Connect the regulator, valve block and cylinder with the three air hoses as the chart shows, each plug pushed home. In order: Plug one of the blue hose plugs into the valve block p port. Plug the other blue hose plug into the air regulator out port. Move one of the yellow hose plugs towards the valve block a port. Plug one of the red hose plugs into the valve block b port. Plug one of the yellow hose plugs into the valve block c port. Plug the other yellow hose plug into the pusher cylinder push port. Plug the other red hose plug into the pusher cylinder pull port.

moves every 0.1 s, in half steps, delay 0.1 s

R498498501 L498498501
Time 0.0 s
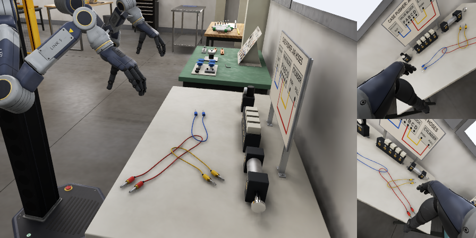C526 R456579468500600500598500479096t515488623i521606624m504606625r487607622l472604602e380574437 L466575578500600500402500521096t515512623i521394624m504394625r487393622l472396602e408570638

B502500502
B508500506
B515501513
L504502498 B523501520
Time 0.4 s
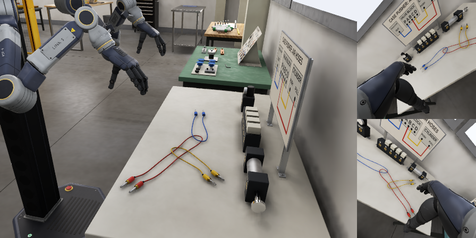C526 R458578470500600500598500480096t515488623i521606624m504606625r487607622l472604602e382574437 L467574579500600500402500520096t515512623i521394624m504394625r487393622l472396602e409570638

R504502500 B530502526
B537502531
B542503536
B547503540
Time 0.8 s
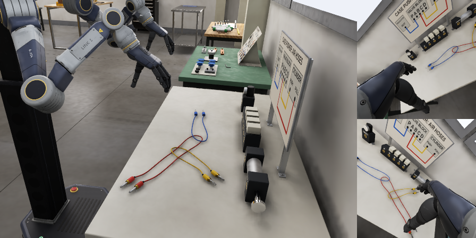C526 R479579477500600500599500489096t515488623i521606624m504606625r487607622l472604602e402574438 L478575587500600500401500512096t515512623i521394624m504394625r487393622l472396602e414570641

B551504544
B554504546
B556504548
B557504549
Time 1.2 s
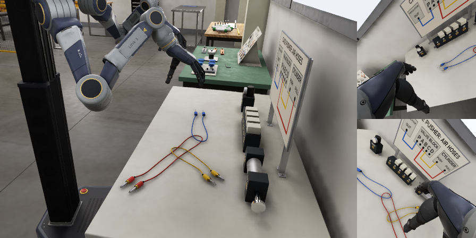C526 R509579493500600500600500502096t515488623i521606624m504606625r487607622l472604602e437574444 L493575602500600500400500498096t515512623i521394624m504394625r487393622l472396602e422570646

B557504549
B556504548
B554504546
B551504543
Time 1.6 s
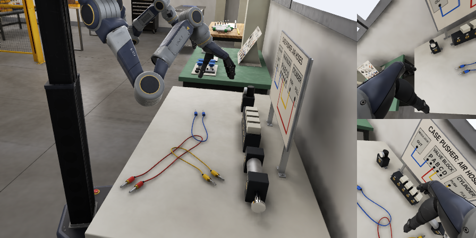C526 R539579516500600500599500517096t515488623i521606624m504606625r487607622l472604602e475574456 L508575621500600500401500483096t515512623i521394624m504394625r487393622l472396602e430570654

B546504540
B541503536
B536502531
B529501525
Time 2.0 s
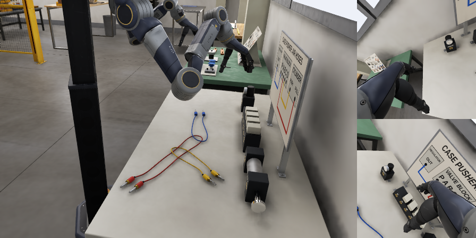C526 R560579537500600500596500528096t515488623i521606624m504606625r487607622l472604602e505574471 L517575637500600500404500472096t515512623i521394624m504394625r487393622l472396602e436570661

B522501519
B515501512
B507500506
hold
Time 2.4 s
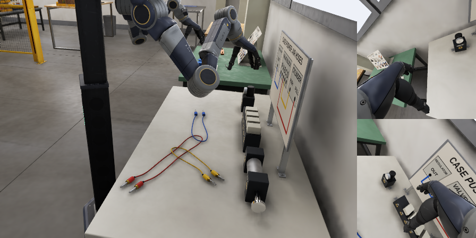C526 R569579546500600500594500533096t515488623i521606624m504606625r487607622l472604602e519574479 L520575645500600500406500467096t515512623i521394624m504394625r487393622l472396602e439570665

hold
hold
hold
hold
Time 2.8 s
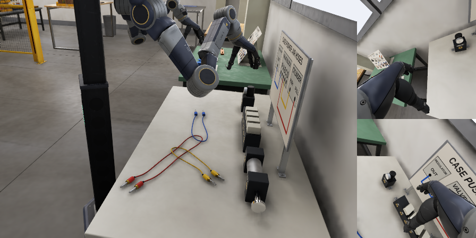C526 R568578546500600500594500533096t515488623i521606624m504606625r487607622l472604602e520574479 L519574644500600500406500467096t515512623i521394624m504394625r487393622l472396602e439570665

hold
hold
hold
hold
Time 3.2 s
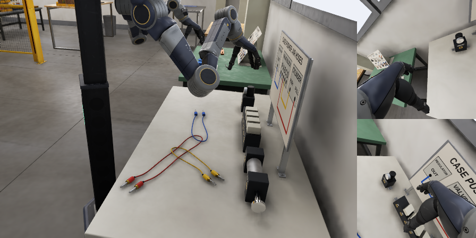C526 R568579546500600500594500533096t515488623i521606624m504606625r487607622l472604602e520574479 L520575645500600500406500467096t515512623i521394624m504394625r487393622l472396602e439570665

hold
hold
Ri501500500r500487501l500497502
Ri502500500m501500500r500460494l502476507
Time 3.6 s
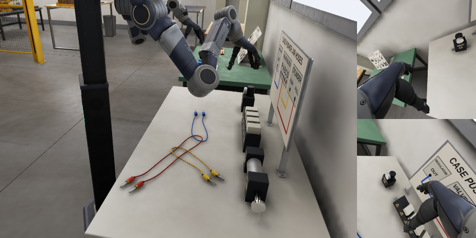C526 R568579546500600500594500533096t515488623i521606624m504606625r487606622l472604602e520574479 L520575645500600500406500467096t515512623i521394624m504394625r487393622l472396602e439570665

Rm502500500r502439468l506444494
Ri502500500m502500500r503449451l507439465
Rr502475453l504462454
Rr501495474l501490464
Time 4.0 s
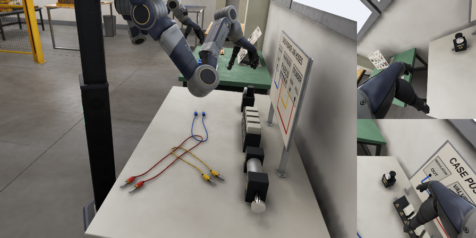C526 R568579546500600500594500533096t515488623i524605624m506606625r490540576l479538575e520574479 L520575645500600500406500467096t515512623i521394624m504394625r487393622l472396602e439570665

Rl500500488
Rt500501501i500497501m500498500r500500497l501501495
R498492500t500510501i500487501m500490500
R498482500t500511501i500486501m500488500
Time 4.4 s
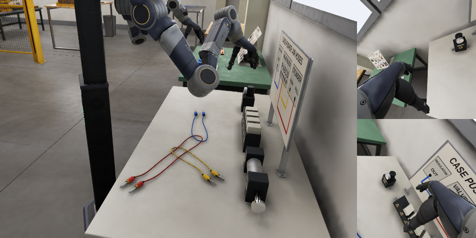C526 R568579546500600500594500533096t515489623i524604625m506605625r490540567l479539561e520574479 L520575645500600500406500467096t515512623i521394624m504394625r487393622l472396602e439570665

R498484500t500515501i500489500m500488500
R498492498t500513500i500490499m500488500
Rt500513500i500489500m500488500
Rt500513500i500488500m500488500
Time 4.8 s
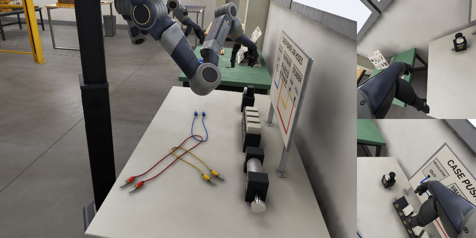C526 R568576546500600500594500533066t515506624i524586625m506589625r490540566l479539560e521573480 L520575645500600500406500467096t515512623i521394624m504394625r487393622l472396602e439570665

Rt500512500i500488500m500488500
Rt500510500i500488500m500488500
Rt500509500i500489500m500488500
R496498498t500509500i500495500m500495500
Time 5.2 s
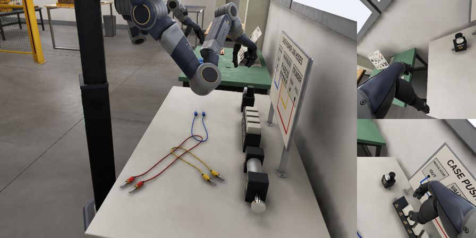C526 R568576546500600500594500533038t515520624i524571625m506574625r490540566l479539560e521573480 L520575645500600500406500467096t515512623i521394624m504394625r487393622l472396602e439570665

Rt500503500i500496500m500495500
Rt500503500m500496500
Rt500504499i500496499m500496499l500500499
Rt500501500i500499500m500499500
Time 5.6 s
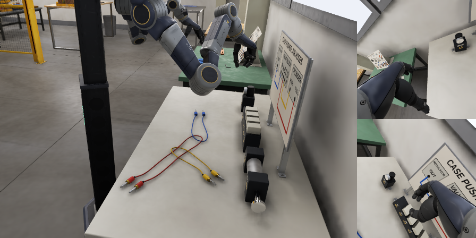C526 R568576546500600500594500533026t515526624i524566625m506567625r490540566l479539560e521573480 L520575645500600500406500467096t515512623i521394624m504394625r487393622l472396602e439570665

R498502500t500505499i499497499m500497499
R496508501500502502500t500499500i500501500m501500500
R491524507499508504500t500500501i500501500e498504504
R486546514499516506500t500499501m500501501e493508505
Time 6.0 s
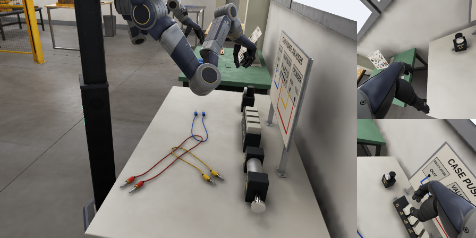C526 R568577546499600500595501532021t515529624i523564625m506565625r490540566l478539559e521573480 L520575645500600500406500467096t515512623i521394624m504394625r487393622l472396602e439570665

R477568521499522508500e489516509
R468584528497526508500e486520512
R458596531497528508500e484522516
R449600534498528504500e482522516
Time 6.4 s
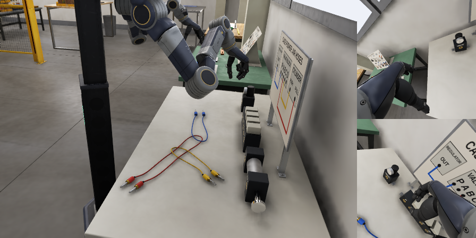C526 R562593552493600499599507515022t515528625i524565625m506566626r490540566l478539559e519577481 L520575645500600500406500467096t515512623i521394624m504394625r487393622l472396602e439570665

R439600534498528500500e480522518
R433594534499526496500e479522519
R429586533501522494500e479522519
R429574531505516493500e482520518
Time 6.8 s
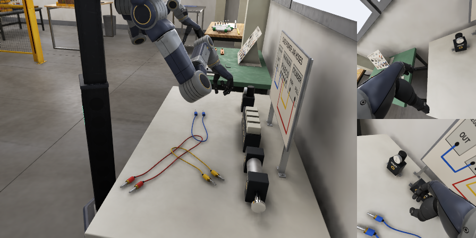C526 R549615559493600499600506495022t515528625i524565625m506566626r490540566l478539559e514582485 L520575645500600500406500467096t515512623i521394624m504394625r487393622l472396602e439570665

R434560528507512491500e482518514
R443546521507508493500e484514512
R456532514505506495500e489508511
R473518509504502497500e495504507
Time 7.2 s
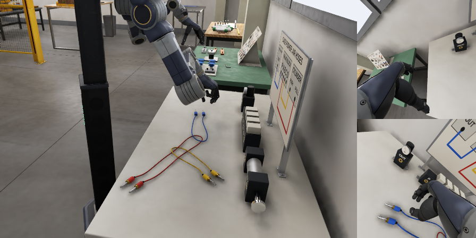C526 R536627565499600504599501487022t515528625i524565625m506566626r490540566l478539559e510586488 L520575645500600500406500467096t515512623i521394624m504394625r487393622l472396602e439570665

R488506502502500498500
hold
hold
R503526508500492500500
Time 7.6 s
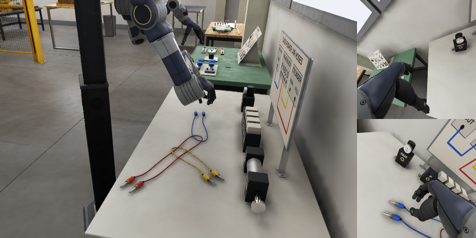C526 R534629566501600505599500486022t515528625i524565625m506566626r490540566l479539559e509586489 L520575645500600500406500467096t515512623i521394624m504394625r487393622l472396602e439570665

R506554517500484500500
R504562515500482500500
R503556508500486500500
R502548502500492500500
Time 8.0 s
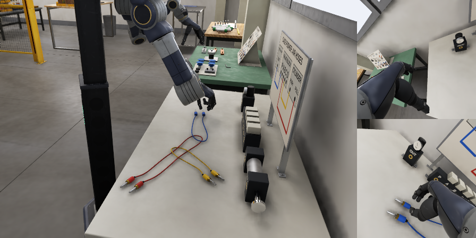C526 R535640569500600505600500497022t515528625i524565625m506566626r490540566l478539559e509586488 L520575645500600500406500467096t515512623i521394624m504394625r487393622l472396602e439570665

R498538500e502500500
R498524498
R500514498
R498506500
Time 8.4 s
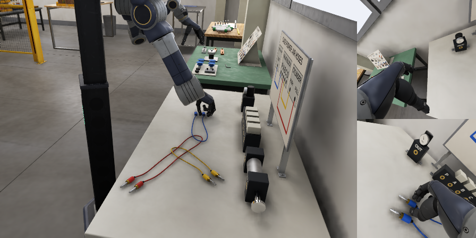C526 R535647569500600505600500499022t515528625i524565625m506566626r490540566l478539559e509586489 L520575645500600500406500467096t515512623i521394624m504394625r487393622l472396602e439570665

Rm500501500
hold
R498504498
Rt500505499i500497500m500496500
Ri500496500
Rt500506500m500496500
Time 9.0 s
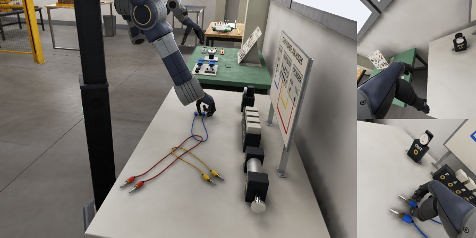C526 R535647569500600505600500499021t515529625i524565625m506565625r490540566l478539559e509586489 L520575645500600500406500467096t515512623i521394624m504394625r487393622l472396602e439570665

Ri500496500m500496500
Rt500503500i500496500
Rt500499500i500501500m500496500
Ri500501500m500496501
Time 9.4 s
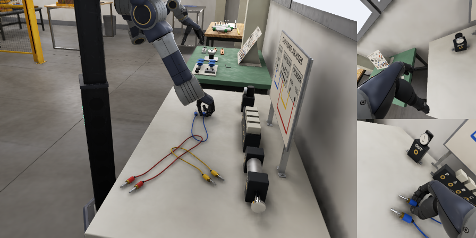C526 R535647569500600505600500499012t515533625i524561625m506560625r490540566l478539559e509586489 L519575645500600500406500467096t515512623i521394624m504394625r487393622l472396602e439570665

Rt500501500i500499500m500501501
Rt501510497i499494499m500498499r500501499
Rt502520493i498490497m500496497r500500497l501500497
R498500498t502525491i498489496m500491496
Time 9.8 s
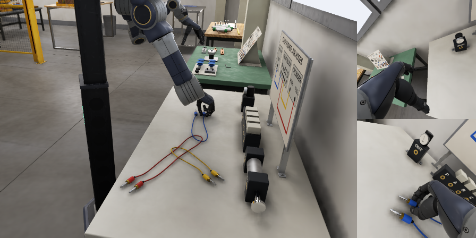C526 R535647569500600505600500499012t515532625i524560625m506558625r490540566l478539559e509586489 L520575645500600500406500467096t515512623i521394624m504394625r487393622l472396602e439570665

R498478498t502522492i498489496m499491496r500500497
R501456496500502500500m499491496r500500497l501500498
R502454496501512504500t503521492i498488496l501501498
R502466496501524510500r500500497l500500498
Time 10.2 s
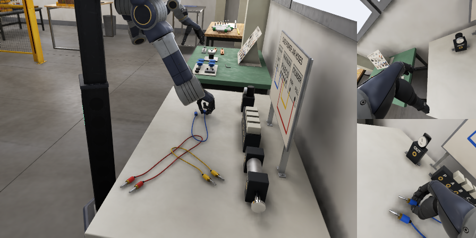C526 R535643569500600505600500498008t514536624i524560625m506558625r490540562l479539556e509586488 L520575645500600500406500467096t515512623i521394624m504394625r487393622l472396602e439570665

R501474496498530514500l500500498
R503480494498532514500t503522492m500490496r500501497l500500498e496508530
R503482494500532514500e501504526
R505482493502532512500e501504524
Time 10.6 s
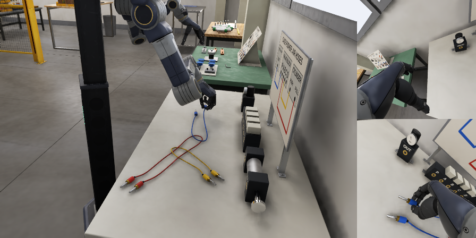C526 R536637569492600505597509478008t515536624i524560626m506558625r490540559l479540553e507588493 L520575645500600500406500467096t515512623i521394624m504394625r487393622l472396602e439570665

R503482492502534512500t503522491r500501498l500501499
R503482492504534513500
R503482492504532513500
R503482490504532513500i498487495m499489495r500501499l500501499
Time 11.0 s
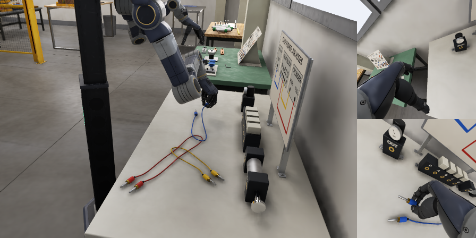C526 R536633568484598511587519455008t515536624i524560626m506558625r490541557l478541552e507589498 L520575645500600500406500467096t515512623i521394624m504394625r487393622l472396602e439570665

R504482488506532513500
R506484487506532513500
R504486484509534511500
R504488484509534509500e498500500
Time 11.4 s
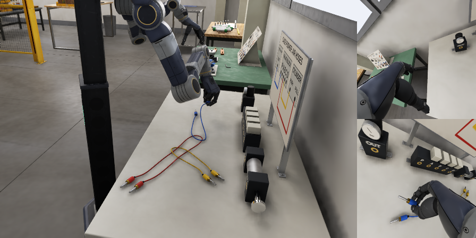C526 R537629566478596519571529436008t515536624i524560625m506558625r490542556l478541551e507590501 L520575645500600500406500467096t515512623i521394624m504394625r487393622l472396602e439570665

R505490480509532509500
R505492478509532509500
R503496478511532509500
R503500478511532509500
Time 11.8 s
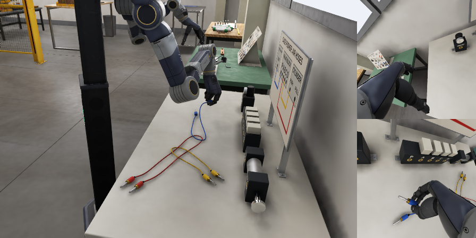C526 R538627563477592531551539423008t515536624i524560625m506558625r490542556l478542551e504591500 L520575645500600500406500467096t515512623i521394624m504394625r487393622l472396602e439570665

R501504478511534507500
R501506478511534507500
R503508478513532506500
R505508480514532504500
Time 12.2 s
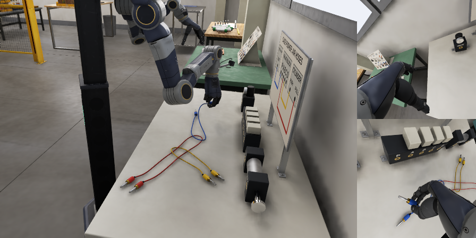C526 R539628559481588544527548417008t515536624i524560625m506558625r490542556l478542551e498593499 L520575645500600500406500467096t515512623i521394624m504394625r487393622l472396602e439570665

R504510482512534504500
R504512484512534504500
R506512487514532502500
R508512487514532502500
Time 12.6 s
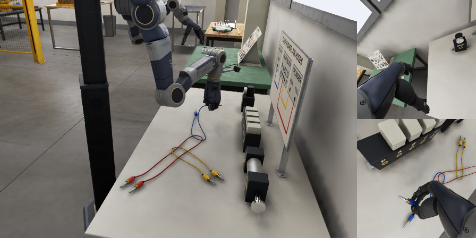C526 R541630556491582556504557418008t515536624i524560625m506558625r490542556l478542551e490596499 L520575645500600500406500467096t515512623i521394624m504394625r487393622l472396602e439570665

R507512489514534502500
R507514491514534500500
R507514493514532498500
R507512495512530498500
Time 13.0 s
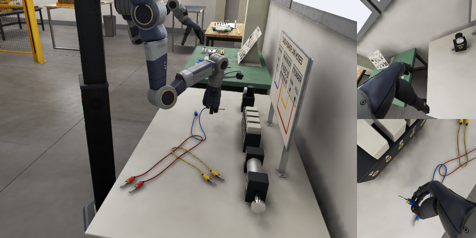C526 R544633554506575565484565426008t515536624i524560625m506558625r490542556l478542551e483598500 L520575645500600500406500467096t515512623i521394624m504394625r487393622l472396602e439570665

R506510497508522499500
R504508497504512499500
R502504498
R500502498
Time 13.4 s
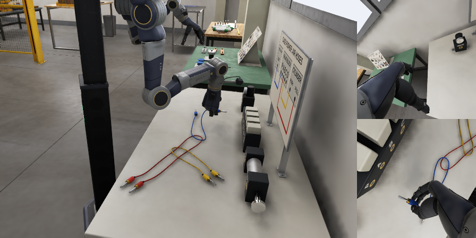C526 R546635554518571568473570434008t515536624i524560625m506558625r490542556l478542551e478598501 L520575645500600500406500467096t515512623i521394624m504394625r487393622l472396602e439570665

R500500498
hold
hold
hold
R531508492500498498500e532496484
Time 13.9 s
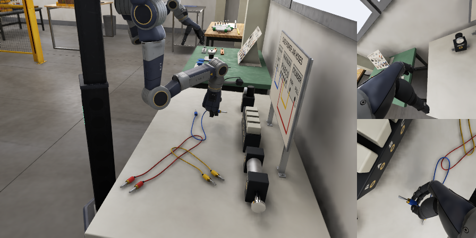C526 R546635554518571568473570434008t515536624i524560625m506558625r490542556l478542551e478598501 L520575645500600500406500467096t515512623i521394624m504394625r487393622l472396602e439570665

R562516486501496496500
R573516483
R564508486
R548502488
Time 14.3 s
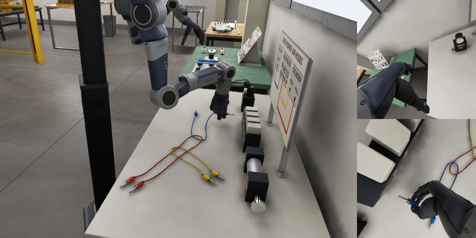C526 R559638552518570569475571434008t515536624i524560625m506558625r490542556l478542551e491596497 L520575645500600500406500467096t515512623i521394624m504394625r487393622l472396602e439570665

R529498492
R519498494
R513498496
R506500497
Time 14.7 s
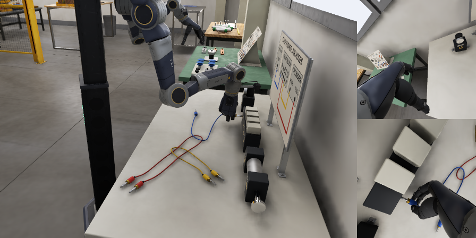C526 R565638550518570569475571434008t515536624i524560625m506558625r490542556l478542551e495594497 L520575645500600500406500467096t515512623i521394624m504394625r487393622l472396602e439570665

hold
hold
R498498498
R500498498t503526489i497485495m499488494r499501500
R506498497t505535482i496481492m499483491
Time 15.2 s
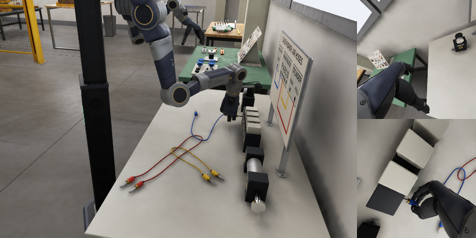C526 R566639550518570569475571434008t515536624i524560625m506558625r490542556l478542551e496594497 L520575645500600500406500467096t515512623i521394624m504394625r487393622l472396602e439570665

R515498496500500498500t505537481i496480491m499482490
R519498494i496479491
R525496493500502498500
R527496493
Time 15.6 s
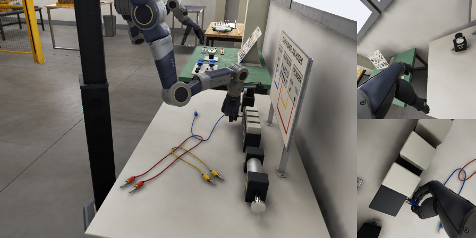C526 R568639549518570569475571434007t515536624i524559626m509558625r490543556l478542551e498593496 L519575645500600500406500467096t515512623i521394624m504394625r487393622l472396602e439570665

R531494492501502496500t505538480
R536494490
R539494491501504492500
R531496494
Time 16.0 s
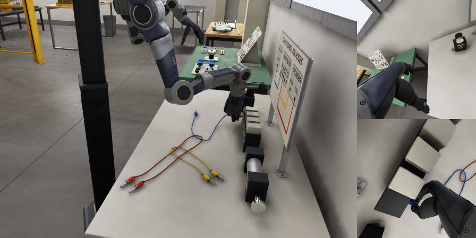C526 R571638549518570569475571434007t515536624i522560626m508557625r490543556l478542551e501592496 L519574645500600500406500467096t515512623i521394624m504394625r487393622l472396602e439570665

R527494493
R529494494
hold
hold
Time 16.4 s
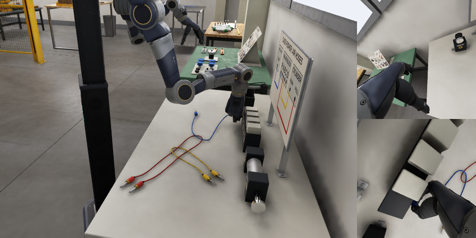C526 R572639549518570569475571434007t514536624i522559626m508558625r490543556l478542551e502592496 L519574645500600500406500467096t515512623i521394624m504394625r487393622l472396602e439570665

R515496496501500496500t506537481e505496493
R502498498500500498500t505528487i499485494m497487493r500499502l500499501
R500500498t502508496i501497498m498498498r501497504l500499503
R498500500499500496500t501494500i502505500m500507500r500498508l501497506
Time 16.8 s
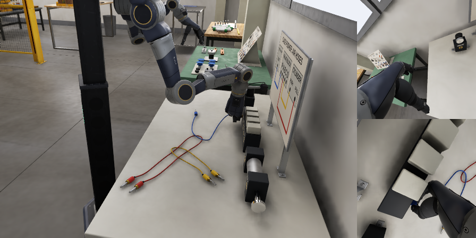C526 R572638549518570569475571434007t515536624i522560626m508558625r490542557l478541551e502592496 L519574645500600500406500467096t515512623i521394624m504394625r487393622l472396602e439570665

R486500502496504487500t501492500i501506500m500509501r500499507l501498507
R473502505493510477500t501491501i501506500m500509501l501499505
R467502506491514473500t500494501i500503500m499504501r500500502
R467502508492516471500t500498500i500501500m499500500r500500501
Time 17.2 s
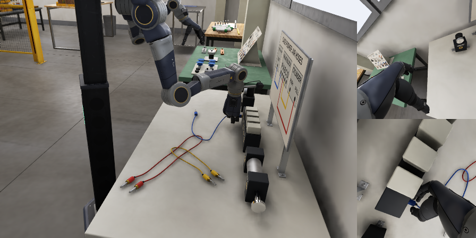C526 R570639549527570566479571433022t515529624i524565625m507566625r490540565l479539559e495594497 L520575645500600500406500467096t515512623i521394624m504394625r487393622l472396602e439570665

R469502508492516471500t500501500m500499500r500500501
R471502506493514475500i500499500m500499500
R481500504496508483500
hold
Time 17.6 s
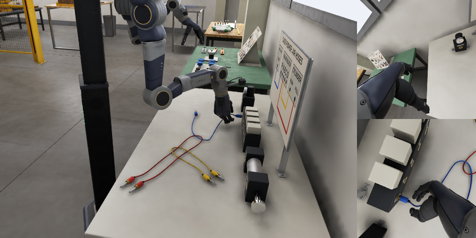C526 R564639551548566558486571431024t515527624i524566625m506566625r490540566l479539559e478598501 L519575645500600500406500467096t515512623i521394624m504394625r487393622l472396602e439570665

hold
hold
R488486486
R475470475
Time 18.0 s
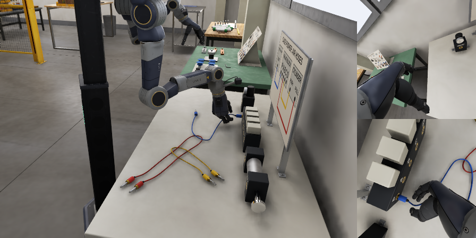C526 R563639551550565557487571431023t515528624i524566625m506566625r490540566l479539559e475599502 L520575645500600500406500467096t515512623i521394624m504394625r487393622l472396602e439570665

R466452467
R464442467
R467438472
R474444481
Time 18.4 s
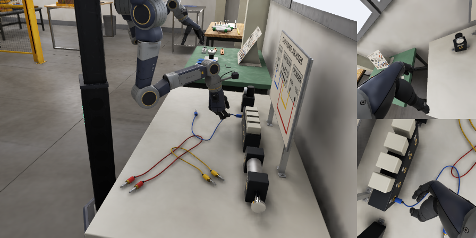C526 R557630545550565557487571431023t515528624i524566625m506566625r490540566l479539559e466599505 L519575645500600500406500467096t515512623i521394624m504394625r487393622l472396602e439570665

R487466488
R497488496
hold
R498500500
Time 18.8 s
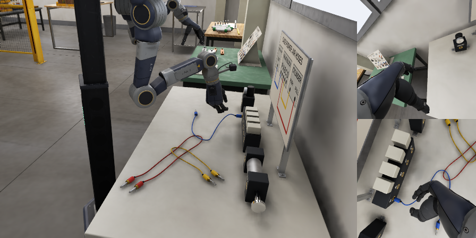C526 R554622542550565557487571431023t515528624i524566625m506566625r490540566l479539559e465598506 L520575645500600500406500467096t515512623i521394624m504394625r487393622l472396602e439570665

hold
R498498504500498500500
R500492514498490498500
R504484531497480494500
R504478547493470491500
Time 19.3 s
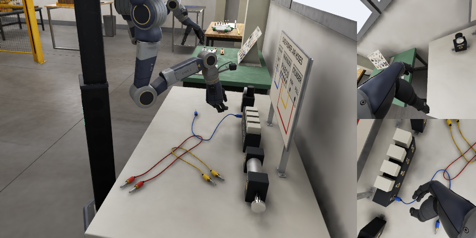C526 R554621544549565558490570430023t515528624i524566625m506566625r490540566l479539559e465599506 L520575645500600500406500467096t515512623i521394624m504394625r487393622l472396602e439570665

R498474560489460489500
R491472569486452486500e552498472
R484472577484446484500e563494466
R472478577480440483500e569490467
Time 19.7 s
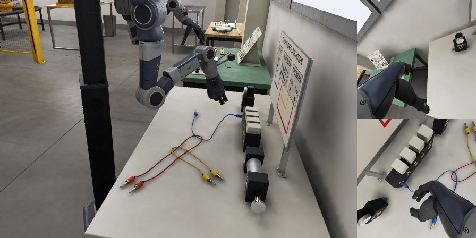C526 R553616557536566566517565426023t515528624i524566625m506566625r490540566l479539559e474599502 L520575645500600500406500467096t515512623i521394624m504394625r487393622l472396602e439570665

R460486577474434483500e572486471
R451494566470432482500e576480472
R443506553466430481500e580474472
R439518536464432483500e580470476
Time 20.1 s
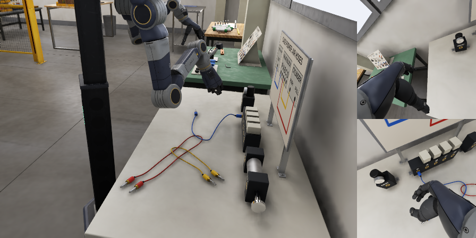C526 R545613573514576564559545433023t515528624i524566625m506566625r490540566l479539559e490595495 L520575645500600500406500467096t515512623i521394624m504394625r487393622l472396602e439570665

R439526516460434485500e577464480
R445532501460438485500e573460483
R453536488460444485500e568458489
R461536475461452487500e560460492
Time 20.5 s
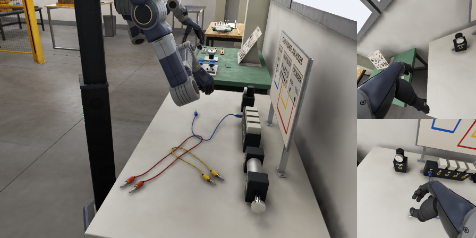C526 R531620577498591541590519462023t515528624i524566625m506566625r490540566l479539559e507588491 L520575645500600500406500467096t515512623i521394624m504394625r487393622l472396602e439570665

R470534468465458489500e551462495
R480530467469466490500e543468497
R488522468475474493500e532474500
R491514475482482496500e522480499
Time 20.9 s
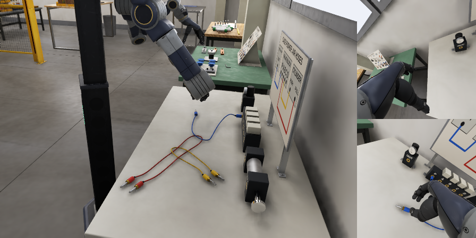C526 R525628570498599515599503490023t515528624i524566625m506566625r490540566l479539559e519580490 L520575645500600500406500467096t515512623i521394624m504394625r487393622l472396602e439570665

R494508485490490497500e514488500
hold
R498500498498498500500
hold
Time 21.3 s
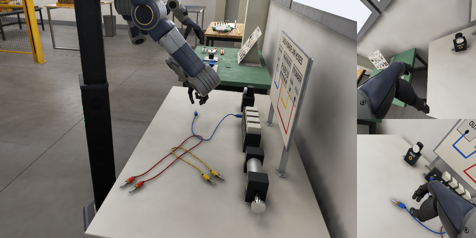C526 R524630566500600506600500499023t515528624i524566625m506566625r490540566l479539559e522577490 L520575645500600500406500467096t515512623i521394624m504394625r487393622l472396602e439570665

hold
R501526506502502500500
R502552514
R500558512500502500500
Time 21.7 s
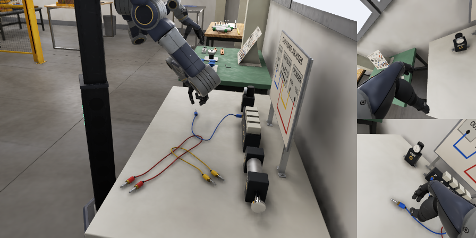C526 R524632567500600505600500499023t515528624i524566625m506566625r490540566l479539559e522577490 L520575645500600500406500467096t515512623i521394624m504394625r487393622l472396602e439570665

R499552508
R500544502e495506509
R498536500e497502506
R498524498
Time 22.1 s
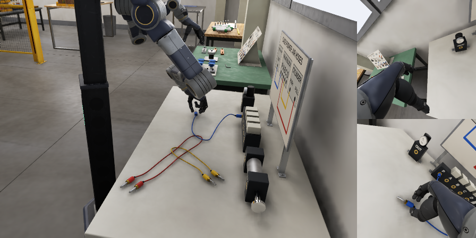C526 R525644569500600505600500498023t515528624i524566625m506566625r490540566l479539559e519580493 L520575645500600500406500467096t515512623i521394624m504394625r487393622l472396602e439570665

R498514498
R500506498
hold
hold
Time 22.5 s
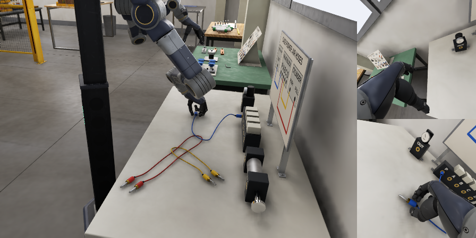C526 R525647569500600505600500498023t515528624i524566625m506565625r490540566l479539559e518581493 L519575645500600500406500467096t515512623i521394624m504394625r487393622l472396602e439570665

Rt500505500i500495500m500496500
hold
Ri500495500
Rt500506500i500495500m500496501
Rt500506500i500495500m500496501
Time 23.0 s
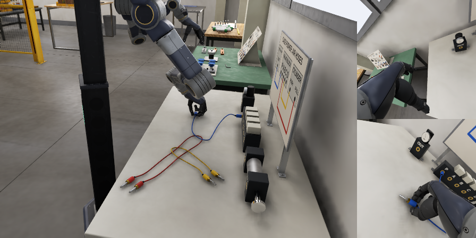C526 R524647569500600505600500498016t515530625i524561625m506562625r490540566l479539559e518581493 L520575645500600500406500467096t515512623i521394624m504394625r487393622l472396602e439570665

Rt500506500m500496501
Rt500501499i500500499m500495500
Rm500495500
Rt500504499i499498500m500499500
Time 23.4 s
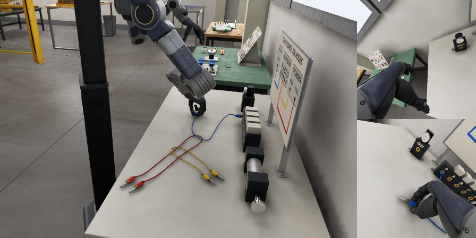C526 R525647570500600506600500498011t515532626i524559626m506557626r490540566l479539559e518581493 L520575645500600500406500467096t515512623i521394624m504394625r487393622l472396602e439570665

Rt501515497i499494499m500498499r500500499
Rt502523493i498490497m500494497r500500497l500500498
Rt503528490i498487495m499490495l501500497
R498490498r500500497
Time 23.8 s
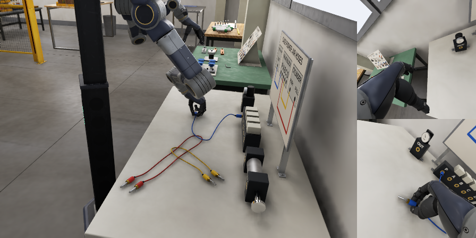C526 R525647569500600505600500498009t515533625i524559626m506556625r490540565l479539559e518581493 L520575645500600500406500467096t515512623i521394624m504394625r487393622l472396602e439570665

R500468498r500500497l501501497
R504452501500508502500
R504452502499518506500r500500497l500500498
R503460504501526510500r500501497l500500498e491512519
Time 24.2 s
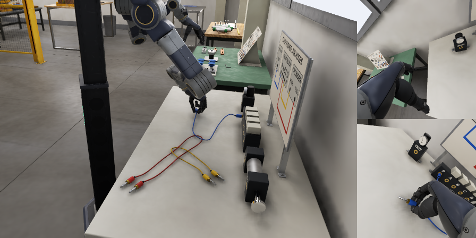C526 R525642570499600505600501496008t514534625i525558626m505556625r490540561l479540555e519580493 L520575645500600500406500467096t515512623i521394624m504394625r487393622l472396602e439570665

R505466505500532514500e491512523
R505468505500534514500e490514527
R507470505500532514500r500501498l500501498
R511474507502532512500
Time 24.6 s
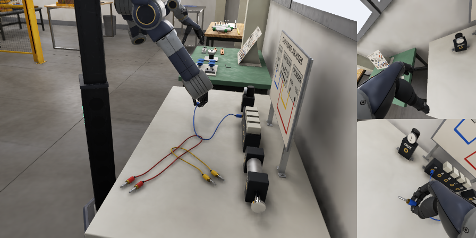C526 R526634571491599506596510474008t514534625i525558626m505556625r490541558l479540553e516583497 L520575645500600500406500467096t515512623i521394624m504394625r487393622l472396602e439570665

R513478510504534513500
R514482514504532513500r500501499l500501499
R518486518504532513500
R519490521506532513500
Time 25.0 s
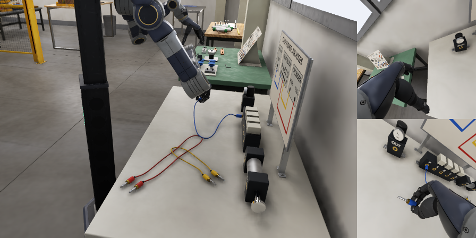C526 R529629574483598512585520451008t514534625i525558626m505556625r490542557l478541551e515585504 L520575645500600500406500467096t515512623i521394624m504394625r487393622l472396602e439570665

R519492521509532511500
R519494521509534511500e511490526
R518496520509534511500
R518500518509532509500
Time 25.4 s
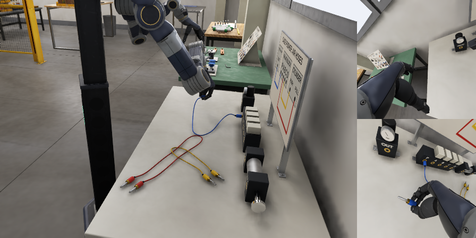C526 R533627579478595521568530433008t514534625i525558626m505556625r490542556l478541551e517584510 L520575645500600500406500467096t515512623i521394624m504394625r487393622l472396602e439570665

R518500518509532509500
R519500521511532509500
R518502520513532508500
R518504518513534508500
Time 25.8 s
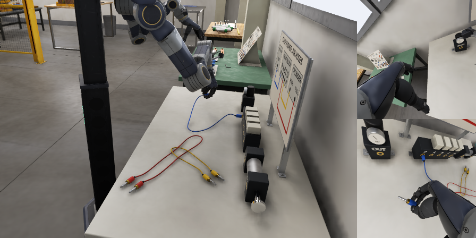C526 R537627585478592533547540421008t514534625i525558626m505556625r490542556l478541551e517583515 L520575645500600500406500467096t515512623i521394624m504394625r487393622l472396602e439570665

R518504518511534507500
R518504520511532506500
R516504518513532506500
R516504518514532504500
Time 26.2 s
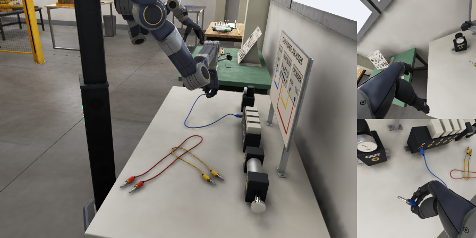C526 R541628590483587546524549416008t514534625i525558626m505556625r490542556l478541551e516583518 L520575645500600500406500467096t515512623i521394624m504394625r487393622l472396602e439570665

R516506518514532504500e501498504
R518508516514534502500
R520508515514534502500
R518510514516532502500
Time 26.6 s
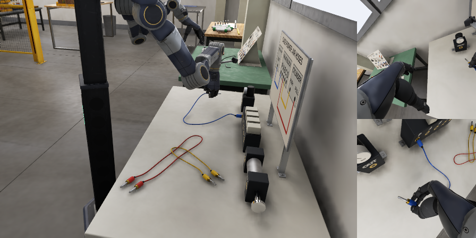C526 R546629595493582558501558418008t514534625i525558626m505556625r490542556l478541551e516583519 L520575645500600500406500467096t515512623i521394624m504394625r487393622l472396602e439570665

R519512511516532500500
R519516507514532498500
R518518500514534498500
R515518496512528498500
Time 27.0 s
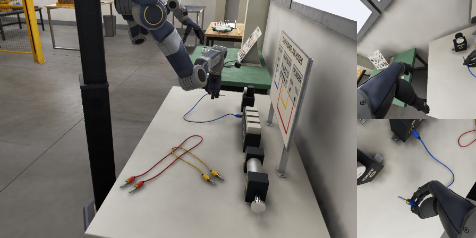C526 R551632598508575566482566427008t514534625i525558626m505556625r490542556l478541551e513585519 L520575645500600500406500467096t515512623i521394624m504394625r487393622l472396602e439570665

R511512495506516499500
R505506495
R502502496
hold
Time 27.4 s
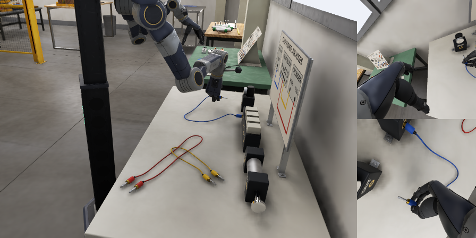C526 R554635598518571568472570434008t514534625i525558626m505556625r490542556l478541551e511587518 L520575645500600500406500467096t515512623i521394624m504394625r487393622l472396602e439570665

hold
hold
hold
R531510492501498494500
R563520484499498492500
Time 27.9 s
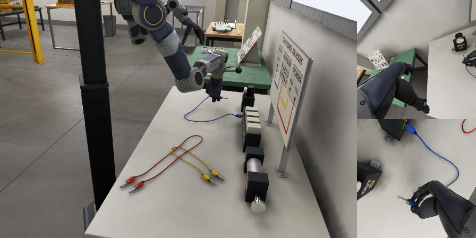C526 R555636598518571568473570434008t514534625i525558626m505556625r490542556l478541551e511587518 L520575645500600500406500467096t515512623i521394624m504394625r487393622l472396602e439570665

R573516481499498494500
R567508484501498496500
R548504488e528480504
R530500490e520484503
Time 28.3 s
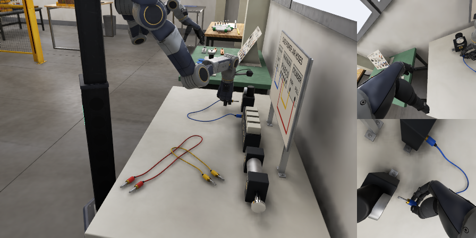C526 R570639595520570568477571434008t514534625i525558626m505556625r490542556l478541551e516583519 L520575645500600500406500467096t515512623i521394624m504394625r487393622l472396602e439570665

R519498492e512488504
R513498496
R506498497
hold
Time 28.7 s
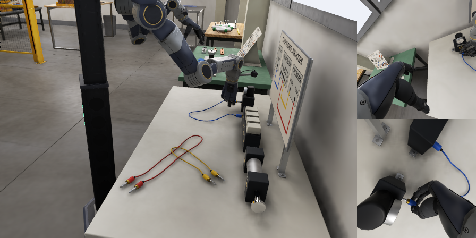C526 R574639594520570568477571434008t514534625i525558626m505556625r490542556l478541551e519581520 L520575645500600500406500467096t515512623i521394624m504394625r487393622l472396602e439570665

hold
hold
R506498497500500498500t505535483i496482492m500484491
R515498494t506539480i495479491m499482490
R521496493t506540479
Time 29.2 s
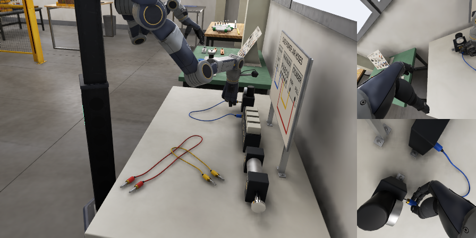C526 R575639594520570568477571433007t515535625i525558626m509556625r490542556l478541551e519580520 L520575645500600500406500467096t515512623i521394624m504394625r487393622l472396602e439570665

R531492492502502496500
R535494492i495479491m496482490
R533496492
R535494493501504496500
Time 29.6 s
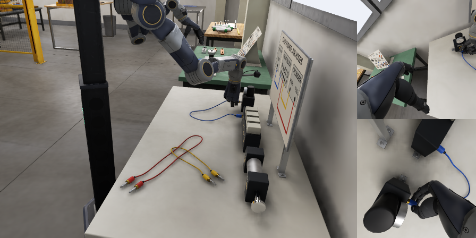C526 R578639593520570569477571434007t512535624i526558626m504557625r490542556l478541551e521579521 L519574645500600500406500467096t515512623i521394624m504394625r487393622l472396602e439570665

R537494493
R537494493
R539494491
R531496494
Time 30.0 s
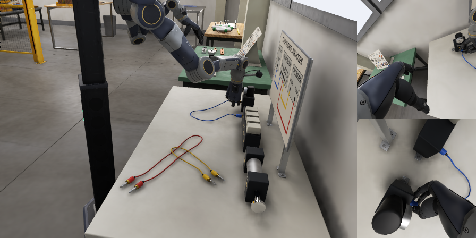C526 R581639593520570568476571434007t510536624i526558626m503557625r490542556l478541551e522577522 L519574645500600500406500467096t515512623i521394624m504394625r487393622l472396602e439570665

hold
hold
R512498498501500496500t510539480
R502500498500498498500t508529487i495485493m502486492r500500502l500499501
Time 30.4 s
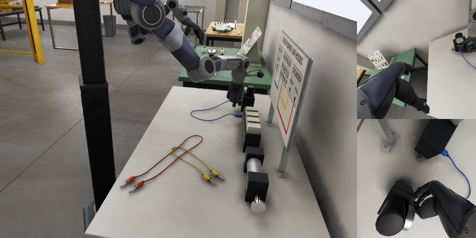C526 R581639593520570568476571434006t510536624i526558626m503557625r490542556l478541551e522577522 L519574645500600500406500467096t515512623i521394624m504394625r487393622l472396602e439570665

R500500498t506509496i497497497m503498497r500499504l501498505
R500500498499500496500t504494500i498506499m502508500r500499506l501497506
R490500501496506487500t504492500i498508499m502509500l501499507
R475500503493512479500t504491501i499507500m501509501l500500504
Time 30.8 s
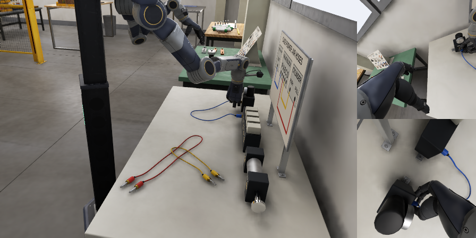C526 R581639593522570568478571434013t513533624i525561625m506561625r490541561l479539556e522578522 L520575645500600500406500467096t515512623i521394624m504394625r487393622l472396602e439570665

R465500506493514475500t502495500m501504500r500500502l500501503
R463500507493514473500t500499500i500501500m500501500l500500501
R466500510493512475500i500499500m500499500r500500502e452532512
R470498512495512477500e425538537
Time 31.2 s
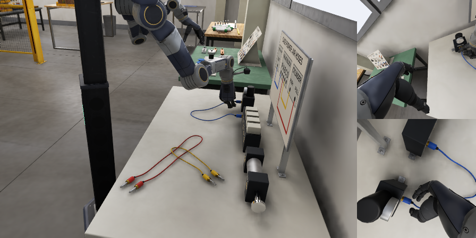C526 R575639595541567561484571432025t516527624i524567625m506567625r490541564l479539559e515584519 L520575645500600500406500467096t515512623i521394624m504394625r487393622l472396602e439570665

R477502503496510483500e433530534
Rr500499501e468512516
hold
hold
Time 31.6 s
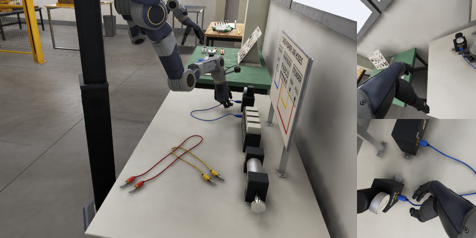C526 R571639595551565557487571431024t515527624i524566625m506566625r490541565l479539559e503590525 L519575645500600500406500467096t515512623i521394624m504394625r487393622l472396602e439570665

R501500496500500500500r500500501
R498498498
hold
Lr500502501
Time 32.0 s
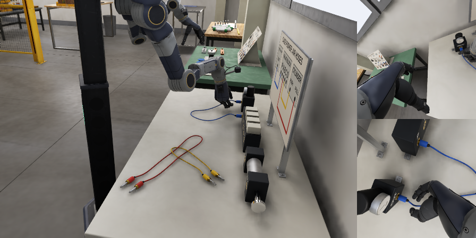C526 R572639595551565557487571431024t515527624i524566625m506566625r490541566l479539559e503590525 L520575645500600500406500467096t515512623i521394624m504394625r487393622l472396602e439570665

Li501500500m501500500r500525500l501510505
Li502500500m502500500r501555484l504540505
Li502500500r502560458l507562484
Lr502539446l506552457
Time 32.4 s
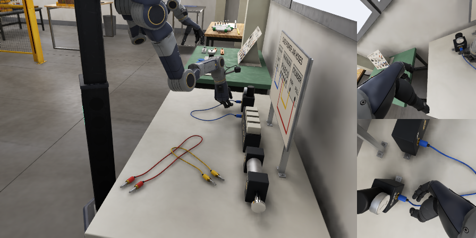C526 R571639595550565557487571431024t515527624i524566625m506566625r490541566l479539559e503590525 L520575645500600500406500467096t515512623i522395624m505394625r488435615l474422610e439570665

Ll503525456
Ll500503473
Ll500500493
R497494494 Lt500495501i501508501m500505500r500500499l501499496
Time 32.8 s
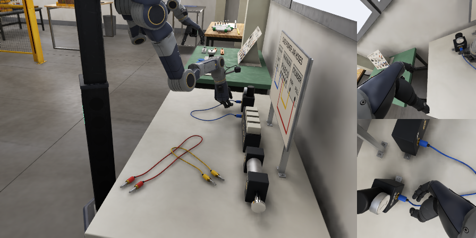C526 R571639595550565557487571431024t515527624i524566625m506566625r490541566l479539559e503590525 L520575645500600500406500467096t515512623i523394624m506394625r490460567l478461563e439570665

R484478480 Lt500488501i501515501m500512500
R470460468 Li500514501m500512500
R464444463498494502500 Lt500487500i500511500m500512500l500500499
R466438463494486503500 Lt500487500i500511500m500512500
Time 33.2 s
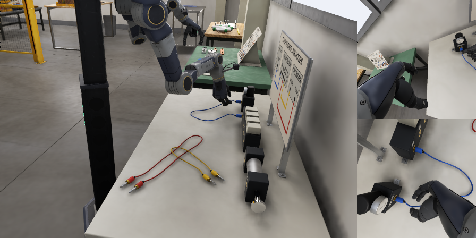C526 R567633591550565557488571431024t515527624i524566625m506566625r490541566l479539559e500592522 L520575645500600500406500467079t515501624i524409626m506405625r490460566l479461560e439570665

R474444464491476505500 Lt500486500i500511500m500512500
R485456462489470509500 Lt500487500i500511500m500512500
R490466456487468508500 Lt500489500i500512500m500512500
R490470452485466506500 Lt500490500i500512500m500512500
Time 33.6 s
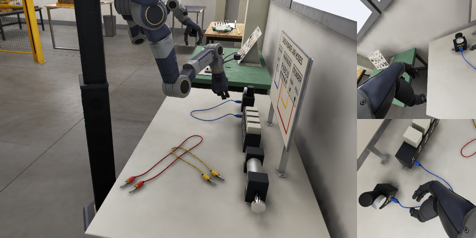C526 R562622583536571561498565424024t515527624i524566625m506566625r490541566l479539559e498593517 L520575645500600500406500467048t515485624i524423626m506420625r490460566l478461560e439570665

R490474450485466506500 Lt500491500i500506500m500512500
R491476448485468506500 Lt500492500i500505500m500505500
R493478447485468504500 Lt500497500m500504500
R493478447486466502500 Lt500497500
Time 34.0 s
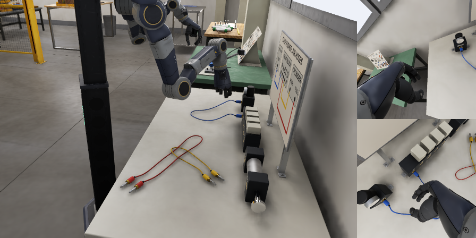C526 R560617572517579559515557419024t515527624i524566625m506566625r490541566l479539559e498594514 L520575645500600500406500467027t515474624i524432626m506432625r490460566l478461560e439570665

R493478449486466502500 Lt500497499i500503499m500504499r500500499
R491480448484468502500 Lt501489497i499507498m500507498r500500497l500500498
R491482448484468502500e505500478 Lt500499500i499500500m501500500r500499500l501500500
R491480448484468500500 Li500498501
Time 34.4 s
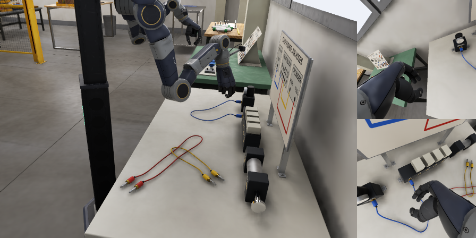C526 R558613561502585552535548420024t515527624i524566625m506566625r490541566l479539559e497594510 L520575645500600500406500467015t516468623i523438624m506438624r490460565l478461559e439570665

R493480449484468500500
R491480448484466500500
R491480448484466498500
R490480450486468496500
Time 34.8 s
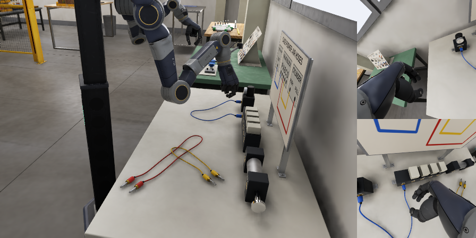C526 R556609549491591540555539426024t515527624i524566625m506566625r490541566l479539559e497595506 L520575645500600500406500467022t515471624i524435626m507434625r490459566l479461560e439570665

R491480448486468496500
R489482448484466496500
R488482450485466494500
R488480450487466492500
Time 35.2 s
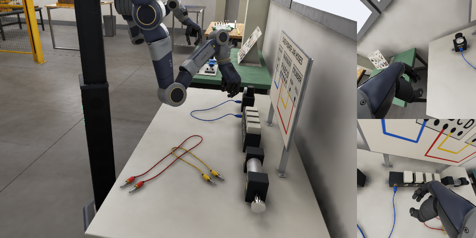C526 R554604536485596525575528440024t515527624i524566625m506566625r490541566l479539559e492596502 L520575645500600500406500467022t515472624i524435626m507434625r490459566l479461560e439570665

R489480448487468492500
R488482452487470492500
R492488467491478495500
R494494483494488497500
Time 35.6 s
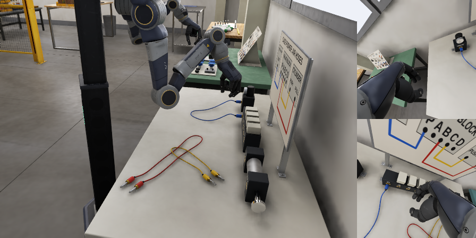C526 R552601527486598515587519455024t515527624i524566625m506566625r490541566l479539559e487597500 L520575645500600500406500467022t515472624i524435626m507434625r490459566l479461560e439570665

R497496492
R499498496500498500500
R499500496500498500500
hold
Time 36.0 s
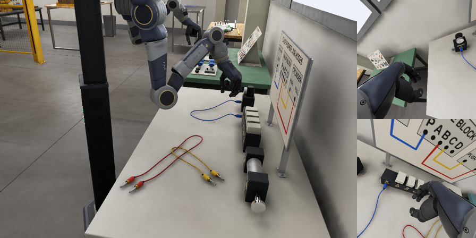C526 R552601525486598513589518458024t515527624i524566625m506566625r490541566l479539559e485597500 L520575645500600500406500467022t515472624i524435626m507434625r490459566l479461560e439570665

hold
R498498500
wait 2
L496498498
hold
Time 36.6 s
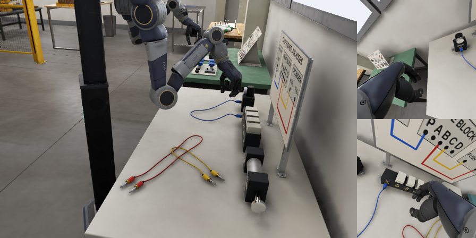C526 R552601525486598512589518458024t515527624i524566625m506566625r490541566l479539559e485597500 L520575645500600500406500467022t515472624i524435626m507434625r490459566l479461560e439570665

hold
hold
B500499497
B498496491
B496492482
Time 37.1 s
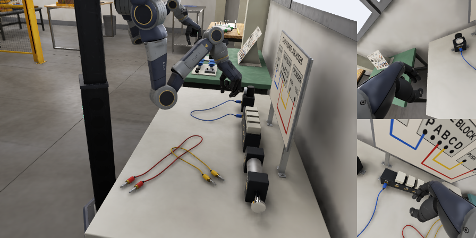C526 R551600524486598512589518458024t515527624i524566625m506566625r490541566l479539559e485597500 L520575644500600500405500467022t515472624i524435626m507434625r490459566l479461560e439570665

B495487472
B493483463
B491480455
B489477447
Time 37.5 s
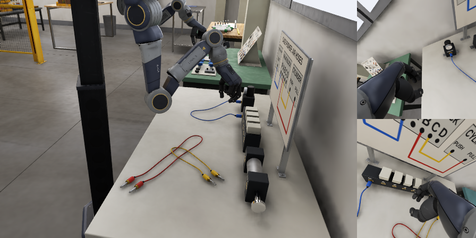C526 R548601507487598514584518449024t515527624i524566625m506566625r490541566l479539559e480597490 L528575629500600500403500476022t515472624i524435626m507434625r490459566l479461560e448570659

B488474440
B487471434
B486469429
B485468425
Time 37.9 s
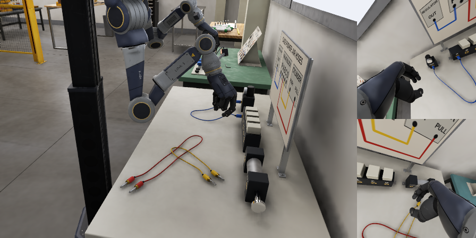C526 R536600474490598516573518434024t515527624i524566625m506566625r490541566l479539559e467597471 L539575597500600500400500495022t515472624i524435626m507434625r490459566l479461560e466570643

B484466422
B483465420
B483465419
B483466419
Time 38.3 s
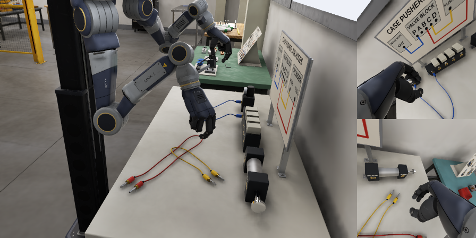C526 R513601435494598518556518419024t515527624i524566625m506566625r490541566l479539559e446597450 L545575555500600500402500519022t515472624i524435626m507434625r490459566l479461560e484570617

B483466421
B484467424
B485468427
B486470431
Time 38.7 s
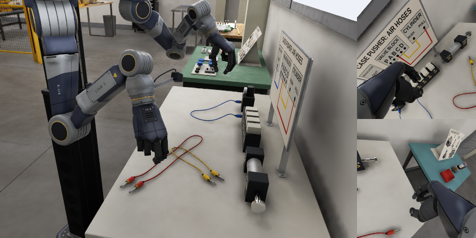C526 R481601404499598519535518408024t515527624i524566625m506566625r490541566l479539559e419597434 L540574512500600500409500542022t515472624i524435626m507434625r490459566l479461560e496570587

B487473437
B489476444
B490478451
B492482459
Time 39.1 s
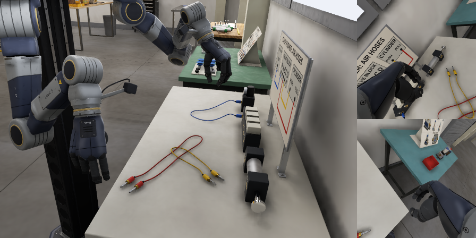C526 R451601385502598519517518403024t515527624i524566625m506566625r490541566l479539559e395597426 L530574481500600500418500558022t515472624i524435626m507434625r490459566l479461560e501570561

B494486467
B496490476
B497493486
hold
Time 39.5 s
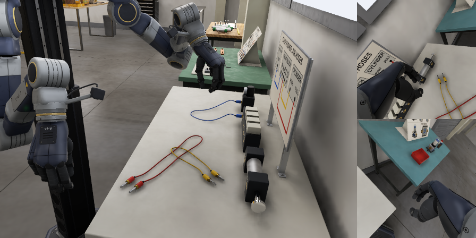C526 R436601378504598519508518402024t515527624i524566625m506566625r490541566l479539559e382597424 L523574466500600500424500565022t515472624i524435626m507434625r490459566l479461560e501570547

hold
hold
hold
hold
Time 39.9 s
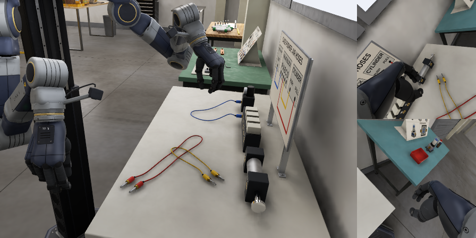C526 R436600379504598518508518402024t515527624i524566625m506566625r490541566l479539559e380597423 L523575466500600500424500565022t515472624i524435626m507434625r490459566l479461560e500570546

hold
E503501
E520505
E550511
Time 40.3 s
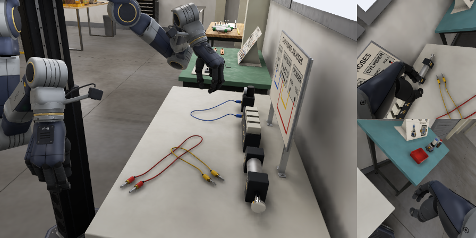C526 R435601378504598518508518402024t515527624i524566625m506566625r490541566l479539559e380597423 L522574466500600500424500565022t515472624i524435626m507434625r490459566l479461560e500570546

E584519
E610525
E621528
E614526
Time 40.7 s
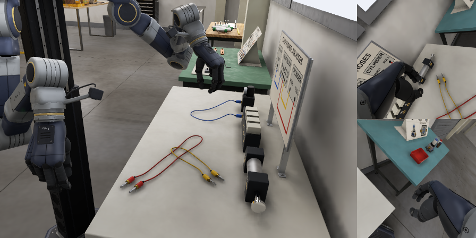C526 R435601378504598518508518402024t515527624i524566625m506566625r490541566l479539559e380597423 L523574466500600500424500565022t515472624i524435626m507434625r490459566l479461560e500570546

E591521
E556513
hold
hold
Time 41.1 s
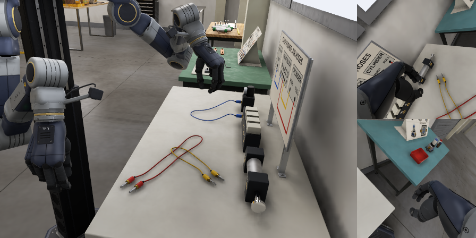C526 R435601378504598518508518402024t515527624i524566625m506566625r490541566l479539559e380597423 L523574466500600500424500565022t515472624i524435626m507434625r490459566l479461560e500570546

hold
hold
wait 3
L500498498498498500500
L507496493496494501500e500508488
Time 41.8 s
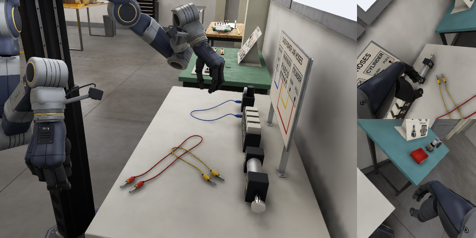C526 R435601378504598518508518402024t515527624i524566625m506566625r490541566l479539559e380597423 L523574466500600500424500565022t515472624i524435626m507434625r490459566l479461560e500570546

L514494484492488501500e498516476
L522494474488482502500e496522464
L529496469484476503500e491528455
L533498466481470505500e485534448
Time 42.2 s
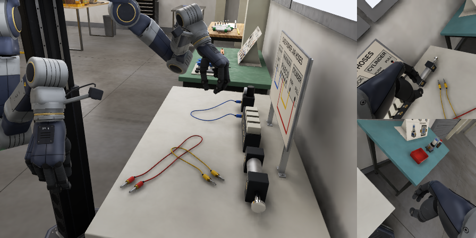C526 R435600378504598518508518402024t515527624i524566625m506566625r490541566l479539559e380597423 L527573461499600493418503557022t515472624i524435626m507434625r490459566l479461560e500573541

L535504464481466507500e480538440
L535512464481462509500e475538435
L535520464481460509500e469536434
L531530465484458511500e463534433
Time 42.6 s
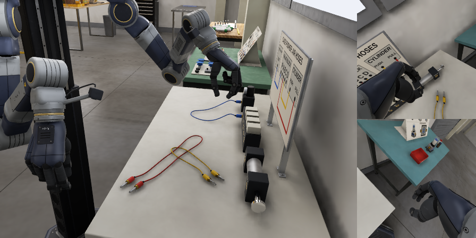C526 R435601378504598518508518402024t515527624i524566625m506566625r490541566l479539559e380597423 L535575453496597478405504532022t515472624i524435626m507434625r490459566l479461560e496580528

L525540466488458512500e457532434
L520552471492458511500e454530439
L513566478496460511500e449528445
L502578486502460510500e444526452
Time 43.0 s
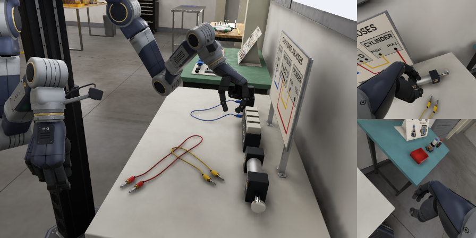C526 R435601378504598518508518402024t515527624i524566625m506566625r490541566l479539559e380597424 L541585445496595468400496501022t515472624i524435626m507434625r490459566l479461560e488587514

L493584493506462509500e441522461
L486590502511466508500e442520469
L480592511515468506500e444518479
L475588518517472503500e447516486
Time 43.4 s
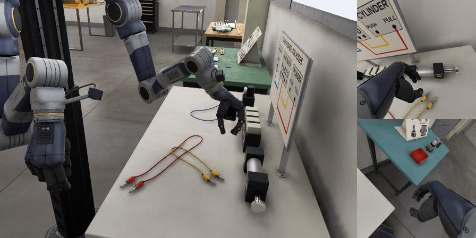C526 R435601378504598518508518402024t515527624i524566625m506566625r490541566l479539559e380597423 L539605444497596473404489474022t515472624i524435626m507434625r490459566l479461560e475593505

L473580523518478501500e452512492
L474572526520482499500e457510497
L476562528518484497500e464508500
L480550526515488495500e472506502
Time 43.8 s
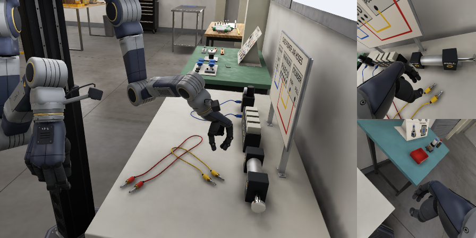C526 R435601378504598518508518402024t515527624i524566625m506566625r490541566l479539559e380597423 L534622450500599486410494457022t515472624i524435626m507434625r490459566l479461560e464596504

L485538523514492496500e480504503
L488524516510496498500e486502502
L492514511506498499500
hold
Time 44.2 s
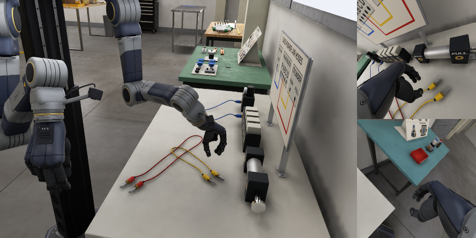C526 R435601378504598518508518402024t515527624i524566625m506566625r490541566l479539559e380597423 L531629454502600495412500452022t515472624i524435626m507434625r490459566l479461560e459597504

hold
hold
hold
L505526491500490500500
L510552484500480500500
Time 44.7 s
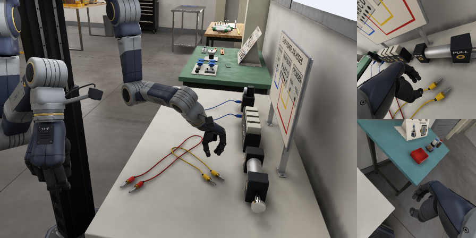C526 R435601378504598518508518402024t515527624i524566625m506566625r490541566l479539559e380597424 L531630454503600496413500451022t515472624i524435626m507434625r490459566l479461560e459597505

L508558487500480500500
L505554491498484498500
L502546498498490498500
L500534500
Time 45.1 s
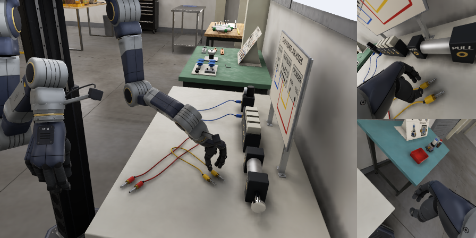C526 R435601378504598518508518402024t515527624i524566625m506566625r490541566l479539559e380597423 L533643451503600496420500439022t515472624i524435626m507434625r490459566l479461560e461595500

L498522502
L498514502
L498508502
hold
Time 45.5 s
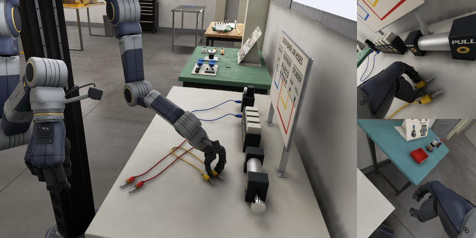C526 R435600378504598518508518402024t515527624i524566625m506566625r490541566l479539559e380597424 L533647451504600495421500439022t515472624i524435626m507435625r490459566l479461560e461595500

L498504500500500502500m499499501
hold
hold
Lt500496501i500505500m500503501
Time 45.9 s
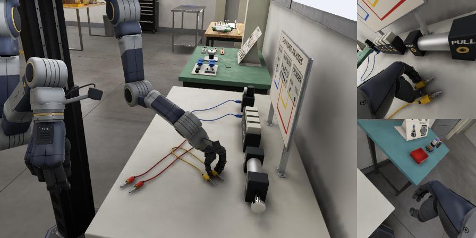C526 R435601378504598518508518402024t515527624i524566625m506566625r490541566l479539559e380597423 L533647451504600496421500439022t515472624i524435626m506434625r490459566l479461560e462595500

Lt500496500i500506499m500504500
Lt500495500i500506499
Lt500493500i500506500m500505500
L499506504
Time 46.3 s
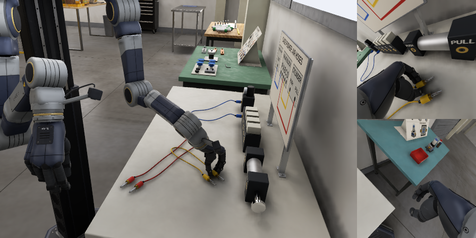C526 R435601378504598518508518402024t515527624i524566625m506566625r490541566l479539559e380597423 L533647451503600495421500439015t515469625i524440625m506438625r490459566l479461560e462595500

Lt500499499i500499500m500504500
Lm500505500
hold
Lt501491498i499504499m500500499
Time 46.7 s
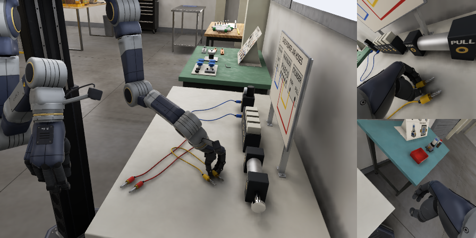C526 R435601378504598518508518402024t515527624i524566625m506566625r490541566l479539559e380597423 L533647451503600495421500439013t515470625i524440625m506443625r490459566l479461560e462595500

Lt501483496i499508498m500502498r500500498l500500498
Lt502476493i498511497m500505497r500500497l500500497
Li498511496m500508496
L499500506t502479492r500500497l501500497
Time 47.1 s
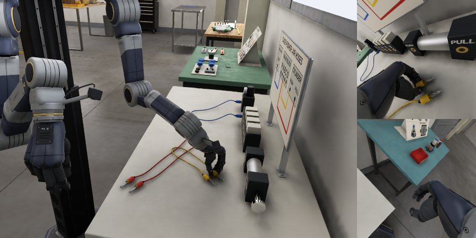C526 R435601378504598518508518402024t515527624i524566625m506566625r490541566l479539559e380597423 L533647451504600495421500439009t515465624i524441626m506442625r490460564l479461557e462595500

L497480509500496500500r500500497
L495456517500490500500l501499498
L487452545500480500500t502485495i499508497m499505498r500500497l500500498
L478462575500472500500i499509497m499506498l500500498
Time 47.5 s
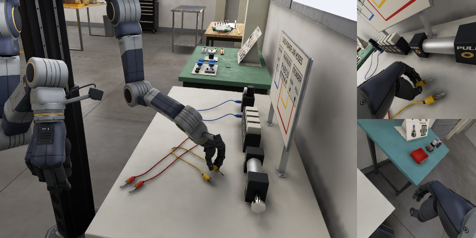C526 R436601378504598518508518402024t515527624i524566625m506566625r490541566l479539559e380597423 L533641454504600495424500435009t515465624i524441626m506442625r490460561l479460555e461595500

L472478592500466500500t502482494i498510497m499507497r500499497l500500498
L473492596500464500500t502481493i498511496m500508496l500499498
L473500598500464502500t502480493m500509496r500499498
L473500598502466502500r500499498l500499499
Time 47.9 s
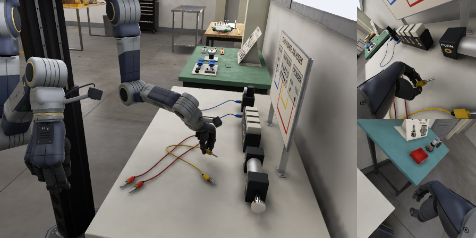C526 R435600378504598518508518402024t515527624i524566625m506566625r490541566l479539559e380597424 L527638473505600496443499418009t514465624i524441626m506442625r490459558l479460552e456598508

L471500596502466500500l500499499
L471500596500466500500
L471498596500466500500i497511496r499499499
L471498598500464500500
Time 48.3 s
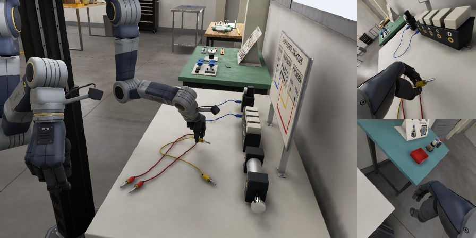C526 R435601378504598518508518402024t515527624i524566625m506566625r490541566l479539559e380597423 L521638494505600497466499406009t514465624i525441626m506442625r490458556l478459551e448599517

L473500596500464500500
L473500596502466502500t502482494i498510497m499507497r500499500
L471500596502466502500t502485495i499508497m500506497
L471502596500466500500
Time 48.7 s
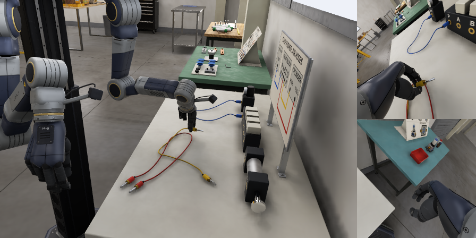C526 R435601378504598518508518402024t515527624i524566625m506566625r490541566l479539559e380597423 L514638515505600499492499400009t514465624i524441626m506442625r490457556l478458551e441598523

L472514592500466500500
L476528579500468500500
L485540547502480500500
L495544517502492500500
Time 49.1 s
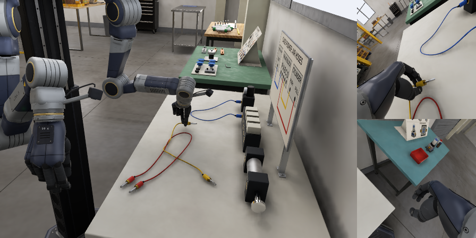C526 R435600378504598518508518402024t515527624i524566625m506566625r490541566l479539559e380597423 L509642533505600500516499401009t515465624i525441625m507442625r490457556l478458551e435597526

L499528504
hold
hold
hold
hold
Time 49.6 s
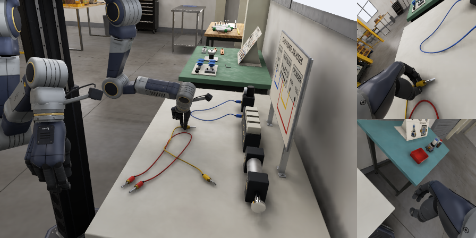C526 R435601378504598518508518402024t515527624i524566625m506566625r490541566l479539559e380597423 L509647534505600501518500402009t515465624i525441625m507442625r490457556l478458551e435597526

L498500500t502486496m499506498
Lt501492498i498504499m499502499r500501502l500500501
Lt501501499i499497499m500496500r500502507l501502505
Lt501506500i500494500m500493500r500502508
Lt500507500i500494500m500493501l501502506
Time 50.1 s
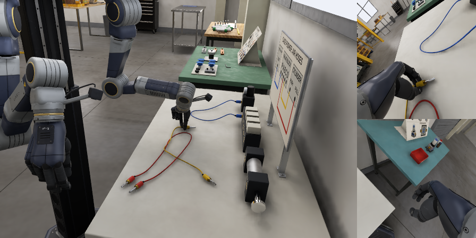C526 R435601378504598518508518402024t515527624i524566625m506566625r490541566l479539559e380597423 L509647534505600501518500402011t515466624i524440626m506441625r490458559l478459553e435597526

Lt500507500i500495500r500501503
Lt500503500i500498500m500498500r500500502
Ll500500502
L498492500t500499500i500501500r500500501l500500501
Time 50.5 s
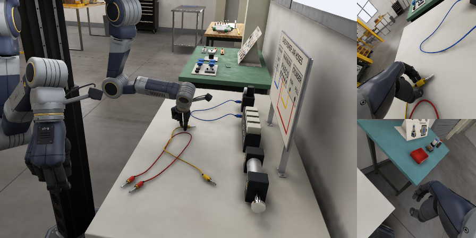C526 R435601378504598518508518402024t515527624i524566625m506566625r490541566l479539559e380597423 L509647534505600501518500402024t515473624i524434625m506434625r490460565l479461558e435597526

L498470500
L496448501
L488432502
L484432503
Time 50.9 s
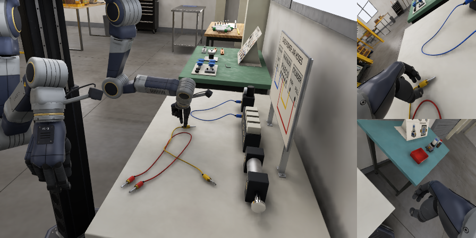C526 R435601378504598518508518402024t515527624i524566625m506566625r490541566l479539559e380597423 L509641534506600501518500402023t515472624i524434625m506434625r490460566l479461559e435597526

L486452502
L490476502
L494490501
hold
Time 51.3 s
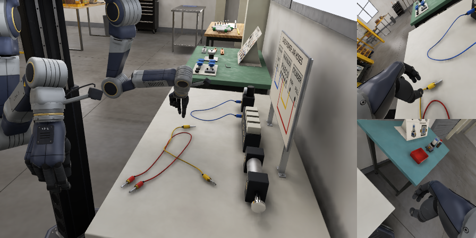C526 R435601378504598518508518402024t515527624i524566625m506566625r490541566l479539559e380597423 L506631534506600501518500402023t515472624i524434625m506434625r490460566l479461559e434597526

L498498502
hold
hold
L491500479500516500500
L483500456500532500500
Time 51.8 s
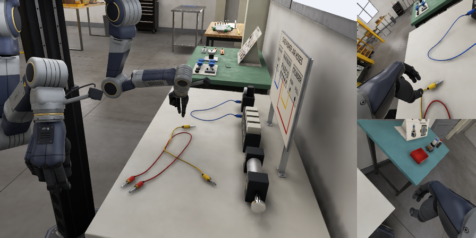C526 R435601378504598518508518402024t515527624i524566625m506566625r490541566l479539559e380597423 L506630534505600501517500401023t515472624i524434625m506434625r490460566l479461559e434597526

L480498449500538500500
L480498451498538500500
L480500451498538500500
L482500448500538500500
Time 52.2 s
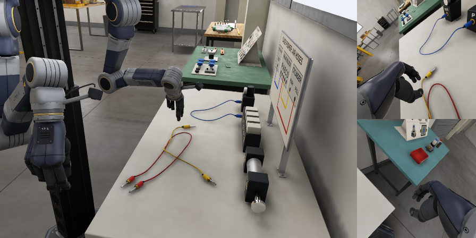C526 R435601378504598518508518402024t515527624i524566625m506566625r490541566l479539559e380597423 L502630522505600499488499401023t515472624i524434625m506434625r490460566l479461559e430595533

L482500448500538500500
L482500450498538500500
L482500450498536500500
L482500450500536500500
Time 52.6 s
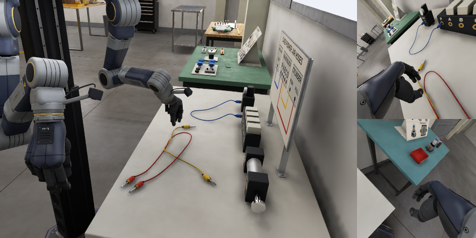C526 R435601378504598518508518402024t515527624i524566625m506566625r490541566l479539559e380597423 L498630511505600497460499408023t515472624i524434625m506434625r490460566l479461559e428593540

L482500450500538500500
L480500451500538500500e516496522
L480500451498538500500
L482498448498538500500
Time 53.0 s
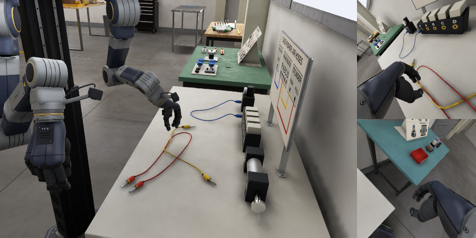C526 R435601378504598518508518402024t515527624i524566625m506566625r490541566l479539559e380597423 L494630499504600497436500423023t515472624i524434625m506434625r490460566l479461559e431592544

L482498450500538500500
L482500448500538500500
L482500450498536500500
L482500450498536500500
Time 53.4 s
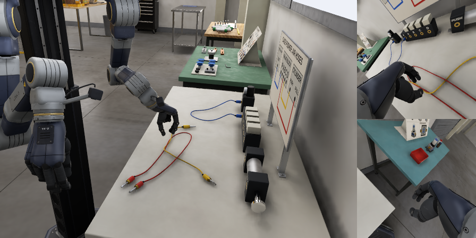C526 R435601378504598518508518402024t515527624i524566625m506566625r490541566l479539559e380597423 L490630488502600496417500445023t515472624i524434625m506434625r490460566l479461559e434592546

L482500450500538500500
L480500451500538500500
L480500449498538500500
L482498448498538500500
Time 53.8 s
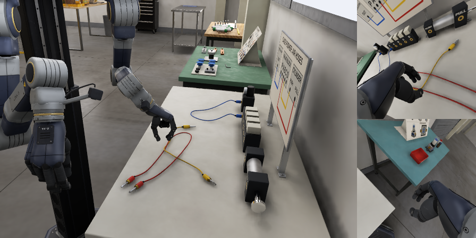C526 R435601378504598518508518402024t515527624i524566625m506566625r490541566l479539559e380597423 L486630477501600495405499470023t515472624i524434625m506434625r490460566l479461559e437593546

L482498450500538500500
L482500450500536500500
L482500450498536500500
L482498448498538500500
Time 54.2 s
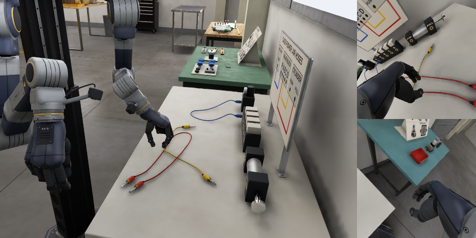C526 R435601378504598518508518402024t515527624i524566625m506566625r490541566l479539559e380597423 L483630465499600495400499498023t515472624i524434625m506434625r490460566l479461559e440594543

L480498451500538500500
L482500450500538500500
L482500448498538500500
L482500450498538500500
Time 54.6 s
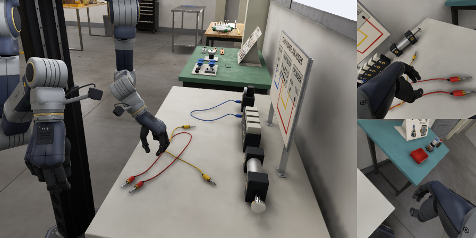C526 R435601378504598518508518402024t515527624i524566625m506566625r490541566l479539559e380597423 L479630454498600496404499527023t515472624i524434625m506434625r490460566l479461559e442595540

L482498450498536500500
L482498450498536500500
L480498449498538500500
L482500452500536500500
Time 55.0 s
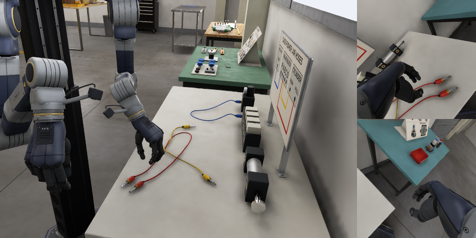C526 R435601378504598518508518402024t515527624i524566625m506566625r490541566l479539559e380597423 L475630442497600496415499553023t515472624i524434625m506434625r490460566l479461559e444597535

L487500468500526500500
L493498483498514500500
L497498492498506500500
L498498498
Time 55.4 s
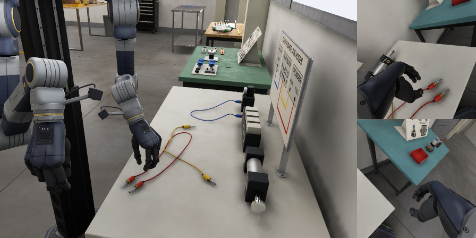C526 R435601378504598518508518402024t515527624i524566625m506566625r490541566l479539559e380597423 L473630435496600496425499566023t515472624i524434625m506434625r490460566l479461559e445598531

hold
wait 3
L498500502500502500500
L500500502
hold
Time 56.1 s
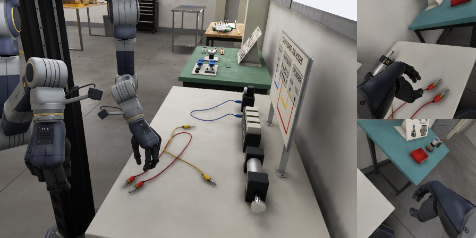C526 R435601378504598518508518402024t515527624i524566625m506566625r490541566l479539559e380597423 L473630435496600496426499567023t515472624i524434625m506434625r490460566l479461559e445598531

hold
hold
L495526497500492498500
L491552491500484498500
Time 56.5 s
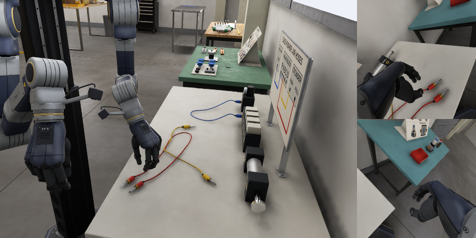C526 R435601378504598518508518402024t515527624i524566625m506566625r490541566l479539559e380597423 L473631435496600496425499566023t515472624i524434625m506434625r490460566l479461559e445598531

L491558491500484498500
L495554495500486498500
L496546499
L498534502498498500500
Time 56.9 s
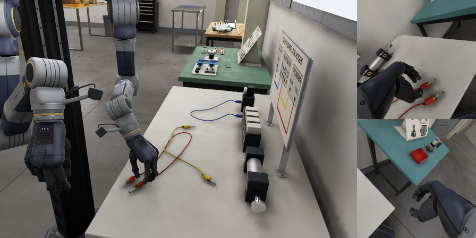C526 R435601378504598518508518402024t515527624i524566625m506566625r490541566l479539559e380597423 L471643433498600496418500558023t515472624i524434625m506434625r490460566l479461559e446598530

L499522504
L500514502
hold
L498504502
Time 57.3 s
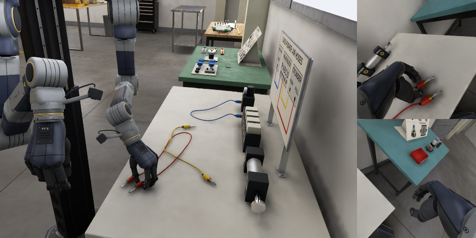C526 R435600378504598518508518402024t515527624i524566625m506566625r490541566l479539559e380597423 L471647433498600495418501558023t515473624i524434625m506434625r490460566l479461559e446598530

Lm500500501
hold
Lt500496500i500504500m500503501
Li500505500m500504500
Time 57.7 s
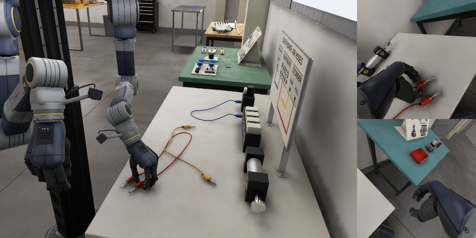C526 R435601378504598518508518402024t515527624i524566625m506566625r490541566l479539559e380597423 L472647433498600495418501558023t515473624i524435625m506435625r490460566l479461559e446598530

Lt500495500i500505500m500505500
Lt500496500i500505500m500505500
Lt500496500i500505500m500504500
Lt500496500i500501500m500504500
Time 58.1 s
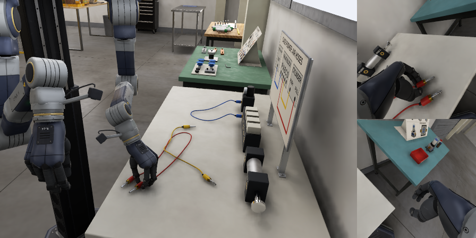C526 R435601378504598518508518402024t515527624i524566625m506566625r490541566l479539559e380597423 L471647433498600495418501558013t515468624i524440626m506440625r490460566l479461559e446598530

Lt500501500m500504501
Lm500504501
Lt501494498i499504499m500501499
Lt502483496i498508498m500503498r500500498l500499498
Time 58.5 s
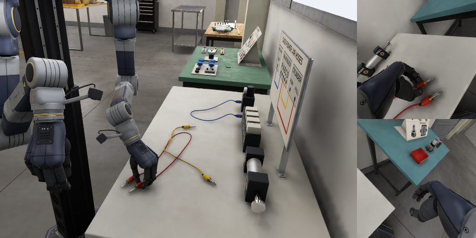C526 R435601378504598518508518402024t515527624i524566625m506566625r490541566l479539559e380597423 L472647433498600495418501558012t515470625i524441626m506444625r490460566l479461559e446598530

Lt503476492i498511496m500506496r500500497l501500497
Lt503476491i498512495m499509495l501499497
L501500504t503477491i498513495r500500497l501499497
L501480504r500500497
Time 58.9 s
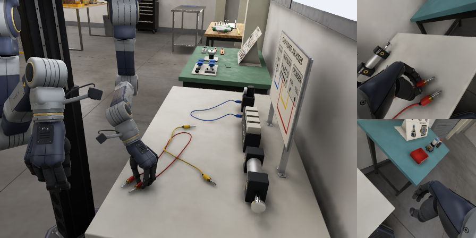C526 R435601378504598518508518402024t515527624i524566625m506566625r490541566l479539559e380597423 L471647433497600495418501558008t515466624i524441625m506444625r490460563l479460556e446598530

L501454504500498500500l500500498
L503436508502486502500r500500497l500500498
L508430515502474502500
L516434526502468502500r500499497l500499498
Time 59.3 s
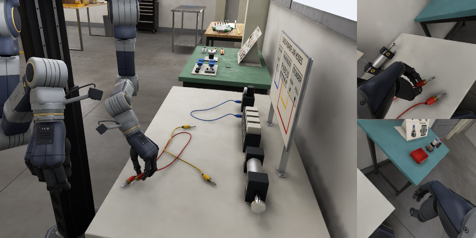C526 R435601378504598518508518402024t515527624i524566625m506566625r490541566l479539559e380597423 L472637434497600496414499552008t515466624i524441626m505444625r490460560l479460554e446598529

L524446537503466504500
L534464549503466504500
L539478556503464504500r500499498l500499499
L540490562503464506500
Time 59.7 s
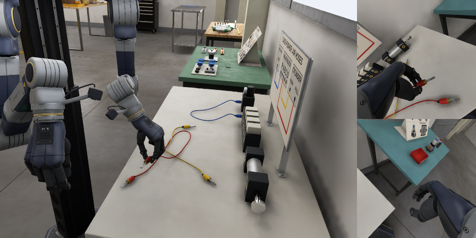C526 R435601378504598518508518402024t515527624i524566625m506566625r490541566l479539559e380597423 L478627443496600496404497528008t515465624i524441626m505444625r490459558l478459552e446598528

L540496562503464504500
L540498562503466504500r500499499l500500499
L540500562503466504500
L540502562501464504500
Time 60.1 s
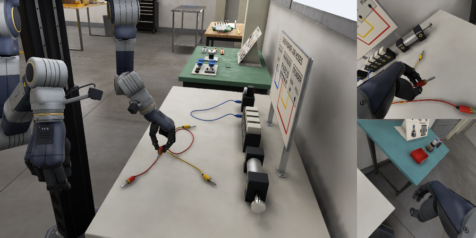C526 R435601378504598518508518402024t515527624i524566625m506566625r490541566l479539559e380597423 L487626456493600496400493502008t515465624i524441626m505444625r490458556l478458551e444598531

L538502563501464504500
L540502562501464504500
L540500562501464504500
L538500563501466504500
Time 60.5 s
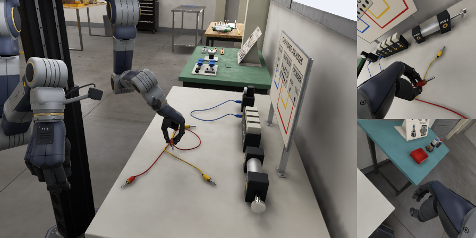C526 R435601378504598518508518402024t515527624i524566625m506566625r490541566l479539559e380597423 L496627470491599494404490475008t515465624i524441626m505444625r490457556l478458551e441597533

L538502561501466504500
L540502562499464504500
L540502562499464504500
L540500562498466502500
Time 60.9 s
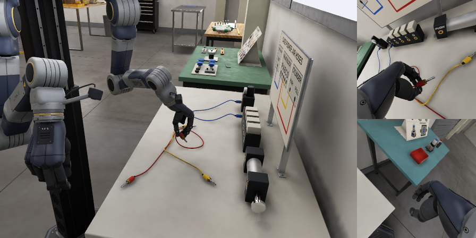C526 R435601378504598518508518402024t515527624i524566625m506566625r490541566l479539559e380597423 L505627483489599490414486450008t515465624i524441626m505444625r490457556l478458551e438597532

L538500563498466502500
L538502563498464502500
L538502563498464502500
L538502563499466504500
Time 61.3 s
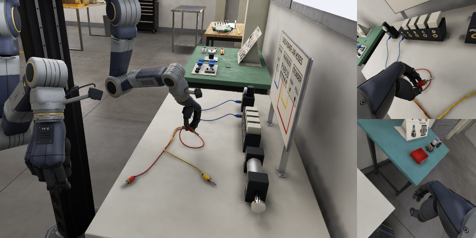C526 R435601378504598518508518402024t515527624i524566625m506566625r490541566l479539559e380597423 L513628497490598486431483430008t515465624i524441626m505444624r490457556l478458551e438598528

L540500560498466502500
L538502561498464502500
L538502563496464503500
L538502563496466503500
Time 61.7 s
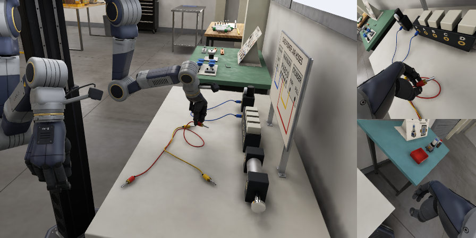C526 R435601378504598518508518402024t515527624i524566625m506566625r490541566l479539559e380597423 L522628510491598481453480414008t515465624i524441626m505444625r490457556l478458551e442599521

L540502560498466502500
L542504558498464500500
L543510556496464501500e552494457
L546520545496466501500
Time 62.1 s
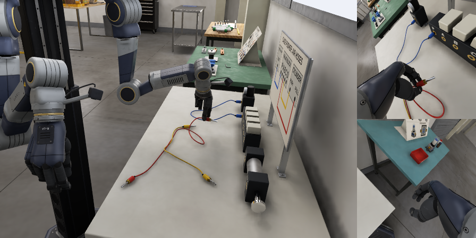C526 R435601378504598518508518402024t515527624i524566625m506566625r490541566l479539559e380597423 L532629523495597477477476406008t515465624i524441626m505444624r490457556l478458551e452599513

L545526529498468500500
L533522517500476500500
L517514503500488498500
L506506499500496498500
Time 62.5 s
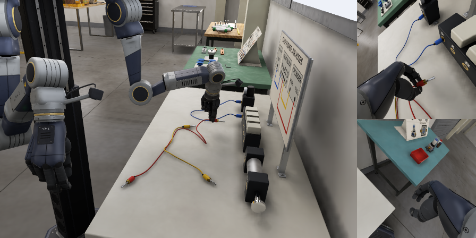C526 R436601378504598518508518402024t515527624i524566625m506566625r490541566l479539559e380597423 L540634528499597474497474403008t515465624i524441626m505444624r490457556l478458551e463596506

L500502500
L500500500
hold
hold
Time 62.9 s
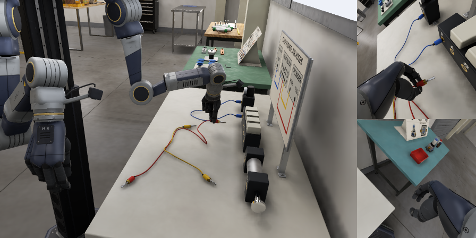C526 R435601378504598518508518402024t515527624i524566625m506566625r490541566l479539559e380597424 L541635528500597474498474403008t515465624i524441626m505444625r490457556l478458551e464596506

hold
hold
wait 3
L496498501
hold
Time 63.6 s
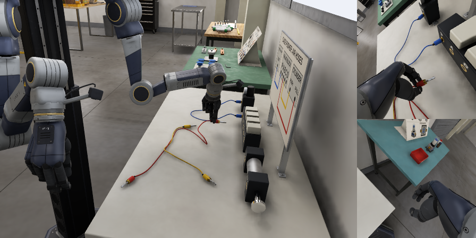C526 R435601378504598518508518402024t515527624i524566625m506566625r490541566l479539559e380597423 L541635528500597474498474403008t515465624i524441626m505444625r490457556l478458551e464596506

hold
hold
L529510493499506496500
L561520486499510492500
L570516485499508494500
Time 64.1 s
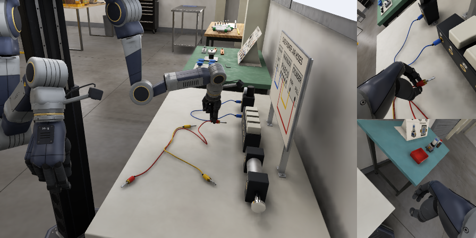C526 R435600378504598518508518402024t515527624i524566625m506566625r490541566l479539559e380597423 L543636528501597474496474404008t515465624i524441626m505444625r490457556l478458551e465596505

L567510487499504496500
L549504492
L530498495
L518496497
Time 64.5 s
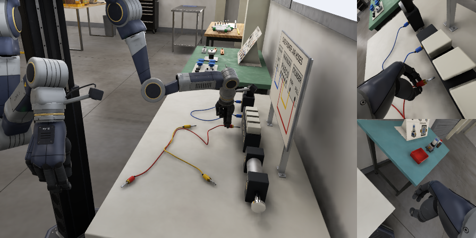C526 R436601378504598518508518402024t515527624i524566625m506566625r490541566l479539559e380597423 L558639525502596473491474404008t515465624i524441626m505444624r490457556l478458551e476592502

L512498498
L508500497
hold
L498498500
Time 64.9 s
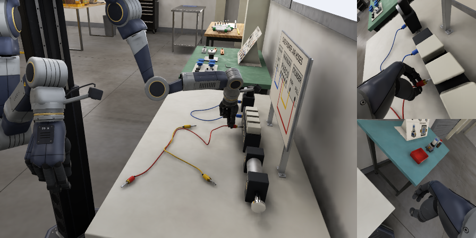C526 R435600378504598518508518402024t515527624i524566625m506566625r490541566l479539559e380597424 L561639524503596473491474404008t515465624i524441626m505443625r490457556l478458551e479590501

hold
hold
L506500499t503473489i497515494m500512494
L516498497t505465482i496520491m500516491
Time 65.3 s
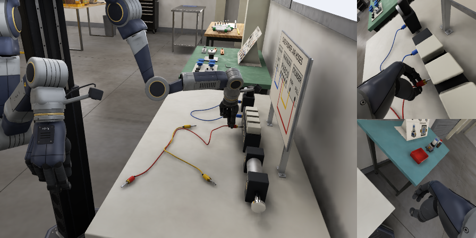C526 R435601378504598518508518402024t515527624i524566625m506566625r490541566l479539559e380597424 L561639524503596473491474404008t515465624i524441626m505443625r490457556l478458551e479590501

L519496495500502498500t505463481m499517491
L523496492i495520491
L531494489t505463481
L539492488499502494500
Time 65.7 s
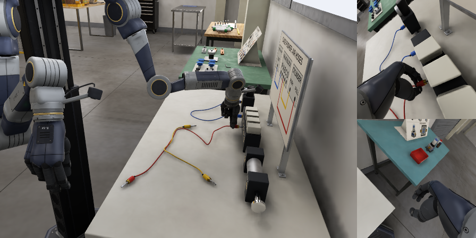C526 R435600379504598518508518402024t515527624i524566625m506566625r490541566l479539559e380597423 L563639524502596473492474404007t514465624i525442625m510444624r490457556l478458551e481589501

L541494487499502492500t506462480i497521491
L535496488
L537496488
L537496488
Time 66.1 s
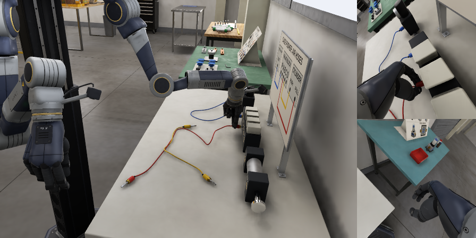C526 R435600378504598518508518402024t515527624i524566625m506566625r490541566l479539559e380597423 L565638524502596474492474404008t513465624i521442625m508444624r490457556l478458551e484587501

L523498492
hold
hold
hold
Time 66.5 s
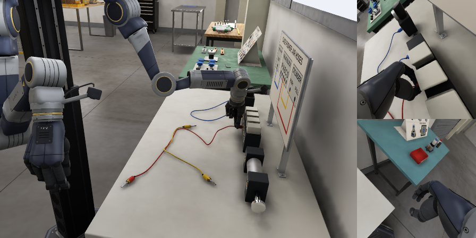C526 R435600378504598518508518402024t515527624i524566625m506566625r490541566l479539559e380597423 L567638523503596473491474404008t513465624i520442625m508444624r490457556l478458551e486586501

L511500494500502498500t505470487i500518493m497513494
L502502498t502489497i500506498m499505498
L498502498498502500500t500501500i499499500m501499500
L496504499498500498500t500502500i499498500m501498500
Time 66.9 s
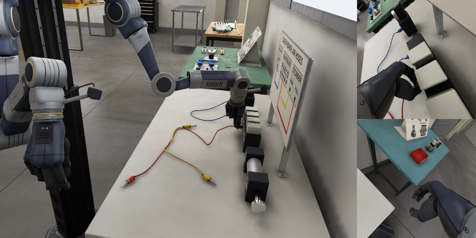C526 R435600378504598518508518402024t515527624i524566625m506566625r490541566l479539559e380597423 L567638523503596474491474404008t513466624i522441626m506444625r490457556l478458551e485586501

L486504500498500488500t500503500i499497500m501497500
L474502502496500476500t500504500i499496500m501496500
L466500505495500470500t501506500i500493499m500493500r500500503l501502504
L465500508497500468500t501504500i501496500r500501503l500501503
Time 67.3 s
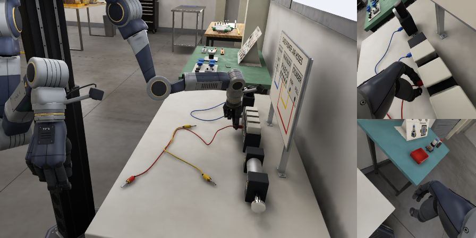C526 R436601378504598518508518402024t515527624i524566625m506566625r490541566l479539559e380597423 L565639523511595472489473404015t513469624i521438626m508440625r490457556l478458551e478591502

L465500508497500470500i501498500m499496501r500502507l501502506
L468500505496500472500t501500500i501500500r500501504l500501503
L480500503497500482500i502501500r500501503l500500502
Lm499500500r500500502l500500502
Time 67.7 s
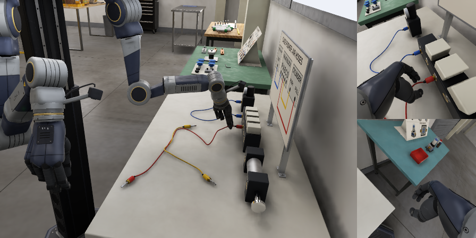C526 R435600378504598518508518402024t515527624i524566625m506566625r490541566l479539559e380597423 L559639524532590470483474405024t514473624i522434626m507434625r490459562l478461556e460597508

hold
Lr500500502
L496496503r500500502l501500502
L489476510
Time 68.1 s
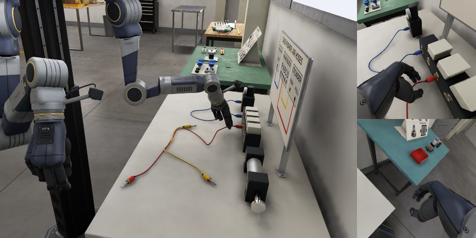C526 R436601378504598518508518402024t515527624i524566625m506566625r490541566l479539559e380597423 L558639524534589470482474405023t515473624i523434626m506434625r490459564l478461558e457598509

L479452518r500500502
L467434524503496504500
L455428523505492507500
L432452519512488510500
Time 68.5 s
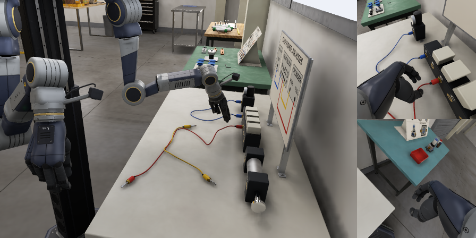C526 R435600378504598518508518402024t515527624i524566625m506566625r490541566l479539559e380597423 L554630528534589471484475405023t515473624i523435626m506434625r490459566l479461560e456598510

L411484514517484516500
L401504512517482519500
L398512510516480522500
L398516508516480522500
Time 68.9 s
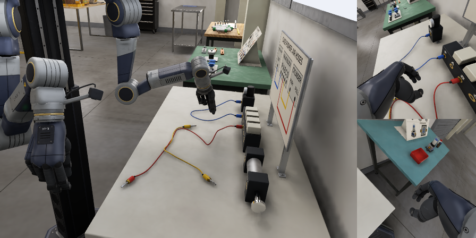C526 R435601378504598518508518402024t515527624i524566625m506566625r490541566l479539559e380597423 L537625531527595484497484401023t515473624i523435626m506434625r490459566l479461560e448599515

L400516510514480522500
L404516509514482522500
L414516510511484520500
L440512508506488515500
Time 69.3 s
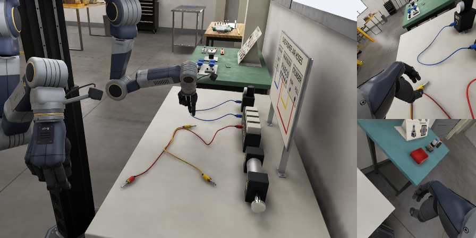C526 R435601378504598518508518402024t515527624i524566625m506566625r490541566l479539559e380597423 L515628533513599497513495401023t515473624i523435626m506434625r490459566l479461560e438598524

L468506503504492510500
L486502500
L492500501
L496500503500500502500
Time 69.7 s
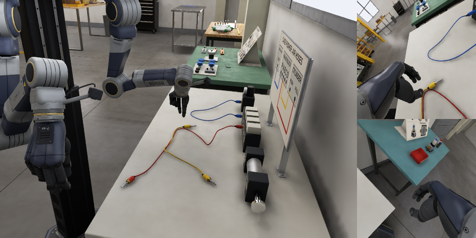C526 R435601378504598518508518402024t515527624i524566625m506566625r490541566l479539559e380597423 L506630534506600501519500402023t515473624i523435626m506434625r490459566l479461560e435597527

hold
L498500502
hold
hold
L519520507500494500500
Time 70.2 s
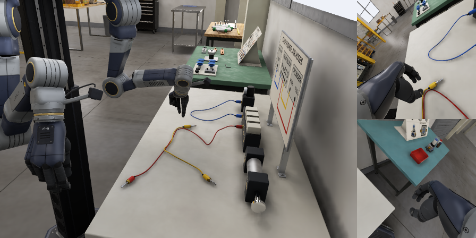C526 R435601378504598518508518402024t515527624i524566625m506566625r490541566l479539559e380597423 L506630534505600501519500402023t515473624i523435626m506434625r490459566l479461560e435597527

L541542514500488500500
L545552513500486498500
L534554509500488498500
L517550507500492498500
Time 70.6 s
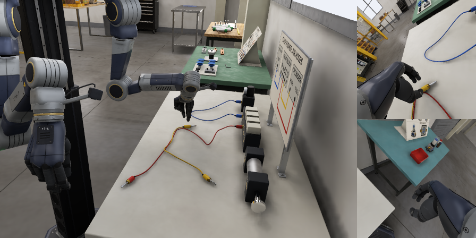C526 R435601378504598518508518402024t515527624i524566625m506566625r490541566l479539559e380597423 L513638536505600501526500403023t515473624i523435626m506434625r490459566l479461560e441598521

L505540503
L498526502
L496516501
L491508497
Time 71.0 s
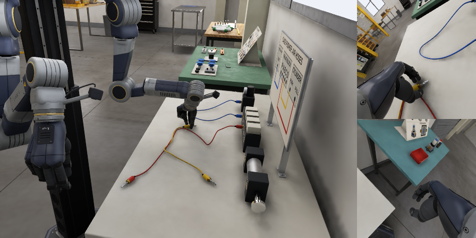C526 R435600378504598518508518402024t515527624i524566625m506566625r490541566l479539559e380597423 L515647537506600501529500404023t515473624i523435626m506434625r490459566l479461560e443599520

L487502496
L481502495
L479502495
L481502497t500499500m500499501
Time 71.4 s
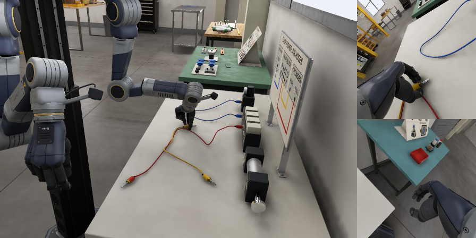C526 R435601378504598518508518402024t515527624i524566625m506566625r490541566l479539559e380597423 L513647536506600502529500404023t515473624i523435626m506435625r490459566l479461560e441598521

L483504497m500498501
L488504498i500499499
L489504498
hold
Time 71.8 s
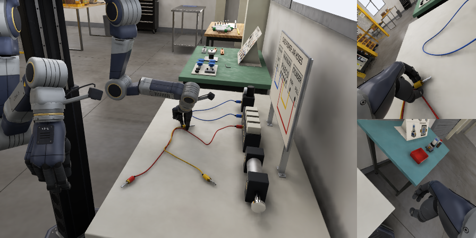C526 R435601378504598518508518402024t515527624i524566625m506566625r490541566l479539559e380597423 L510647536506600502529500404022t515472624i523435625m506435625r490459566l479461560e438598524

hold
Li500500501m501497502
hold
L496500501t499501500
L498476500
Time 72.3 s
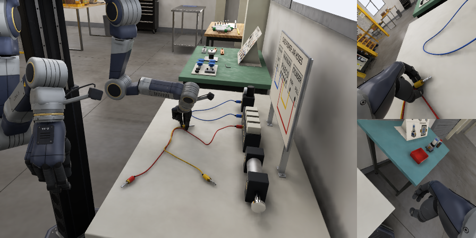C526 R435601378504598518508518402024t515527624i524566625m506566625r490541566l479539559e380597423 L510647535506600502529500404022t516472624i524434626m507435625r490459566l479461560e438598524

L496448501
L490428500m499500499
L483428497m499502499
L485448496
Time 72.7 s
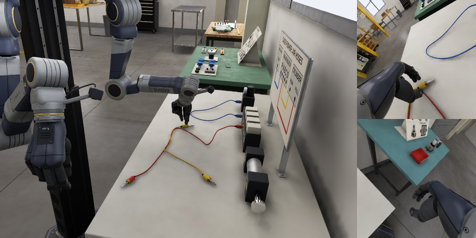C526 R436601378504598518508518402024t515527624i524566625m506566625r490541566l479539559e380597423 L509638535506600501529500404024t515472624i524434626m507432626r490459566l479461560e438598524

L491472497
L496488499
hold
L498498500
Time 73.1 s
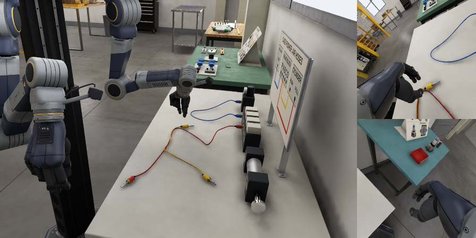C526 R435601378504598518508518402024t515527624i524566625m506566625r490541566l479539559e380597423 L507630534506600501529500404023t515472624i524434626m506434625r490459566l479461560e438598524

hold
hold
L498500502
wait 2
L514522510
L527546516500500502500
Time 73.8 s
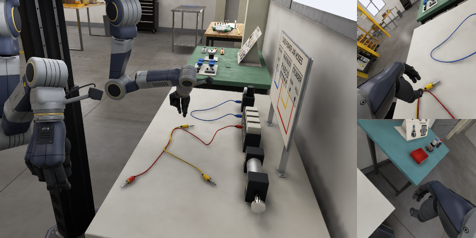C526 R435601378504598518508518402024t515527624i524566625m506566625r490541566l479539559e380597423 L507631534506600501529500404023t515472624i524434626m506434625r490459566l479461560e438598524

L527556516
L520554511
L509546507
L503536504
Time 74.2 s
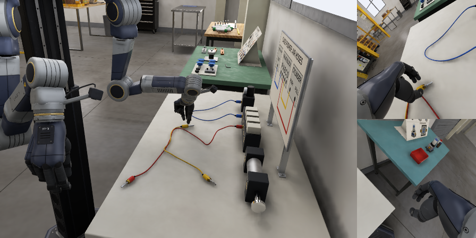C526 R436601378504598518508518402024t515527624i524566625m506566625r490541566l479539559e380597423 L512641537504600502529500404023t515472624i524434626m506434625r490459566l479461560e441598521

L498526502
L496516501
L491506497
L485502494
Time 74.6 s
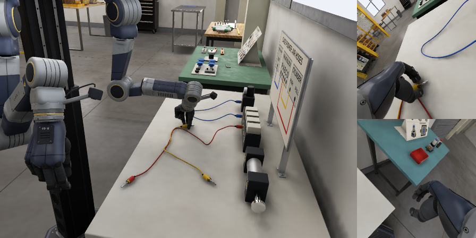C526 R435600378504598518508518402024t515527624i524566625m506566625r490541566l479539559e380597423 L513647538505600502529500404023t515472624i524434626m506435625r490459566l479461560e440598521

L481502495
L481502497
L481502497m500498501
L483504497
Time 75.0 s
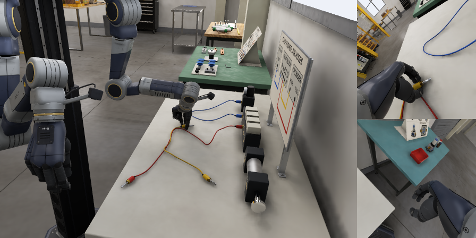C526 R435601378504598518508518402024t515527624i524566625m506566625r490541566l479539559e380597423 L510647537505600502529500404023t515472624i524434626m506435625r490459566l479461560e438598524

L486504498
L489504498
Li500501499m500497501
hold
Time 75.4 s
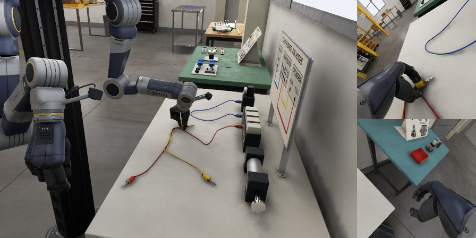C526 R435601378504598518508518402024t515527624i524566625m506566625r490541566l479539559e380597423 L507647536505600502529500404023t515472624i524434626m506435625r490459566l479461560e436598525

hold
Lt499500501
Lt499497501i500502501m500502501
Lt500496501i500503501m500504501
Lt500494499i500504500
Lt499492499i500506500m500505500
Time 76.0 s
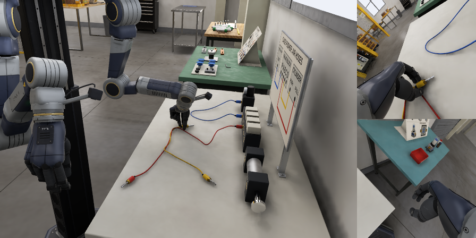C526 R435601378504598518508518402024t515527624i524566625m506566625r490541566l479539559e380597423 L507647536505600502529500404019t516471625i524437626m506437625r490459566l479461560e436598525

Lt499492499i500506500m500505500
Lt499500500i500501500m500505500
Li500499499m500505500
Lt500494498i499505498m500502499
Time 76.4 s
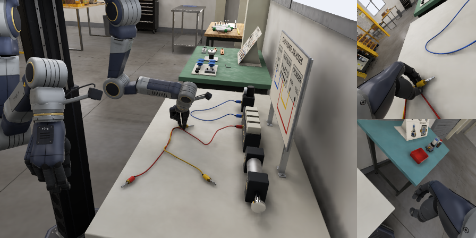C526 R435601378504598518508518402024t515527624i524566625m506566625r490541566l479539559e380597423 L507647536505600502529500404011t515467625i524439626m506442625r490459566l479461560e436598526

Lt501485496i499510498m500505498r500500498l500500498
Lt502476492i498513497m499508496r500500497
L498502500t502475490i498514495m499510495l500500497
L498484500t502475490r500500497
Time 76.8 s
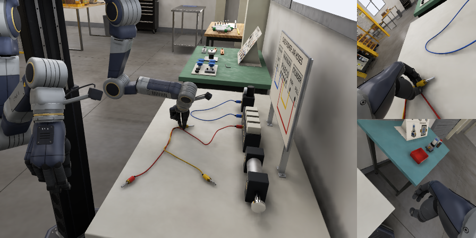C526 R435601378504598518508518402024t515527624i524566625m506566625r490541566l479539559e380597423 L507647536505600502529500404008t515465625i524441626m506443625r490459564l479461558e436598526

L498462500r500500497l501499498
L506438497500506500500l501499498
L513426492500510500500r499500497l501499498
L527428477500514500500
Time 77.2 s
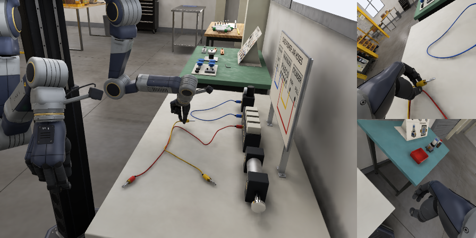C526 R435600378504598518508518402024t515527624i524566625m506566625r490541566l479539559e380597423 L508638535505600501527500404008t515465624i525442626m506443625r491459561l479460555e437598525

L543440465500518500500r500500497l500500498
L557466452500520500500
L566490445500518500500r500499497l500500498
L570504444500518500500
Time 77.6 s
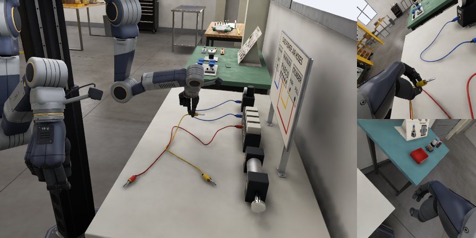C526 R435601378504598518508518402024t515527624i524566625m506566625r490541566l479539559e380597423 L518627527505600501514500401008t515465624i525442626m506443625r490460558l479460553e445599518

L568514446500518498500
L566526455500518498500r500499499l500499499
L559532466498516498500
L540526481498512498500
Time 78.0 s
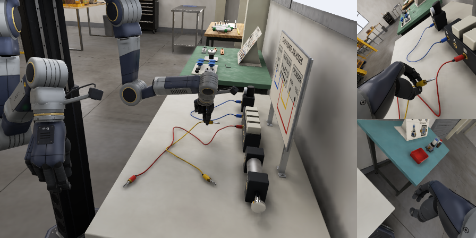C526 R435601378504598518508518402024t515527624i524566625m506566625r490541566l479539559e380597423 L534632516505600500500500400008t515465624i525442626m506443625r490458556l478459551e456598509

L519516495
L506508501
L500502502500500500500
L500500502
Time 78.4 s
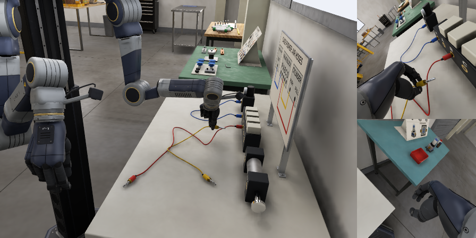C526 R435600378504598518508518402024t515527624i524566625m506566625r490541566l479539559e380597424 L538635514505600499497499400008t515465624i525442626m506443625r490458556l478458551e459597506

hold
L498500500
hold
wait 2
L530508495499500496500
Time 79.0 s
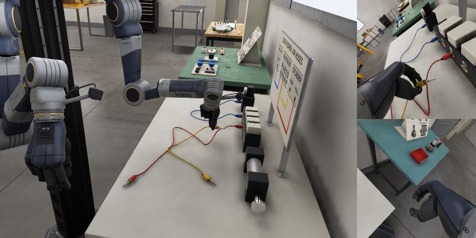C526 R435601378504598518508518402024t515527624i524566625m506566625r490541566l479539559e380597423 L538635514505600499497500400008t515465624i525442626m506443625r490458556l478458551e460597506

L561518488499500494500
L571516487
L567510487
L549502492500502498500
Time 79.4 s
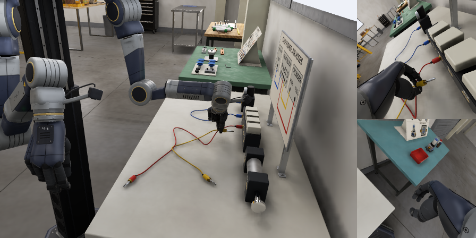C526 R435601378504598518508518402024t515527624i524566625m506566625r490541566l479539559e380597423 L549638512507600499497499400008t515465624i525442626m506443625r490458556l478458551e467594502

L530498495
L518498497
L512498498
L508498499
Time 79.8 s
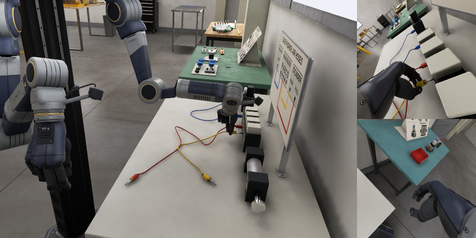C526 R435600378504598518508518402024t515527624i524566625m506566625r490541566l479539559e380597424 L557639511507600499496499400008t514465624i525442626m506443625r490458556l478458551e475591499

hold
hold
hold
L504498499t504472488i496515494m499512494r499499500
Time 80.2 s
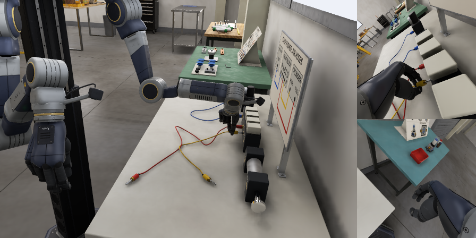C526 R435601378504598518508518402024t515527624i524566625m506566625r490541566l479539559e380597424 L559638510508600499496499400008t514465624i525442626m506443625r490458556l478458551e476590498

L514498498500500498500t505463481i495520492m499517491
L519498495t506461480i495520491
L523496494i496521491m500517490
L529496493497502496500m500518490
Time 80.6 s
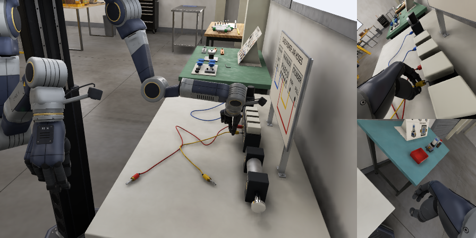C526 R435600378504598518508518402024t515527624i524566625m506566625r490541566l479539559e380597424 L561639510508600499496499400007t512464624i523442626m505442625r490457556l478458551e478589498

L531496493
L525498492
L531496489499502494500t510460479i489518492m501519490
L535498488
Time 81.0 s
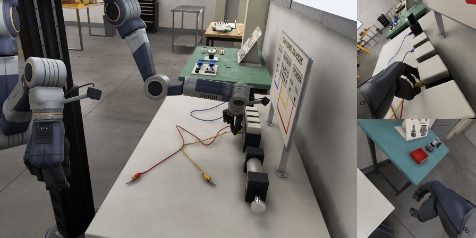C526 R435600378504598518508518402024t515527624i524566625m506566625r490541566l479539559e380597423 L563638510507600499497499400006t510464624i530444625m504442625r490457556l478458551e481587497

L537498490
Lt512462480i495521490
L523498492
hold
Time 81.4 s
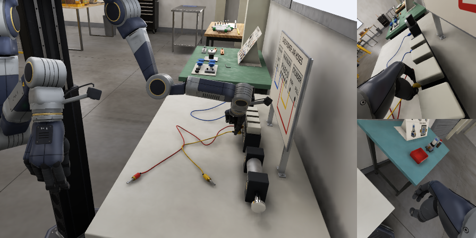C526 R435600378504598518508518402024t515527624i524566625m506566625r490541566l479539559e380597423 L565638509508600499497499400007t502463622i519442626m509440627r490457556l478458551e483586496

hold
L507500495500502498500t514471488i502519493m498517492
L500502498500502500500t505490498i501506499m499506498
L500502500t500501500i499499500m500499500
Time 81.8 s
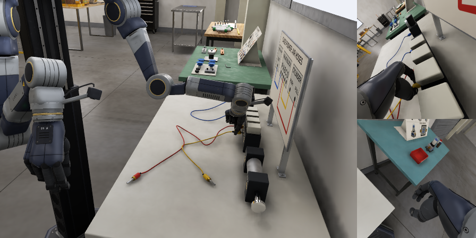C526 R435600378504598518508518402024t515527624i524566625m506566625r490541566l479539559e380597423 L565638509508600499497499400007t502463622i520442626m509439627r490457556l478458551e483586496

L500504500t499502500i498498500m499498500
L486504502498506488500t500503499i499497499m500497499
L470504505498512476500t500503499i498496499m500496499
L461502508497514472500t507508501i501495500m500496499r500501502l500501501
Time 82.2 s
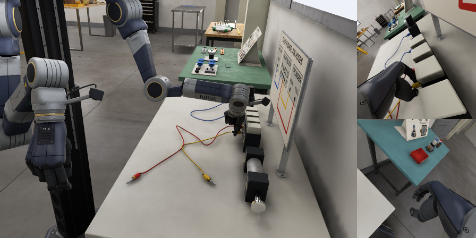C526 R436601378504598518508518402024t515527624i524566625m506566625r490541566l479539559e380597423 L564639509514599498494499400014t501466622i519439626m507436626r490457556l478458551e480588497

L461498510497512470500t510506502i501496500m499498499r500502506l501502505
L465500510497512470500t510504502i503497500r500501504l500501504
L469504507498512474500t507501501r500501503l500501503
L480502503497506484500i503499500r500500502l500500502
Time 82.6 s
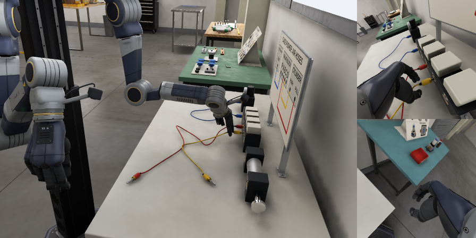C526 R435600378504598518508518402024t515527624i524566625m506566625r490541566l479539559e380597424 L557639511535594494484500401024t511473624i521434625m507433625r490459561l478460555e461597506

L494500501499502494500t503500500i503500500
Lr500500502l501500502
Lr500500502
Lt500496500i500504500m500504500r500501503l501501503
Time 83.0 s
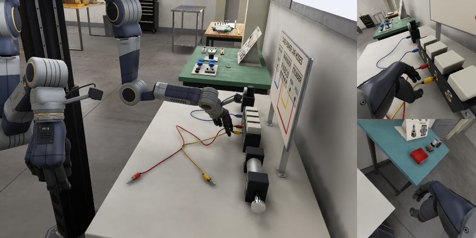C526 R435601378504598518508518402024t515527624i524566625m506566625r490541566l479539559e380597423 L556639511539592493482500402024t515473624i524434625m506434625r490459563l478460557e455598510

L496498503t500496500i500505500m500505500
Lt500496500i500505500m500505500
Lt500496500i500505500m500505500
Li500505500m500505500
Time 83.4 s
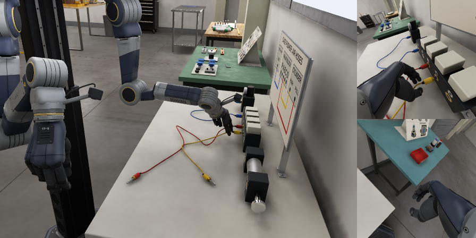C526 R435600378504598518508518402024t515527624i524566625m506566625r490541566l479539559e380597423 L556639511539592493482500402015t515469624i524439625m506439625r490460566l479461560e455598510

Lt500497500i500505500m500505500
Lt500496500i500506500m500505500
Lt500496500i500506500m500505500
Lt500496501i500506500m500506500
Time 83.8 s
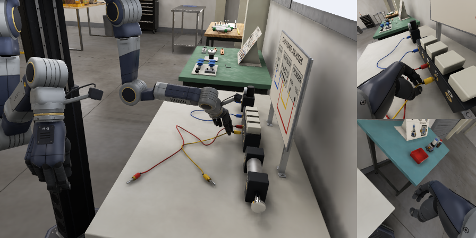C526 R435601378504598518508518402024t515527624i524566625m506566625r490541566l479539559e380597423 L556639511539592493482500402005t515464624i524445626m506444626r490460566l479461560e455598510

Lt500496500i500506499m500506499
L500500498t500495500i499501499m500507499
L508500497t500493499
L515500494t500492499
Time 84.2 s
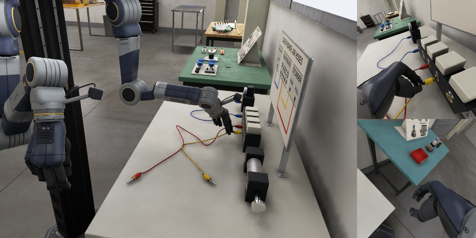C526 R435600378504598518508518402024t515527624i524566625m506566625r490541566l479539559e380597423 L556639511539592493482500402000t515462625i524447626m507449627r490460566l479461560e455598510

L521498495t500494498i499505499
L527498492t501489496i499508498m499507496r500499498l500499498
L533496491497502496500t503484494i498510497m498510495r500500497l501500497
L538494486t504482494i498510497m498510495l501500497
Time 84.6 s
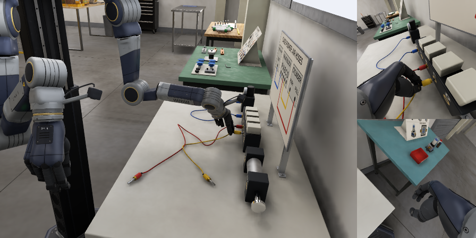C526 R435600378504598518508518402024t515527624i524566625m506566625r490541566l479539559e380597423 L558640511537593494483501401000t513461625i524449626m507450627r490460565l479461559e458597508

L542494483r500500497l501500497
L538496486r500500497
L536494482l500500498
Lr500500497l500500498
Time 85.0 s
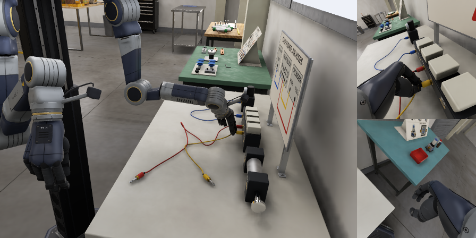C526 R434600379504598518508518402024t515527624i524566625m506566625r490541566l479539559e380597423 L561639511537593494483500401000t511461625i523451625m505450627r490460561l479461555e462596506

Ll500500498
Lr500499497l500499498
Ll500499498
Lr500499498
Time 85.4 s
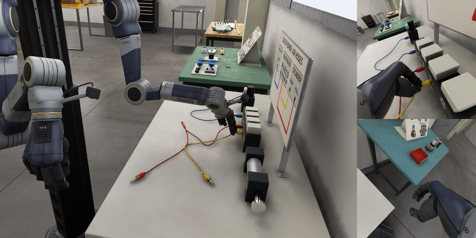C526 R434600379504598518508518402024t515527624i524566625m506566625r490541566l479539559e380597423 L561639511537593494483500401000t511461625i523451625m505450627r490460558l479460553e462596506

Lr500499499l500499499
hold
L519496483t505485495i499504499m500506496r500499500
L500496488499504494500t504496498i500495500m501497498r500500503l500500502
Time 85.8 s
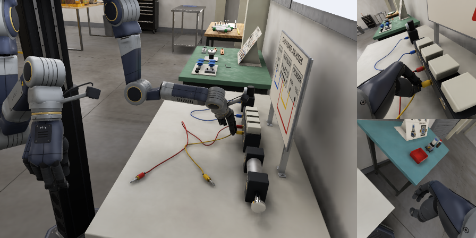C526 R434600379504598518508518402024t515527624i524566625m506566625r490541566l479539559e380597423 L561639511537593494483500401000t511461625i523451625m505450627r490459557l478459552e462596506

L491498491t504507499i501487501m501487499r500501504l501502506
L487498496t503512500i501485501m501485499r500501508l500501504
L486496500t502514500i501486499m500486499
L487498504t500507501i500493499m500493500l500500502
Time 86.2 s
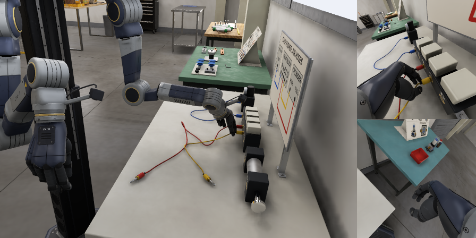C526 R436601378504598518508518402024t515527624i524566625m506566625r490541566l479539559e380597423 L559639510539592493482500402016t515468624i524437627m506437625r490460563l478461556e458597508

L485482505t500502500i500499499m500499500r500500502
L481460505
L468440503500502502500l500500502
L456428501501506504500
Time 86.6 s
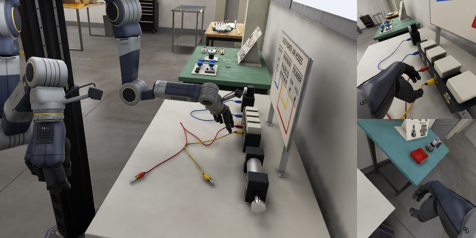C526 R435600378504598518508518402024t515527624i524566625m506566625r490541566l479539559e380597423 L555634511539592493481500402023t515472624i524434625m506434625r490460566l478461558e456598510

L450440478501514508500
L450468443502524512500l501500501
L454492418504528514500
L459504407506530513500
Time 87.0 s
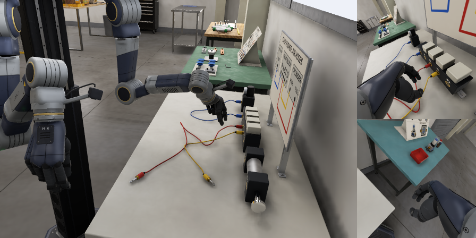C526 R435600378504598518508518402024t515527624i524566625m506566625r490541566l479539559e380597423 L545624502532594489469500405023t515472624i524434625m506434625r490460566l479461560e451599513

L462510405506530513500
L463510407506530513500
L461510407506530513500
L463510407506530513500
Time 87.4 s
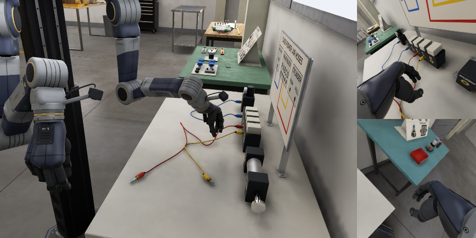C526 R435601378504598518508518402024t515527624i524566625m506566625r490541566l479539559e380597423 L536626481520597489448501415023t515472624i524434625m506434625r490460566l479461560e452598512

L463510407508528513500
L463510407508528511500
L463510409508530511500
L464510413510528511500
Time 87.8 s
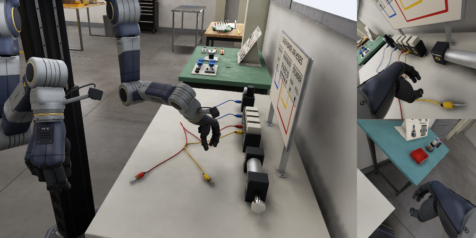C526 R435601378504598518508518402024t515527624i524566625m506566625r490541566l479539559e380597423 L528628461509599492431500428023t515472624i524434625m506434625r490460566l479461560e456597506

L473508431507522507500
L486504462503512504500
L494500485500506502500
L495498497
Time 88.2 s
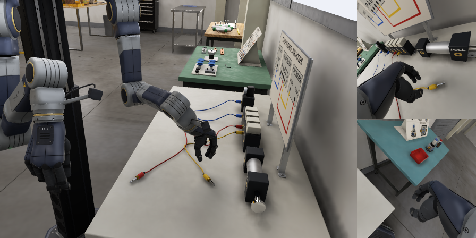C526 R435601378504598518508518402024t515527624i524566625m506566625r490541566l479539559e380597424 L523630448504600496422500438023t515472624i524434625m506434625r490460566l479461560e458595499

L498498500
hold
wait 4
L501500504
hold
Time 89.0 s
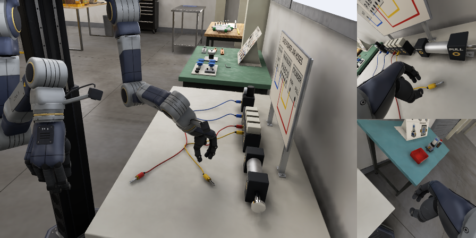C526 R435601378504598518508518402024t515527624i524566625m506566625r490541566l479539559e380597424 L523630448503600496421500438023t515472624i524434625m506434625r490460566l479461560e458595499

hold
L500504500500502500500
L505524495500510500500
L511548492500518500500
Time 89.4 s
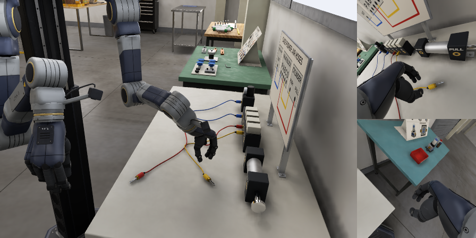C526 R435601378504598518508518402024t515527624i524566625m506566625r490541566l479539559e380597424 L523630448503600496421500439023t515472624i524434625m506434625r490460566l479461560e458595499

L511558494500518500500
L508556497500516500500
L502546500500510500500
L498534500
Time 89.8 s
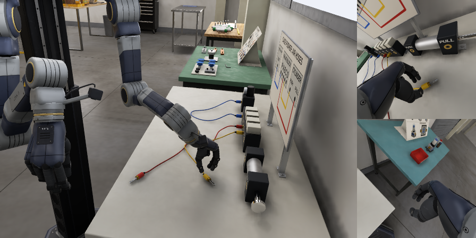C526 R435601378504598518508518402024t515527624i524566625m506566625r490541566l479539559e380597424 L526642446502600496414500449023t515472624i524434625m506434625r490460566l479461560e458596501

L498522500
L498514500
hold
L498504502
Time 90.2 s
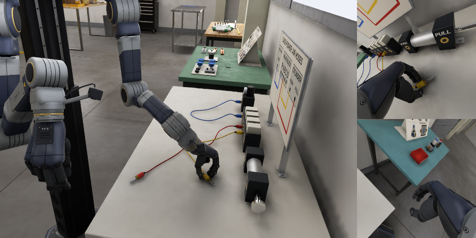C526 R435601378504598518508518402024t515527624i524566625m506566625r490541566l479539559e380597424 L526647446503600496413500450023t515472624i524434625m506434625r490460566l479461560e458596501

hold
hold
L498504502500500500500t500495500i500505500m500504501
hold
Li500505500m500504500
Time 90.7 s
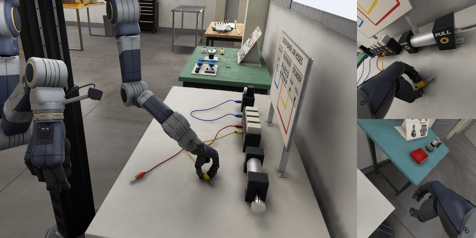C526 R435601378504598518508518402024t515527624i524566625m506566625r490541566l479539559e380597423 L526647446503600496413500451020t515471624i524436625m506436625r490460566l479461560e458596501

Lt500496500i500505500m500505500
Lt500496500i500505500m500505500
Lt500501500i499502500m500504500
Lt500501500i499500499m500505500
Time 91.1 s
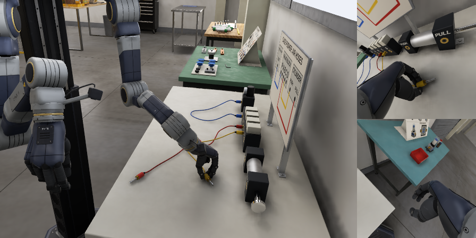C526 R435601378504598518508518402024t515527624i524566625m506566625r490541566l479539559e380597423 L526647446503600495413500451011t515467625i525441626m506441625r490460566l479461560e458596501

Lt501494498i499505498m500502499l500500499
Lt502484495i499509497m499505497r500500497l500500498
Lt502476492i498513496m499508496l500500497
L498490502t503476491m499509496r500500497
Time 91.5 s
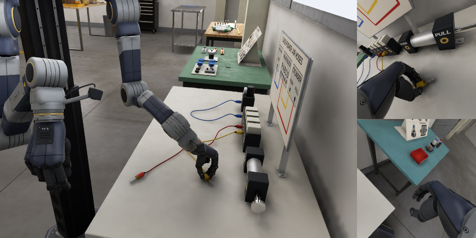C526 R435601378504598518508518402024t515527624i524566625m506566625r490541566l479539559e380597423 L526647446503600495413500451009t515467624i524442625m506443624r490460565l479461559e458596501

L501466504r500500497l501500497
L501448506498494502500r500500497
L502448510495482509500r500500497l501499498
L502454512494472513500i497513495r500500497l500500498
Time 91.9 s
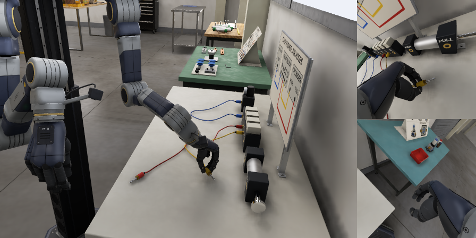C526 R435601378504598518508518402024t515527624i524566625m506566625r490541566l479539559e380597423 L526640446501600495415498448008t515466624i524442626m506443625r491460561l479461555e458596501

L504458514492468515500
L503460516492466515500r500499497l500500498
L504464522490466514500
L501470528490466514500
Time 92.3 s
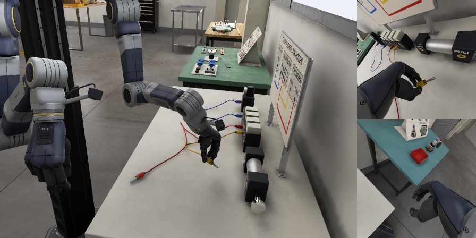C526 R435601378504598518508518402024t515527624i524566625m506566625r490541566l479539559e380597423 L526631449492599488431486429008t515466624i524442626m506443625r491459558l479460553e461594496

L498478535488466514500r499499499l500499499
L496488541488468512500
L495496543487468510500
L493502544487466510500r500499499l500499499
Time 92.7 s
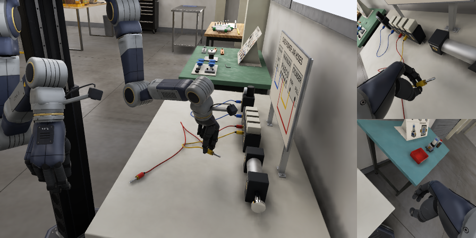C526 R435601378504598518508518402024t515527624i524566625m506566625r490541566l479539559e380597424 L526627456488596476452473416008t515466624i524442626m506443625r490458557l479459552e462594495

L495508543485466510500
L499512543485468508500
L502516540485468506500
L509522529485468506500
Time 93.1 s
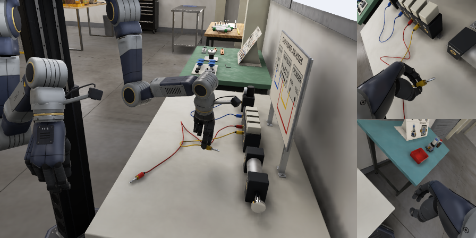C526 R435601378504598518508518402024t515527624i524566625m506566625r490541566l479539559e380597424 L525629465489592462477461411008t515466624i524442626m506443625r490458556l478458551e461595498

L517528516485466506500
L519524505486472504500
L514516500492484501500
L506508501
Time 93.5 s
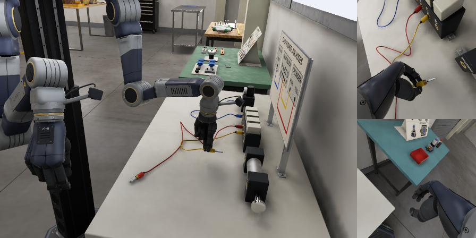C526 R435601378504598518508518402024t515527624i524566625m506566625r490541566l479539559e380597423 L529634467495587451498451413008t515466624i524442626m506443625r490458556l478458551e461595499

L502502502
L500500502
L500500500498500500500
hold
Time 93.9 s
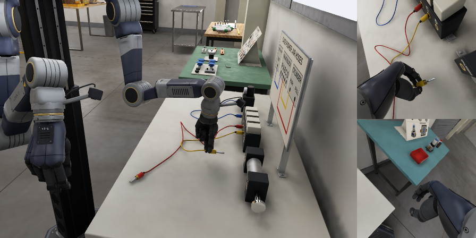C526 R435601378504598518508518402024t515527624i524566625m506566625r490541566l479539559e380597424 L530635467496587451499451413008t515466624i524442626m506443625r490458556l478458551e461595498

hold
hold
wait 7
L530510495499500496500
L559520488499500492500
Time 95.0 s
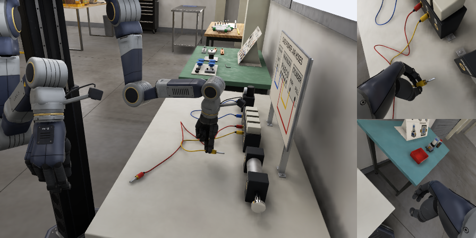C526 R435601378504598518508518402024t515527624i524566625m506566625r490541566l479539559e380597424 L530635467496587450499450413008t515466624i524442626m506443625r490458556l478458551e461595498

L570516485
L565510488499498496500
L549502492
L532498497
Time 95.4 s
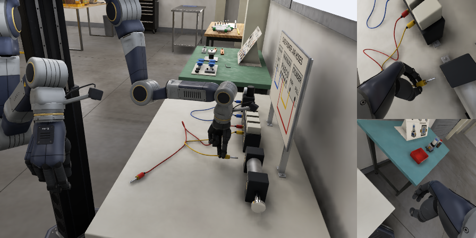C526 R436601378504598518508518402024t515527624i524566625m506566625r490541566l479539559e380597424 L544639464499586450498450414008t515466624i524442626m506443625r490458556l478458551e470591493

L520498497
L512498498
L506498499
hold
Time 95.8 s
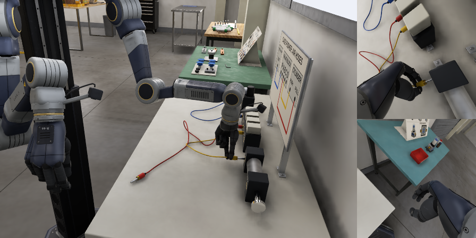C526 R435600378504598518508518402024t515527624i524566625m506566625r490541566l479539559e380597424 L549639463500586449498449414008t515466624i524442626m506443625r490458556l478458551e475588491

hold
hold
hold
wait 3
L506500499t504468485i496518492m499514492
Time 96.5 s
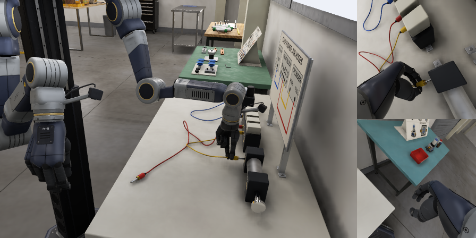C526 R435601378504598518508518402024t515527624i524566625m506566625r490541566l479539559e380597424 L550639463500586450498450414008t515466624i524442626m506443625r490458556l478458551e475588491

L514498498500500498500t505464482i496520491m499516491r500499500
L520496497t506463481i496521491m500517491
L522496496
L526496496
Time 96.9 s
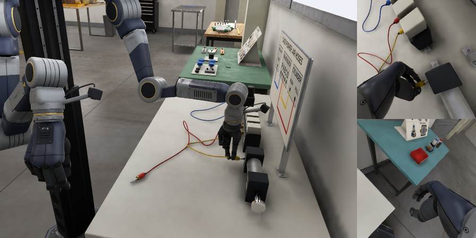C526 R435600378504598518508518402024t515527624i524566625m506566625r490541566l479539559e380597424 L552639462500586450497450414007t510465624i518442625m500444624r490457556l478458551e477587490

L528498496497498496500
L529496493
L527496494
L529496493
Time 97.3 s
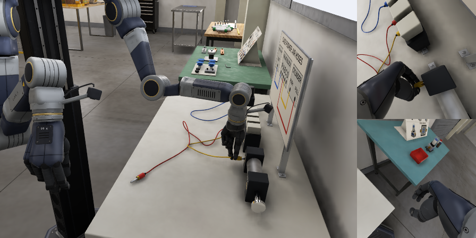C526 R435600378504598518508518402024t515527624i524566625m506566625r490541566l479539559e380597423 L555639462500586449498449414007t508464623i516441625m500443625r490457556l478458551e480585489

L529498493
hold
L527496494
hold
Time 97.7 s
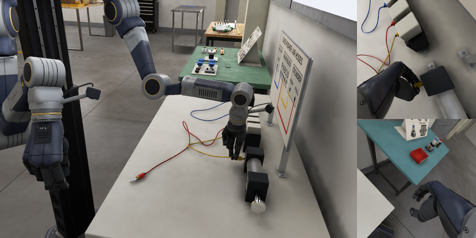C526 R434600378504598518508518402024t515527624i524566625m506566625r490541566l479539559e380597423 L555639462499586450498450414007t507464623i516441625m500442625r490457556l478458551e481584488

hold
L510500498499500496500t511468485i504521492m505516492l500500501
L488502502500502500500t509483494i505511496m505508495r500502504l501502502
L486502502t507501500i506498499m505497499r500503508l500501504
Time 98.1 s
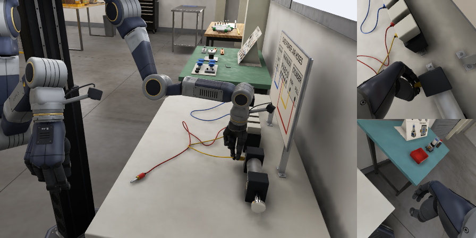C526 R435601378504598518508518402024t515527624i524566625m506566625r490541566l479539559e380597423 L556638462500586450497450414007t509465623i518441626m501443625r490457556l478458551e481584488

L488502502500500498500t504507501i504493500m503491501r500502506l500502505
L482502503500498488500t503508501i502492500m501490501
L474502504498496476500t502507501i502494500m502493501r500500502l500500502
L468500505497496470500t501503500i501498500m501498500r500500502l501500502
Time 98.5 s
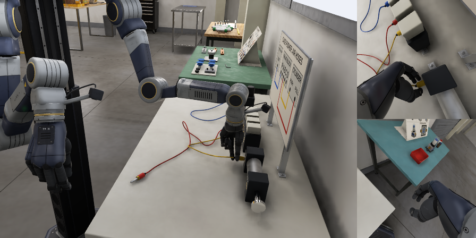C526 R436601378504598518508518402024t515527624i524566625m506566625r490541566l479539559e380597423 L554639462506586450495450414022t515472624i523434625m505434625r490460563l478461556e477587490

L468500505497496470500t500499500
L470502505497496470500t500499500i500501500m500501500r500500502l500500502
L472502504496496472500l500500502
L483500505497498482500
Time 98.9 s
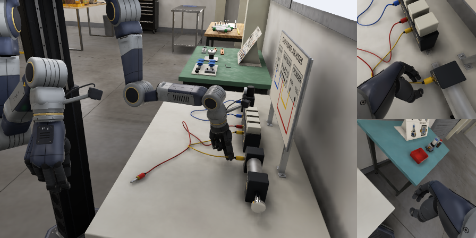C526 R435601378504598518508518402024t515527624i524566625m506566625r490541566l479539559e380597424 L548639463526582449486450414024t515472624i524434625m506434625r490460565l478461559e462595498

hold
hold
hold
hold
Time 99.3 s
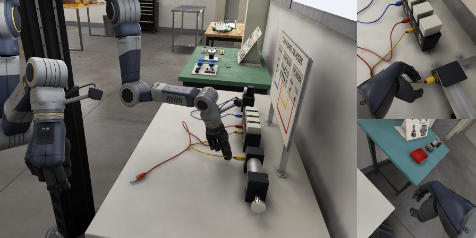C526 R435601378504598518508518402024t515527624i524566625m506566625r490541566l479539559e380597423 L547639463531580448484450415023t515472624i524434625m506434625r490460566l479461560e458596502

Lt500496500i500504500m500504500
Lt500495500i500505500m500505500
Lt500495500i500505500m500505500
Lt499495500i500505500m500505500
Lt499495500i500505500m500505500
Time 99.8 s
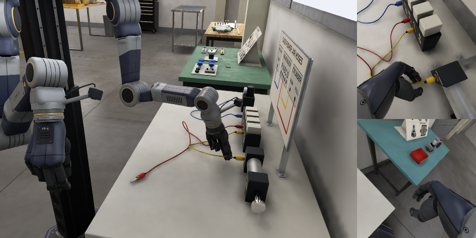C526 R435601378504598518508518402024t515527624i524566625m506566625r490541566l479539559e380597424 L547639463531580448484450415015t516468625i524439625m506438626r490460566l479461560e458596502

Lt500495500i500505500m500506500
Lt500495500i500505500m500506500
Lt500495500i500506500m500506500
L502498500t500495500i499506500m500506500
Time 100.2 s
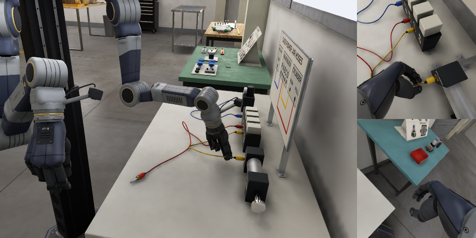C526 R435601378504598518508518402024t515527624i524566625m506566625r490541566l479539559e380597424 L547639463531580448484450415003t515462625i524444626m506444626r490460566l479461560e458596502

L514498496t500494500i499507499m500507499
L527498494t500492499i499503499m500507499
L531496491t501493499i500504499m500503499
L531494491t502489496i499506498m499506497r500500499l500500499
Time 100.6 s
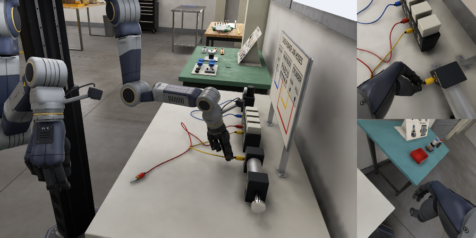C526 R435600378504598518508518402024t515527624i524566625m506566625r490541566l479539559e380597423 L548640463530580448485451414000t513462626i524448626m507449627r490460566l479461560e459596501

L529492493t504484494i498510496m499508495r500500497l500500497
L529488493t504482493i497510496m499510495l501500497
L533488491495500495500r500500497
L535486488r500500497l501499498
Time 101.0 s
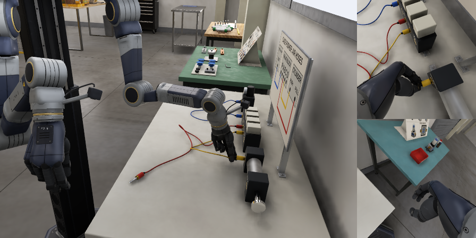C526 R435600378504598518508518402024t515527624i524566625m506566625r490541566l479539559e380597423 L551641463529581449485451414000t512460625i524451625m507450626r490460564l479461557e462595498

L535486488l500500498
Lr500500497l500500498
Lr500500497l500500498
Ll500499498
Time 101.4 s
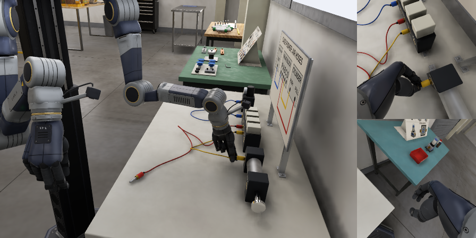C526 R434600378504598518508518402024t515527624i524566625m506566625r490541566l479539559e380597423 L552641463528581449485451414000t511460625i523451625m507450626r490460561l479460555e463594498

L529486489r500500498l500500498
L511486492t505489496i500502499m499502497r500500501l500500501
L493486495497500494500t504503499i501492501m500492499r500500502l501501504
L488488498t504512500i500490500m500485500r500500506l500501503
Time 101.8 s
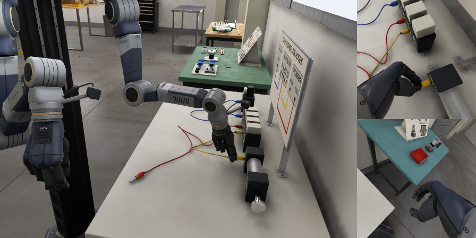C526 R435600378504598518508518402024t515527624i524566625m506566625r490541566l479539559e380597423 L552641463529580448485451414000t511459625i523450625m507450626r491460558l479460553e462595499

L486492502t503515500i501485501m500486500
L486494504i499487499m499488500r499500504l500500502
L487492506t500504500i499489499m499493500
L486476516i499496499m500498500r500500502
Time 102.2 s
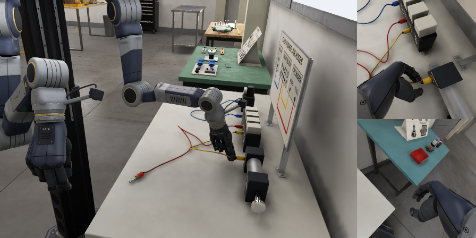C526 R436601378504598518508518402024t515527624i524566625m506566625r490541566l479539559e380597424 L550639462530580448484450415022t515472624i524435626m506434625r490460564l479461556e460596501

L482458529i500501500m500502500l500500502
L477444534502506500500i500503500
L471442533504514501500i500503500m500502500
L469452523507522503500
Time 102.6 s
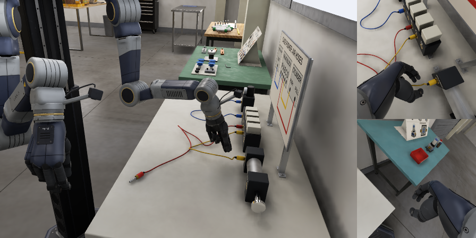C526 R435601378504598518508518402024t515527624i524566625m506566625r490541566l479539559e380597424 L546631468530580448483451415024t515472624i523433625m506433625r490460566l479461559e457597504

L469470511509530503500
L465484499509534503500
L463490494509536503500
L460494490510536500500
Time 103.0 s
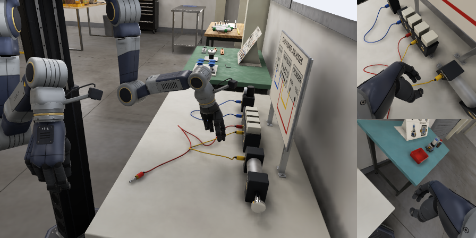C526 R435601378504598518508518402024t515527624i524566625m506566625r490541566l479539559e380597423 L538624470517583448466455417023t515472624i523434625m506434625r490460566l479461559e454598507

L460498488510534500500
L460500488510534500500
L462500488508536499500
L461502486508536499500
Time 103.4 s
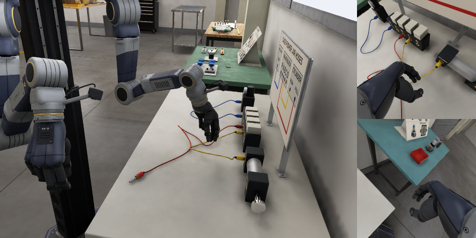C526 R435601378504598518508518402024t515527624i524566625m506566625r490541566l479539559e380597423 L529624468503587452445461426023t515472624i523434625m506434625r490460566l479461559e451598512

L461502486510534498500
L459502486510534496500
L459504486508534497500
L459504486508534497500
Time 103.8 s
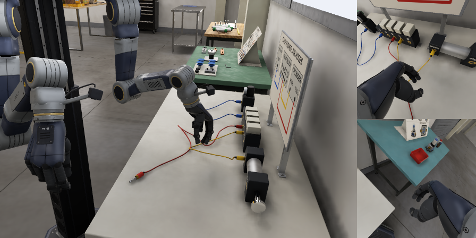C526 R435601378504598518508518402024t515527624i524566625m506566625r490541566l479539559e380597423 L520624465493591459427467441023t515472624i523434625m506434625r490460566l479461559e448599517

L461502486510534496500
L461502486507536495500
L459504486507536495500
L459504486507534495500
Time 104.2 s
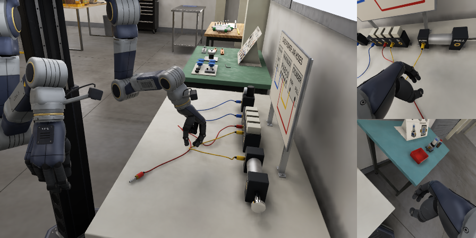C526 R435601378504598518508518402024t515527624i524566625m506566625r490541566l479539559e380597423 L512625462486593467412473460023t515472624i523434625m506434625r490460566l479461559e445599522

L459502486507534493500
L459504486507534493500
L459504484505534493500
L459504486505534493500
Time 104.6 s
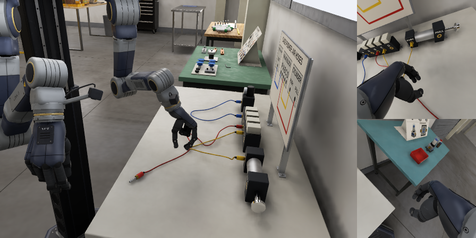C526 R435601378504598518508518402024t515527624i524566625m506566625r490541566l479539559e380597423 L503626458483596477404479483023t515472624i523434625m506434625r490460566l479461559e443598527

L457502487505534493500
L457504487505534491500
L459504486503536491500
L457504487503534491500
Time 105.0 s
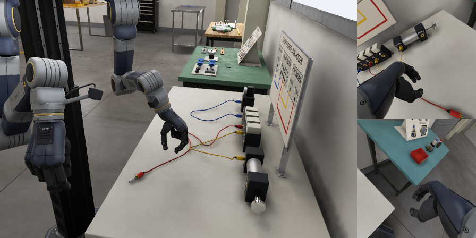C526 R435601378504598518508518402024t515527624i524566625m506566625r490541566l479539559e380597423 L494627455484598486401485508023t515472624i523434625m506434625r490460566l479461559e442597532

L457504487503534491500
L457504487503534491500
L457504487503534491500
L457502487500534490500
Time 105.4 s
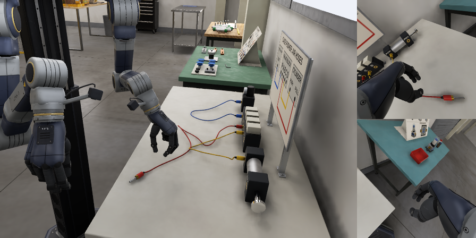C526 R435601378504598518508518402024t515527624i524566625m506566625r490541566l479539559e380597423 L485629452488599492406491533023t515472624i523434625m506434625r490460566l479461559e441596537

L458502489498534490500
L458504489499536492500
L460504488501534492500
L470502493499524494500
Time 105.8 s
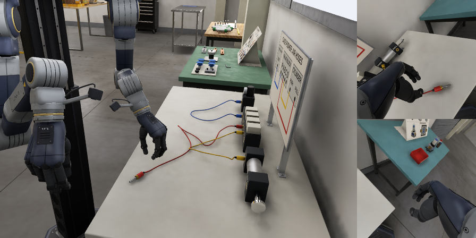C526 R435601378504598518508518402024t515527624i524566625m506566625r490541566l479539559e380597423 L476629449493600495418497557023t515472624i523434625m506434625r490460566l479461559e442595542

L483502497499512496500
L492500499500506498500
hold
L498500500
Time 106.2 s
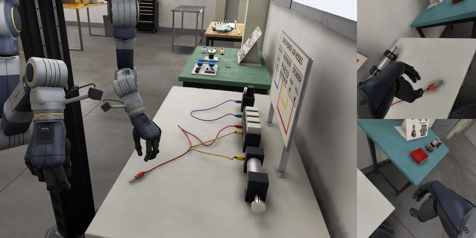C526 R435601378504598518508518402024t515527624i524566625m506566625r490541566l479539559e380597423 L472630448496600496425500567023t515472624i523434625m506434625r490460566l479461559e442594544

hold
hold
hold
L493526497500498500500
L489552492500496500500
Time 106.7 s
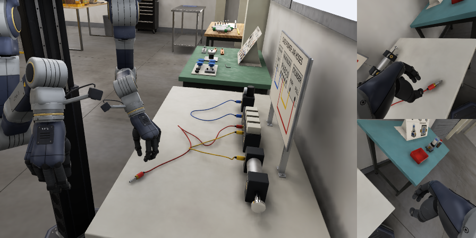C526 R435601378504598518508518402024t515527624i524566625m506566625r490541566l479539559e380597423 L471632447496600496425500566023t515472624i523434625m506434625r490460566l479461559e442594544

L488558490500496498500
L493552493500496498500
L496544499
L498536502
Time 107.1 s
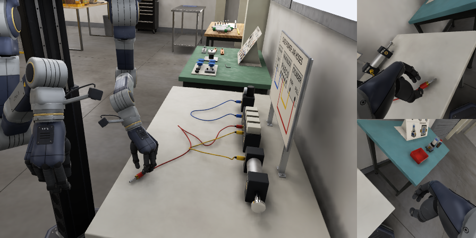C526 R435601378504598518508518402024t515527624i524566625m506566625r490541566l479539559e380597423 L470643445497600496424500564023t515472624i523434625m506434625r490460566l479461559e443594543

L498524502
L498514502
hold
L498504502
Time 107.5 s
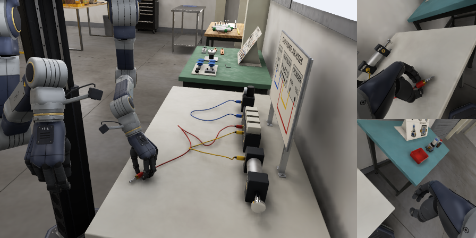C526 R435601378504598518508518402024t515527624i524566625m506566625r490541566l479539559e380597423 L470647445497600496424500564023t515472624i523434625m506434625r490460566l479461559e443594543

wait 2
Lt500495500i500504500m500504500
hold
Li500504500m500504500
Lt500493499i500504500m500504500
Li500504500m500504500
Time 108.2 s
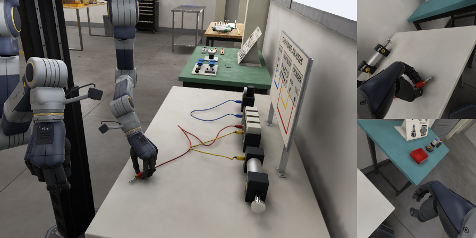C526 R435601378504598518508518402024t515527624i524566625m506566625r490541566l479539559e380597423 L470647445497600496424500564018t515471625i523438625m506438625r490460566l479461559e443594543

Lt500494499i500505500m500504500
Lt500499500i501500500m500504500
Li500499500m500502501
Lt501490497i499504498m500502498r500500499
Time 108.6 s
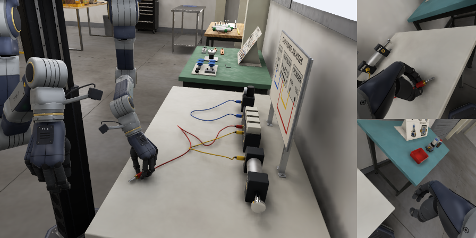C526 R435601378504598518508518402024t515527624i524566625m506566625r490541566l479539559e380597423 L470647445497600496424500564012t515469625i524441626m506442625r490460566l479461559e443594543

Lt502481494i498509497m500505497r500500497l500500497
Lt503476491i498512496m500509495l501500497
Lr500500497
L500490502r500500497l501499498
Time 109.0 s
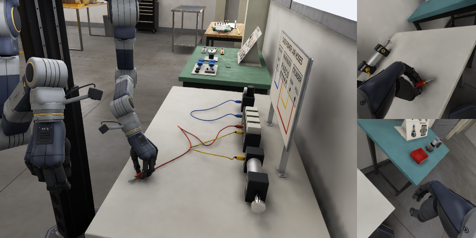C526 R435601378504598518508518402024t515527624i524566625m506566625r490541566l479539559e380597423 L470647445497600496424500564009t515466624i524441625m506443624r490460564l479461557e443594543

L500466502i498512496m499509496l501499498
L502450500500492502500t502481494i498510497m499508497r500500497l500500498
L504452499505480505500t501485495i498509497m499506497r500500497l500500498
L508458499507472507500t502484495m499507497l500500498
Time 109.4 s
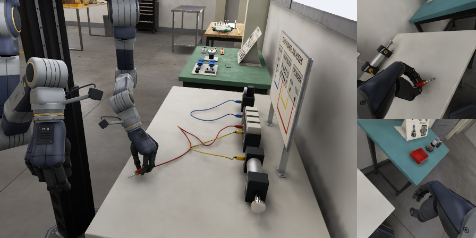C526 R435601378504598518508518402024t515527624i524566625m506566625r490541566l479539559e380597423 L470641445496600496422500563009t515465624i524441626m507443625r491460561l479460555e443595543

L508462497507468507500t502483494i498510497m499508497r500499497l500499498
L512466496508466509500t502484495m500507497l500499498
L515468495508466511500t502482494m500508497
L520472497508466511500r499499499l500499499
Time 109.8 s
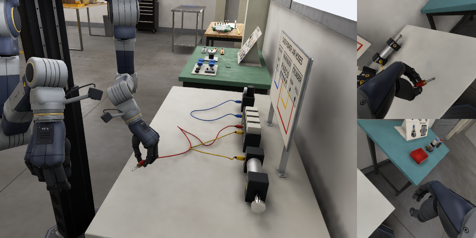C526 R435601378504598518508518402024t515527624i524566625m506566625r490541566l479539559e380597423 L472633445491600500410492543009t515466624i524441626m506443625r491459557l479459552e445597533

L523478494508466511500t502483495
L527484494506466511500r499499499
L531488493504466512500
L533492493504466512500
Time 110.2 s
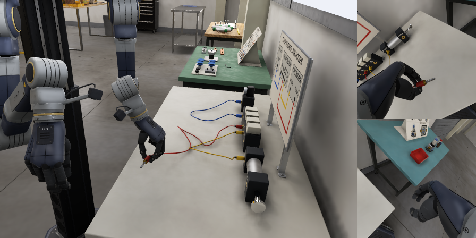C526 R435601378504598518508518402024t515527624i524566625m506566625r490541566l479539559e380597423 L477628443482598501403482517009t515466625i524441626m507443625r490459556l478458551e448599521

L533494493504466512500t502482494i499510497r500498499
L533496493502466512500
L533496493500466512500
L533498493500466512500
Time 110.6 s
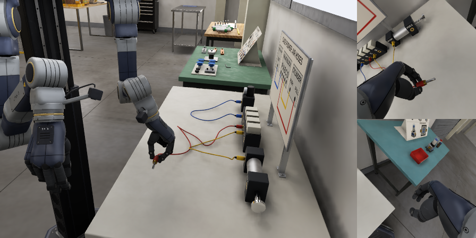C526 R435601378504598518508518402024t515527624i524566625m506566625r490541566l479539559e380597423 L484627441473596497404473492009t515466625i524442626m507443625r490457556l478458551e451598511

L533500493500466510500
L534500495500464510500
L532500495498466511500
L532502495496466511500
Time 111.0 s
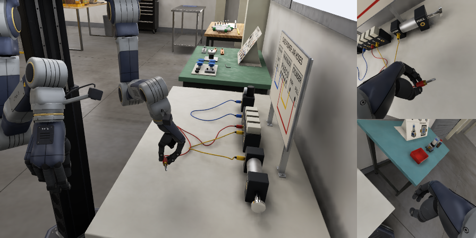C526 R435601378504598518508518402024t515527624i524566625m506566625r490541566l479539559e380597423 L491627439467594489412465467009t515466625i525442626m507443625r490457556l478458551e455597503

L534502495496466511500
L534502495496466511500
L532502495494466511500
L532504495494466511500
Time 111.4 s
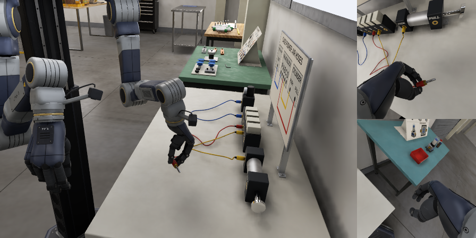C526 R435601378504598518508518402024t515527624i524566625m506566625r490541566l479539559e380597424 L499627437463590477427457447009t515466625i525442626m507443625r490457556l478458551e458595497

L532504495493466509500
L530504495491466508500
L530504495491466508500
L530504495491466508500
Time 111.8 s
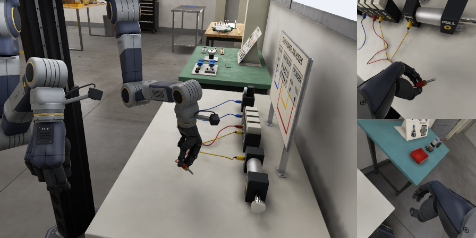C526 R435601378504598518508518402024t515527624i524566625m506566625r490541566l479539559e380597424 L506628435464585462446448433009t515466625i525442626m507443625r490457556l478458551e460593493

L530504495491464508500
L530506495489464508500
L530508495489466506500
L528508496489466506500
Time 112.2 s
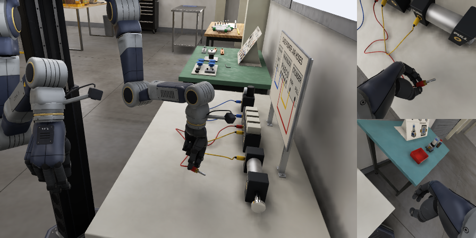C526 R435601378504598518508518402024t515527624i524566625m506566625r490541566l479539559e380597424 L513630433471580448469440426009t515466625i525442626m507443625r490457556l478458551e462592490

L528510496488466504500
L526514498488466504500
L522518498488466504500
L516518499490472502500
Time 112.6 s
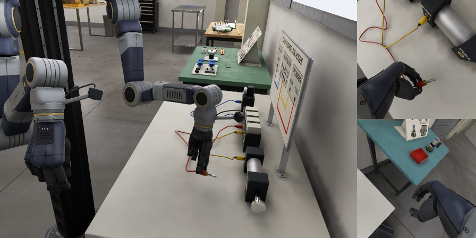C526 R435601378504598518508518402024t515527624i524566625m506566625r490541566l479539559e380597424 L520632431484574435491433426009t515466625i525442626m507443625r490457556l478458551e463591489

L510514500494484501500
L506506501498494500500
L504502501
hold
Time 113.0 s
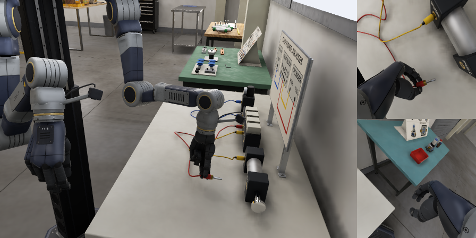C526 R435601378504598518508518402024t515527624i524566625m506566625r490541566l479539559e380597424 L523635431492571430502430429009t515466625i525442626m507443625r490457556l478458551e463591490

hold
hold
hold
L529510493500494498500
L561520486500488498500
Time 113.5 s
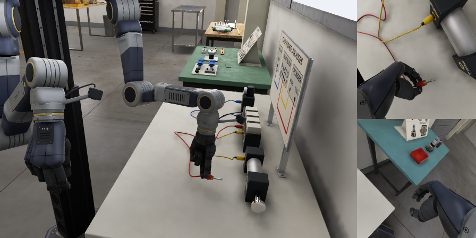C526 R435601378504598518508518402024t515527624i524566625m506566625r490541566l479539559e380597424 L526636430494571430502430429009t515466625i525442626m507443625r490457556l478458551e464591489

L570516485498490498500t502481493i497511496m499509496
L567510487t502479492i497512495m499510495
L549502492500498498500t503476491i497513495m499511495
L530498497i497514495m499512495
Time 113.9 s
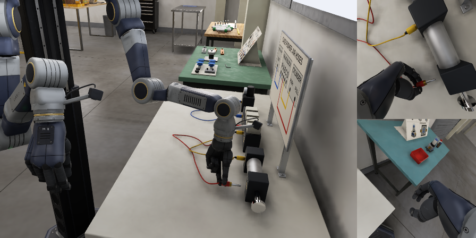C526 R436601378504598518508518402024t515527624i524566625m506566625r490541566l479539559e380597424 L539639427497570429505429430008t514466625i524442626m506443625r490457556l478458551e472586484

L518498499
L512498498
L508498499
Lt504475490
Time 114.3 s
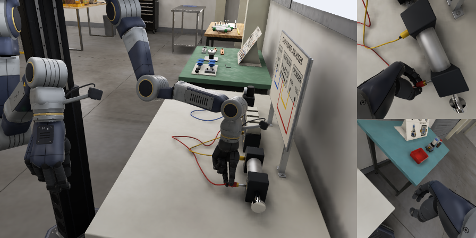C526 R435601378504598518508518402024t515527624i524566625m506566625r490541566l479539559e380597424 L543639426498571429505429429008t514466625i524442626m506443626r490457556l478458551e477583482

hold
L498498502
L498498502t504471488i497516494m499514493
L506498501t506462481i496520491m499518490
L516498499t506461479i495521490m499519489
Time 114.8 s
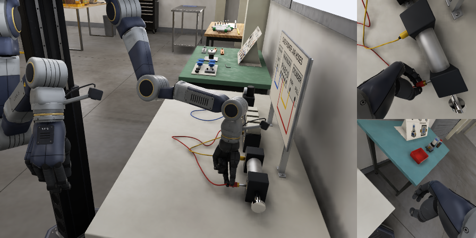C526 R435601378504598518508518402024t515527624i524566625m506566625r490541566l479539559e380597424 L543639426498571429505429429008t514466625i524443626m506443626r490457556l478458551e477582482

L520498497t506460479
L524496496498498498500i492519491
L529492493497498494500
L535490492
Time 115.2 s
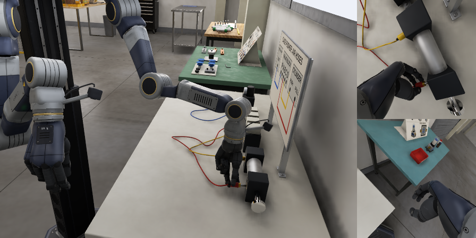C526 R435600378504598518508518402024t515527624i524566625m506566625r490541566l479539559e380597424 L545640426497571429506430429006t510465624i530446625m504443626r490457556l478458551e480580481

L539490492497496494500
L543490491
L547490488
L549490488
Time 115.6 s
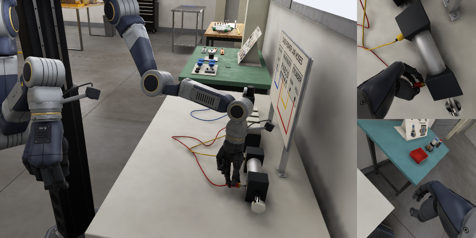C526 R434600378504598518508518402024t515527624i524566625m506566625r490541566l479539559e380597423 L546640426496571430507430429006t507464623i529445625m503441626r490457556l478458551e483578480

hold
Lt517464482m502526487
hold
hold
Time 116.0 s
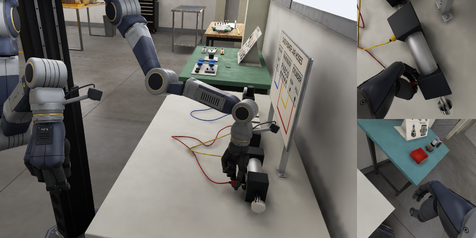C526 R436601378504598519508518402024t515527624i524566625m506566625r490541566l479539559e380597423 L551640423498570429507429430000t504457621i527450623m504446625r490457556l478458551e485576479

Lt514470484i493511495m500516491
Lt513472486m500514491
L513488516499502496500t506487495i498506497m500507496
L505490517502502500500t501501500i506502499m501500500
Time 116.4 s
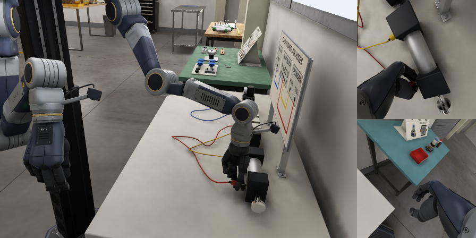C526 R435601378504598519508518402024t515527624i524566625m506566625r490541566l479539559e380597424 L551640423499570429506429430000t504456621i520449624m504447625r490457556l478458551e485576479

L501490518t501502500i506500499m502499500
L501492516t501502499i502498499m501498499
L490494514498498490500t501501499i502497499m500498498
L476496514498496478500t505507500i502490500m500492498r500501502l500501501
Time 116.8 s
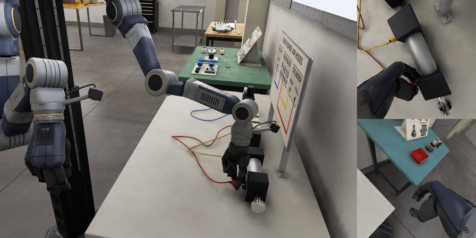C526 R435601378504598519508518402024t515527624i524566625m506566625r490541566l479539559e380597424 L551640424498571429506429429003t504463622i527447624m505443626r490457556l478458551e484577479

L465498512500494472500t509508502i499487502m501491499r500502506l500502505
L461498510499492470500t511508502i498491502m501492499r500502504l500501504
L461500506497492470500i497496501m501497501r500503504l500501503
L464502504498494472500t503501501i497499501m500501501r500502504l501502503
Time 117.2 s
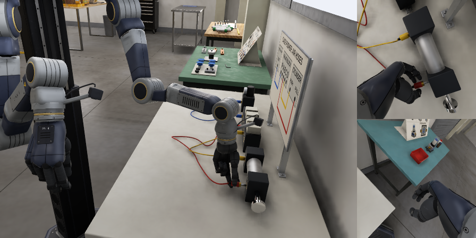C526 R435600379504598518508518402024t515527624i524566625m506566625r490541566l479539559e380597424 L545639426515569429495429430022t512472623i527435625m506433624r490459560l478460555e470587485

L476502504497496480500l501501503
Lm500501500l501501503
L496498503500498498500r500500502
Lr500499502l500500501
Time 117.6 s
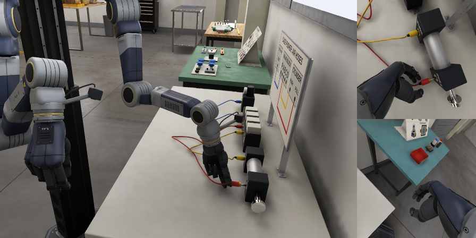C526 R435601378504598518508518402024t515527624i524566625m506566625r490541566l479539559e380597424 L540640426527565429487429431024t515473624i524434626m506434625r490461564l479461558e462593492

Ll500499501
Lt500498500i500504499m500502500
Lt500495500i500507499m500505500
hold
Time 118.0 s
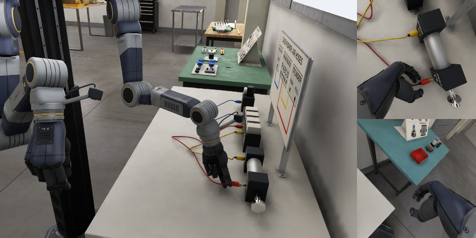C526 R435601378504598518508518402024t515527624i524566625m506566625r490541566l479539559e380597424 L540639426527565429488429430023t515472624i524435626m506434625r490460566l479461559e461593492

Lt499495500i500505500m500505500
Lt499496500i500504500m500505500
Lt500496500i500502500m500505500
Lt500496500i500499500m500505500
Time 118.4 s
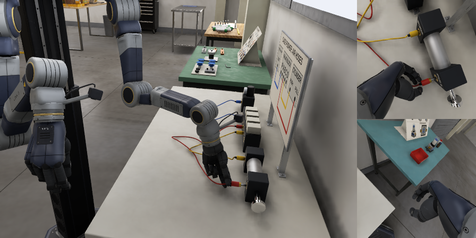C526 R435601378504598518508518402024t515527624i524566625m506566625r490541566l479539559e380597424 L540639426527565429488429430010t515467624i524442625m506441625r490460566l479461560e461593492

Lt500495500m500505500
Lt500495500m500505500
Lt500500499m500505500
Lt500501500m500506500
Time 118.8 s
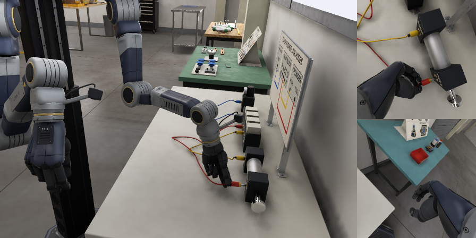C526 R435601378504598518508518402024t515527624i524566625m506566625r490541566l479539559e380597424 L540639426527565429488429430004t515463625i524440625m506446626r490460566l479461560e461593492

Lm500507499
Lt500494498i499502499m500502498
Lt501489497i499504499m500502497r500500498l500500498
Lr500500497l501500497
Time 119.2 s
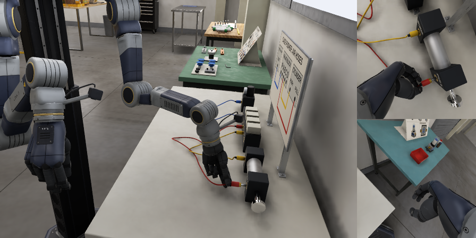C526 R435601378504598518508518402024t515527624i524566625m506566625r490541566l479539559e380597424 L540639426527565429488429430004t515465625i524441625m506450626r490460566l479461560e461593492

hold
L500500502r500500497l501499497
L510498500m499504498r500500497
L522498496l500500498
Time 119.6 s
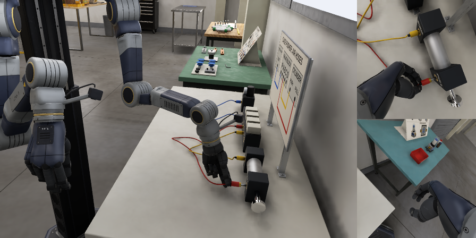C526 R435601378504598518508518402024t515527624i524566625m506566625r490541566l479539559e380597424 L540639426527565429488429430001t515462624i523442625m507448625r490460563l479461556e461593492

L532496495t501491498i500503499m499505498r500500497l500500498
L536496494498500498500t502490497i500504499l500500498
L539496494t503488496i499506498m500505498r500499497l500499498
L540494496t506488496m500505498l500499498
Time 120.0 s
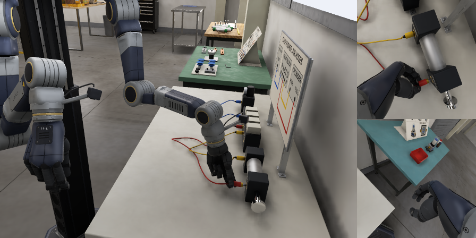C526 R435601378504598518508518402024t515527624i524566625m506566625r490541566l479539559e380597423 L544640425527565429488429430000t510461624i524441625m506451624r490460559l479460554e465591489

L533492501t509487496i499507498m500504498
L529490501i499507498r500499499l500499499
Ll500499499
Lr499499499
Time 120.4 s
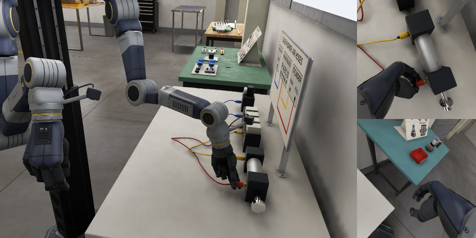C526 R435601378504598518508518402024t515527624i524566625m506566625r490541566l479539559e380597423 L548640424526565429488429430000t506459623i524441625m506452624r490459557l478459552e467589487

Lr499499499
hold
L509492505t510490497i499505498m500501499r500499501l500501501
L503494506t509501500i500499499m500492500r501502503l500500503
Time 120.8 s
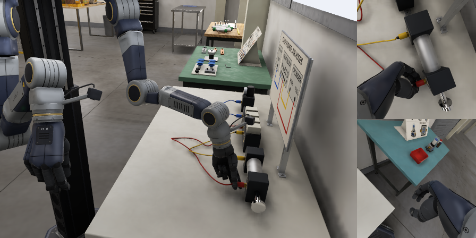C526 R435601378504598518508518402024t515527624i524566625m506566625r490541566l479539559e380597423 L548640424526565429488429430000t506459623i524441625m506452624r490458556l478458551e468589487

L501494506500500498500t508510501i500494500m501484501r500501505l501502507
L501494508t508513502i500494500m500483502r500502508l501501504
L493496509t508512501i500494500m500488501
L479500509t503506500i500497500m500495500r500500504l500500502
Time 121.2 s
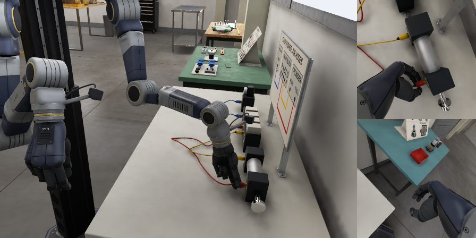C526 R436601378504598518508518402024t515527624i524566625m506566625r490541566l479539559e380597423 L548639425527565429487429431019t514470624i524436625m507436625r490460563l479460557e467589488

L473498506t500501500i500499500m500499500r500500502
L470498505
L478498503
Ll500501501
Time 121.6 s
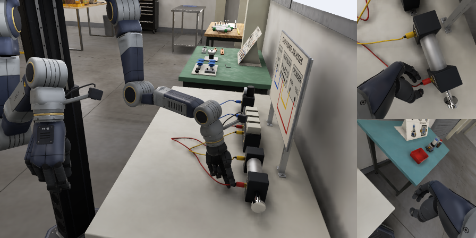C526 R435601378504598518508518402024t515527624i524566625m506566625r490541566l479539559e380597424 L542639426527565429487429431024t516473624i524434625m506434625r490460566l478460558e463592490

hold
L500500502
hold
Ll501500500
Lt500495500i500505500m500505500
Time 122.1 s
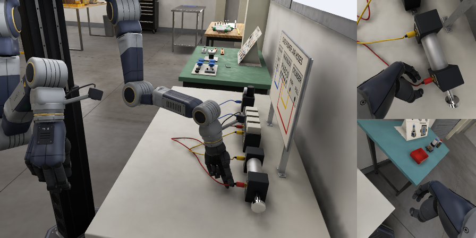C526 R435601378504598518508518402024t515527624i524566625m506566625r490541566l479539559e380597424 L542639426527565429487429431024t515472624i524434625m506434625r490460566l478461559e462592491

hold
Lt500495500i500505500m500505500
Lt500495500i500505500m500505500
Li500505500m500505500
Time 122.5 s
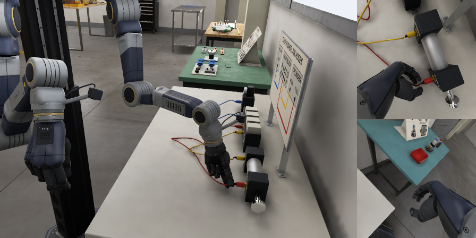C526 R435601378504598518508518402024t515527624i524566625m506566625r490541566l479539559e380597424 L542639426527565429487429431013t516467624i524439625m506439625r490460566l479461559e462592491

Lt499496500i500505500m500505500
Lt499495500i500505500m500506500
Lt500495500i500505500m500506500
Lt500495500i500506500m500506500
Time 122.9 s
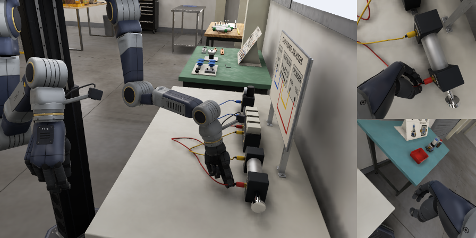C526 R435601378504598518508518402024t515527624i524566625m506566625r490541566l479539559e380597424 L542639426527565429487429431003t515463625i524445626m507445626r490460566l479461559e462592491

Lt500493499i499501499m500506499
Lt500492499i499500499m500507499
Lt500494498i499504499m499503498
Lt501490496i499508498m499505497r500499498l500500499
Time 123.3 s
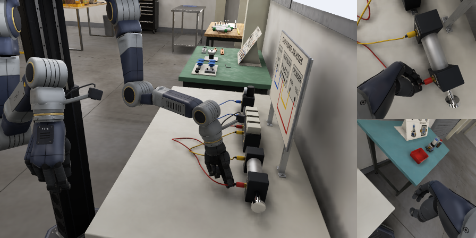C526 R435601378504598518508518402024t515527624i524566625m506566625r490541566l479539559e380597424 L542639426527565429487429431000t515462626i524445626m507449627r490460566l479461559e462592491

Lt501489496r500500497l500500497
L502498500
L510498498r500500497
L518496497r500500497l501499498
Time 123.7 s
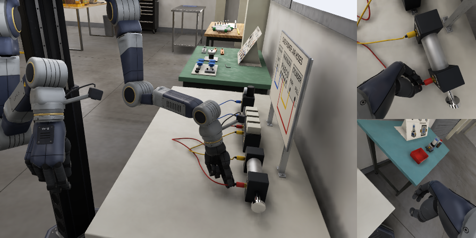C526 R435601378504598518508518402024t515527624i524566625m506566625r490541566l479539559e380597424 L542640426527565429487429430000t515462625i524448626m507449626r490460563l479461557e463592491

L523496494t501487496i498506498m499506497l501499498
L527496494t502486496i498507498r500500497l501499498
L529494493t502485495m499506497l500500498
L533492493497498496500t503484494i498508497m500507496r500499497l500500498
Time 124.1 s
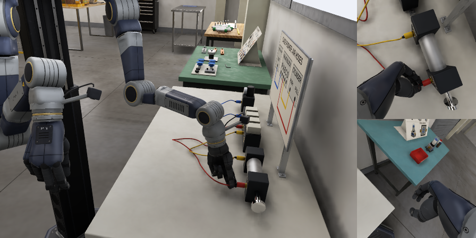C526 R435600378504598518508518402024t515527624i524566625m506566625r490541566l479539559e380597423 L544640426526566429488430430000t513461625i524449626m506450626r490460560l479460554e465591489

L537490492t504482494i498508497l500500498
L541490491t504482494r500499498l500499498
hold
L539490492495496495500r499499499
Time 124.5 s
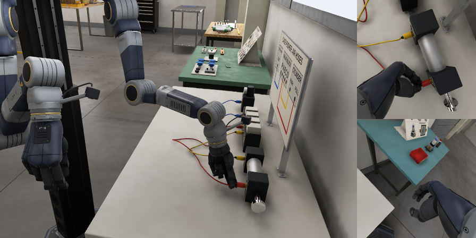C526 R434600378504598518508518402024t515527624i524566625m506566625r490541566l479539559e380597423 L545640426525566430488430430000t512461625i523450626m507451625r490459557l479459552e466590488

Lr499499499l500499499
hold
L539488490
Lr500499499
hold
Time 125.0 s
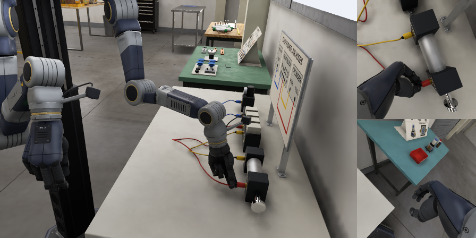C526 R434600379504598518508518402024t515527624i524566625m506566625r490541566l479539559e380597423 L545640426525566429488430430000t512461625i523450626m507451625r490458556l478458551e466590488

L537488490
L521490493t504489496i500502499m499501498r500500501l500501501
L500490498497498494500t503506499i502488501m499486500r500503503l501503503
L492492499t502520500i502479501m500480500r500502506l501502507
L488496502t502525500i501479500m500475501l501502507
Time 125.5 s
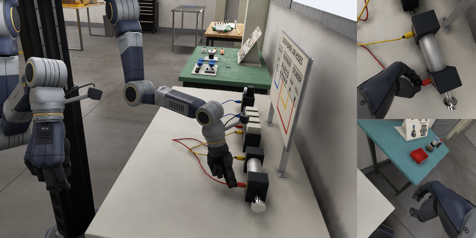C526 R436601378504598518508518402024t515527624i524566625m506566625r490541566l479539559e380597423 L544640426527565429487429430001t513461624i524444626m506445624r490459558l478460553e465591489

L485498505t501521500i499482498m500480500
L485496508t500508500i499491499m500491500r500500502
L485482521r500500502l500500502
L484462537t500499500r500500502
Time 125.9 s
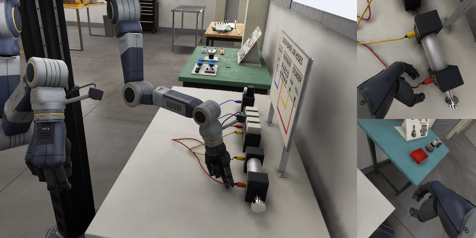C526 R435601378504598518508518402024t515527624i524566625m506566625r490541566l479539559e380597424 L542639427527565429487429430047t515484624i524423625m507422625r490460563l479461559e463592491

L477442548r500500502
L468424554r500500502
L453416550
L444414541
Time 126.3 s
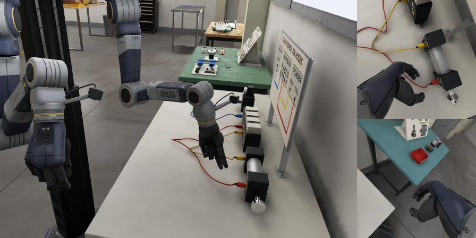C526 R435601378504598518508518402024t515527624i524566625m506566625r490541566l479539559e380597424 L536625437528565429487429431045t515483624i524423626m507423625r490460565l478461560e458595497

L439418536
L438426532
L453448524
L476472514
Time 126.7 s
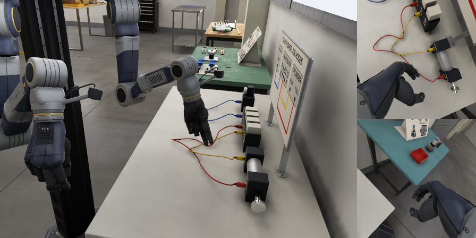C526 R435601378504598518508518402024t515527624i524566625m506566625r490541566l479539559e380597423 L523608444528565429487429431045t515483624i524423626m507423625r490460566l478461560e454597502

L491488506
L494494503
hold
hold
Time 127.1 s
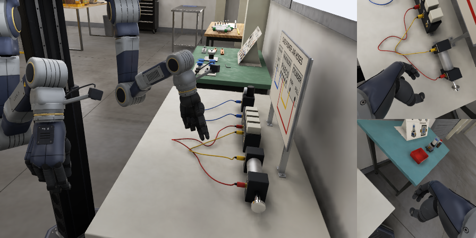C526 R435601378504598518508518402024t515527624i524566625m506566625r490541566l479539559e380597423 L521606445527565429487429431045t515483624i524423626m507423625r490460566l478461560e453597503

hold
hold
hold
hold
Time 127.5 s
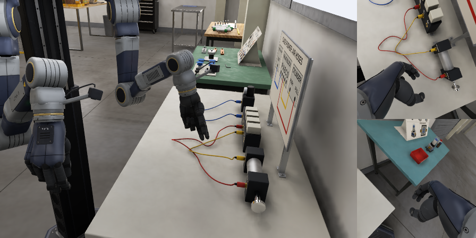C526 R435601378504598518508518402024t515527624i524566625m506566625r490541566l479539559e380597423 L521606445527565429487429431045t515483624i524423626m507423625r490460566l478461560e453597503

hold
hold
hold
hold
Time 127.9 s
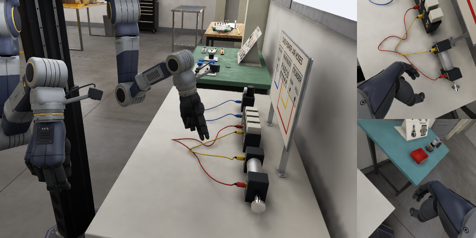C526 R435601378504598518508518402024t515527624i524566625m506566625r490541566l479539559e380597423 L521606445527565429487429431045t515483624i524423626m507423625r490460566l478461560e453597503

done
